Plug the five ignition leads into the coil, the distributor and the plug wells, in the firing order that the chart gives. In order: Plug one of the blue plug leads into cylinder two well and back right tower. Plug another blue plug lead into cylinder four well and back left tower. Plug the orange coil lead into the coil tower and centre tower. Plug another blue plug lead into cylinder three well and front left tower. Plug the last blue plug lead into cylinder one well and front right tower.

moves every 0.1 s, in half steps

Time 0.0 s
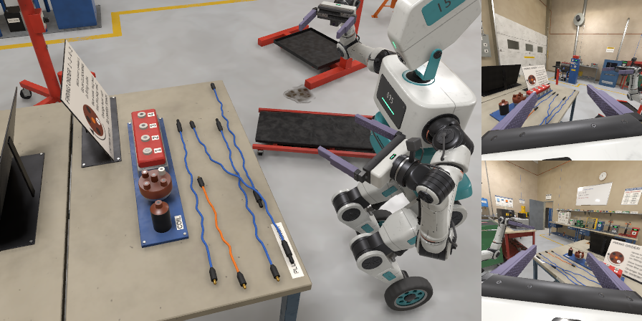C542 R567666598447508415415504553128e619727687 L563673465436507577573475563128e631737429

hold
R500494500 L500494500
R500482500e500482500 L500482500e500482500
R500468500e499468498 L500468500e501466502
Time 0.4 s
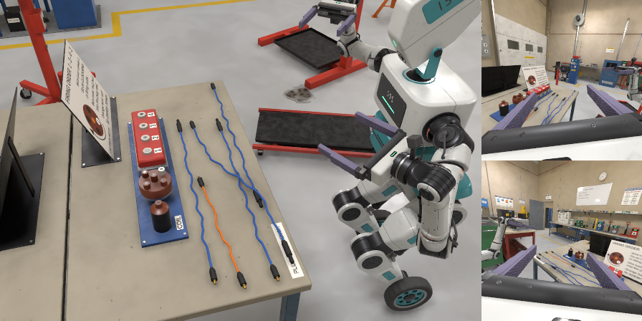C542 R567663598447508415415504553128e619725688 L563670465436507577573475563128e631735429

R500456500e500456500 L500456500e500456500
R500448500e503444505 L500448500e498448496
R500452500e502450504 L500452500e498454496
R500462500e500462500 L500462500e500462500
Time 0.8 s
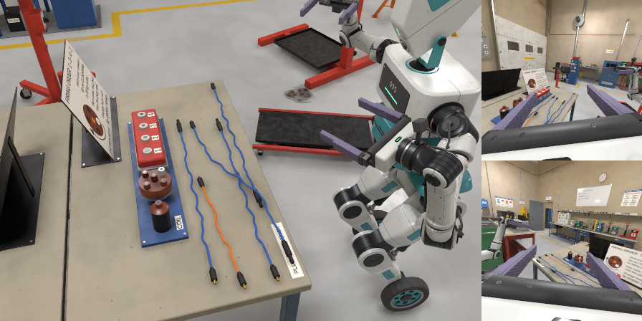C542 R567653598447508415415504553128e619714688 L563659465436507577573475563128e631724429

R500462500e500464500 L500462500e500462500
R500462500e500462500 L500462500e500462500
R500464500e499466498 L500464500e500464500
R500474500e497478495 L500474500e502472504
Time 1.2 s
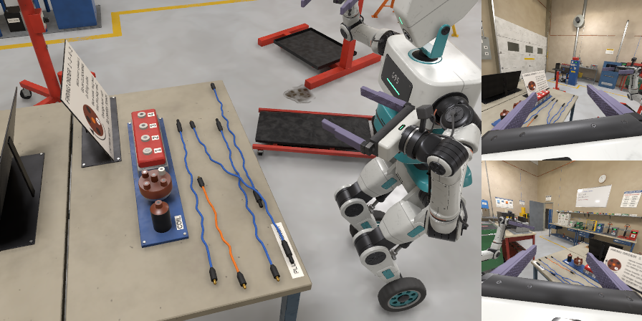C542 R567645598447508415415504553128e619705688 L563651465436507577573475563128e631716429

R500488500e497492495 L500488500e503486505
hold
hold
hold
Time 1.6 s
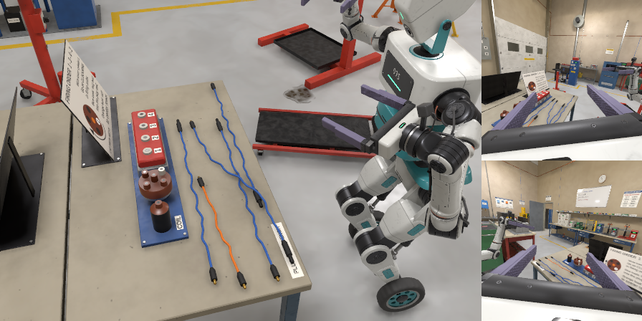C542 R567644598447508415415504553128e619705687 L563651465436507577573475563128e631715429

hold
B501500499
R500500500 B510500491
B525499476
B538499462
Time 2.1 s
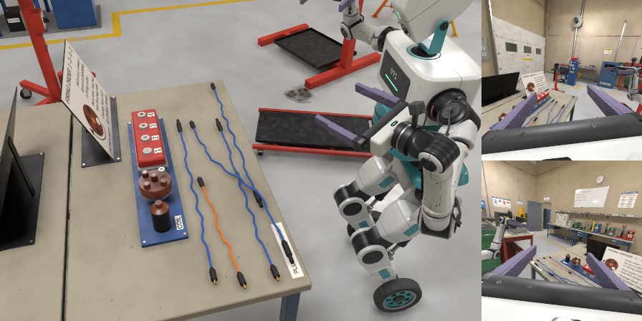C542 R564644600444508417417504556128e618704688 L556650467439507579576475561128e622714430

L490504503 B545499456
B542499460
B531499471
B514499486
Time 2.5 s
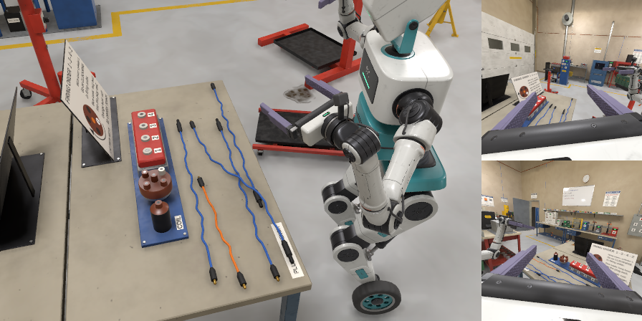C542 R551645610435508424424505565128e616705691 L527651479449507586582475551128e590714434

L508496498 B508499502
B515500514
B530501523
L492504497 B544501530
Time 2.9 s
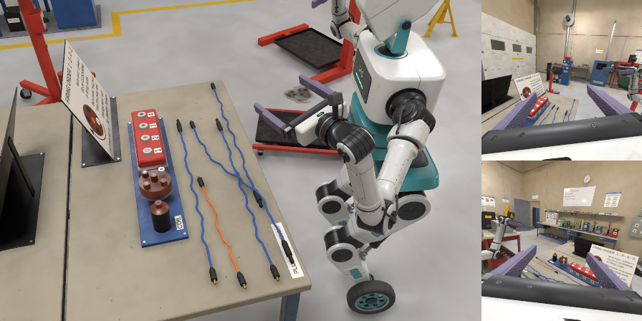C542 R546644608437508423423504564128e605705690 L525650477447507584581475553128e586714432

R495502498 B554502536
B559502540
B561502541
B559502540
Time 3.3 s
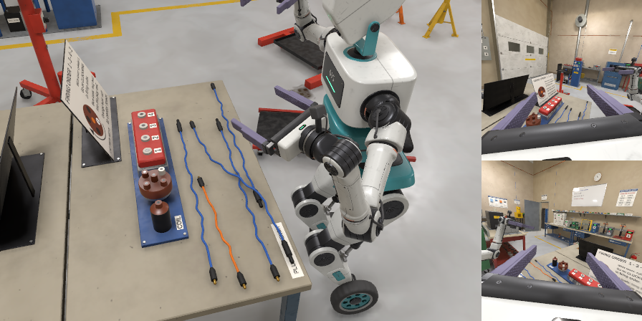C542 R512644594447508415415504553128e564704684 L508650461436507577573475563128e576714426

B553502536
R502498499 B545502531
B534501523
B520500514
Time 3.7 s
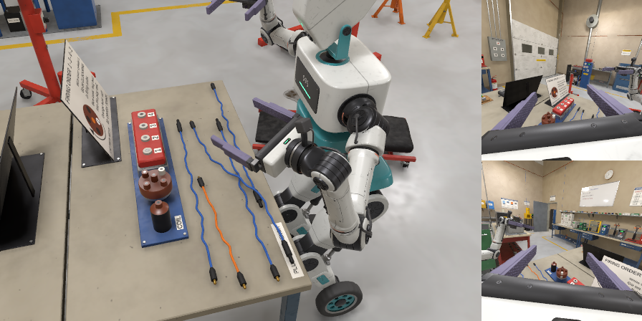C542 R488644580456508411411505545128e531704675 L497651448429507570567475570128e569714419

R504498504 L502498504 B507500505
R506498504
hold
hold
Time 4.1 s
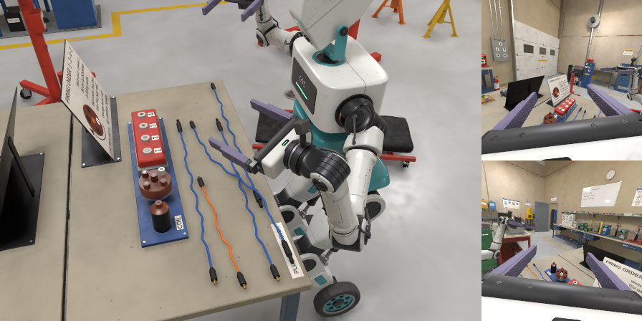C542 R487644579457508410410504544128e529704674 L496650447429507570567475570128e568714419

hold
hold
R488518499500500500460 L496518496497500499460
R476538497500500500460 L491538491495502498460
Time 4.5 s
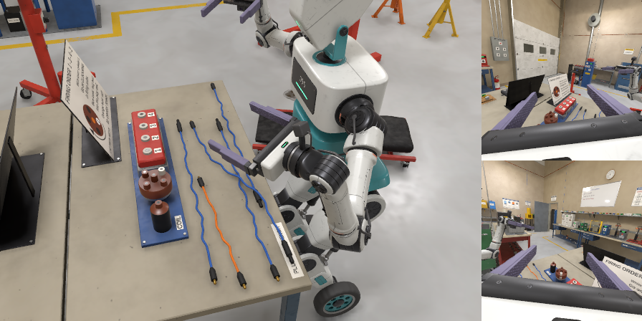C542 R485647579457508410410504544128e528706674 L496653446429508570566476571128e568715419

R462556495500500500460 L487552487487506493460
R452570493 L487560487479508490500
R450582494507496501460 L487558488474508489460
R451584496514492502460 L489554488470510486460
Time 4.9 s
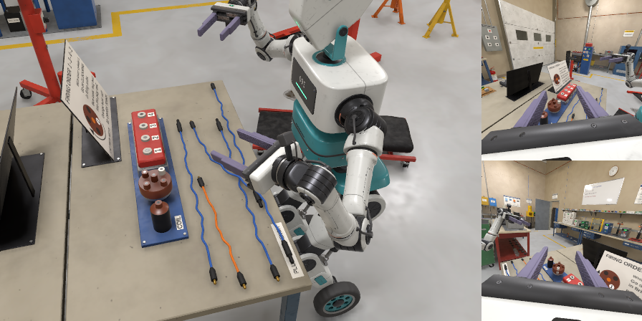C542 R474663578459510410409502542060e529719668 L493665444435525572569482570064e569714418

R461574498523486502463 L491550487469510487460e504456482
R472562498530482501500 L492550488469510487480e513456482
R478552500530482503500 L494550488470510486500e514456484
R480550501531480504500 L493550486470508486500e509458487
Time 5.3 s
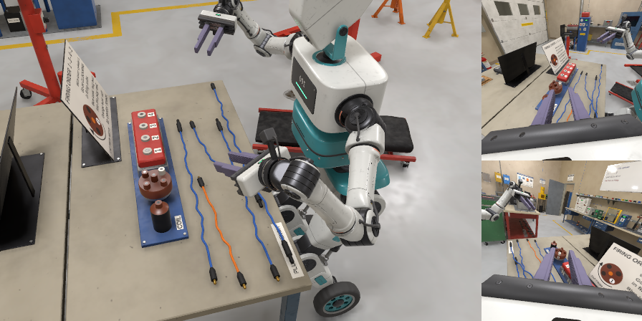C542 R469675577469526409405494530034e527715669 L491675441443545569573489567034e571704415

R481548503533480503500 L493550486470508486500e502462490
R482548505533480503500 L493548486470510486500e495464494
R484548508531480504500 L492548484471510488500e489468496
R482548509531482504500 L492548484470510489500e490472498
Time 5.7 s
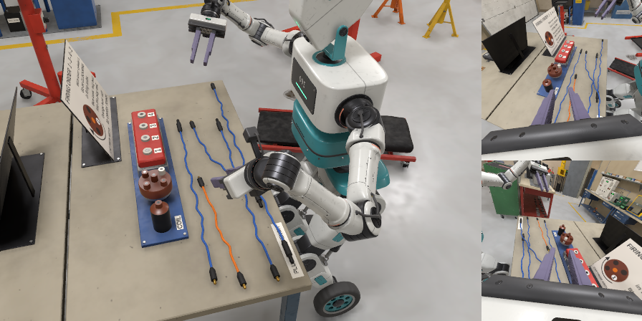C542 R465686578482547414402485512034e521703671 L489686438454565561577496563034e570696413

R481548507531482504500 L492548484469510487500e485474501
R481550507532484502500 L492548484470510486500e481478503
R479550508536490500500 L492548484470510486500e481476503
R478548509538496501500 L494546483471510488500e487478502
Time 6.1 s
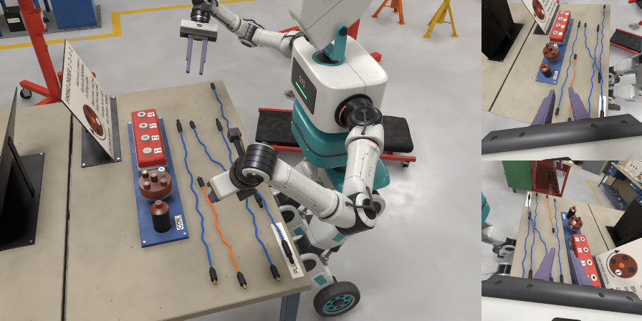C542 R460698580491570429402482495034e510701664 L488698434468583545583502556034e566691414

R478546509538500501500 L494544483471510488500e484482504
R477548507536500500500 L493546481469510487500e482482505
R475546508536498500500e464480469 L491546482469510487500e482482505
R476544510538498501500e469470475 L493544481471510488500e484484504
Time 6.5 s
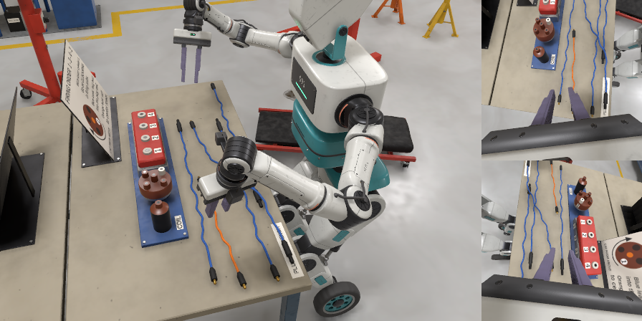C542 R454708582492587452402485489034e502698657 L486708430480594526587505549034e563687415

R477544507538498501500e473464478 L493542481471510488500e482486505
R475544508538498501500e470462472 L493542481469510487500e482484505
R475542508537498502500e472462472 L493542481469510487500e483484506
R474540506536498500500e473462469 L493542481471510488500e479486508
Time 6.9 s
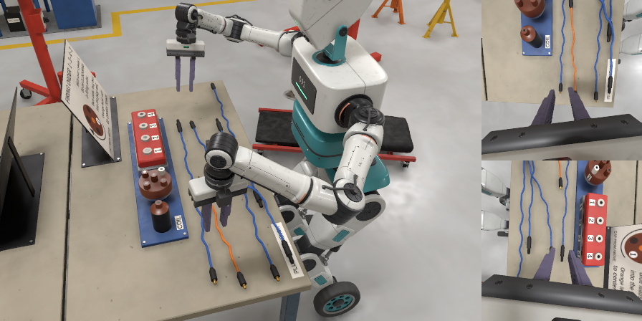C542 R449718584492597479402488483034e495690651 L485718426492600505591506540034e558683416

R476540505538498499500e473462464 L493542481471510488500e482486509
R477542507538498501500e474464462 L493542481471510488500e480486510
R479542508537498502500e477466460 L494542483470510486500e479488511
R481542507537498502500e478466457 L495542485469510487500e477490512
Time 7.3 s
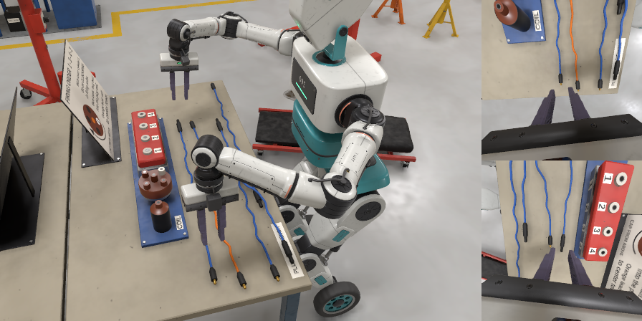C542 R444727585492599507402493479034e490682642 L483727422502599483595504532034e554680418

R486544507536498500500e478468453 L495544487470510489500e477492512
R486548507536498500500e479472450 L497548486471510488500e479494513
R488556506531498500500e482478451 L498556487477508489500e479506511
R489562505525498501500e485488458 L498562492483506493500e482518509
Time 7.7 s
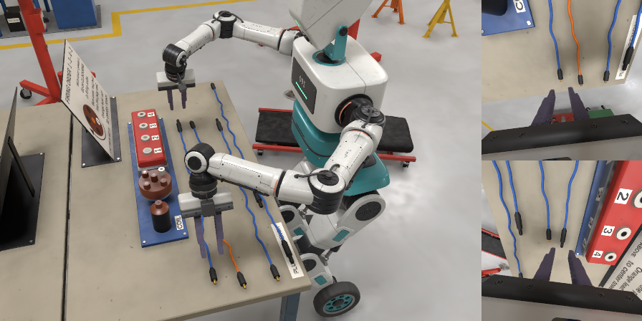C542 R441738587492594532403499477034e485676631 L483739419509593464597501525034e549680421

R496558504516498501500e492500475 L500558496491504496500
R498548501 L500546500
R500534500 L500530500
R500520500 L500516500
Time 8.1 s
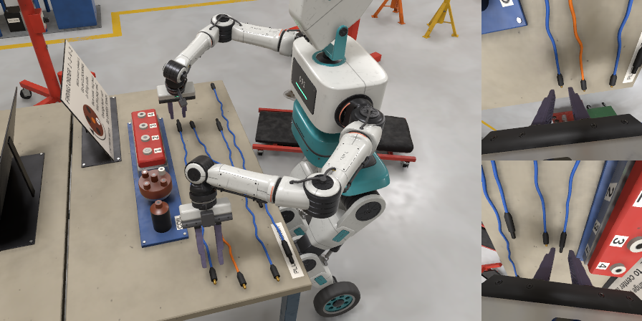C542 R440748587491593537403500476034e484677627 L483748418510592461597500524034e548684421

L500506500
hold
R500500500
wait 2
R502514499 L500514500498500501500
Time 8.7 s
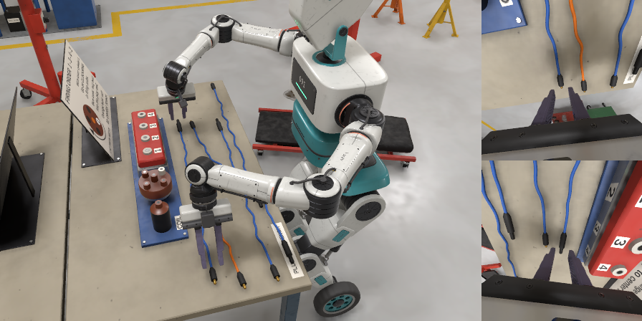C542 R440748587491593536403500476034e484678627 L483748419510592461597500524034e548684421

R501530497 L500530500
R499538498 L500540500
R499538498 L497540499
R502534499 L498536501
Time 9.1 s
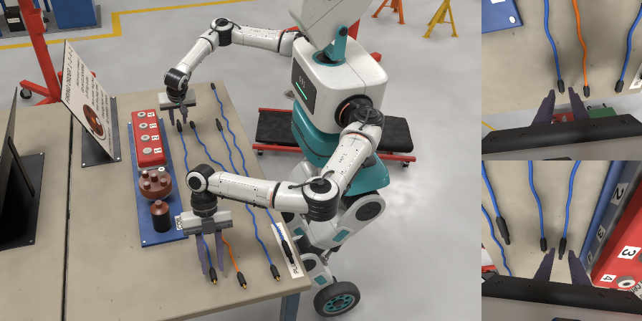C542 R440755587491593537403500476034e483681627 L482755418509591461597500524034e547687422

R502528499 L500528500
R500520500 L502520499
R500512500 L502514499
R500506500
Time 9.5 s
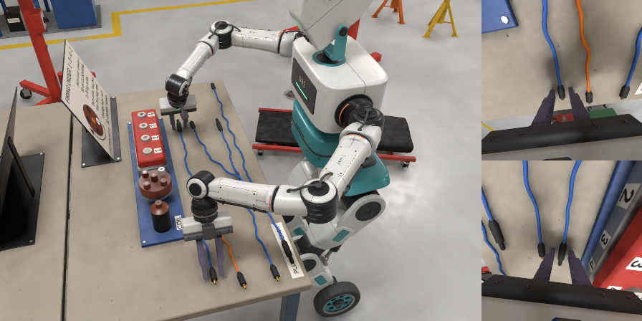C542 R441760587491593536403500476034e483683626 L482760419509591461597500524034e547689422

hold
R500500500500500500466 L498500501500500500466
hold
L500500500
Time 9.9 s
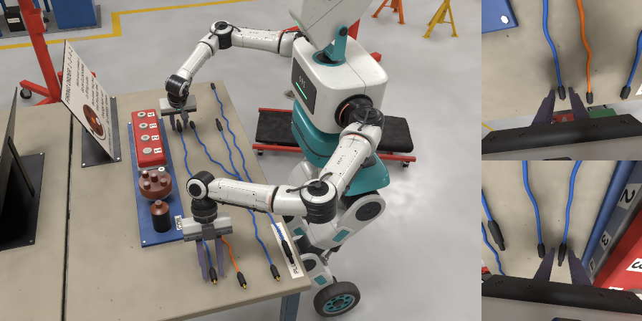C542 R441761587491593536403500476034e483684626 L482761419509591461597501524034e547689422

hold
hold
hold
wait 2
R500482496 L496482509
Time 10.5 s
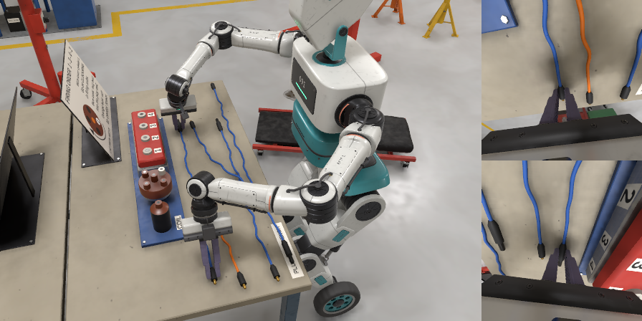C542 R441761587491593536403500476015e483684626 L482761418509591461597500524015e547689422

R499464489498502501500 L492464520
R498454483489504501500 L487448531506498504500
R499454480481506503500 L482440540513494509500
R500462482473510505500 L481442543520490512500
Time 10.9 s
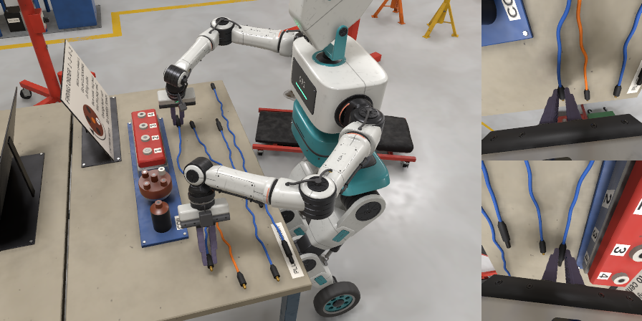C542 R440753584491594532402498478015e484680628 L480752423508593464597502525015e546685423

R498470483469512505500 L481452543524488517500
R495476482468512503500 L479460542525488519500
R495476482469512505500 L479464542528488520500
R498478483469512505500 L477466543528486520500
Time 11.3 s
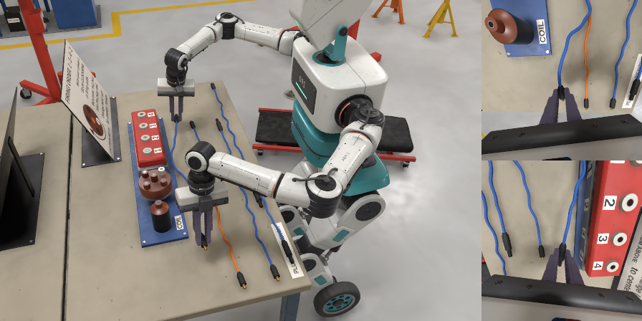C542 R440746580489599507401490489015e488680638 L475741434496599483593510536015e548683421

R498476483469512505500 L476468546528486520500
R494476483469510505500 L474472547525488519500
R495474480469510505500 L473476548526488520500
R493474481469512505500 L472478550528486520500
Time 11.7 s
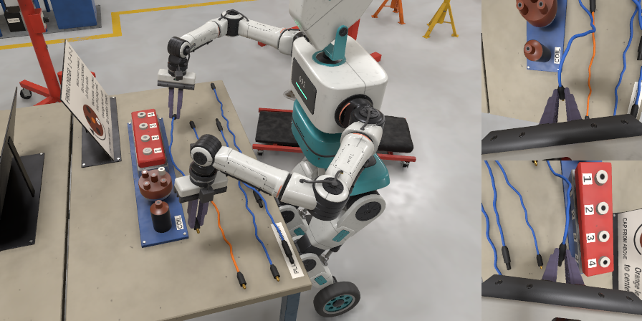C542 R439741576486598487401486499015e492681647 L470735443484599500588515546015e551684419

R493474481469512505500 L472478550528486520500
R491474482469512505500 L470480551526488520500e514506493
R492474479469512505500 L468484552526488520500e512504494
R489476479469512505500 L467486550528488520500
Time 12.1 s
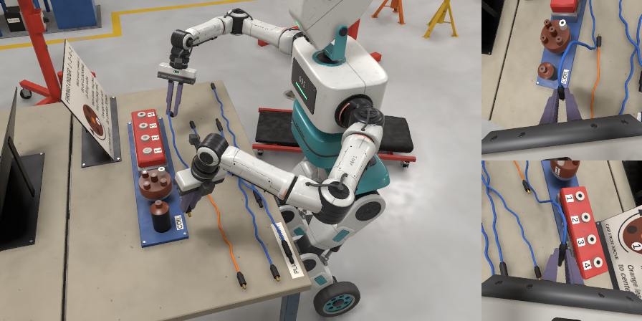C542 R437735571480591464402484514015e497683654 L462730456466592518579517559015e554685418

R487476479467512506500 L469488549528488520500
R485480479467510506500 L468488552528488520500
R480484479469512505500 L468488552526488520500
R478488475469512505500 L469488549526486520500
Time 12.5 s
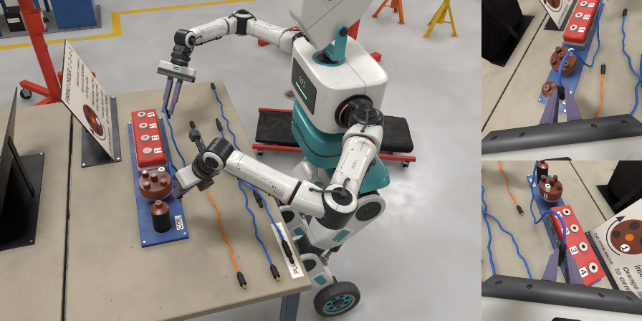C542 R434730567473579445405486526015e502687659 L455727467450581532570515570015e556689417

R478490475469512505500 L469488549528486520500
R478490475467512506500 L467488550528488520500
R478490475467512506500e512510510 L467488550526488520500
R479492477469512505500e511514508 L465490547526488520500
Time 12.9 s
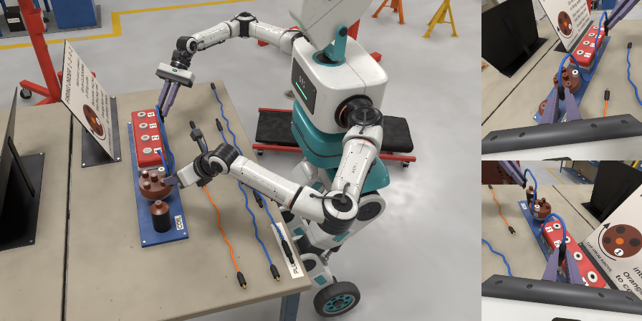C542 R429728561465563430408491538015e505690662 L448725478436565541560510579015e557694417

R481492476470512506500e510520506 L464490545526488520500
R480492474469512505500e505522502 L458494546526488520500
R478492471469510505500e502518499 L451500549525488519500
R471494461476508505500e485518483 L444508549520490512500
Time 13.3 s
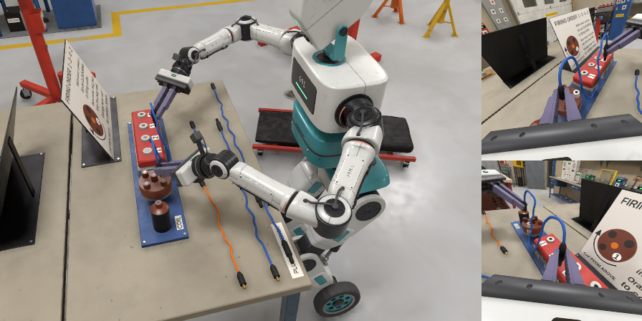C542 R424726555457544421412498547015e506694662 L438724488423546545552502585015e554701420

R468498451484506504500e471518470 L442512545511494508500
R470498455492504502500e470514468 L448516535
R477500463 L461514524
R485500474 L476508514
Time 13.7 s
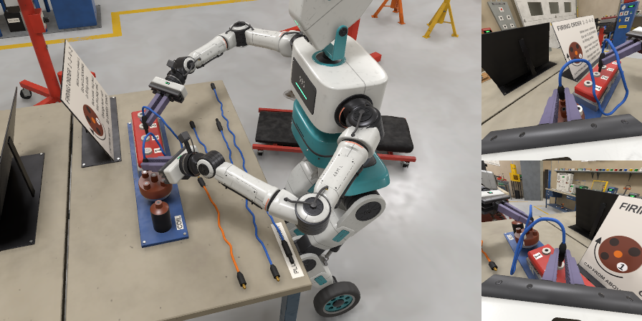C542 R419726546454537419413500550015e500697655 L428726495421541545550500587015e545705426

R493500486 L486504507
R497498495
L498500501
hold
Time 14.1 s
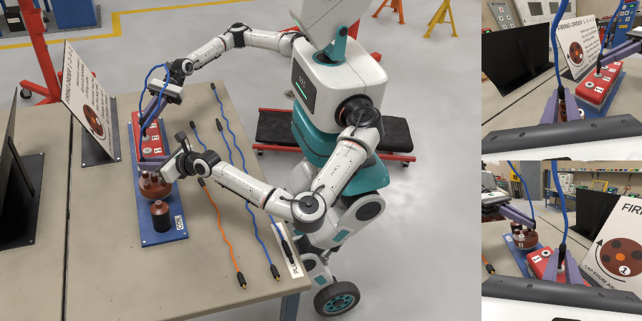C542 R417726543454537420413500550015e499697654 L425727497421541545550500587015e543706428

hold
hold
hold
hold
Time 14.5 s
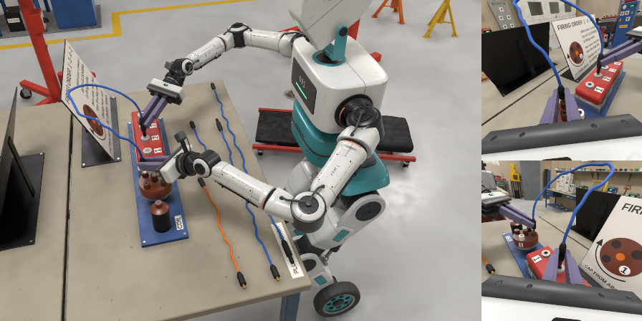C542 R417726543454537420413500550015e499697654 L425727497421541545550500587015e543706428

R501500502
hold
hold
hold
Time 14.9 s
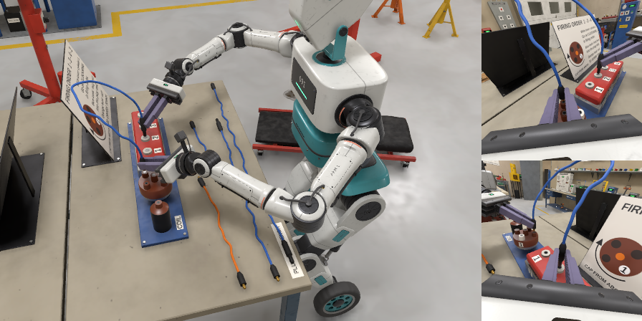C542 R417726544454537420413500550015e499697654 L425727497421541545550500587015e543706428

hold
hold
hold
hold
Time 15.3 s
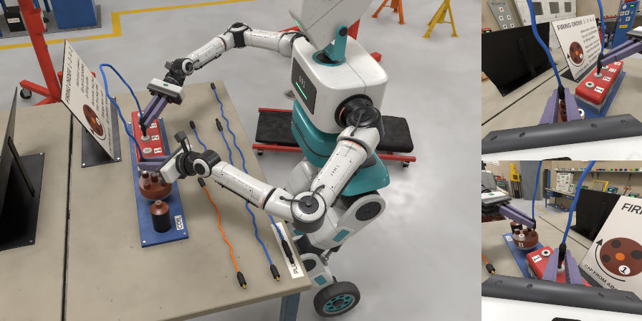C542 R417726544454537420413500550015e499697654 L425727497421541545550500587015e543706428

hold
hold
hold
hold
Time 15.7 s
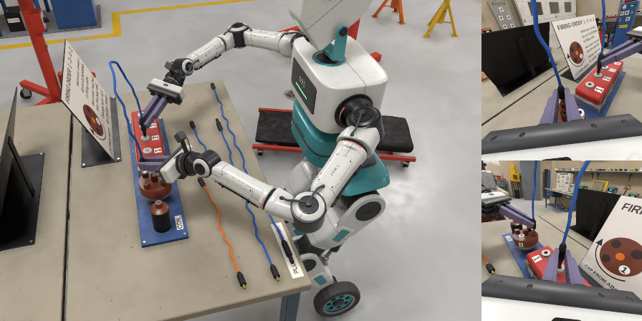C542 R417726544454537420413500550015e499697654 L425727497421541545550500587015e543706428

hold
hold
hold
hold
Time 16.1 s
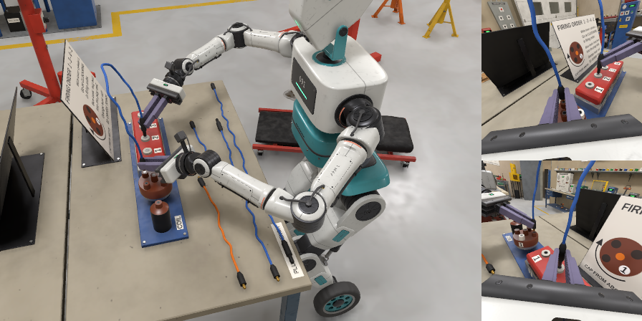C542 R417726544454537420413500550015e499697654 L425727497421541545550500587015e543706428

hold
hold
hold
hold
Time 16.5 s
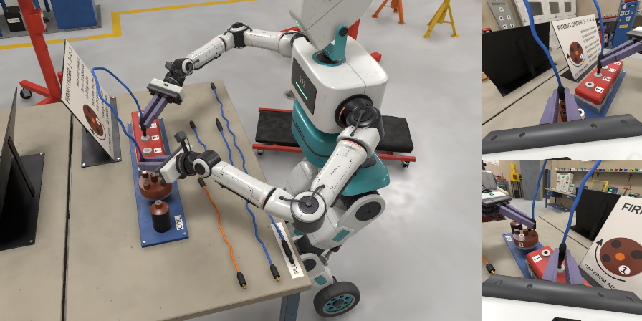C542 R417726544454537420413500550015e499697654 L425727497421541545550500587015e543706428

hold
hold
hold
R500502500 L500504500501500502500
R500506500 L500506500
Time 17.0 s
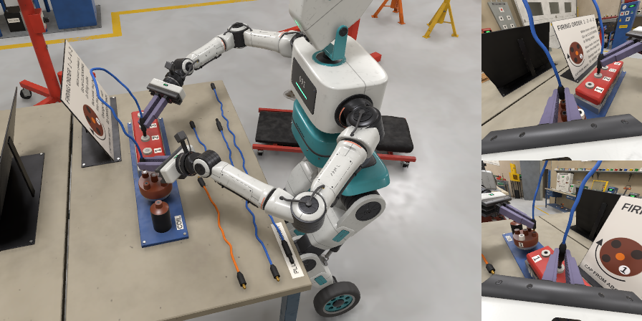C542 R417726544454537420413500550015e499697654 L425728497421540545550500587015e543706428

R500510500 L500508500501502502500
R498512501 L500510500
R498514501501500497500 L502514499
R500516500 L502514499499500498500
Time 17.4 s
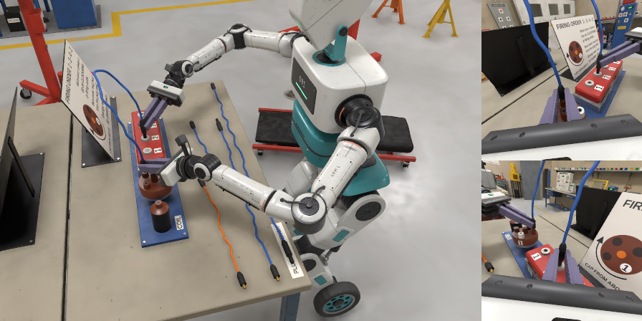C542 R417728544454538420413501550015e499698653 L425729497421539546550500586015e544707428

R500524500502500499500 L499522498498500496500
R501532502504500498500 L501530497497500495500
R501546502506500495500 L500540496497498490500
R502562504510500493500 L499550494496498488500
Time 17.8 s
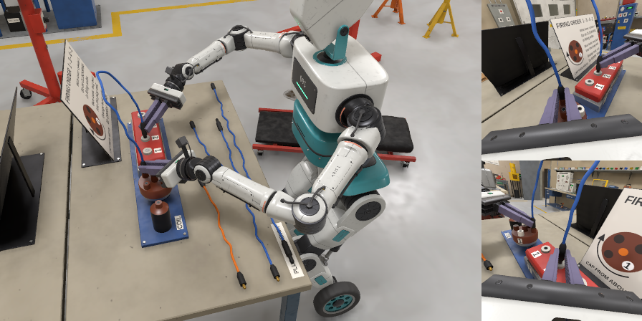C542 R417731544454537420413500550015e499700653 L425731497421539546551500586015e543708428

R500568504512500492500 L501562493493500486500
R500580504514500488500 L500572491492500484500
R501586506515498486500 L500570491
R501586506 L499574489491498482500
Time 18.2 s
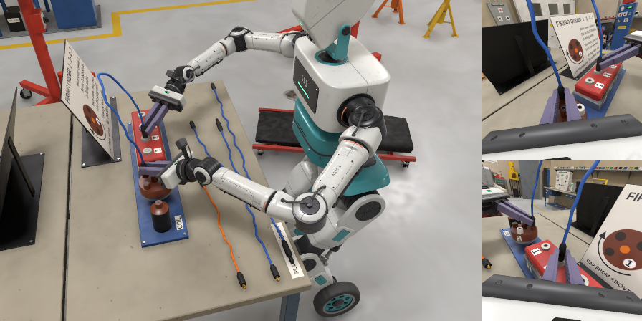C542 R417733544453538420414500551015e498702652 L425732497421540547551500586015e543708429

R501576506515500490500 L501576488489498483500
R503576505
R501576506518498486500
R501578506519498484500 L499578489491500478500
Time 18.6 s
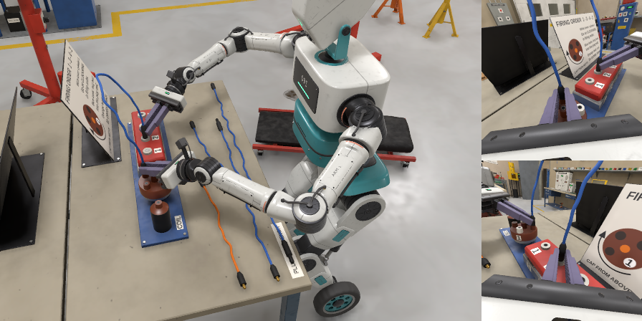C542 R417734544453537420414499551015e498702652 L425732497421539546551500586015e543708429

R499580507516498483500 L499580489493500477500
R499580507513498482500 L501580488495498480500
R501562506512498487500 L500562491495498485500
R502542504510500493500 L499542494495498489500
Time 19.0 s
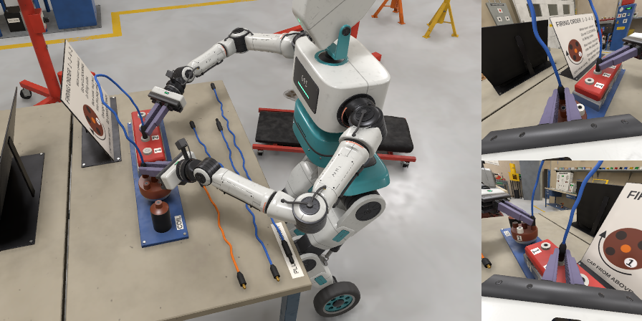C542 R417734544453537420413500550015e499702652 L425732497421539547551499586015e543708429

R501526502506500495500 L500526496496498493500
R500512500504500496500 L499512498498498496500e501494497
R500502500501498497500 L500502500499498498500
R500494500500498500500 L500494500498498501500
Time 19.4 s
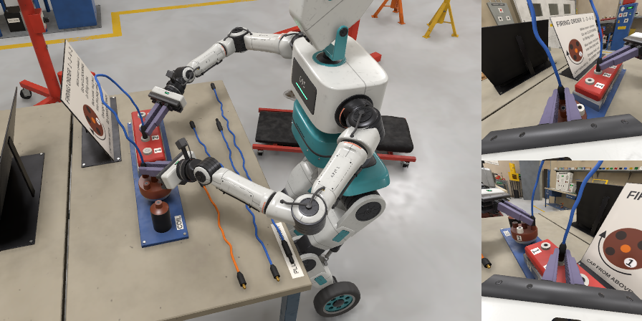C542 R417734544453537420414500550015e499702653 L425732497421539547550500586015e544708428

R500492500500500500500
L500492500501500502500
hold
hold
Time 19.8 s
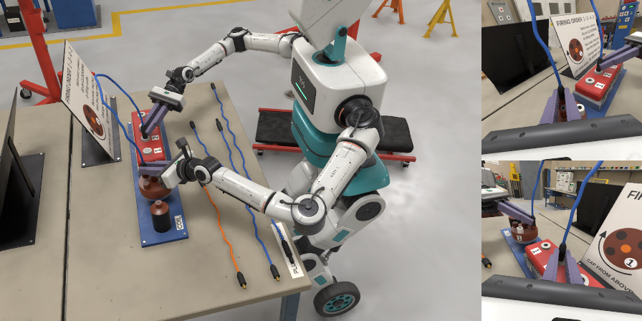C542 R417734544454537420413500550015e499702653 L425732497421540546550500587015e544708428

R500496500500500500511 L500496500501500502511
R500498500 L500498500500500500500
hold
R502500499
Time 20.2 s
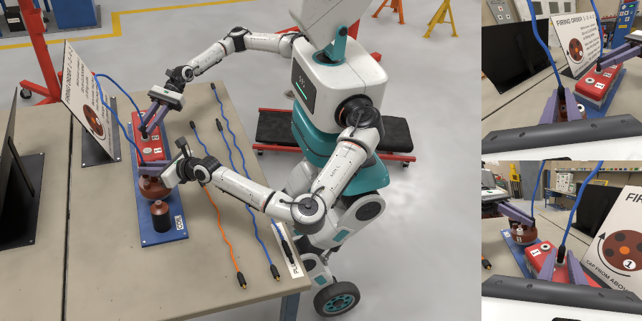C542 R417733544453537419413500550026e499701653 L425732497421541546550500587016e543708428

L500500500
hold
hold
L502504499
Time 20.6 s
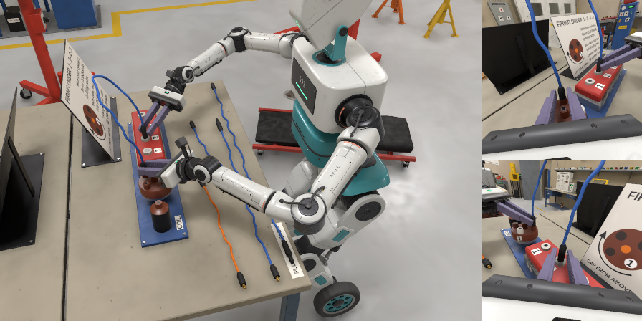C542 R417734544454537420413500550026e499701653 L425732497421540546550500587026e543708428

hold
hold
hold
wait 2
L501502502
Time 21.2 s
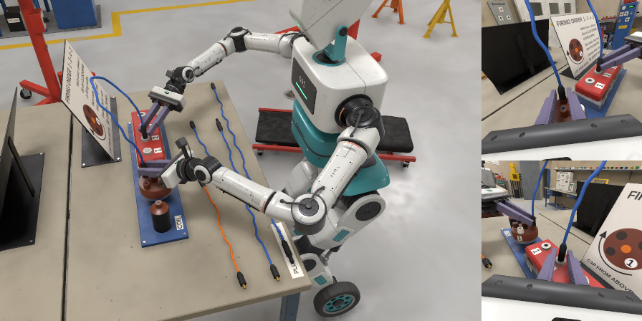C542 R417734544454537420413500550026e499701653 L425732497421540546550500587026e544708428

hold
hold
hold
R508492516 L517492489
R520484535 L536482477
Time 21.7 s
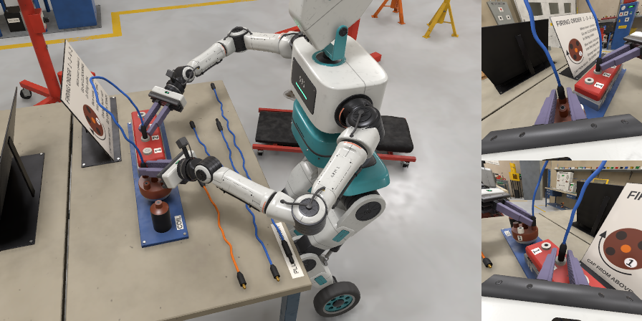C542 R418734544454537420413500550026e500701654 L426732497421540546550500587026e545708427

R533474553 L553472468
R539472563502498499500 L568468461
R538476562513494498500 L578468456494504496500
R534482550521490498500 L584472453487508491500
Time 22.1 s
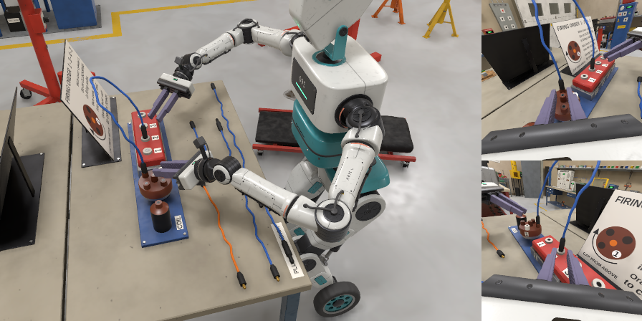C542 R424729556454539420413500550026e509697664 L439726489421541546550500587026e558703418

R528490537528488497500 L578482458480510483500
R523498527531486495500 L570492465476512479500
R517500525534486496500 L567496468473514478500
R517500525534486496508 L565500469471516479508
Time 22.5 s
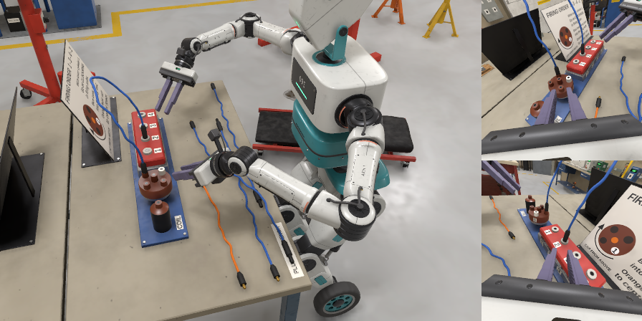C542 R431727565463559428408490539026e510692665 L457722480432559543558508581026e568694414

R519500524534486496500e484472490 L565502469471516479500
R521500523534486496500e483472488 L565504469473514478500
R522500525533486494500e478480482 L566506467473514478500
R522502525533488494500 L566506467470514477500
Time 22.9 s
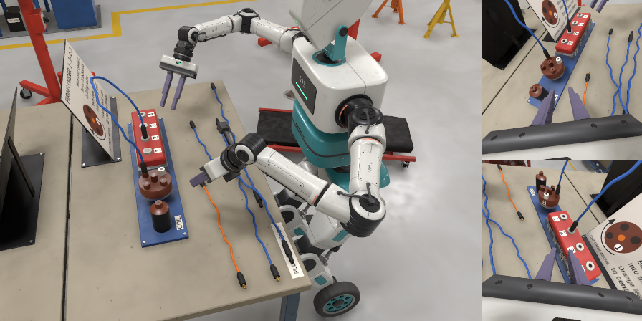C542 R435727571472577442404485525034e506686663 L472723473447577535568514572034e571689412

R522502525534488496500 L566506467470514477500
R523502524534486496500 L566506467471514479500e501476497
R523502524534486496500 L566506467473514478500
R522504522534486496500 L566506467473514478500
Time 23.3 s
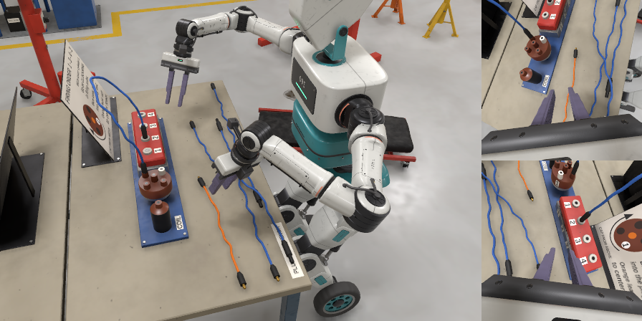C542 R440727576479590461402482511034e502683659 L487724466464591522577516561034e572684412

R524508521533486494500 L565506465471514479500
R524512521533486494500 L565506465471512479500
R522514520534486496500 L565508465473512478500
R519516520532486497500 L565510465472514476500
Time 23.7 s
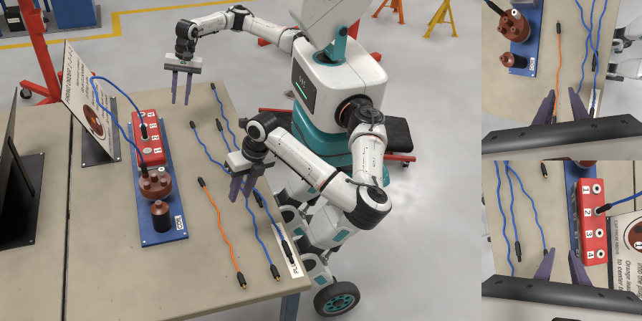C542 R445729581485597483401484496034e497679653 L501725458481598505586515550034e572682412

R518520518532486497500 L563514466470514477500
R516522519534486496500 L562518467471512479500
R514522518534488496500 L562524467473512478500
R512522514534488496500 L559528466473514478500e504494498
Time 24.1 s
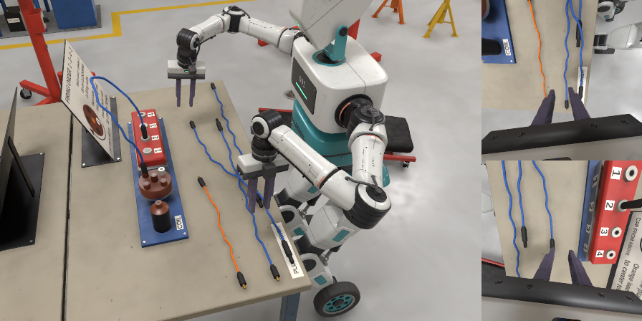C542 R449734585487599507402489483034e492678646 L515729451497599484592509538034e571682412

R512524514533486494500 L557534467471514479500e501484502
R510524515531486495500 L555540468472512480500e503486501
R510528515529488496500e483492466 L554548470478510484500
R511532512526490498500e487482471 L550554475486506489500
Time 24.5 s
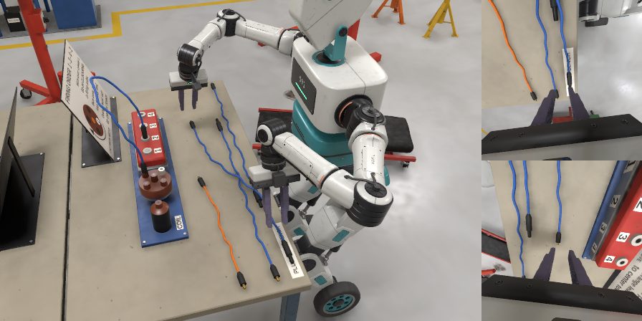C542 R451739589489595530404498471034e488677638 L528738444508593465596502528034e573680412

R512540510515494499500e494492483 L540552482495504494500
R511542508e499510498 L527542486498502496500
R507530505e500516504 L516528492
R504518503e501512506 L508516498
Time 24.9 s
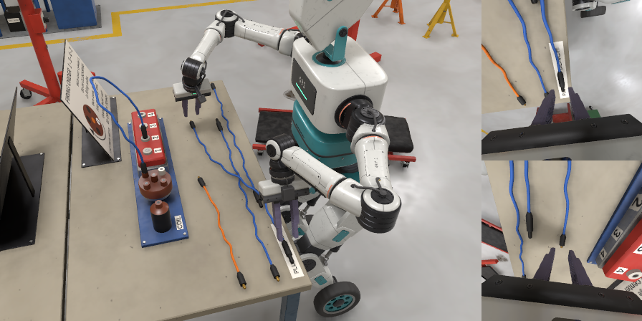C542 R453747590488593536405500468034e487677636 L535748440511592462597499526034e579684411

Re500500500 L504506498
L502502499
R500500500
hold
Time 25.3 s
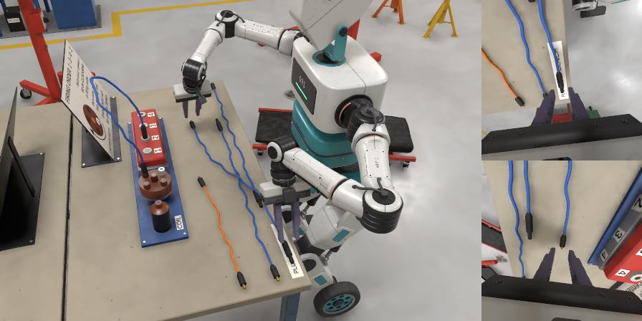C542 R453748591488593536405500468034e487677637 L535748440511592462597500526034e579684411

hold
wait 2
R500514500 L498514501
R501530497500498500500 L497530499500498500500
R501538497 L499538498
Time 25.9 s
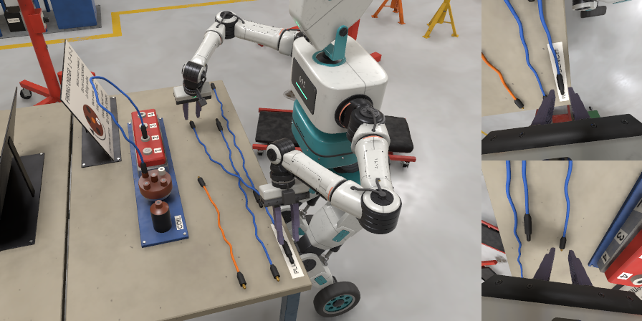C542 R453752590488593535405500468034e487679636 L535752440511592462596499527034e579685411

R501538497 L500538500
R499534498 L500534500
R500528500 L500528500
R500520500 L500520500
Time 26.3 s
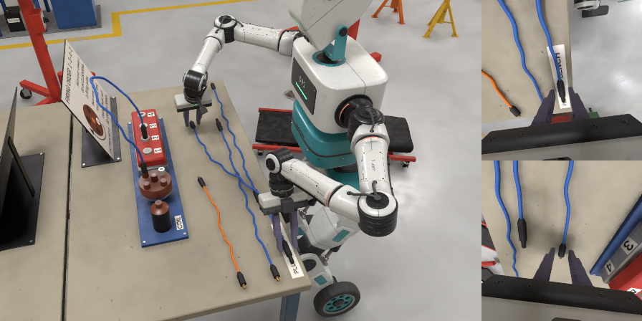C542 R453759590488593536405500468034e486682636 L535759440511592462596499527034e578687411

R500512500 L500512500
R500506500 L498506501
hold
hold
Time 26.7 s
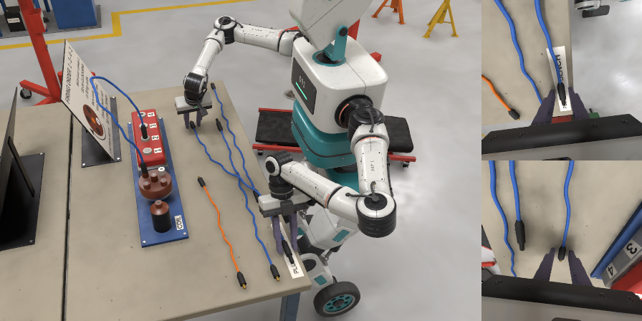C542 R453761590488593535405500468034e486683635 L535761440511592462596499527034e578688411

R500500500500500500466 L500500500498500501466
hold
hold
hold
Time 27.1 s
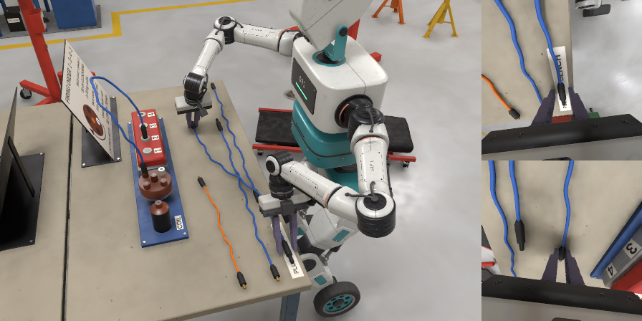C542 R453761590488593535405500468015e486683635 L535761440511592461596500527028e577688411

hold
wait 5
L500498500
hold
hold
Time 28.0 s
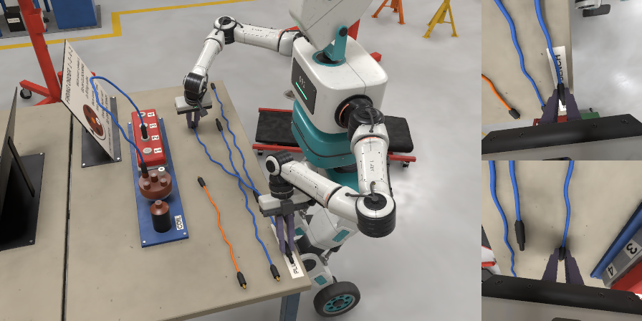C542 R453761590488593535405500468015e486683635 L535761440511592461596500527015e578688411

hold
R501492502 L492486511
R500482504 L483470524
R499470507 L472456539503500501500
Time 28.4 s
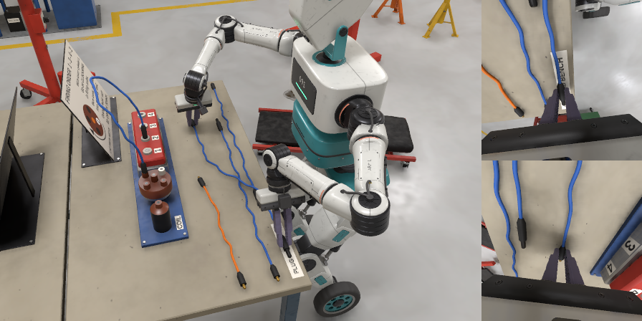C542 R453758591488593535405500468015e487682636 L532756444511592462596500527015e574687412

R500464509 L464446549506498504500
R500460509e504492507 L456440560510496506500e443464516
R499456512497502499500e511482517 L453438566513494509500e447452515
R499458516494502501500 L450444570518490513500e459462516
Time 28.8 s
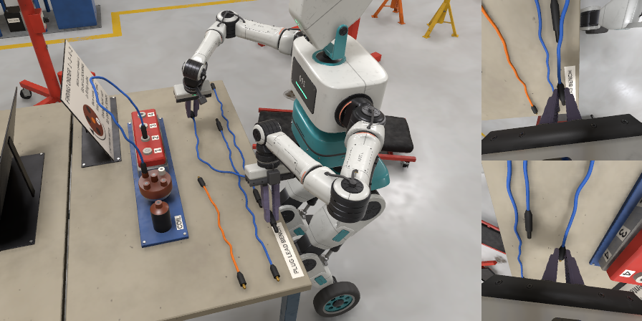C542 R453749593488593534405499468015e488679639 L522743457506595470595503530015e562680415

R498458519494502501500 L450452570522488516500e471476513
R498460519494504501500 L445458573522488518500
R497464521491506500500 L441466575523490520500
R497466526489504501500 L440474575525490519500
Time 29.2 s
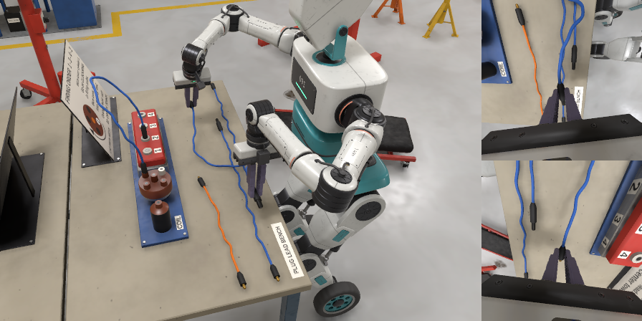C542 R452740598488595528404497472015e492676646 L510734473495599486591510540015e554676419

R497466529489504501500 L438480576525490519500
R495470530489504501500 L436488577524490517500
R494474532492506502500 L434494578522488518500
R495476534492506502500 L434496578523488520500e468502521
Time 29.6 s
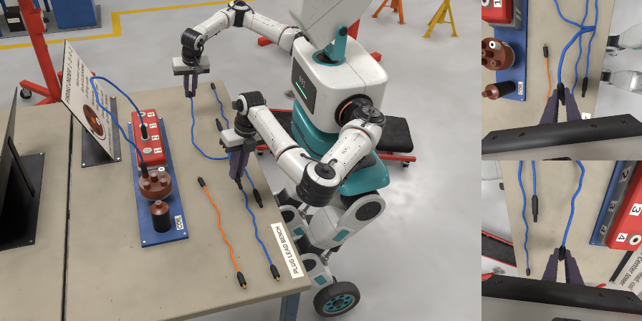C542 R451734605488597522403493475015e498675653 L495732490482598503586514550015e545676423

R496478536489504501500 L436496577525490519500
R495482538489504501500 L433496576525490519500
R493486539490504503500 L433496576523488520500
R491488540492504502500 L433496576523488520500
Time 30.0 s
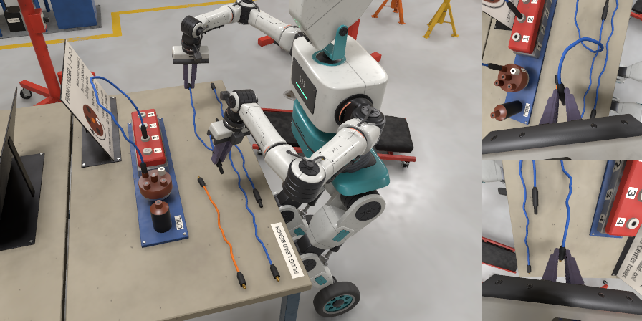C542 R450731612487598515403491479015e505675661 L482731505470594516580516558015e538678428

R492490542491504500500 L433496576523490520500
R494492541489504501500 L435494575525490519500
R494494541490506503500 L434494574525488519500
R492494542490506503500 L434494574523488520500e470516533
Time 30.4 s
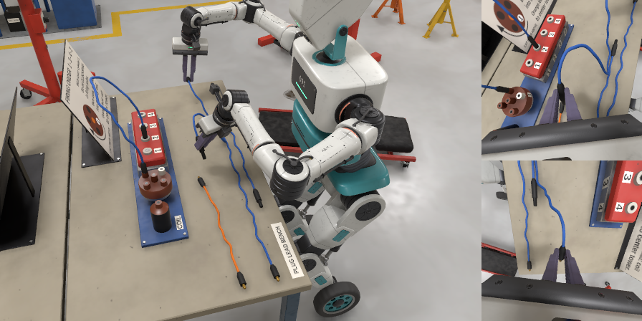C542 R448728623486599507402488483015e511677666 L466730524454583530571514569015e531683435

R492494542489504501500e514506511 L434494574523488520500e469520536
R492494542491504500500e527502518 L435492575523490520500
R494494541490504503500 L434492574523490520500
R494492541490506503500 L434492574523488520500
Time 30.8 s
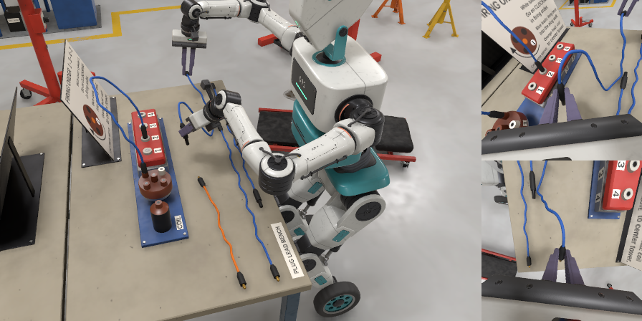C542 R446727632486599500402486488015e517678671 L451728540440570539563511576015e523689444

R493494544492506502500 L434492574525488519500
R492494542492504502500 L433492572525488519500
R492494542489504501500 L435492571523488520500
R492494542489506501500 L433492572522490518500
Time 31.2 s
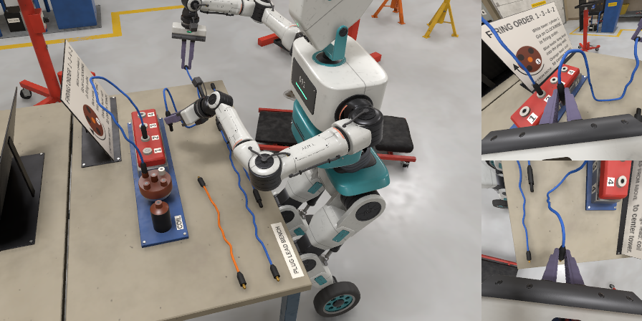C542 R445726641485599493402484492015e521680673 L436727556428554545555505583015e517698457

R492494542490506503500 L432492573521490519500e482538572
R492494542490504503500 L428494570517490516500e484530580
R494492541492504502500 L426496567513494512500e485518586
R494494541494504501500 L426498558508496507500e487504585
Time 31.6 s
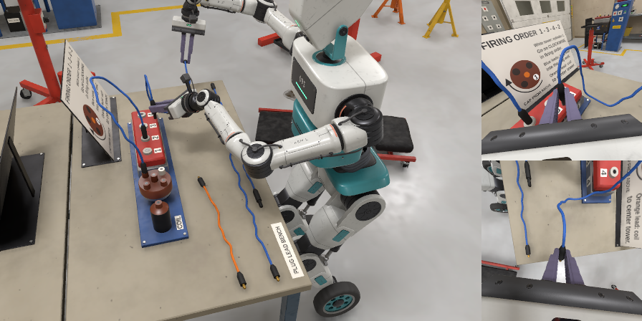C542 R443724651483598487402483497015e524680675 L420726571422541546551500586015e513704474

R493494539494502501500 L432500548504498504500e489490580
R493494535 L444500535e493486566
R495494530498502501500 L456500524e496484554
R497496520 L471500514e498488537
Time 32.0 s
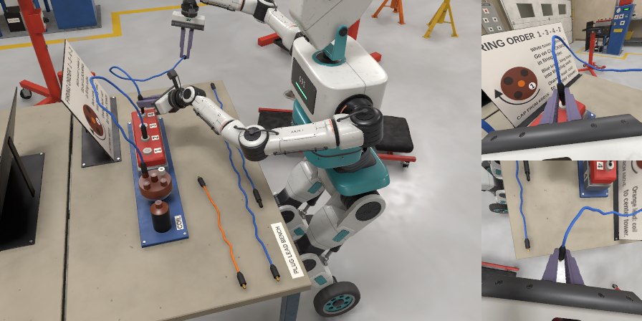C542 R441723658483597484402482499015e525680675 L409726579421540546550499586015e511701490

R498498514 L483498506e499492521
R499498507 Le499494507
hold
R500500500
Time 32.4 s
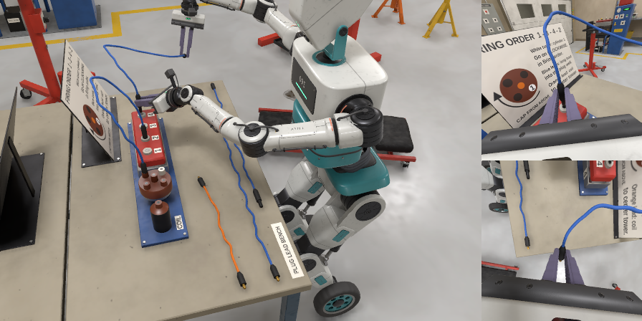C542 R441723659482597484402482499015e525680675 L407726579421540546550499587015e511700492

hold
hold
hold
L500500500
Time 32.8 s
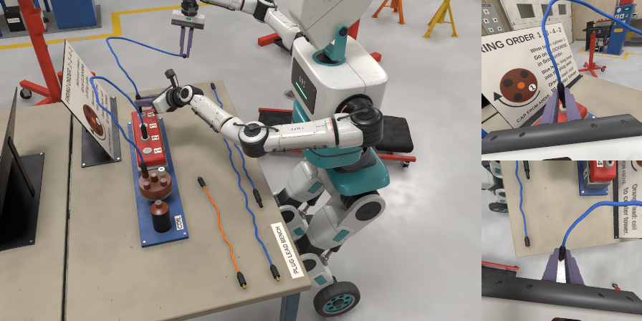C542 R441723659482597485402482498015e525680675 L407726579421540546550499587015e511700492

hold
hold
L500504500
L501508502
L501510502
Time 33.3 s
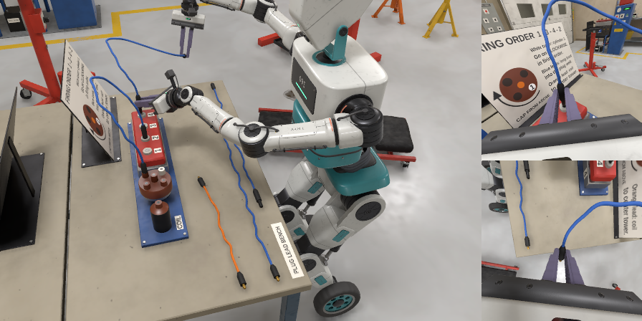C542 R441723659482597485402482499015e525680675 L407727579421540546550499587015e511700492

L502512499
L502512499
L500512500
L499518498
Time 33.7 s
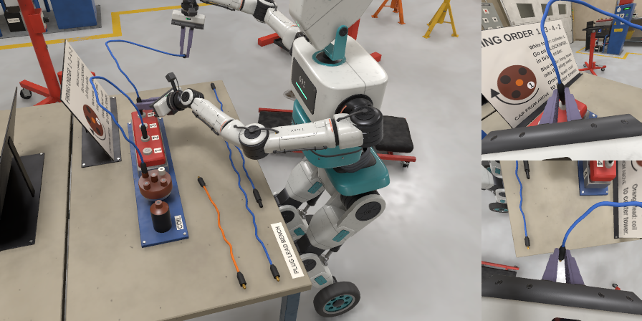C542 R441723659482597485402482499015e525680675 L408729579421540546550499587015e512702492

L499528498496498497500
L497540495497498495500
L498556492495500491500
L497560490495500489500
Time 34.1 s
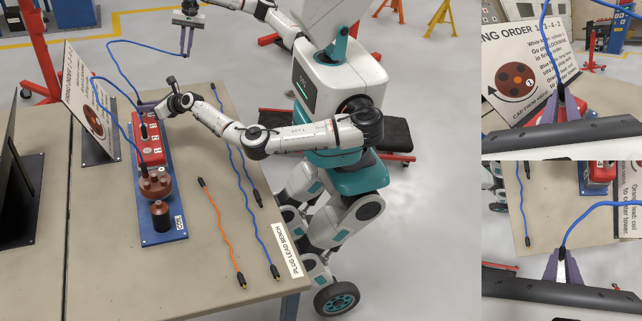C542 R442723659482597485402482498015e525680675 L408732579421539547551499586015e512703493

L496574488493498486500
L495582487492496484500
L495576487490496485500
L497574486
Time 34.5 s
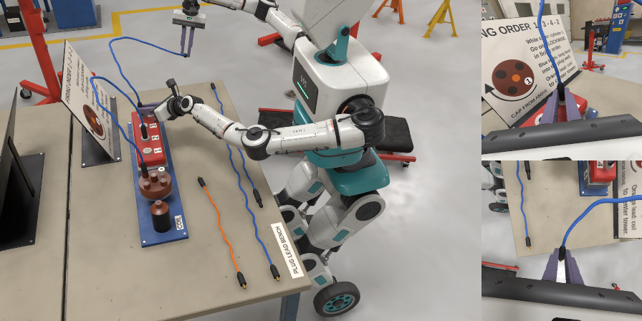C542 R442722659482597485402481499015e525680675 L408734579421540547551499586015e513704494

L497574486488496486500
hold
L495576487490496480500
L495578485492496479500
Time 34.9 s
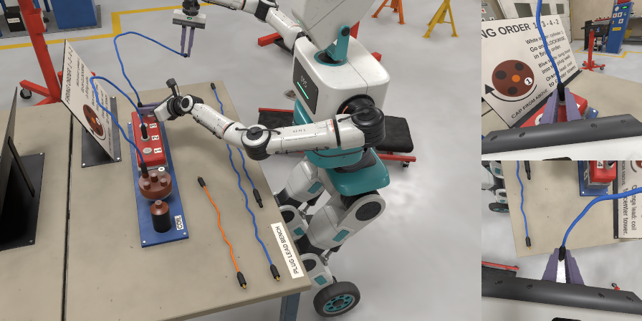C542 R442722659482597485402481498015e525680675 L408734579421540547552500586015e512704494

L496580484495496480500
L497568486496494484500
L497548490495494489500
L497532495496494493500
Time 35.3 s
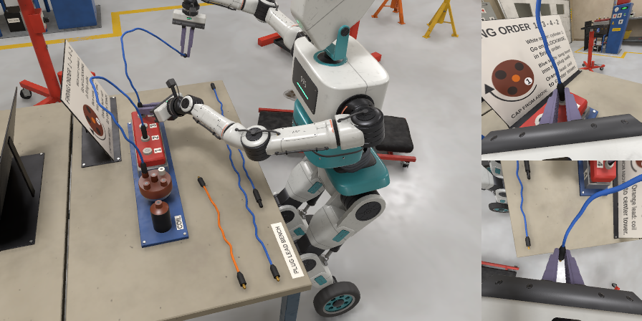C542 R442723659482597485402482499015e525680675 L408734579421539548552500586015e512705493

L498518496498496496500
L499508498499496498500
L498498501500496500500
L498496501
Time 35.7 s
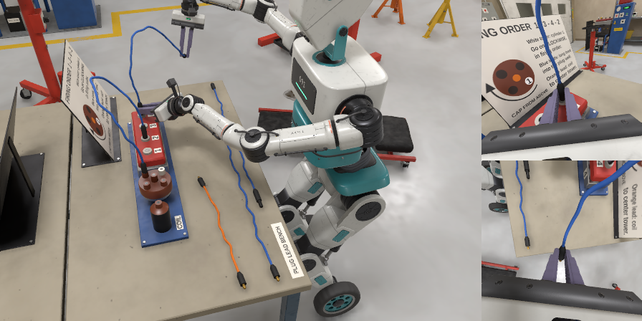C542 R441723659482597484402482498015e525680675 L408734579421539546550500587015e513705493

hold
L500494500501500502500
hold
hold
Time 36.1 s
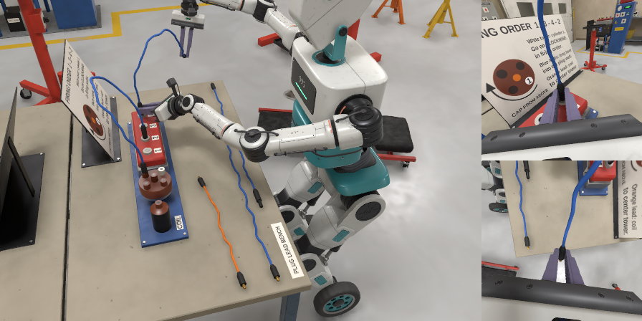C542 R441723659482597484402482498015e525680675 L408734579420540546550500587015e513705493

hold
hold
hold
L500498500501500502511
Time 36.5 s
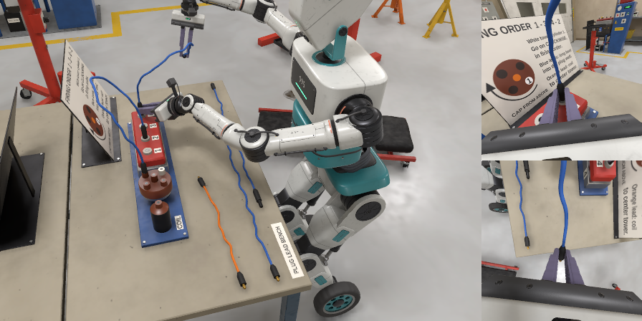C542 R441723659482597484402482498015e525680675 L408734579421540546550500587015e513705493

L500500500
L500500500500500500500
hold
hold
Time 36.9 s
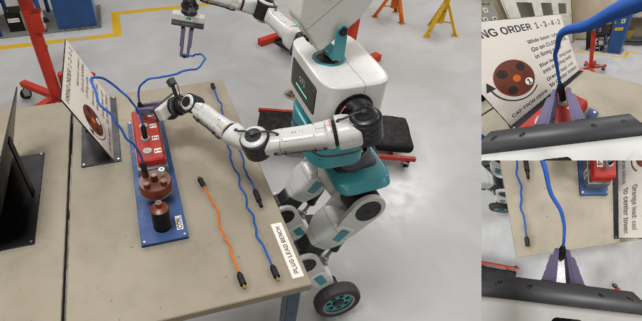C542 R441723659482597484402482498015e525680675 L408734580421540546550500587026e513705493

hold
hold
hold
hold
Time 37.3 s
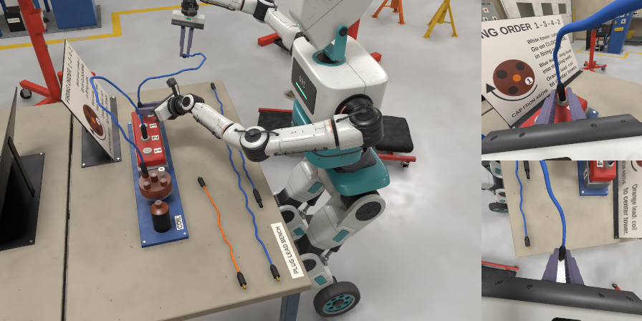C542 R441723659482597484402482498015e525680675 L408734580421540546550500587026e513705493

hold
hold
hold
hold
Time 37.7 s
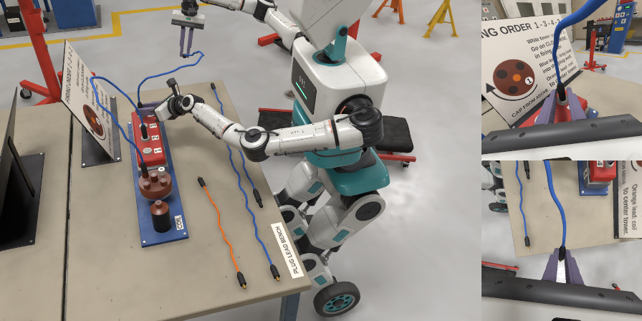C542 R441723659482597484402482498015e525680675 L408734579421540546550500587026e513705493

hold
R503500483 L515494490
R505500462 L534484478e497502450
R510500441497502499500 L553472467
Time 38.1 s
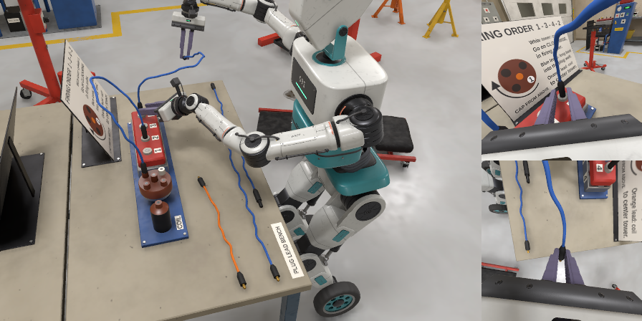C542 R442723654482597485402482499015e525680675 L413732576420540546550500587026e513706488

R512500427494502501500 L567466459
R513500415489504501500 L577464452497502499500
R514500408485506501500 L581466443494502496500
R513500406483506502500 L582472436491504491500e513470415
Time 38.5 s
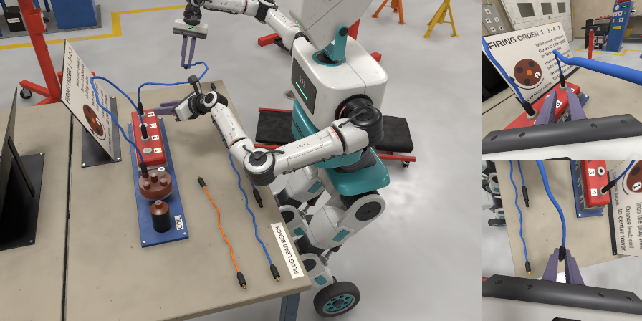C542 R445723637481596479402481503015e525681675 L428725567421541545550501586026e515706470

R513500406481508503500 L580478432487506487500e514452417
R513498406481508503500 L577486430480510483500e517448424
R514498408479508504500 L573492427477512480508e521446431
R515498405479508504500 L572494425476510479500e524442436
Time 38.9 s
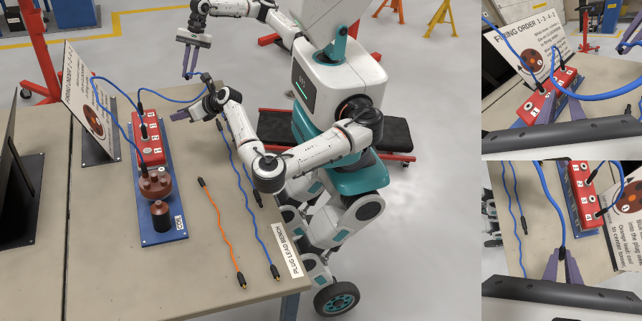C542 R448723616477592467403480512015e526681676 L445721551429555544556506583026e519696452

R513500406481508503500 L571496424474510480500
R513500406480508501500 L570496422474512480500
R511498407479508502500 L568496421475512477500
R514498408479508504500 L566496417475510477500
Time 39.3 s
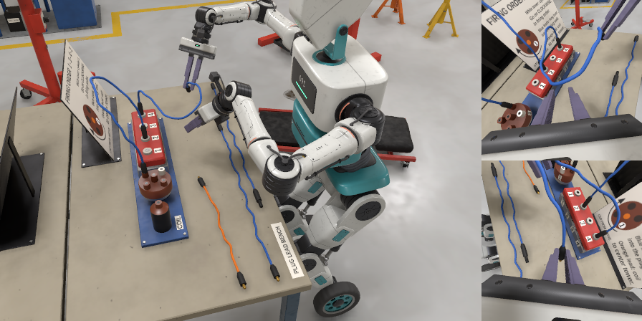C542 R452723593473585454404481522015e524681675 L462720532444575536564512576034e526685441

R514498408479508504500 L562498415476510479500
R511496407481508503500 L559500412476512479500
R511496407481508503500 L554502408476512479500
R509498408481508503500e471494483 L546502405476512479500
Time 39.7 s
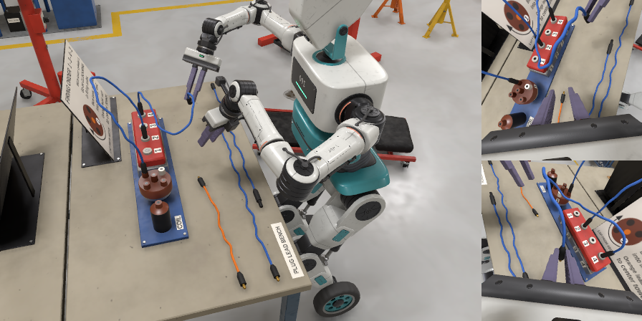C542 R455722572468577445406483531015e519681672 L475720513458587525572515568034e535680431

R507498407479508504500e468492480 L542504402474510480500
R500496408479510504500 L536506399474510480500
R496498408481510503500 L531508397476510479500e531486477
R491498408481508503500 L526510397476510479500e529484481
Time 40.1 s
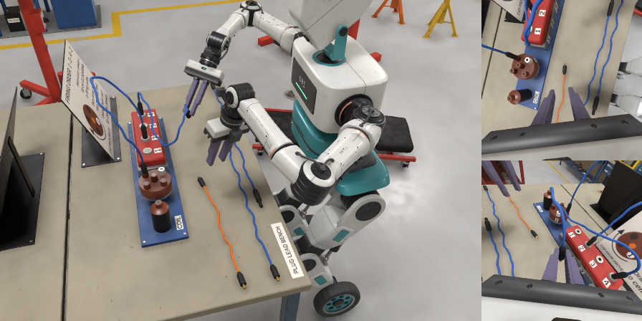C542 R455722552462567437409486539015e510680666 L483722490474596511579515559034e543677425

R487498408479508504500 L524510396476510479500
R481498409479510504500 L522510397476510479500
R477498411479510504500 L521510395475510481500
R473498411479508504500 L521510395475510481500
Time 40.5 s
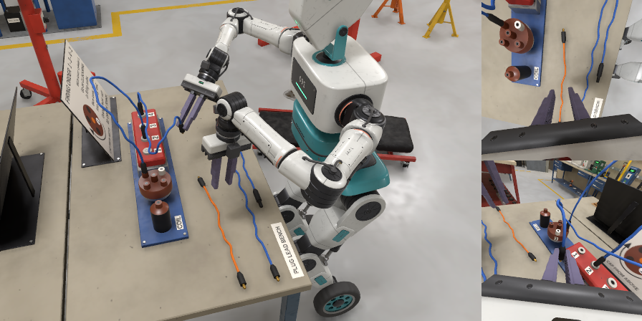C542 R452722534457558431412490546015e498682654 L487724470487599497585512551034e548676422

R467498413481508503500 L522508397475510481500e520486490
R466498414481510503500 L520510398474510480500e521476492
R466498416479510504500 L522516397474510480500e520472495
R465500417481510503500 L521522400477510480500e521476494
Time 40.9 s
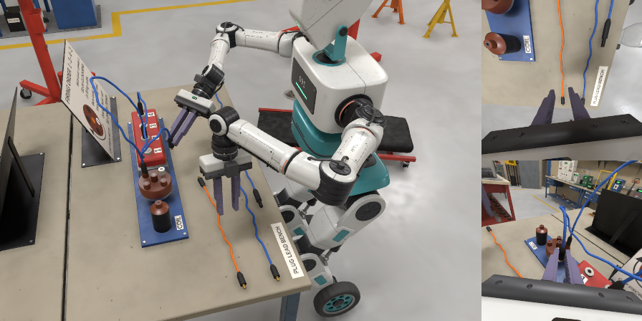C542 R444721512451545425415496553015e488690639 L493727445503597477591506541034e553671420

R463502418484508504500 L522528401478510482500e519486493
R458508418488506504500 L524542405478508484500e520502490
R454512422490506503500 L524552410482508487500
R456516430 L522558424488506490500
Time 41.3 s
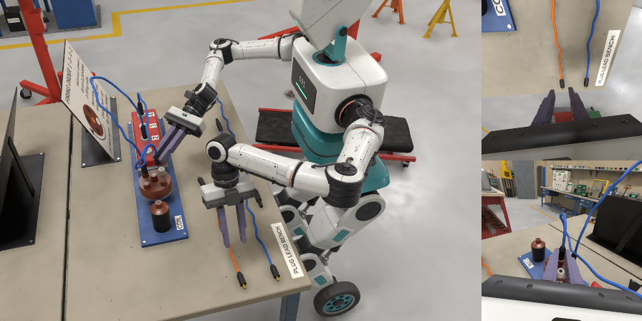C542 R436723494448538424418500557015e483698621 L498737424513592464594501535034e557672418

R459518442498502501500e490508436 L520558438493502495500
R465516457e493500452 L516552456
R471514470e496502462 L512542471
R481510480e498502474 L507526483
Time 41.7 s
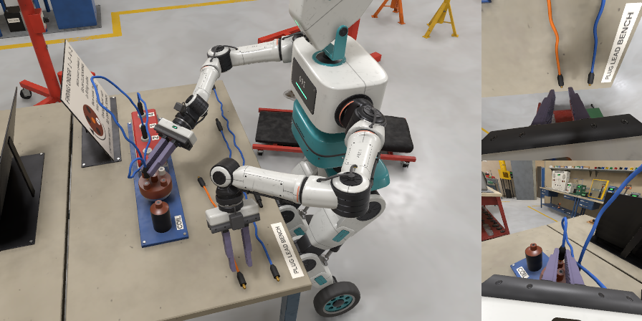C542 R430726485447538424418500557015e482699610 L502747416514591462594500534034e562676415

R490506489 L503514492
R496500496 L501506497
hold
hold
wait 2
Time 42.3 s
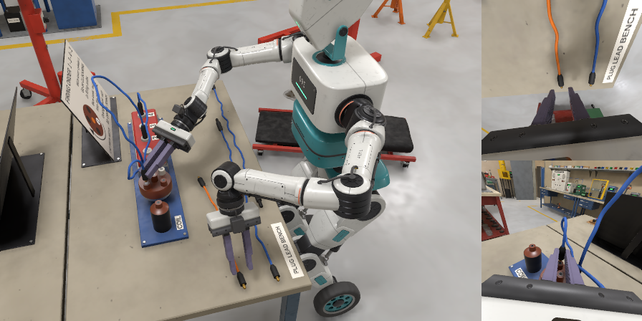C542 R429727483447538424418500557015e481699608 L502749415514591462594500534034e563677415

R498504501
R498508501
R498512501
R500512500
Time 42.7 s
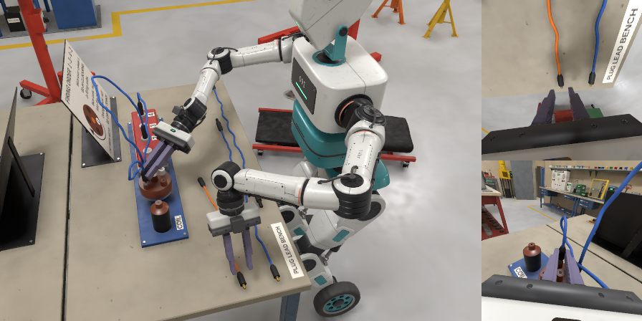C542 R428729483447538424418500557015e482700608 L502749415514591462594500534034e563677415

R500514500
R500514500499500498500
R498520501501500497500
R497526504503500496500
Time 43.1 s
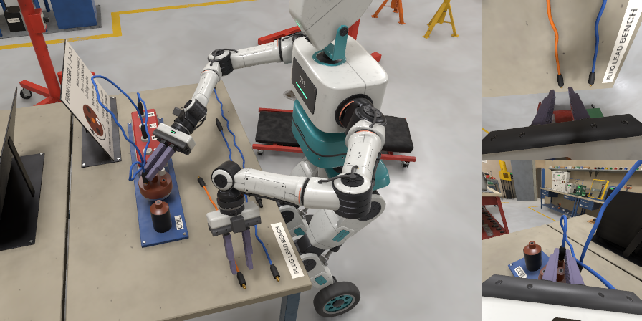C542 R429730483447537423418500557015e482702608 L502748415514591462594500534034e563677415

hold
hold
R499518503505502497500
hold
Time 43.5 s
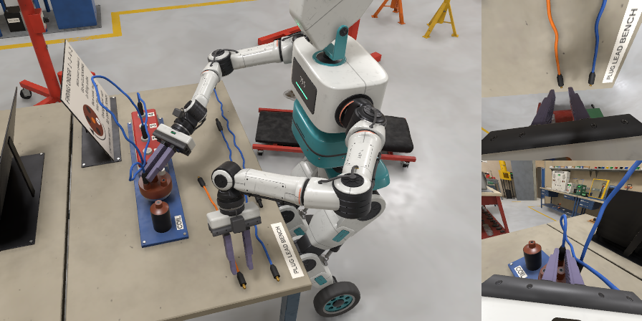C542 R429730483447537424418500557015e482702608 L502748415514591462594500534034e563677415

hold
R497526504
R497534504504502496500
R496550506507502492500
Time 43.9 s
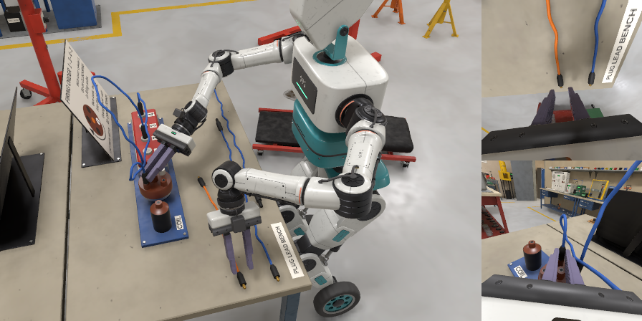C542 R429731483447537424418500557015e482703608 L502748415514591461594500534034e563677415

R496566509512500489500
R496574509514502488500
R495574512514504488500e497492490
R495576512517504489500e497490490
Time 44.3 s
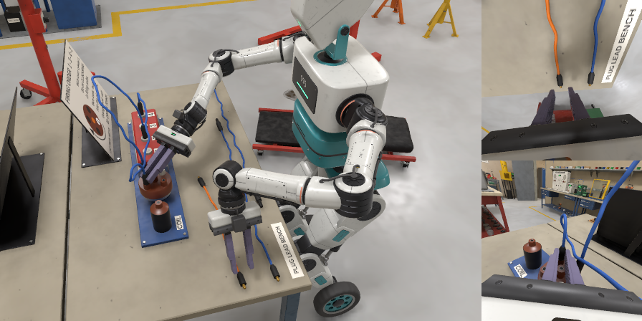C542 R429732483448537423417500556015e482703607 L503748415513591461594501534034e563677415

Re499496489
R495578512515504486500
R495576512513502482500
R496560509511504486500
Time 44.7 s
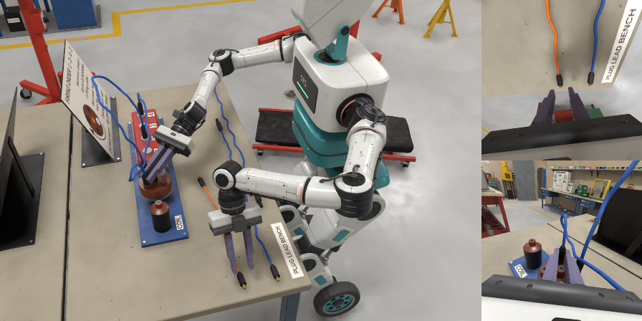C542 R429732483448537423417501556015e482702608 L503748415514591461594501534034e563677415

R496542506510504493500
R497526504507504496500
R498512501504502498500
R498504501502502499500
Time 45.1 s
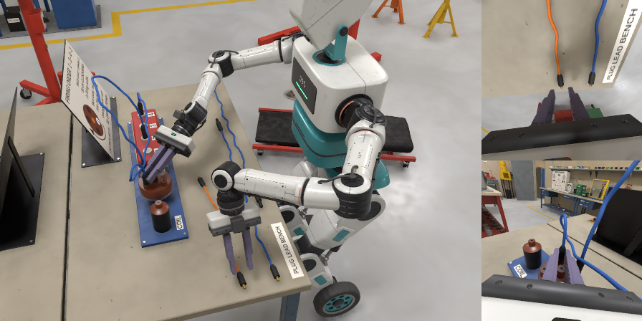C542 R429732483447537424418500557015e482704608 L502748415514591462594500534034e563677415

R499496498500502500500
R499494498
hold
R500494500498500501500
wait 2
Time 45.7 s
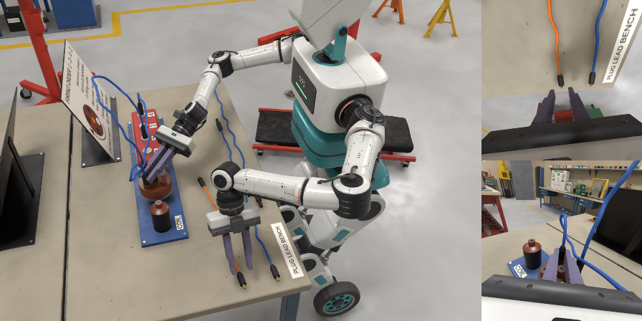C542 R429732483447537424418500557015e483704608 L502748415514591462594500534034e563677415

R500496500498500501511
R500498500500500500500
R500500500
hold
hold
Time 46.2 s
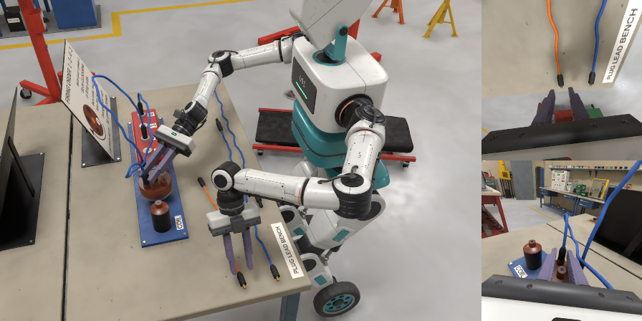C542 R429731483447537424418500557026e482703607 L502748415514591462594500534034e563677415

hold
hold
R498502501
hold
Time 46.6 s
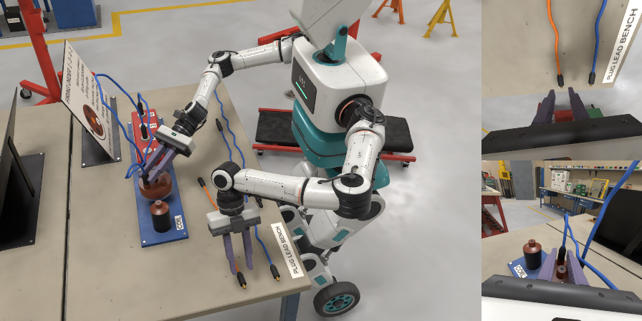C542 R429732483447537424418500557026e482704607 L502748415514591462594500534034e563677415

hold
hold
hold
hold
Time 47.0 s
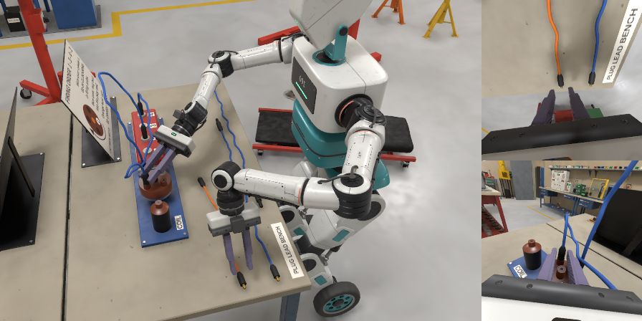C542 R429732483447537424418500557026e482704607 L502748415514591462594500534034e563677415

hold
hold
R510494515
R523486533
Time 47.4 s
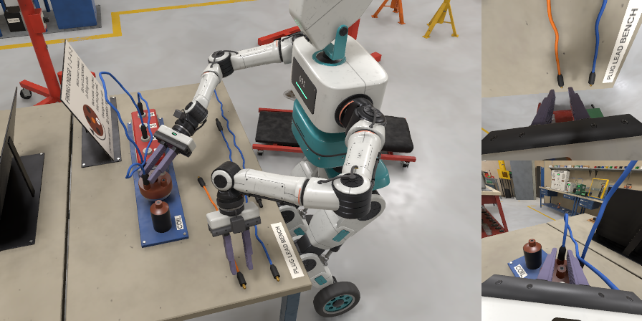C542 R429732484447537424418500557026e483704609 L502749415514591462594500534034e563677415

R536474549e503488555
R543470559502498499500e505478567
R544474556511494499500e502456557
R541482546521488496500
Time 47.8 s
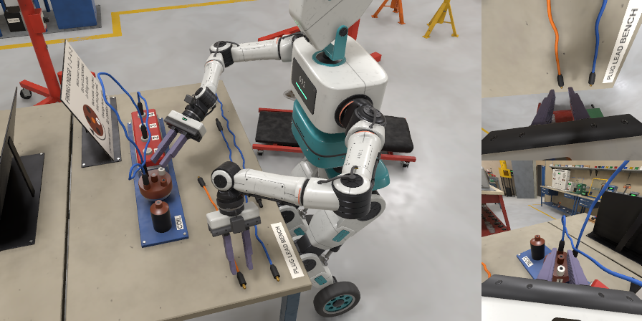C542 R438726497448540425417498556026e483699622 L502748415514591462594500534034e563677415

R534490532528484497500
R527496522531482495500
R524500517531482495500
R522498518532482497508
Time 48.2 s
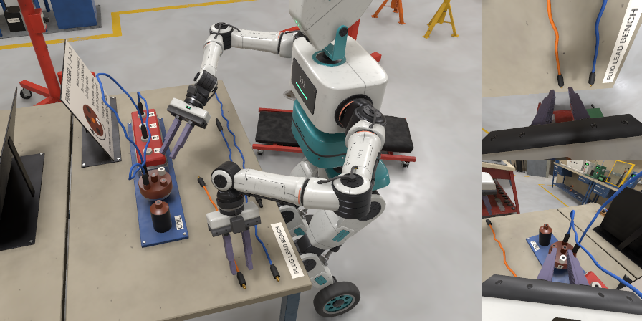C542 R444724503458557429411489544026e483683625 L502748415514591462594500534034e563677415

R524498517532482497500
R525498514533482494500e501446479
R529500512533482494500e501452475
R530500510532482497500
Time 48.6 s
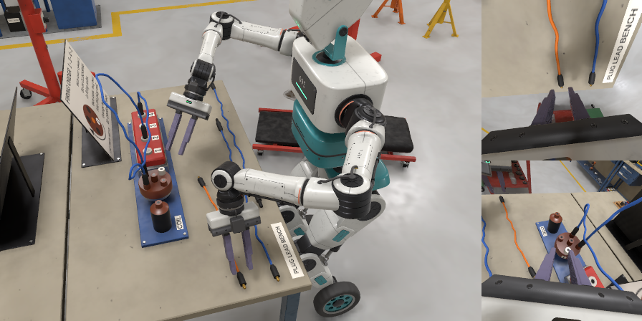C542 R450724506469574441406482528034e483671620 L502748415514591462594500534034e563677415

R529502508532484497500
R529504503531484495500
R528506502531482495500
R527510500532482497500
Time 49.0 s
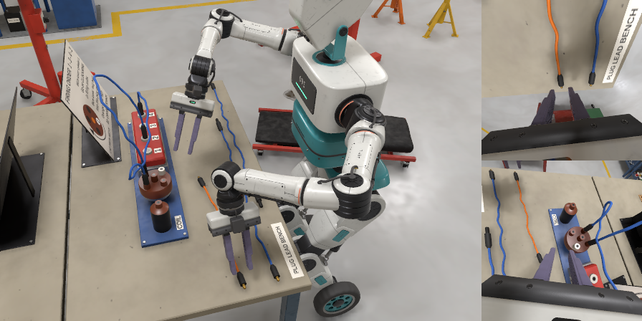C542 R456725507477587457403480510034e483666611 L502749415514591462594500534034e563677415

R525514501532484497500
R522520500532484497500
R519522502529482496500
R515522503529482496500
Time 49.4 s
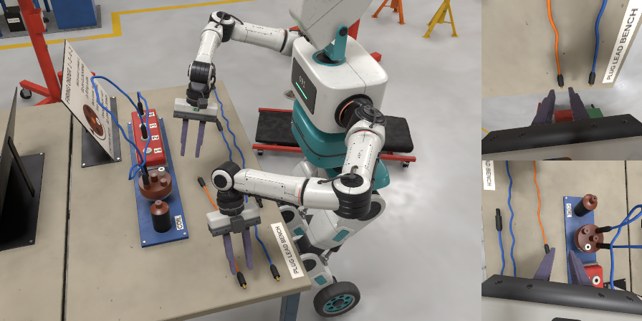C542 R461729507484596476402482492034e483663598 L502749415514591462594500534034e563677415

R513524504532484497500
R513526504532484497500
R512524505532482497500
R512524505532482497500
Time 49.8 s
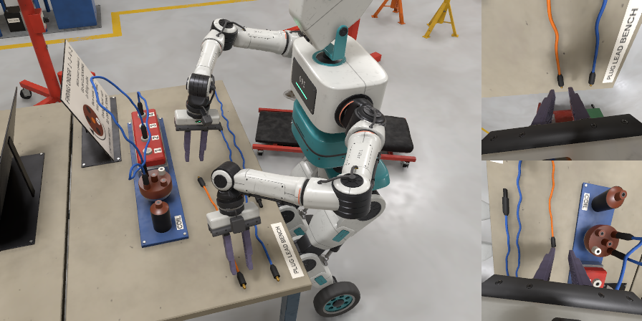C542 R463733508488599495403487477034e486664584 L502749415514591462594500534034e563677415

R510524506530484498500
R509526504530484498500
R509530504528484497500
R509534504524486499500
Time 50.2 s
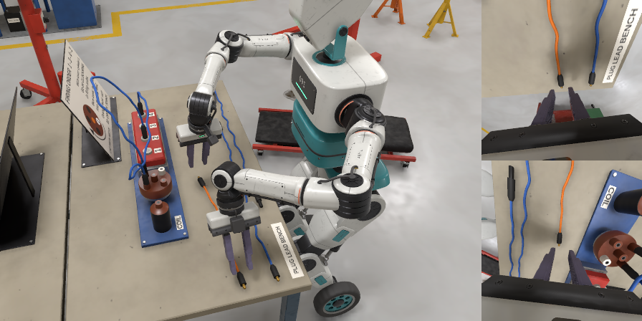C542 R466740510489597520408497461034e491668569 L502748415514591462594500534034e563677415

R508540503513492500500
R508542498504498500500
R507530496
R505516497
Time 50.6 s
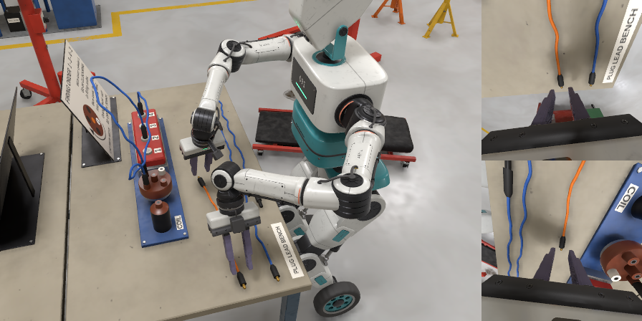C542 R468747510488596526409500458034e492672565 L502748415514591462594500534034e563677415

R502508499
R498502501500500500500
R498500501
hold
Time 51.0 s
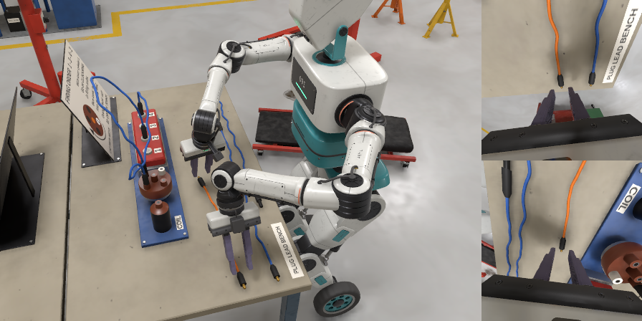C542 R468749510488596526409500458034e492673565 L502749415514591462594500534034e563677415

hold
R500514500 L500514500500502500500
R499528498 L500530500500504500500
R499536498500498500500 L500538500
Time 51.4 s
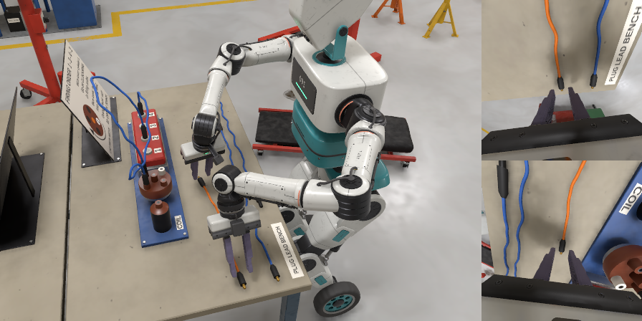C542 R468753510488596526409500458034e492674565 L502753415513591461595500533034e563678415

R500538500 L500538500498502501500
R502534499 L498534501
R502528499 L501528502
R499518498 L500518500
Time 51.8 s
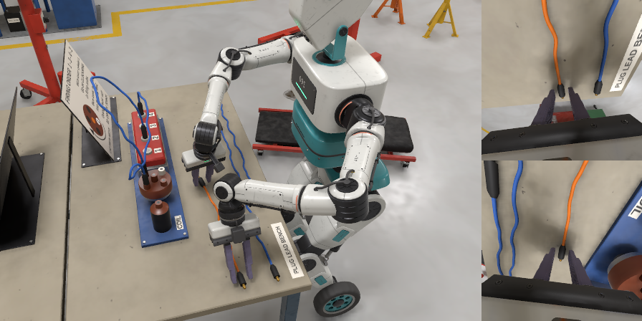C542 R468760510488596526410500457034e492679564 L502760415513591461595501532034e562681415

R500512500 L500512500
R500506500 L500506500
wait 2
R500500500500500500466 L500500500500500500466
hold
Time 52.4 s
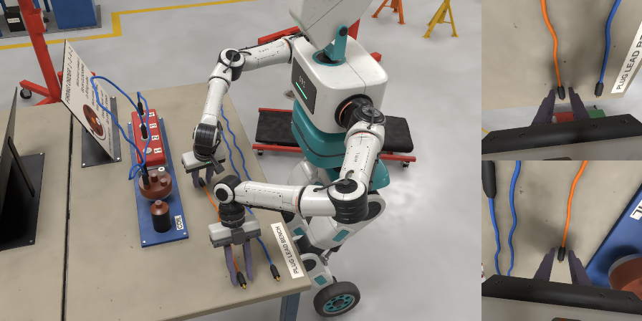C542 R468761509488596526410500457034e492679564 L502761415513591461595501532034e561681415

hold
hold
hold
hold
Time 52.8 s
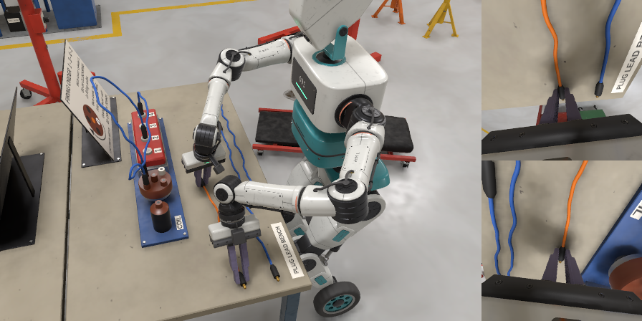C542 R468761510488596526410500457015e492679564 L502761415513591461595501532015e561681415

hold
hold
R499480498 L495484507
R499462494498502501500 L489464514502500499500
R497452490489504501500 L484448522507498505500
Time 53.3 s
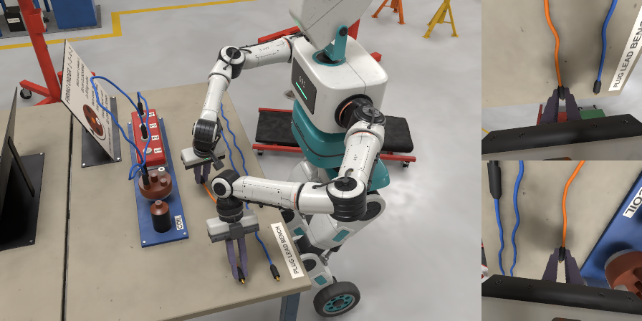C542 R468757509488596525409500458015e492677564 L501757416513591461595500532015e561680415

R496450488480508501500 L481444525514494511500
R496456488473512500500 L480448528519490515500
R496466488469514500500 L480458526522490518500
R495472489467516501500 L479466524526490520500
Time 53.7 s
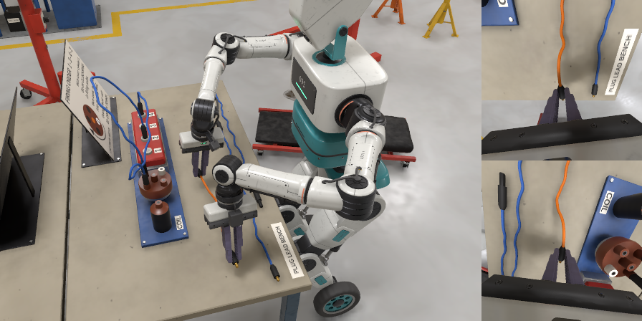C542 R467747507488599508406492466015e488671575 L497746422505596474592506538015e564677414

R495472489467516501500e481482564 L479468524526488520500
R493470490469514500500e486482561 L477468525526488520500
R493470490469514500500 L475468526526488520500e524494495
R491472491467514501500 L472468525526490520500
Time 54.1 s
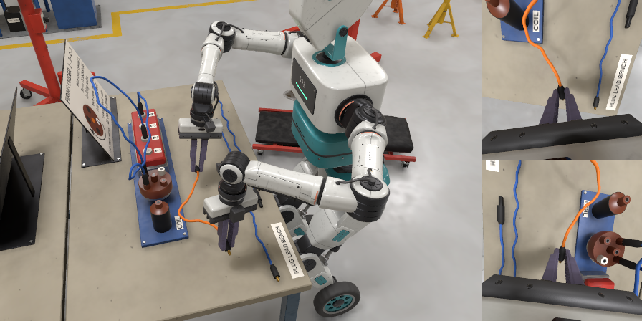C542 R465740504487597482403484482015e484667589 L491738428489599495586512549015e570677413

R489470492467514501500 L472470525526490520500
R487470493469514500500 L472474528526490520500
R484472495470514502500 L470476529524488521500
R483472497470514502500 L467476528523488520500
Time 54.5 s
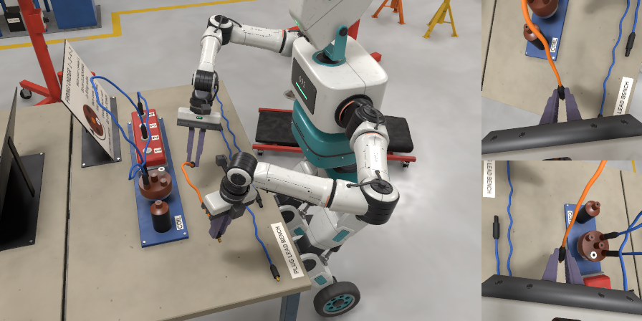C542 R462734503483590461402480498015e482668602 L484732434472595512579515559015e575678412

R483472497468514503500 L465476529525490519500
R480474501468516503500 L463478530526490520500
R479478502469516500500 L463482530526488520500
R475480504469514500500 L463482528524488521500
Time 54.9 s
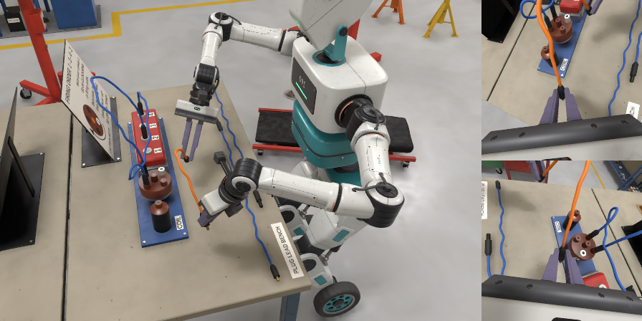C542 R458728503476578442403481514015e482670615 L476727440457586527571515569015e578679411

R473482505468514503500 L463484528524490521500
R471484506468514503500 L463484528526490520500
R471484506470514502500 L463486528526488520500
R471486504470514502500 L460486527524488521500
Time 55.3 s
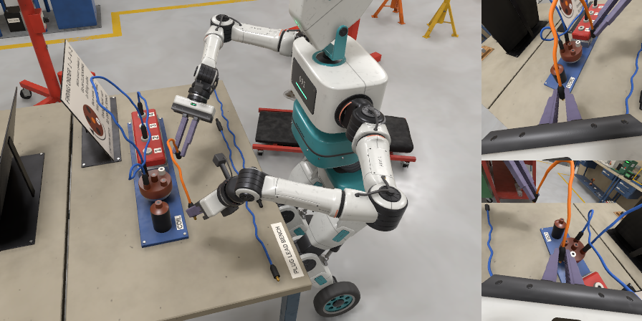C542 R451724504468562428405485529015e483677626 L467724446441572537563511577015e581682411

R470486502468514503500 L460488527524490521500
R468488498468516503500 L462490526525490519500
R466490495467516501500 L462492526525488519500
R466492490468514503500 L458492528526488520500
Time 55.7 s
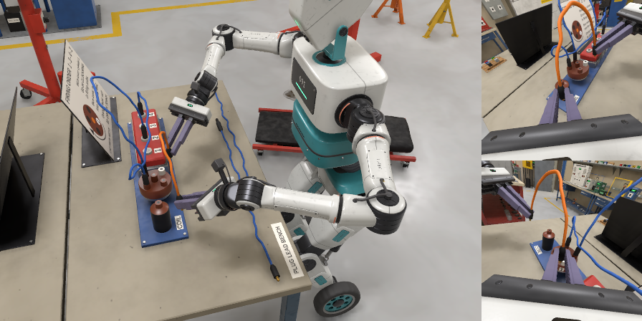C542 R445722503460545420409492541015e485689631 L459722451430557543556506583015e581685411

R465496484470514502500e507574496 L452496529524490521500
R461502472474512502500e503568476 L447504532517492516500
R460508460483508502500e499558458 L441512534511494508500
R465514457492504502500e494536454 L448514531
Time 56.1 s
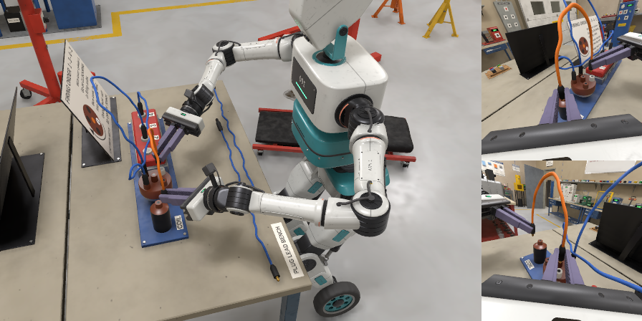C542 R437722497453530417413499549015e485703627 L448723458421542546550500586015e574688412

R477514463496502502500e493516459 L460512523501498502500
R487508475 L476508514
R493504486 L488504508
L495500503
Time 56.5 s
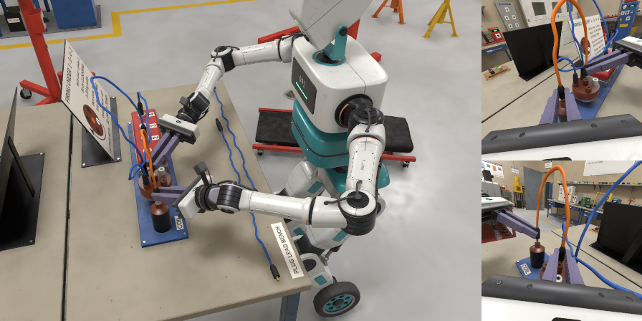C542 R433725491452528417413500550015e484705620 L441725462421541545550500587015e567689413

R499500498 L498500501
hold
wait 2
R501504502 L502504499500502500500
R501510502501500497500 L502508499
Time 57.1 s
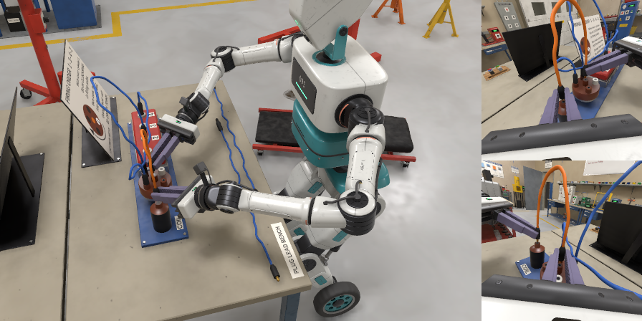C542 R433725491452528417413500550015e484705620 L441725462421541545550501587015e567689413

R501512502 L500512500
R500512500 L500512500
R500512500 L500512500
R500514500e505520497 L500514500501500497500
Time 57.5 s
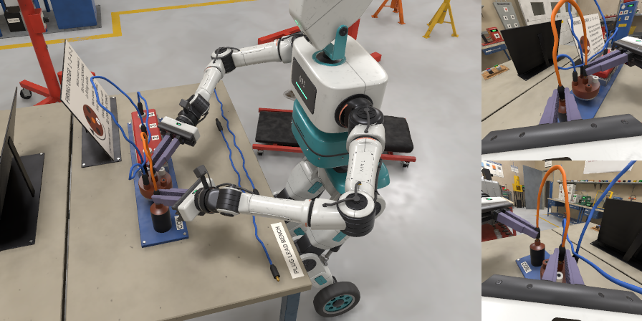C542 R433727491452529417413500550015e485706620 L441727462421541546550500586015e567690413

R496524502504500498500e505520497 L502524499500500496500
R495536503507500496500e502512495 L504536498496500493500e495498503
R493546504508502494500e499502494 L504548498495500491500e490496503
R489562505512502492500 L505562497495502487500
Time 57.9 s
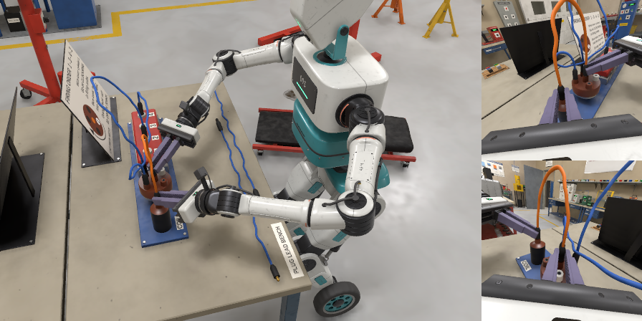C542 R433730491453529417413501549015e486709619 L441730462421541545550501587015e566690414

R488564506513502491500 L504566496495502485500
R486572507 L504574496493502481500
R486574507516504492500 L507576496491502482500
R488576506518504491500 L507576496489502483500
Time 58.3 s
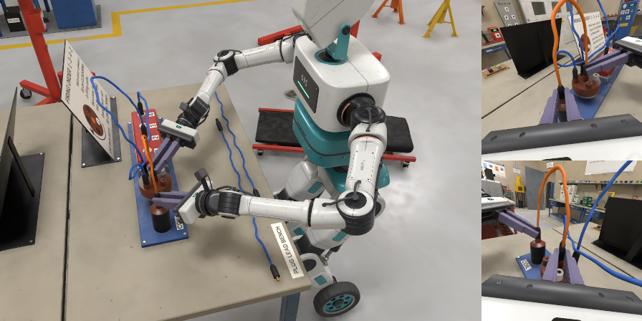C542 R433730491453528416413500549015e486710619 L441730462420541545549501587015e566691414

R486576507518504486500 L506578495494502479500
R486576507513504482500 L506576495499502476500
R488558506512504487500 L504560496498502483500
R493540504511506495500 L504542498496502488500
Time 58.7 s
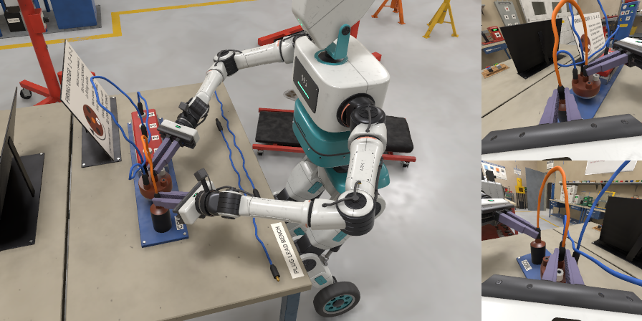C542 R433730491454528416412501548015e486710619 L441730462421541545550500587015e566691414

R495526503508506498500 L504526498496502493500
R498512501505502497500 L502512499498502496500
R500502500502502499500 L502502499499502498500
R500494500500502500500 L500496500500502500500
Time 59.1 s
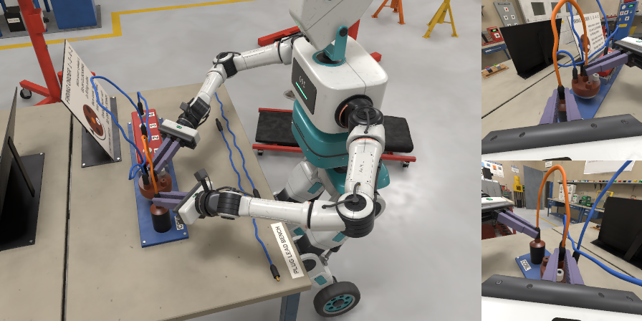C542 R433730491452528417413500550015e486712620 L441730462421541546550500586015e567691413

R500492500 L500494500500500500500
hold
hold
R500496500498500501511 L500496500500500500511
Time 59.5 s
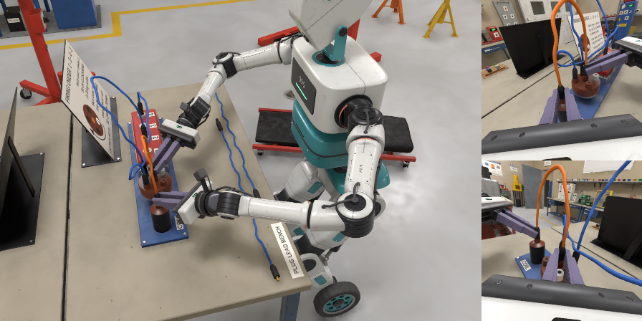C542 R433730491452529417414500550015e486711620 L441730462421541546550500586015e567691413

R500498500 L502498499
L502500499
hold
hold
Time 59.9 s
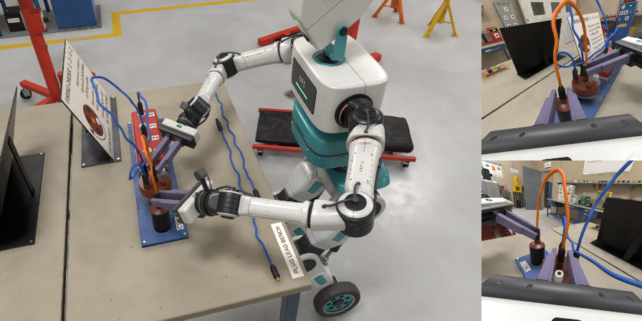C542 R433729491452528417414500550026e486712619 L441729462421541546550500586026e567691413

R500506500
hold
hold
hold
hold
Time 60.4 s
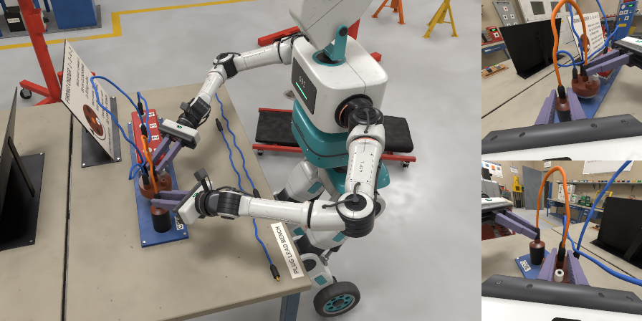C542 R433730491452528417414500550026e486712619 L441730462421541546550500586026e567691413

R511496517e501490520 L514494493
R523490536e505486540 L531484482
R532482553e513490556 L548472471
R540478565502498499500e519486569 L561470465
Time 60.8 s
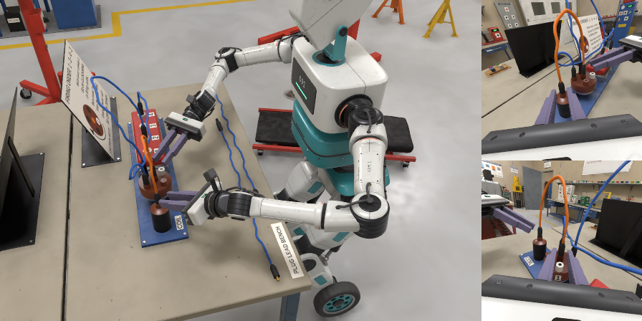C542 R438727500452528417414500550026e488710627 L449726457421541546550500587026e574690412

R544478574509496500500e518462576 L568470461496504496500
R545482576517494498500 L570474462488506490500
R540492565525490496500 L562482468481508485500
R532498553531488495500 L553490476478512482500
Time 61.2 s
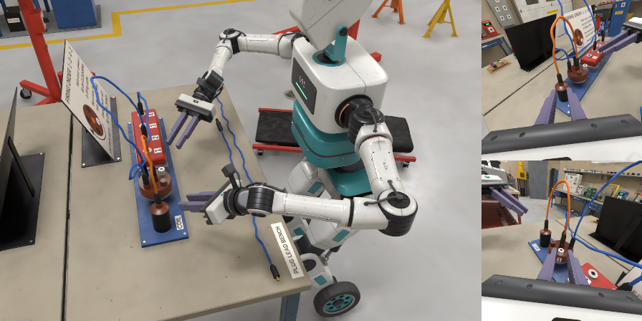C542 R447724516457541420411495545026e491698643 L464720450427552544554505584026e587686410

R527502549535488494500 L545498477476512479500
R524504548535488494500 L543500478474512480508
R526504547535488494500 L543500478474512480500
R526504547536488495500 L545500477476512479500
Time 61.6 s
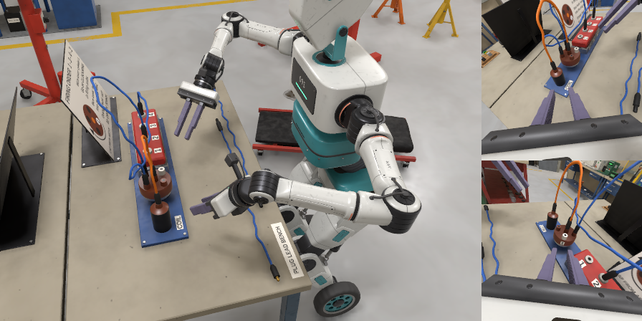C542 R453724526465562430407487535026e493683647 L474720445441570539563511577034e588684410

R526504547534486496500e506452504 L546502479476512479500
R525506550533486494500e506460504 L546504479475512481500
R524506551535488494500 L546504481475512481500
R524508551535488494500 L547504478474510480500
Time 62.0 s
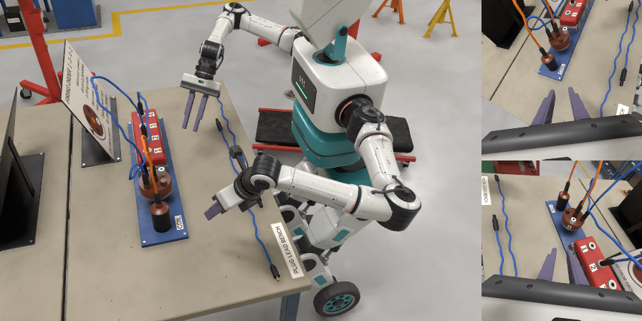C542 R458725538474579445404483522026e494675648 L484721440455585529571515569034e587682410

R524506551533488494500 L546504479474510480500
R524506551533488494500 L546506481476512479500
R524506551533488494500 L547508478476512479500
R524508551534488496500 L546510476474512480500
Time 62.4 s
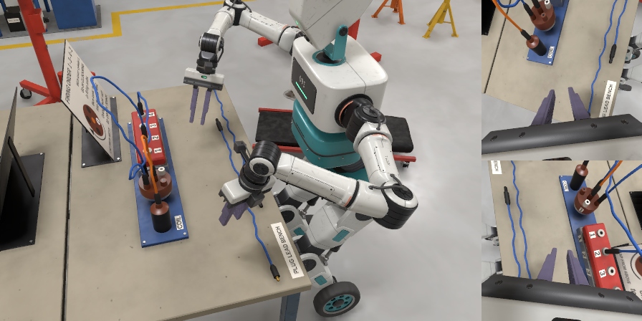C542 R464727549481591464402483508026e494670647 L495722436471595514579515559034e585680411

R524508553534488496500 L546512479474512480500
R523510554533490494500 L546516479474512480500
R522512552535490494500 L545520477477510480500
R524514551536488495500 L541520479477510480500e494494501
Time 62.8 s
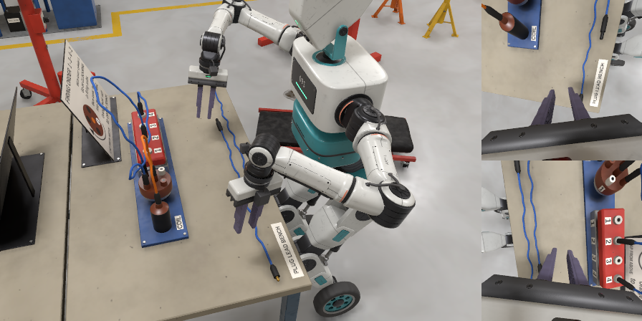C542 R469729561486598488401486495026e493666643 L505726431486599498586513550034e584679411

R521516550534488496500e495480480 L539524480474512480500e489492501
R522518552533488494500 L539524480474512480500
R521520550533488494500 L537528481474512480500
R520522548533488494500 L535530480476512479500
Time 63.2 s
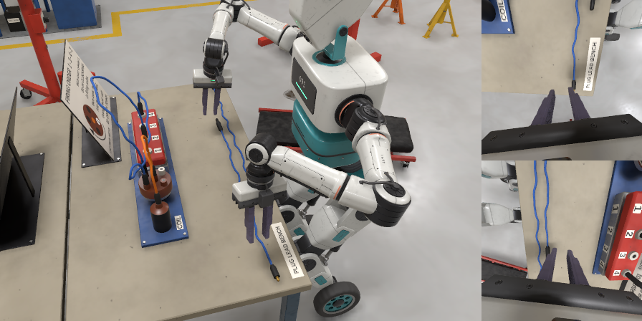C542 R473733572489599512402491483026e491663639 L513732427501598479592508539034e581679411

R517526547534488496500 L533532481477510480500
R519532546534488496500 L532536484475510481500
R520540548529490494500 L534544483478510484500
R520546548521494496500 L534550483485508488500
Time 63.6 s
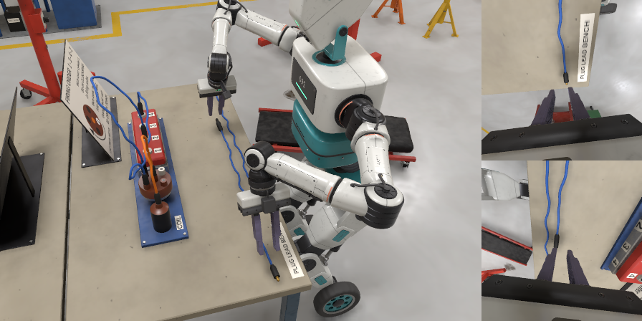C542 R477741583491594533404500474026e489664634 L521740423511592463595501531034e578680411

R518544540511496499500 L529548487492504493500
R514538527 L521540492
R508526516 L513526495
R505514509 L507516496
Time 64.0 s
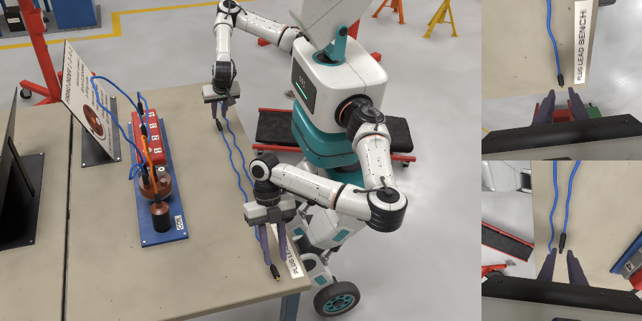C542 R480748588490593536404500472026e489668637 L525748421513591460595500530034e581683411

R502506504
hold
hold
hold
R500514500500502500497 L501514502
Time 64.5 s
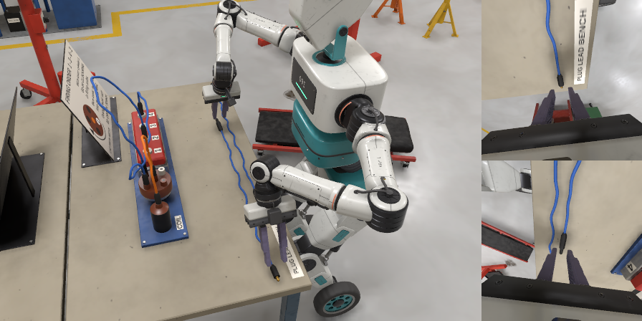C542 R480749589490593536404500473026e489668638 L525748421513591461595500530034e582683411

R499528498500502500497e496506496 L499530503
R499536498 L498538501
R501538497 L500538500
R502534499 L500534500
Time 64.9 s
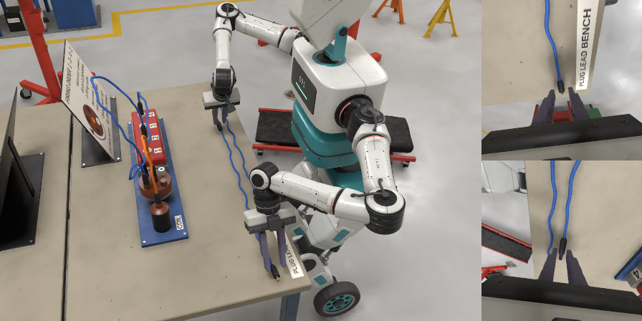C542 R480756588491593536404500473023e488671636 L525756421513591461595500530034e581685411

R500528500 L500528500
R498520501 L500518500
R500512500 L500512500
L500506500
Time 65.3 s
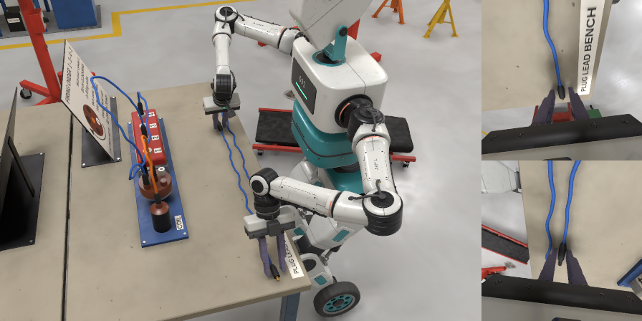C542 R480760588491593536404500473023e487673635 L525760421513591460595500530034e581686411

R499502498
R499500498498500501477 L500500500501500502466
R500500500
L500500500500500500500
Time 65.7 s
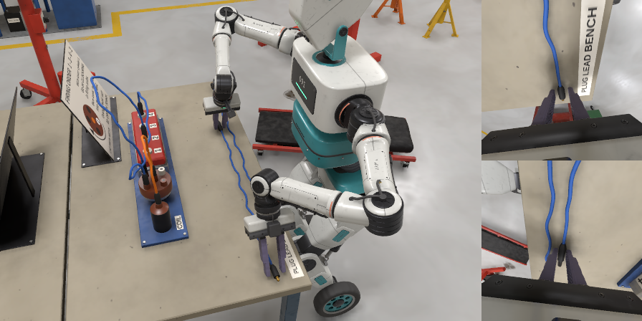C542 R480761588490593535404500473016e487674636 L525761421512591461595500530023e581686411

hold
hold
hold
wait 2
R496482496 L495484507
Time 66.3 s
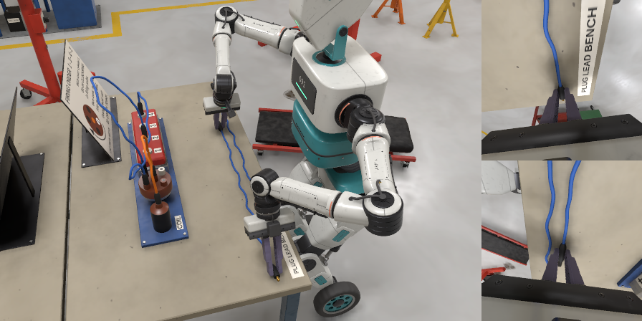C542 R480760588490593535404500473015e487674636 L525760421512591461595500530015e581686411

R489462492e501494497 L486464516e483484502
R483446488491504500500e512476514 L476446528504498504500
R481442485483506502500e521466528 L472438537511494508500
R478446484475510504500 L468440539518492513500
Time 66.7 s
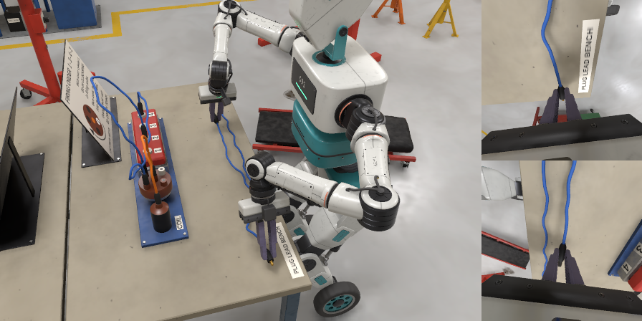C542 R476749585490596527403497477015e490669639 L520748428509594466594503533015e577682411

R477456485471512504500 L465450538524490517500
R475462486468512503500 L464456539528488520500
R475466486469512505500 L464460539526488520500
R470470486469512505500 L462466540526488520500
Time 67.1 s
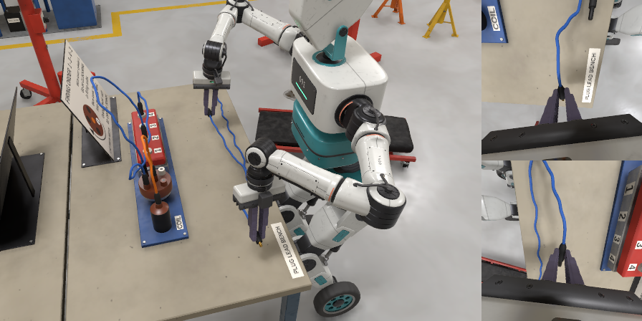C542 R471741582490599507401491486015e497669650 L512740435498598483591509541015e579680411

R467472488469512505500 L460470540526488520500
R463474489469514505500 L455472540526488520500
R463476489467512506500 L454474541527488522500
R460478491467512506500 L452478542527488522500
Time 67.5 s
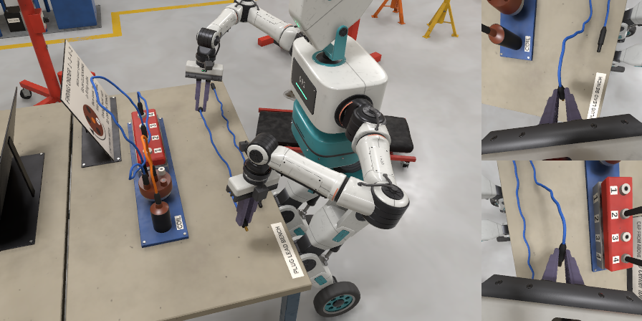C542 R462735580485597481401485500015e503672659 L501733445481598504584514553015e581680411

R459480494469512505500 L450480543526488520500
R456484493469512505500 L449484541526488520500
R454488494467512506500 L449486541526488520500
R455488496467514506500 L449488541527488522500
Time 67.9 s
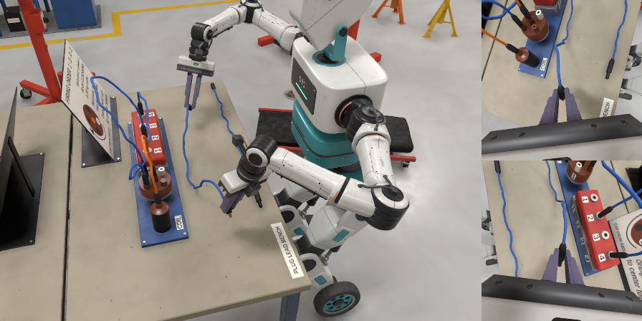C542 R452731578480589460402484514015e509677665 L490729454465592520576515563015e581681411

R455490496469514505500 L447488542527490522500e504502500
R453492497469512505500 L447488541526490520500e502502499
R453492497467512506500 L448490540526488520500e502506499
R454492498467512506500 L449490541526488520500
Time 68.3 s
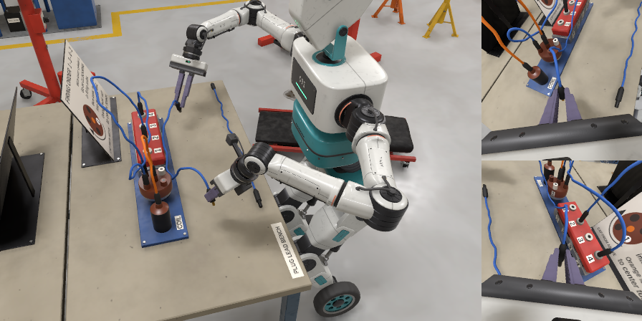C542 R442729577473577442405486527015e514680669 L478727463449580533568513573015e581682411

R454492498467512506500 L448488540527488522500
R453492497467512506500 L448486540527488522500
R453492497469514505500 L448486540526488520500
R454490494469514505500 L447488538526488520500
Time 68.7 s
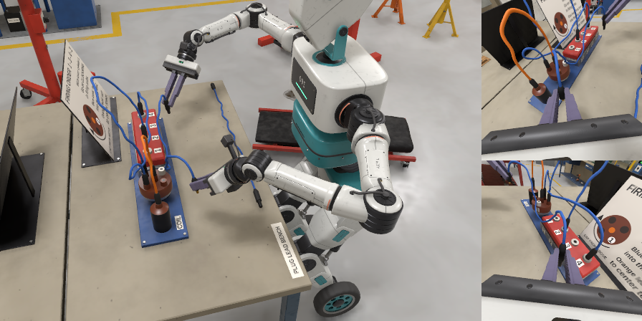C542 R432728576464560428408491539015e516684670 L467724472435563542559508580015e579684411

R454490490467512506500 L447492536527488522500
R451492482467512506500 L441496539524488521500
R449492474469512505500 L436500541523488520500
R448496464477510503500e465514475 L434506542518492513500
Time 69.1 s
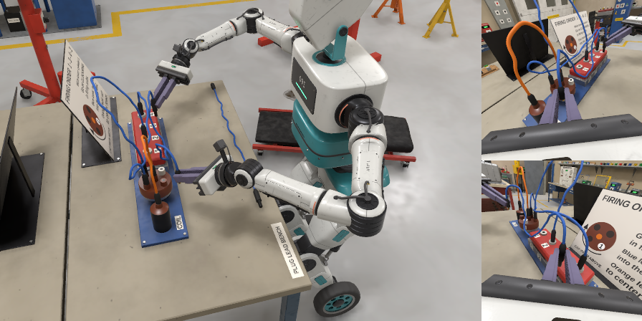C542 R421726572456540420412499548015e513688668 L453724481423544546551501586015e572689412

R449498452486506503500 L436512541509496509500
R459498451 L445514532
R473502460 L458514523501498502500e456506515
R485500474500502500500 L476508514e471504513
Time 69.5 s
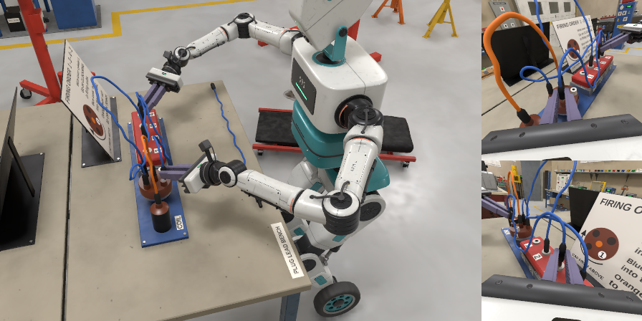C542 R413726562454537419413500549015e505690661 L442727487421541546550500587015e559692416

R493498486 L488502508500500500500
L495502503
R501502497
L500500500
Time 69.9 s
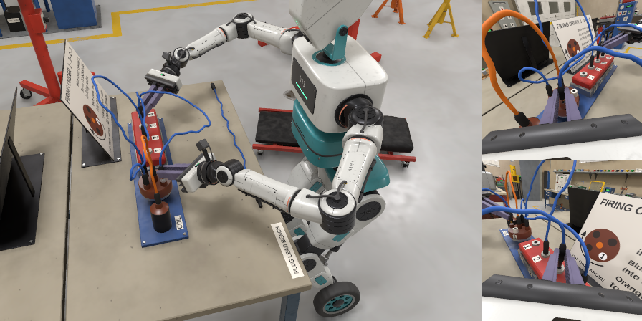C542 R413726561454537419413500550015e503690660 L441727488421541546550500587015e557693417

hold
hold
hold
hold
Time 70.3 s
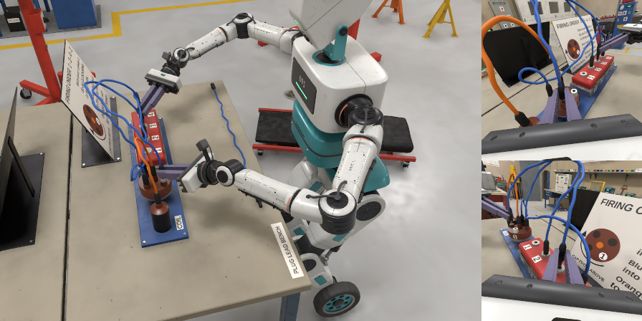C542 R413726561454537419413500550015e503690660 L441727488421541546550500587015e557693417

hold
hold
hold
hold
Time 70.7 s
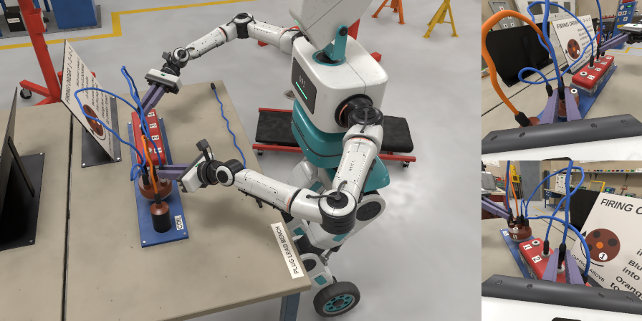C542 R413726561454537419413500550015e503690660 L441727488421541546550500587015e558693417

hold
hold
hold
hold
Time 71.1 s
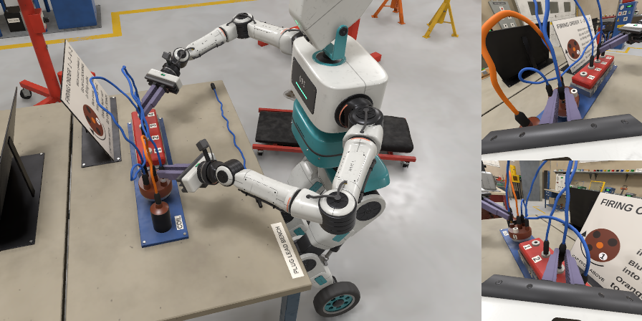C542 R413726561454537419413500550015e503690660 L441727488421541546550500587015e558693417

hold
hold
hold
hold
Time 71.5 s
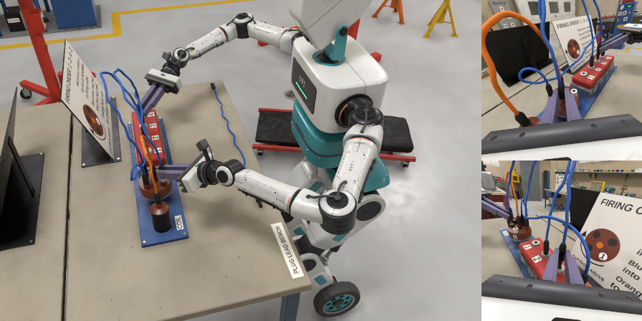C542 R413726561454537419413500550015e503690660 L441727488421541546550500587015e558693417

hold
hold
hold
hold
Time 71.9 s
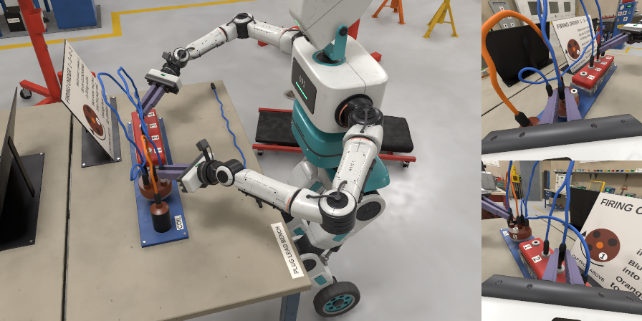C542 R413726561454537419413500550015e503690660 L441727488421541546550500587015e558693417

hold
hold
hold
hold
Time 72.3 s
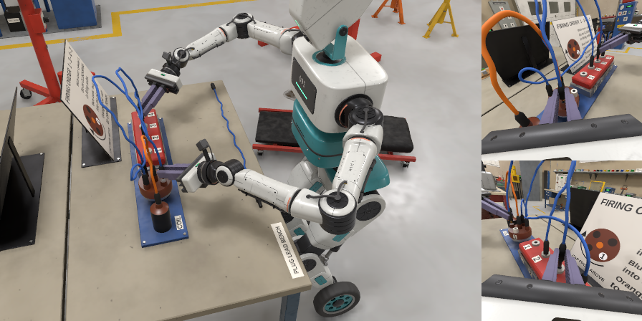C542 R413726561454537419413500550015e503690660 L441727488421541546550500587015e558693417

hold
hold
R499502503 L502502499
R499506503 L501506497
R499508503 L501510497
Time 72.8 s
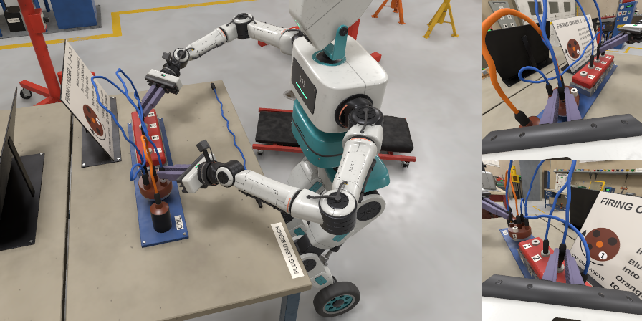C542 R412727561454537419413500550015e503690660 L441728488421541546550500587015e558693417

R500510500 L500512500
R502512499 L500512500
R500516500502500499500 L500514500
R500524500 L501522497498500496500
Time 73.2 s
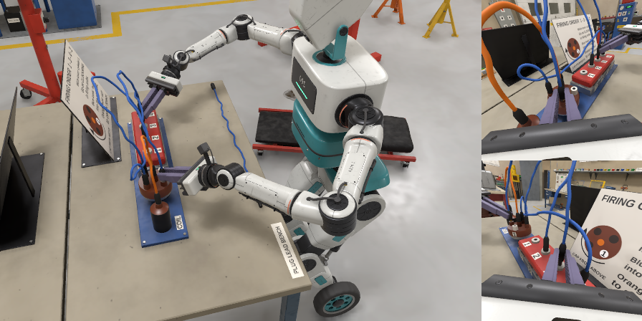C542 R413729561454537419413500550015e503692660 L441730488421540546550500587015e558694417

R500534500503500496500 L500530496497500495500
R501544502506500495500 L500542496495500491500
R501558502510500493500 L499550494495500489500
R502566504511500490500 L500562491493498486500
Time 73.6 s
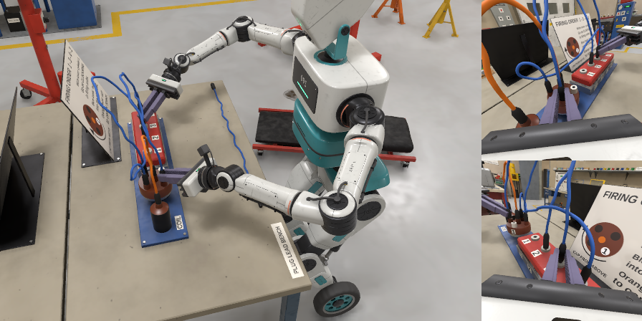C542 R413732561453537420414500550015e503693659 L441731488421540546551501586015e557694417

R500578504512498489500 L499574489493498481500
R502578504512498489500 L498570487
R502574504514500488500 L500574487491498482500
R502574504515500490500 L500576487
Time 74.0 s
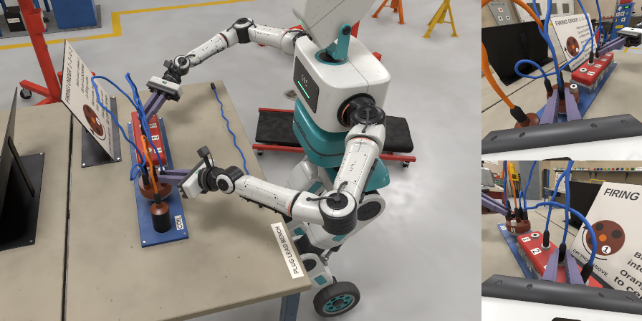C542 R413734561453537420414499550015e502695658 L441732488421540547551500586015e557695417

L501576488487496484500
R502576504516498487500 L498576487487496479500
R500578504518498482500 L498578487490498476500e485492505
R500580504515498481500 L500582487493498477500e488492504
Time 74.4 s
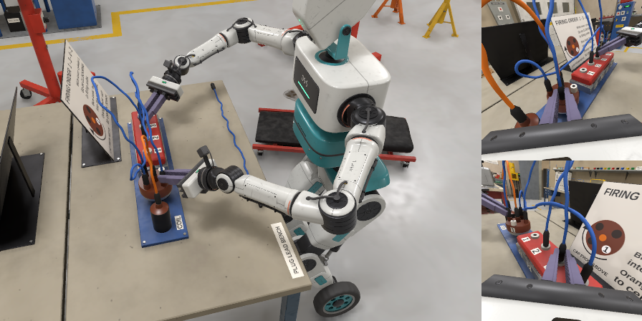C542 R413734561453537420414500550015e502695658 L441732488422541547551500586015e556694417

R500580504512498483500 L499580485494498479500e491502505
R500562504510500488500 L499562489494496483500e498504501
R501542502508500494500 L499542494494496488500
R501526502506500495500 L500526496495498491500
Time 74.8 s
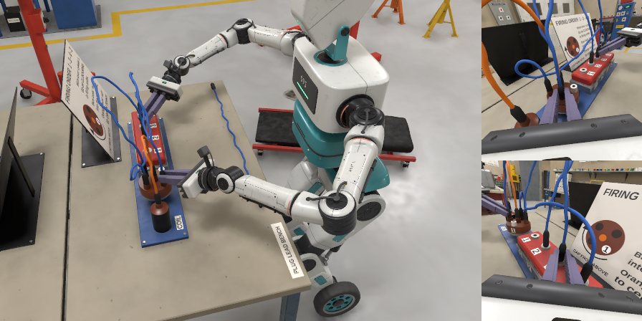C542 R413734561453536419413500550015e503696659 L441732488421540547551500586015e557694417

R500512500504500498500 L499512498497498495500
R500502500502500499500 L500504500499498498500
R500494500500498500500 L500496500
L500494500500500500500
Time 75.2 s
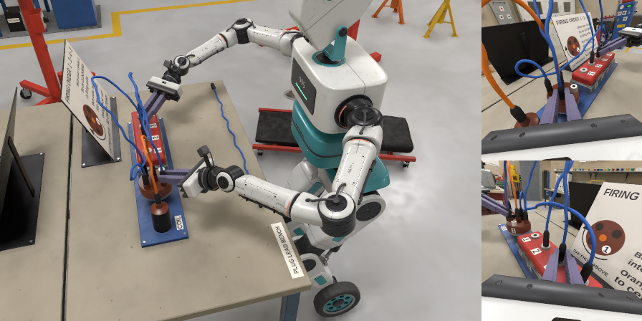C542 R413734561454536419413500550015e503695660 L441732488421541546550500587015e558695417

hold
hold
R500496500500500500511 L500496500498500501511
R500498500 L500500500
hold
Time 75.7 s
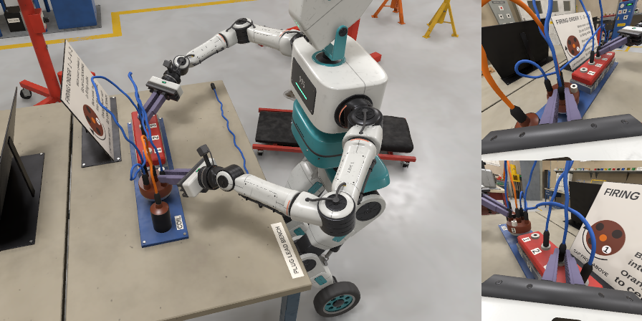C542 R413734561454536419413500550015e503695659 L441732488421541546550500586021e558695417

hold
hold
hold
hold
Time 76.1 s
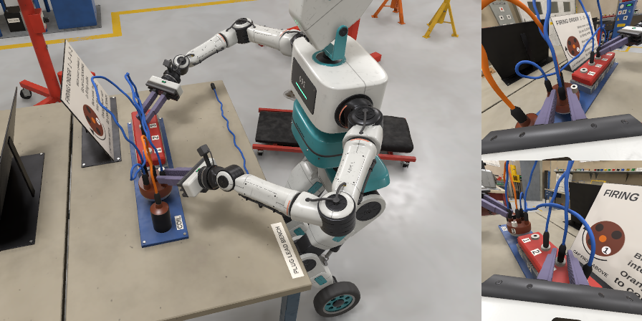C542 R412733561454536419413500550026e503695659 L441732488421541546550501586026e558695417

hold
hold
hold
R500504500 L500502500
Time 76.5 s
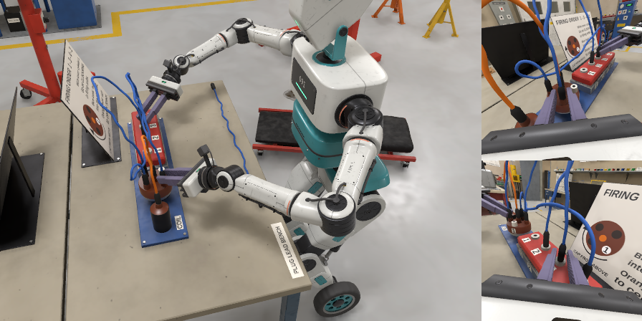C542 R413734561454536419413500550026e503695659 L441732488421541546550500586026e558695417

hold
L500502500
hold
hold
R510494515 L514494493
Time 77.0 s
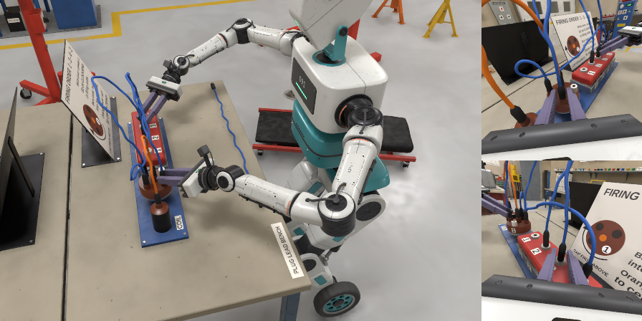C542 R412734561454536419413500550026e503695659 L441732488421541546550500586026e558695417

R520486535 L531484482
R531476552 L548474471
R539472563502500499500 L559472466
R544470574508498498500 L566470467496502496500
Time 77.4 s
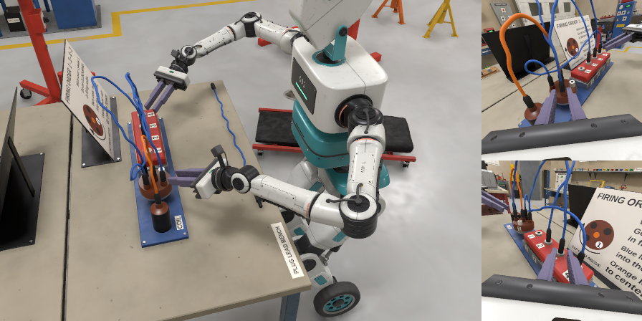C542 R420729574454538420413500550026e512692667 L453727481421542545550501587026e569691413

R547474575514494497500 L569472472488506490500
R543486568523490497500 L561480483482510487500
R538494557529488496500 L550492493478514484500
R532498551533488494500 L545498500477514480500
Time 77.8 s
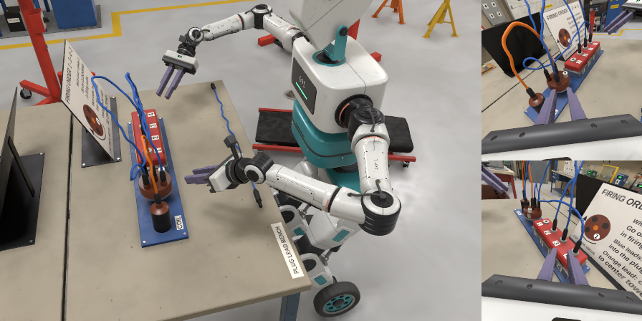C542 R428725587459550424411494544026e522687674 L464723478428553545556506583026e579686411

R530502550533488494508e505492502 L543498501475514481508e494476501
R530502550533488494500e505486502 L542498503475514481500e496484502
R532506551533488494500 L542500508475514481500e482480505
R532504551533488494500 L541504511475514481500
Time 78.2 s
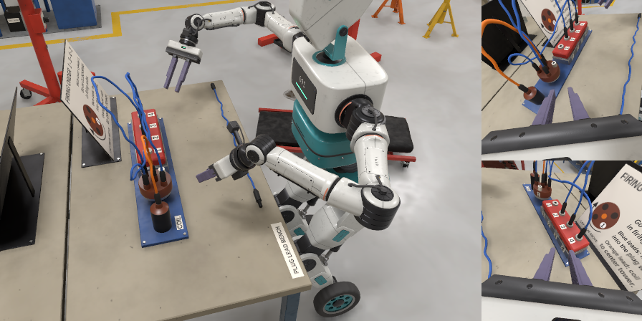C542 R436726600468572438406486532034e524684675 L475723479443573539566513574034e577682411

R532506551535488494500 L539502511475512481500
R531504552533488494500 L540502513477512480500
R531506552533488494500 L540504513478514482500
R532506553533488494500 L539504514476514483500
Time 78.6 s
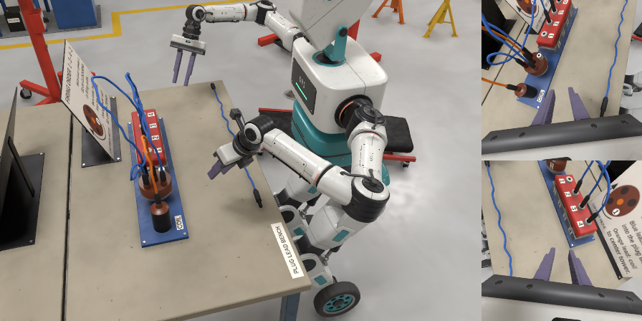C542 R442727610475585453404483521034e524683675 L483723481456584531574515565034e570677413

R532504551533486494500e501488497 L538506517475512481500
R532504553533488494500 L538508517475512481500
R532506553533488494500 L537510515476512483500
R532508553533488494500 L536512513476514483500
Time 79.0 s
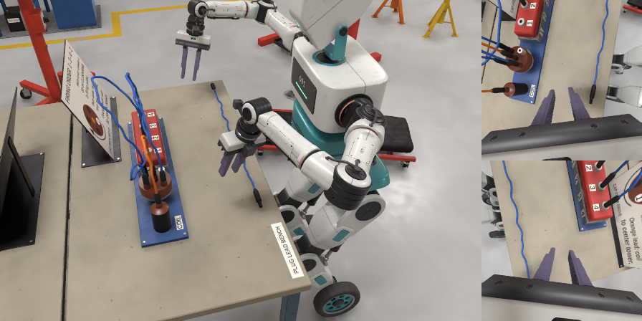C542 R449728622482595474402483508034e525682675 L491725485470594517582516555034e560672417

R530506554533488494500 L536514513477514480500
R529508553533488494500 L536518513477512480500
R529510553533488494500 L535520511476512483500
R531514552535488494500 L532520511476514483500
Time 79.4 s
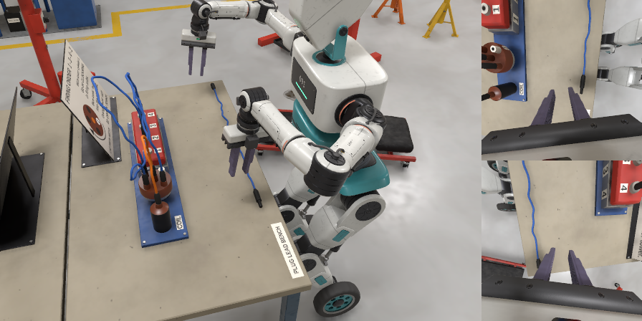C542 R456730636487599500401487493034e526682676 L500729488486599500590513542034e549667423

R531516552535488494500 L532522511475512481500
R529520553533488494500 L530526510475512481500
R526522552533488494500 L529526508476514483500
R528526551533490494500 L528528506478514482500e455490548
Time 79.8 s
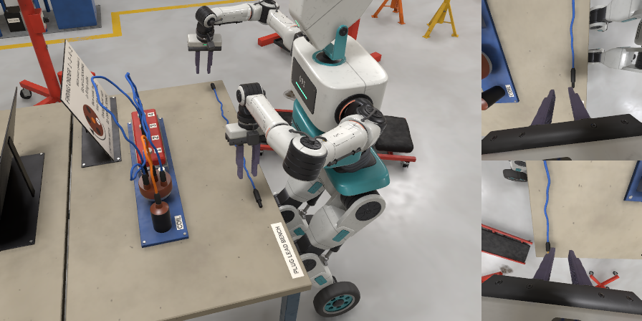C542 R462734647489596525402494481034e527682676 L507734490499598482595507530034e538665432

R527530549531490495500 L526532507478512482500
R528538551526490498500 L528540511479510486500
R529546548519492497500 L529546512483508488500
R523544537510496497500 L524544512
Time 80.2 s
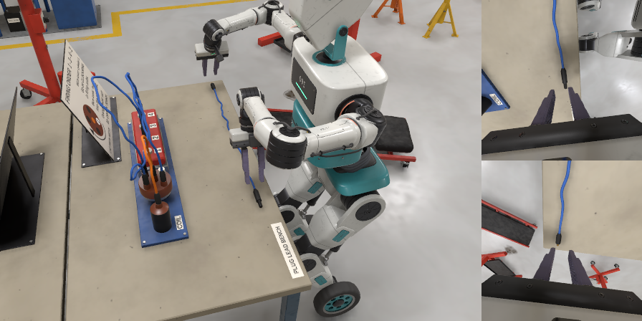C542 R468743658489591540403500474034e532684678 L513743492507594467597500523034e528666442

R515538526 L519540511
R510526515 L511526508
R506514508 L506514504
L501506502
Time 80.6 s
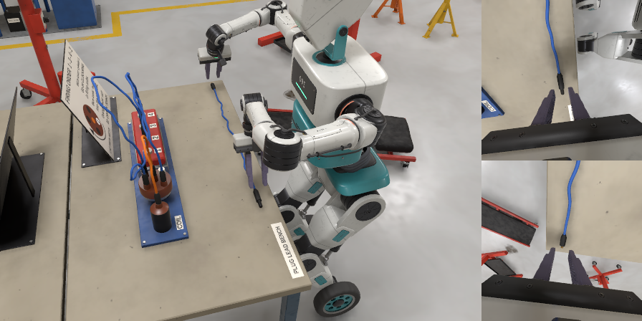C542 R470748661489591541403500474034e536685680 L515748494507594468597500523034e526669444

R500502500 L500502500
hold
R500500500
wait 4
R499498498
L500498500
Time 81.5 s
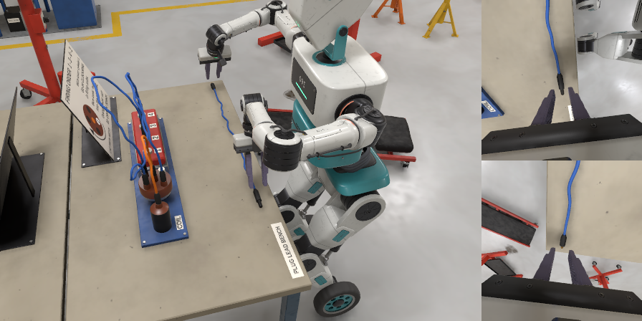C542 R470748661489591541403500474034e536685680 L515749494507594468597500523034e526669444

hold
hold
hold
R500514500 L499516498499502498500
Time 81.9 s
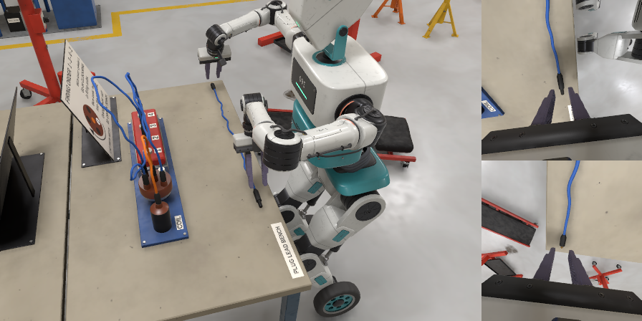C542 R470748661489591541403500474034e536685680 L515749494507594468597500523034e526669444

R500530500 L499530498
R500538500 L500538500
R500540500 L497538499
R500536500 L499536498
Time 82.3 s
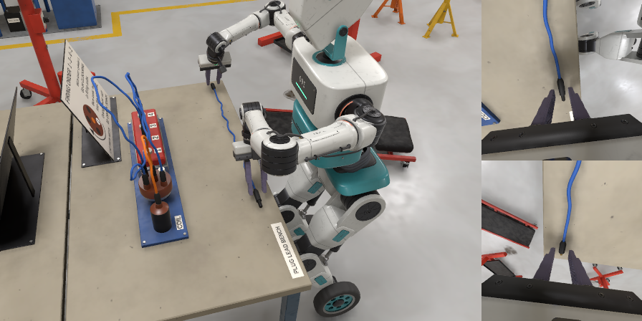C542 R470757661489591541403500474034e536685679 L514757493508594467597500523034e524673444

R500528500 L500528500
R500520500 L501520502
R500512500 L500512500
R500506500 L500506500
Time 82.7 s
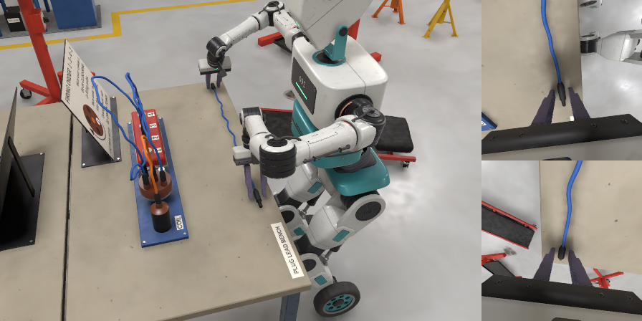C542 R470760661489591541403500474034e535686679 L514761493508594467597500523034e524676445

hold
hold
R500500500500500500466 L500500500500500500466
hold
hold
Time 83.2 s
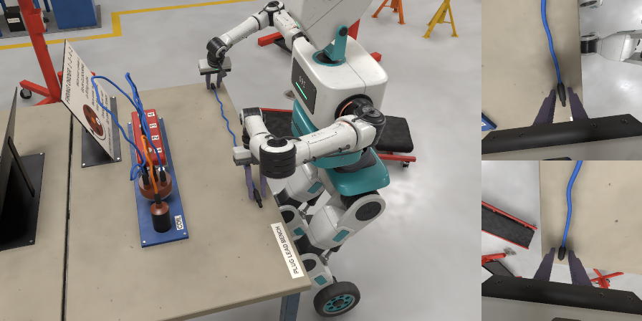C542 R470761661489591541403500474034e535686679 L515761493508594467597500523030e524676445

hold
hold
hold
hold
hold
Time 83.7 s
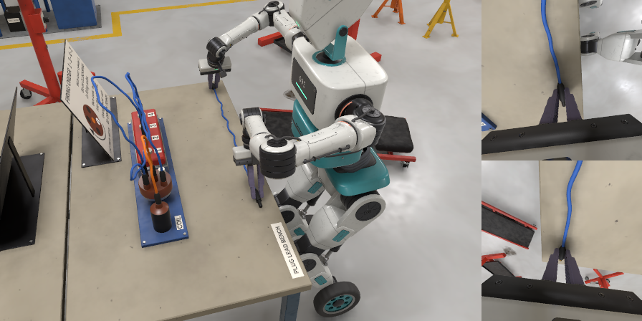C542 R470761661489591541403500474015e535686679 L515761493508594467597500523015e524676445

R499492498 L494484505
R499484494 L483464511
R499476489 L473446518504498504500
R499470485 L467436523512494510500
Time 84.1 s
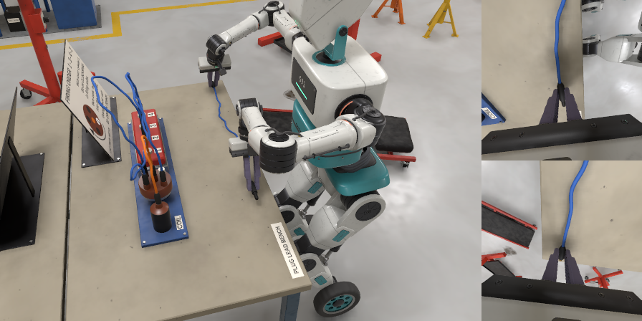C542 R469757659489591541403500474015e535685679 L510752496506595470597501524015e523673446

R499464480 L463440523520490512500e521468480
R499462480496502500500 L463450523524488517500
R498464479492504502500 L460460523528488520500
R497466477490504503500 L458464523528488520500
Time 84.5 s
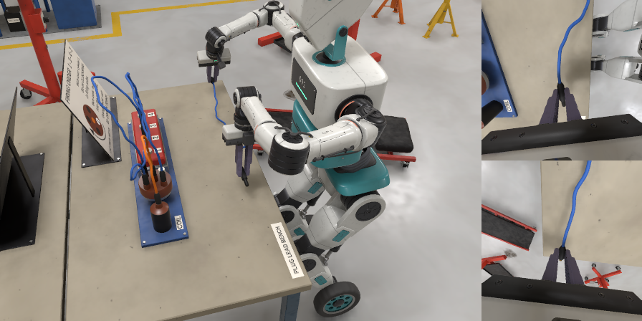C542 R469749655489592537403498476015e534685679 L502741501495599488594509533015e529668440

R496468475489504501500 L455468523527486518500
R495470476489504501500 L453470522525486519500
R494470474489504501500 L450474521526486520500
R494470471487504502500 L447476520528488520500
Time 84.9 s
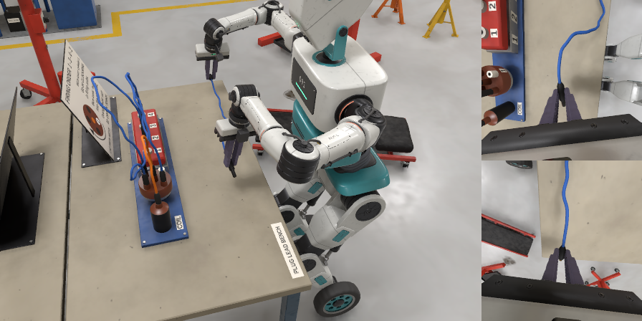C542 R468742649489595530402495479015e532684678 L491735506481598506588514545015e534669434

R494472471487506502500 L445480519528488520500
R494474471487506502500 L442482518526486520500
R491476469487504502500 L442486518526486520500
R490476467487504502500 L441488516528488520500
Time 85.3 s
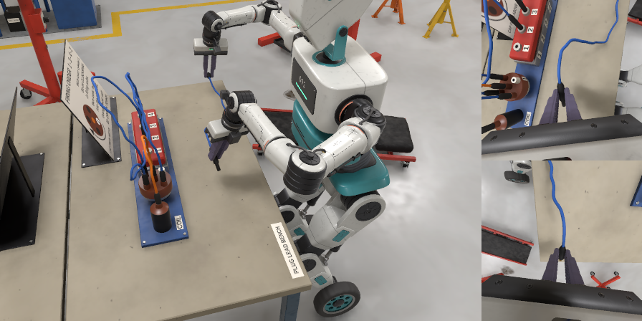C542 R467736642489597521402492484015e530684677 L478731510465591523581517557015e538673429

R490476467487504502500 L441492516528488520500e514524484
R492478466489504501500 L441494516526486520500e512524485
R489480465489504501500 L442494514526486520500e512526487
R488482463487506502500e487490491 L442492514528488520500
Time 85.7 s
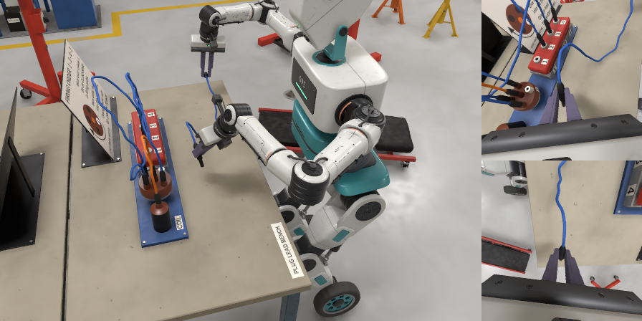C542 R464731635488598513401490488015e526683676 L465730513449578536572516568015e540678427

R488484463487506502500e487488493 L441492512528488520500
R488484463487504502500e487488493 L441492512526486520500
R488486463487504502500e486494494 L442492514526486520500
R487488462487504502500 L442488514526486520500
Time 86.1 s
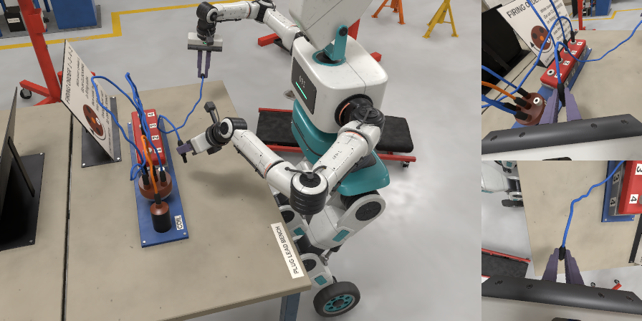C542 R462728626487599504401488493015e523680674 L452728516435562544562511577015e541686426

R487490462487504502500 L444490513526488520500
R485490461487504502500 L443492516528488520500
R485490461487504502500 L438492520528486520500
R486490460487504502500 L433492523525488519500
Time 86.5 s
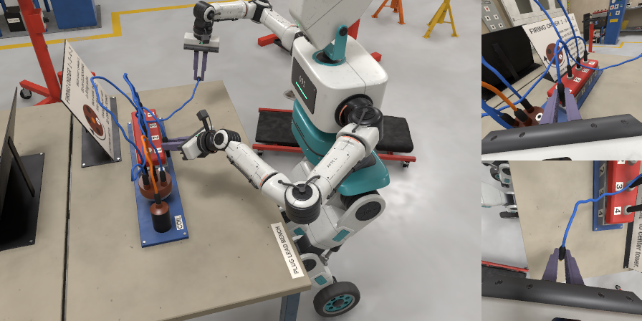C542 R459726619487599497401486496015e519679672 L440726519424544547555504584015e539698429

R486492464488504504500 L430494526517490516500
R486492464490504503500 L430496531510494511500
R488492468494502501500 L442498532e460508545
R488492472496500500500 L457500526e469492531
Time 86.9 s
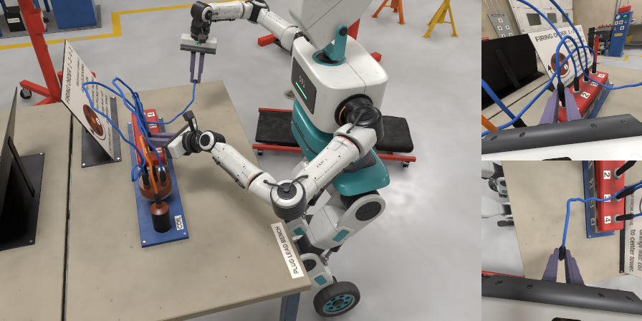C542 R456724610485598490401485500015e516679670 L424726526419534547551501586015e532705438

R492494479 L472500516500500500500
R495496487 L487500509
L495500503
R499498498
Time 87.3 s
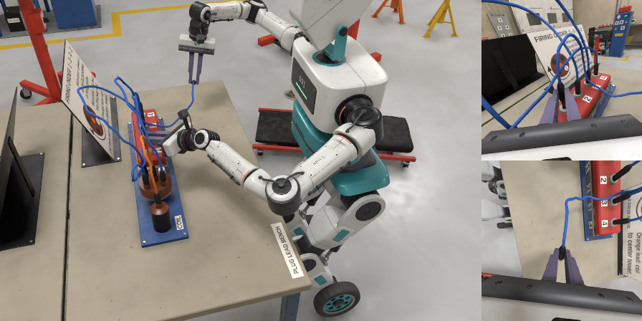C542 R455723608485598489401485500015e514678668 L421726527419534547551500586015e529704441

hold
R500500500
hold
hold
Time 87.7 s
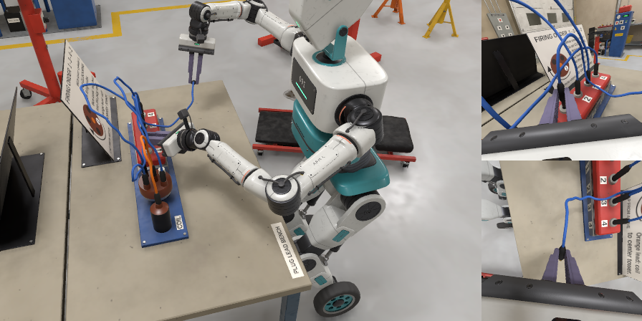C542 R455723608485598489401485500015e513678668 L421726527419534547551500586015e529704441

hold
L500502500
L502506499503498501500
L502510499
L500512500
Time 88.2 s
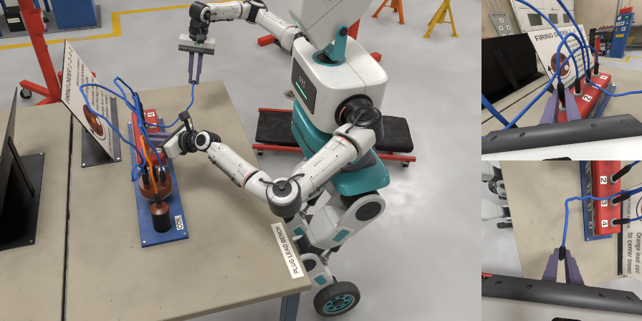C542 R455723608485598489401485500015e513678668 L422727527418533547550500587015e529706441

L500512500
L500514500
L499522498499500498500
L499532498498500496500
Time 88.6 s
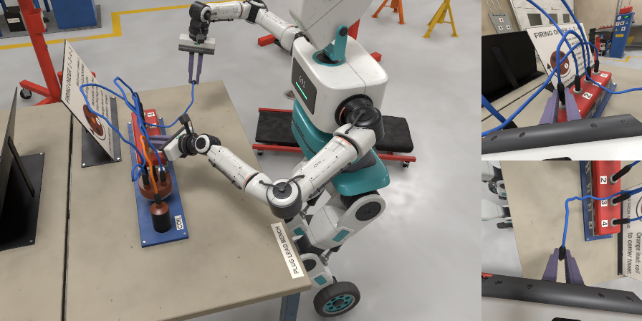C542 R456723608485598489401485500015e513678668 L422730527418533547550500587015e530708442

L500546496496500493500
L499560494495500489500
L499566489494498488500e496498504
L498578487493498486500
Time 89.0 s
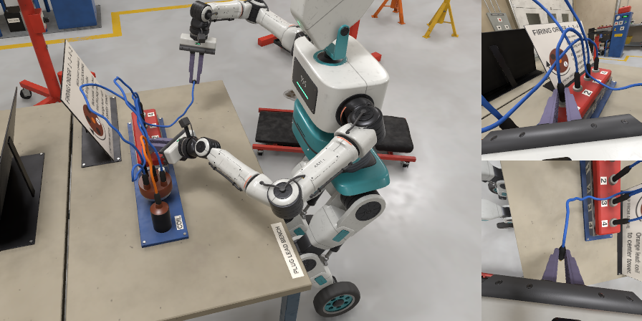C542 R456723608485598489401485500015e514678668 L422733527419533548551500586015e530709442

L498580487492498484500
L498574487492496484500
L498574487490496485500
L498574487488496486500
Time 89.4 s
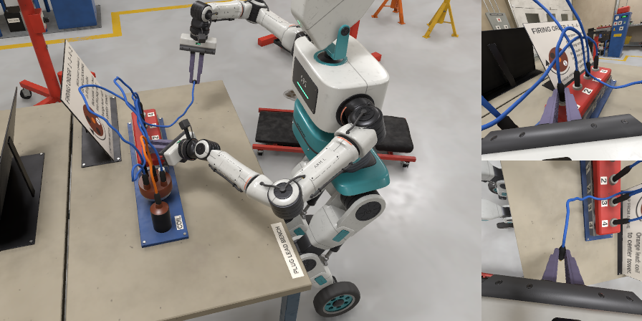C542 R456723608485598489401485500015e514678668 L422734527419533549551500586015e530710442

L498576487488496481500
L497578486491496478500
L497580486493496477500
L499578485495496480500
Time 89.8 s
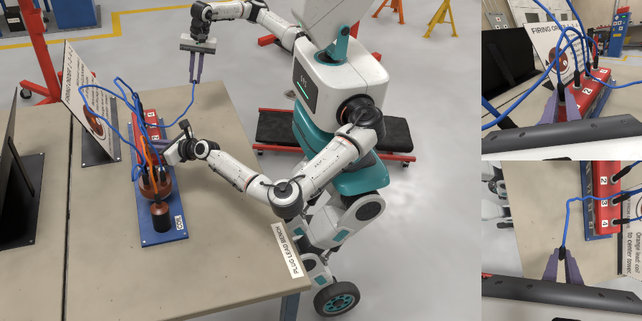C542 R456723608485598489401485500015e514678668 L422734527419533549552499586015e530709442

L499560489495496485500
L499540494495494489500
L500524496496494493500
L499512498498496496500
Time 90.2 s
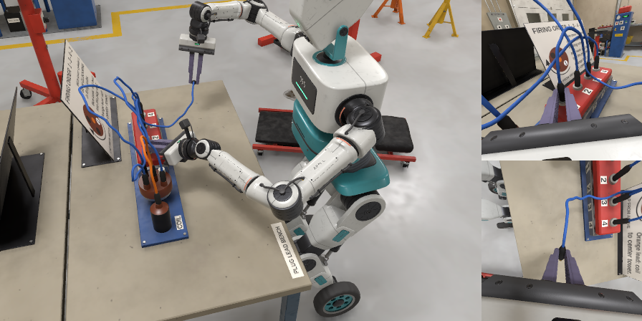C542 R456723608485598489401485500015e513678668 L422734527419533548550500586015e530711442

L500502500499498498500
L500494500500498500500
L500492500
hold
hold
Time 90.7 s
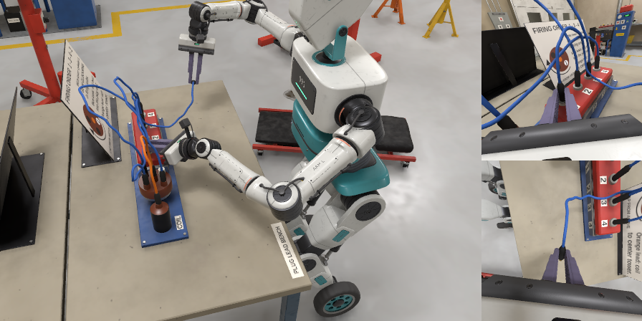C542 R455723608485598489401485500015e513678668 L422734527418533547550500587015e530712443

L500496500501500502511
L500498500500500500500
hold
hold
hold
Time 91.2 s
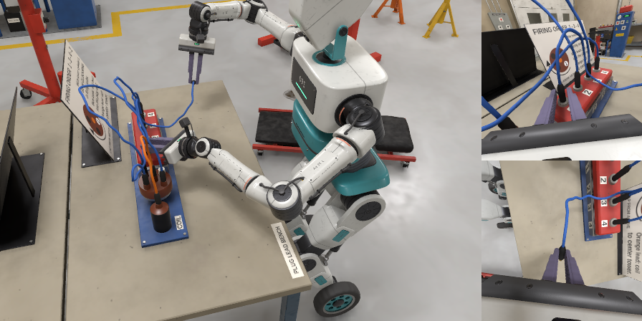C542 R455723608485598489401485500015e513678668 L421733527418533547550500587026e530711443

hold
hold
hold
hold
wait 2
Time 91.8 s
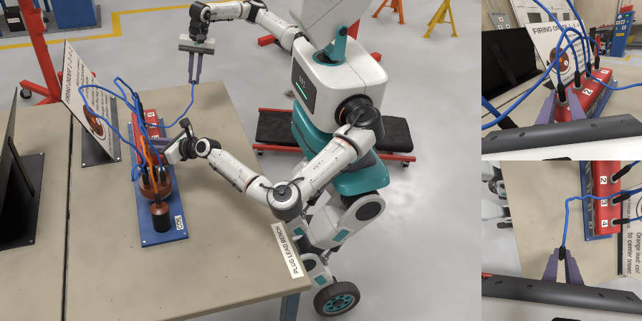C542 R455723608485598489401485500015e513678668 L422734527418533547550500587026e530711443

L500502500
hold
L500502500
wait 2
R500500482 L518494491e510494484
R501500462498502501500 L535486480e522492469
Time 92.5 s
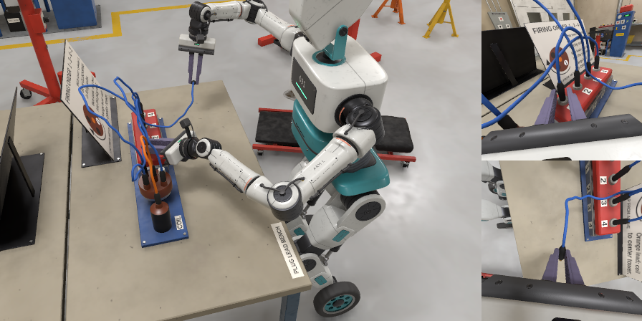C542 R455723606485598489401485500015e513678668 L423734527418533547550500587026e531711441

R502500438492504502500 L549480468e536492455
R502502425483506502500e482492487 L562476464e545488448
R500502417477508503500 L576472459497502499500
R500500415473510505500 L580470455493504495500
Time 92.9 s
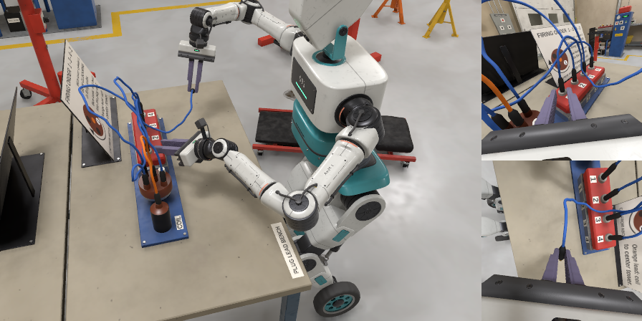C542 R456723591483597480401484506015e508677664 L437728519418534547550501587026e541708430

R500500415471510506500 L579474458487508488500
R498498416471510504500 L579478462481510485500
R495498415471512504500 L580482464478512482500
R495500415471512504500 L580484464475512481540e540424468
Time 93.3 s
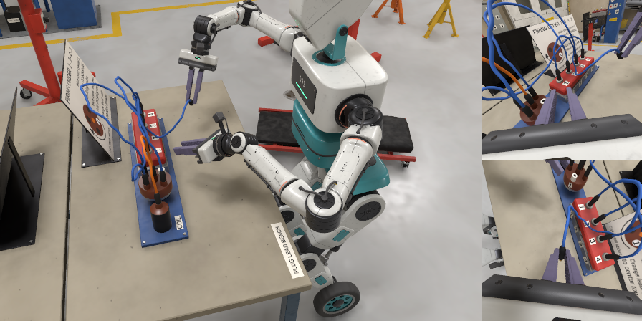C542 R456723572478590462403484518015e506679662 L454723510425547547556506583026e552694420

R493498416470510506500e490504489 L579482465475512481540
R492498417470510506500e487508488 L579482465477512480540
R490496418471510506500e484510486 L576480459476512479540
R490498418471510504500 L570476451474512480540
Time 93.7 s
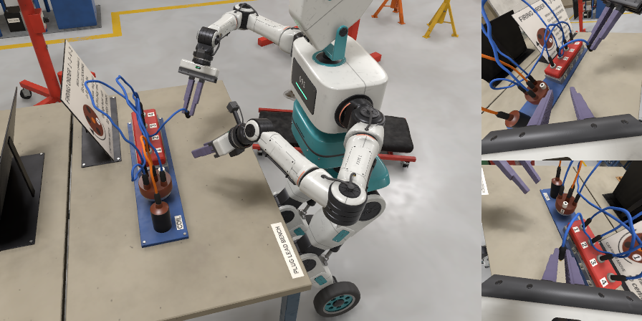C542 R454723553472579445405486529015e502680659 L471719502437565542563512576054e561682415

R486498420471512504500 L561472444475512481540
R484496420471512506500 L553466437477512480540
R483496419471510506500 L542464432477514480534
R482496420471510506500 L533464427477514480500
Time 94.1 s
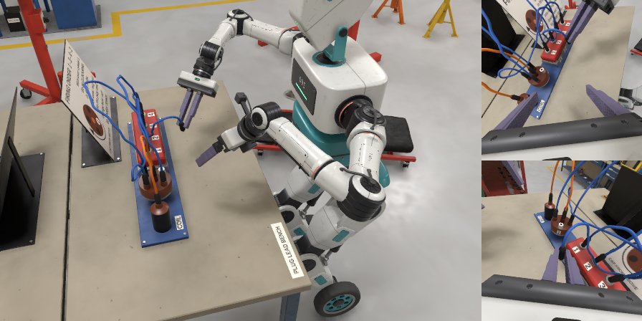C542 R451723535465565432408491539015e496684653 L483712488450580534572516568127e568677413

R479498423471512506500 L530470422475512481500e507474501
R479498423471512506500 L531478419475512481500e507476501
R475502421473510505500 L534498418475510481500
R468510420478508505500 L540520419478510482500
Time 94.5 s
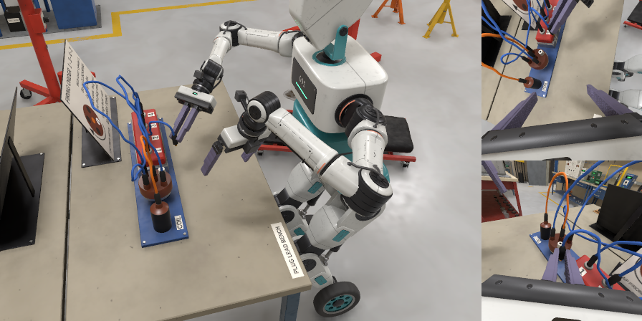C542 R447723517458548424412498548015e490693643 L491708471465591522580517558127e571673413

R465514426486506503500 L539536431484508486500
R467516436494504501500 L535546446489504492500
R471514452 L530544462494502496500
R477514464 L523536475
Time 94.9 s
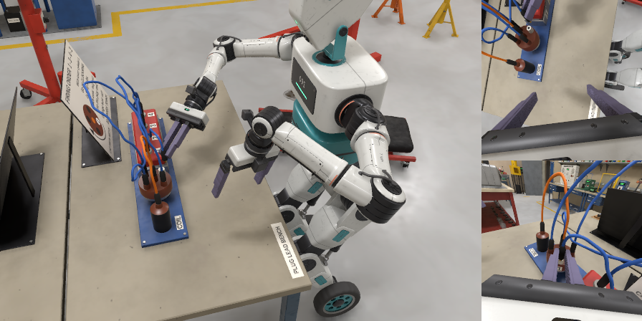C542 R441725504455543422413501550015e486700629 L498716460472595516583516553127e579677411

R485510479 L512524485
R492506488 L505514493
hold
hold
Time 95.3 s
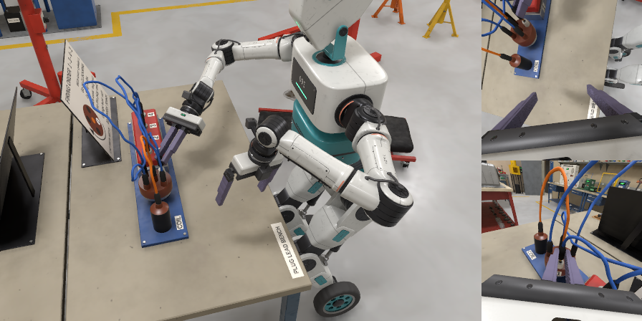C542 R438727499455543422414501550015e485701626 L501721457472595515583516553127e582678411

R500498500
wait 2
R500500500
L502500499
hold
L500500500
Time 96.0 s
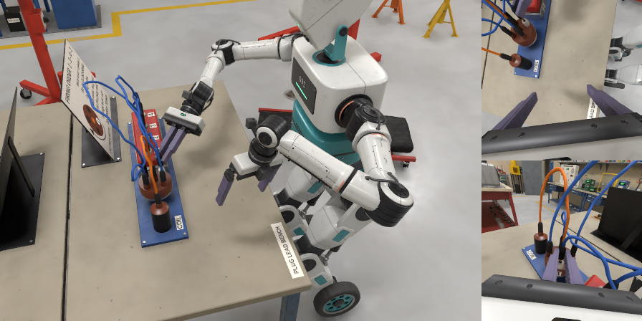C542 R438727499455543422414500550015e485701626 L501720457472595515583516553127e582678411

R500504500501498502500
R500506500499498503500
R498510501
R498510501e500500500
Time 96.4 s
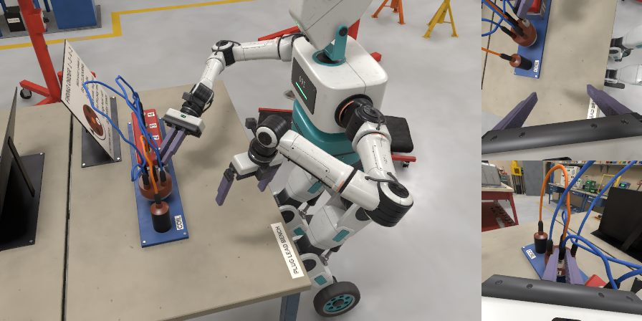C542 R438729499455542421413500550015e485702626 L501720457472595515583516553127e582678411

R501512502
R501514502502500499500
R499526503505500497500
R497538504507500496500
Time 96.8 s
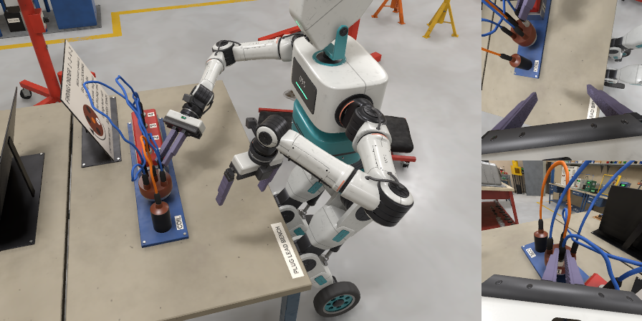C542 R438731499455542421413499549015e485702626 L501720457472595515583516553127e582678411

R496552506510502493500
R496564509511502490500
R496572511514502488500
R496572511517502489500
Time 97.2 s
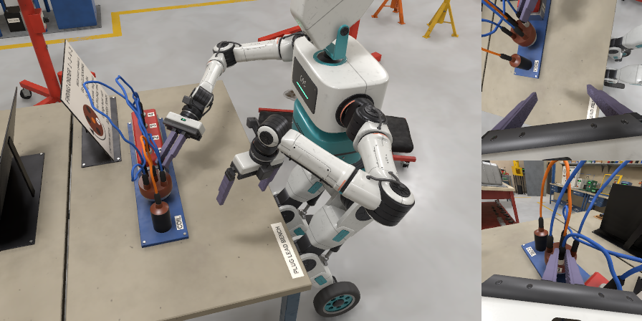C542 R438732500456542420413500548015e485704626 L501720457472595515583516553127e582678411

R496574511518504491500
R496574511521504492500
R496576513518502486500
R495574512514502484500
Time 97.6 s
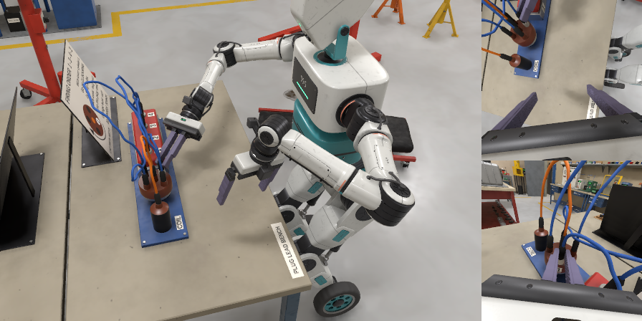C542 R438732500456541420412500548015e485704626 L502720457472595515583516553127e582678411

R496558509513504487500e496494493
R498540505510504493500e497496495
R499526503507504496500e498498496
R498512501505504497500
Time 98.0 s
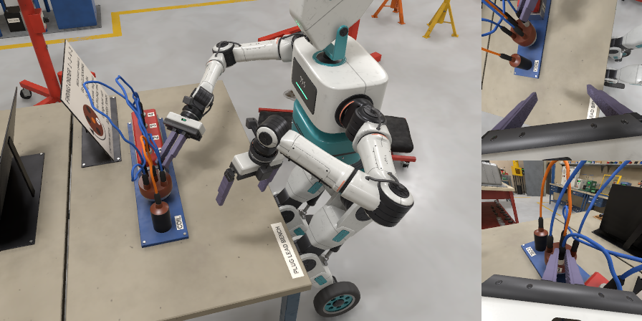C542 R438732500455541421413500549015e485703626 L501720457472595515583516553127e582678411

R500502500502502499500
R500496500
R500494500500500500500
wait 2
R500496500500500500511
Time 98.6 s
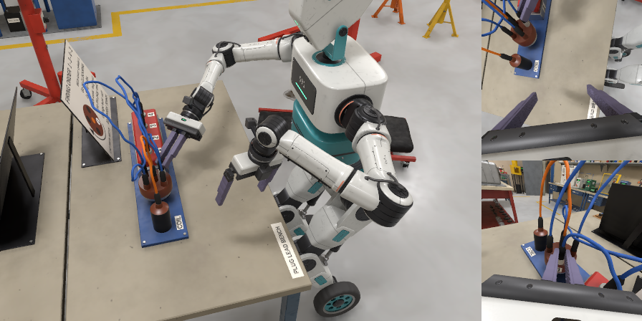C542 R438732500455542421413500550015e485703626 L501720457472595515583516553127e582678411

R500498500
R500500500
hold
hold
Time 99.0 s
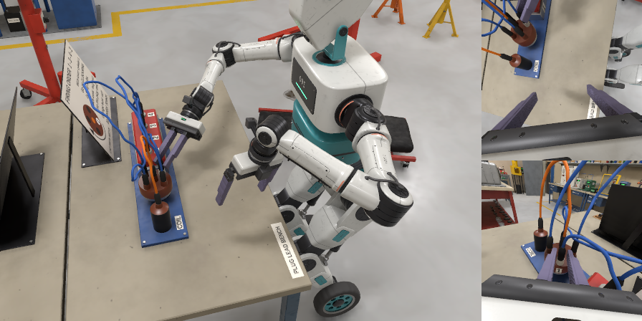C542 R438732499455542421413500549026e485703626 L501720457472595515583516553127e582678411

hold
hold
hold
hold
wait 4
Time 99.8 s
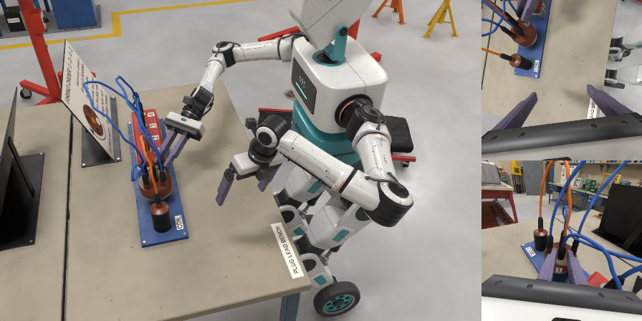C542 R438732499455542421413500550026e485703626 L501720457472595515583516553127e582678411

R510492515
R520482535
R531472552
R539466563
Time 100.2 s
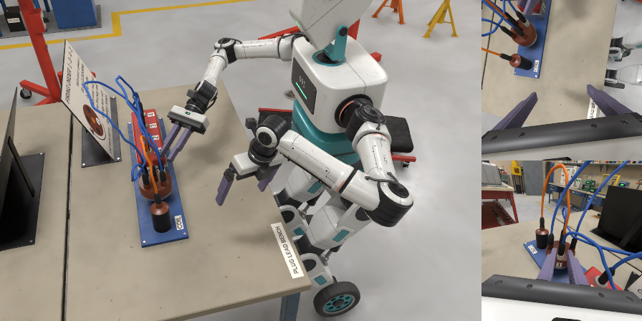C542 R442729506455542421413500550026e488702633 L501720457472595515583516553127e582678411

R546464573507500496500e525460568
R552462577512500494500e526442565
R558464569517500489500
R560470561521500487540
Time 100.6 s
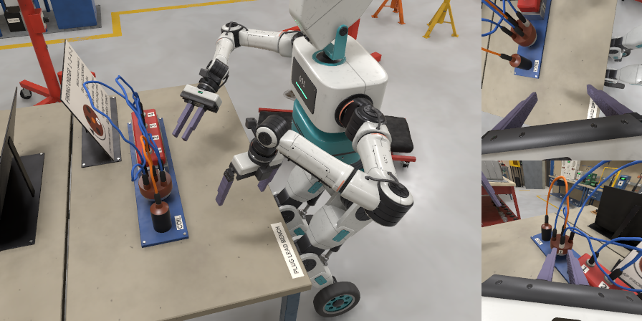C542 R453720523456550425414500550026e493692647 L501720457472595515583516553127e582678411

R560474548519498488540
R555478537517498489540
R543484527512500494540
R530488516507500496540
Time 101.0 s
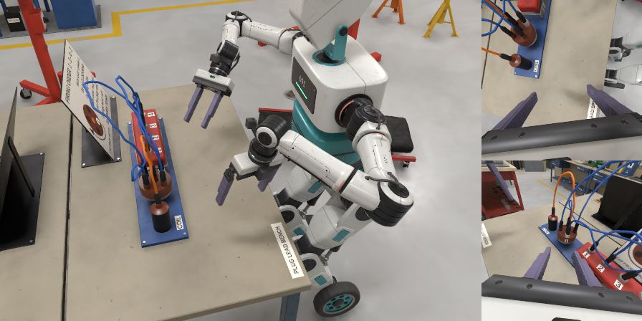C542 R464715532460561432413499550066e496685652 L501720457472595515583516553127e582678411

R515494508502500499540
R505498502500498500540
R500500500499498498522
hold
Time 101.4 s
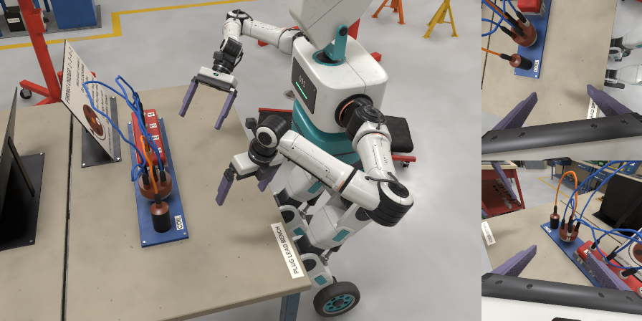C542 R466715533461562432413500549128e497684653 L501720457472595515583516553127e582678411

hold
hold
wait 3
R501500497
hold
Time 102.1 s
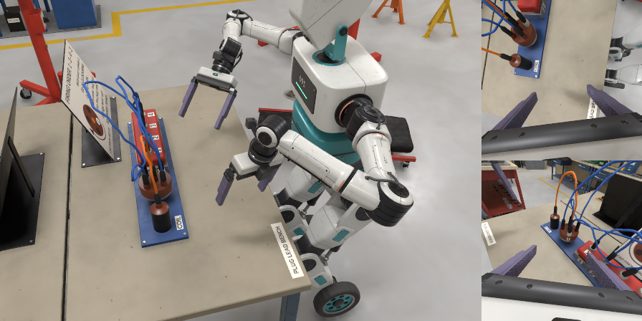C542 R466715533461562432413500549128e497684653 L501720457472595515583516553127e582678411

hold
hold
hold
hold
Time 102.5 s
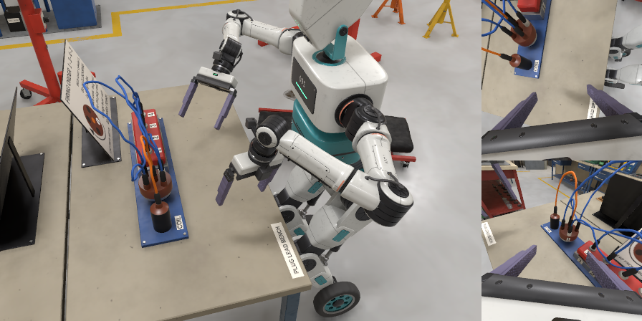C542 R466715533461562432413500549128e497684653 L501720457472595515583516553127e582678411

hold
hold
hold
hold
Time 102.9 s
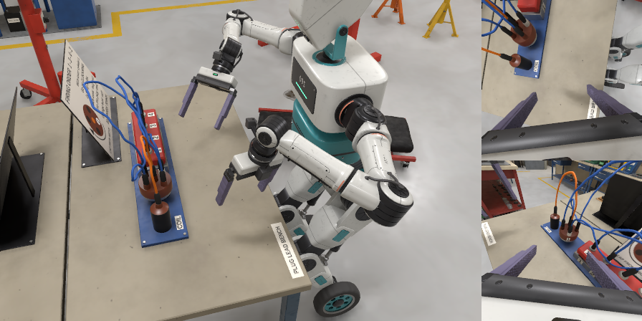C542 R466715533461562432413500549128e497684653 L501720457472595515583516553127e582678411

done
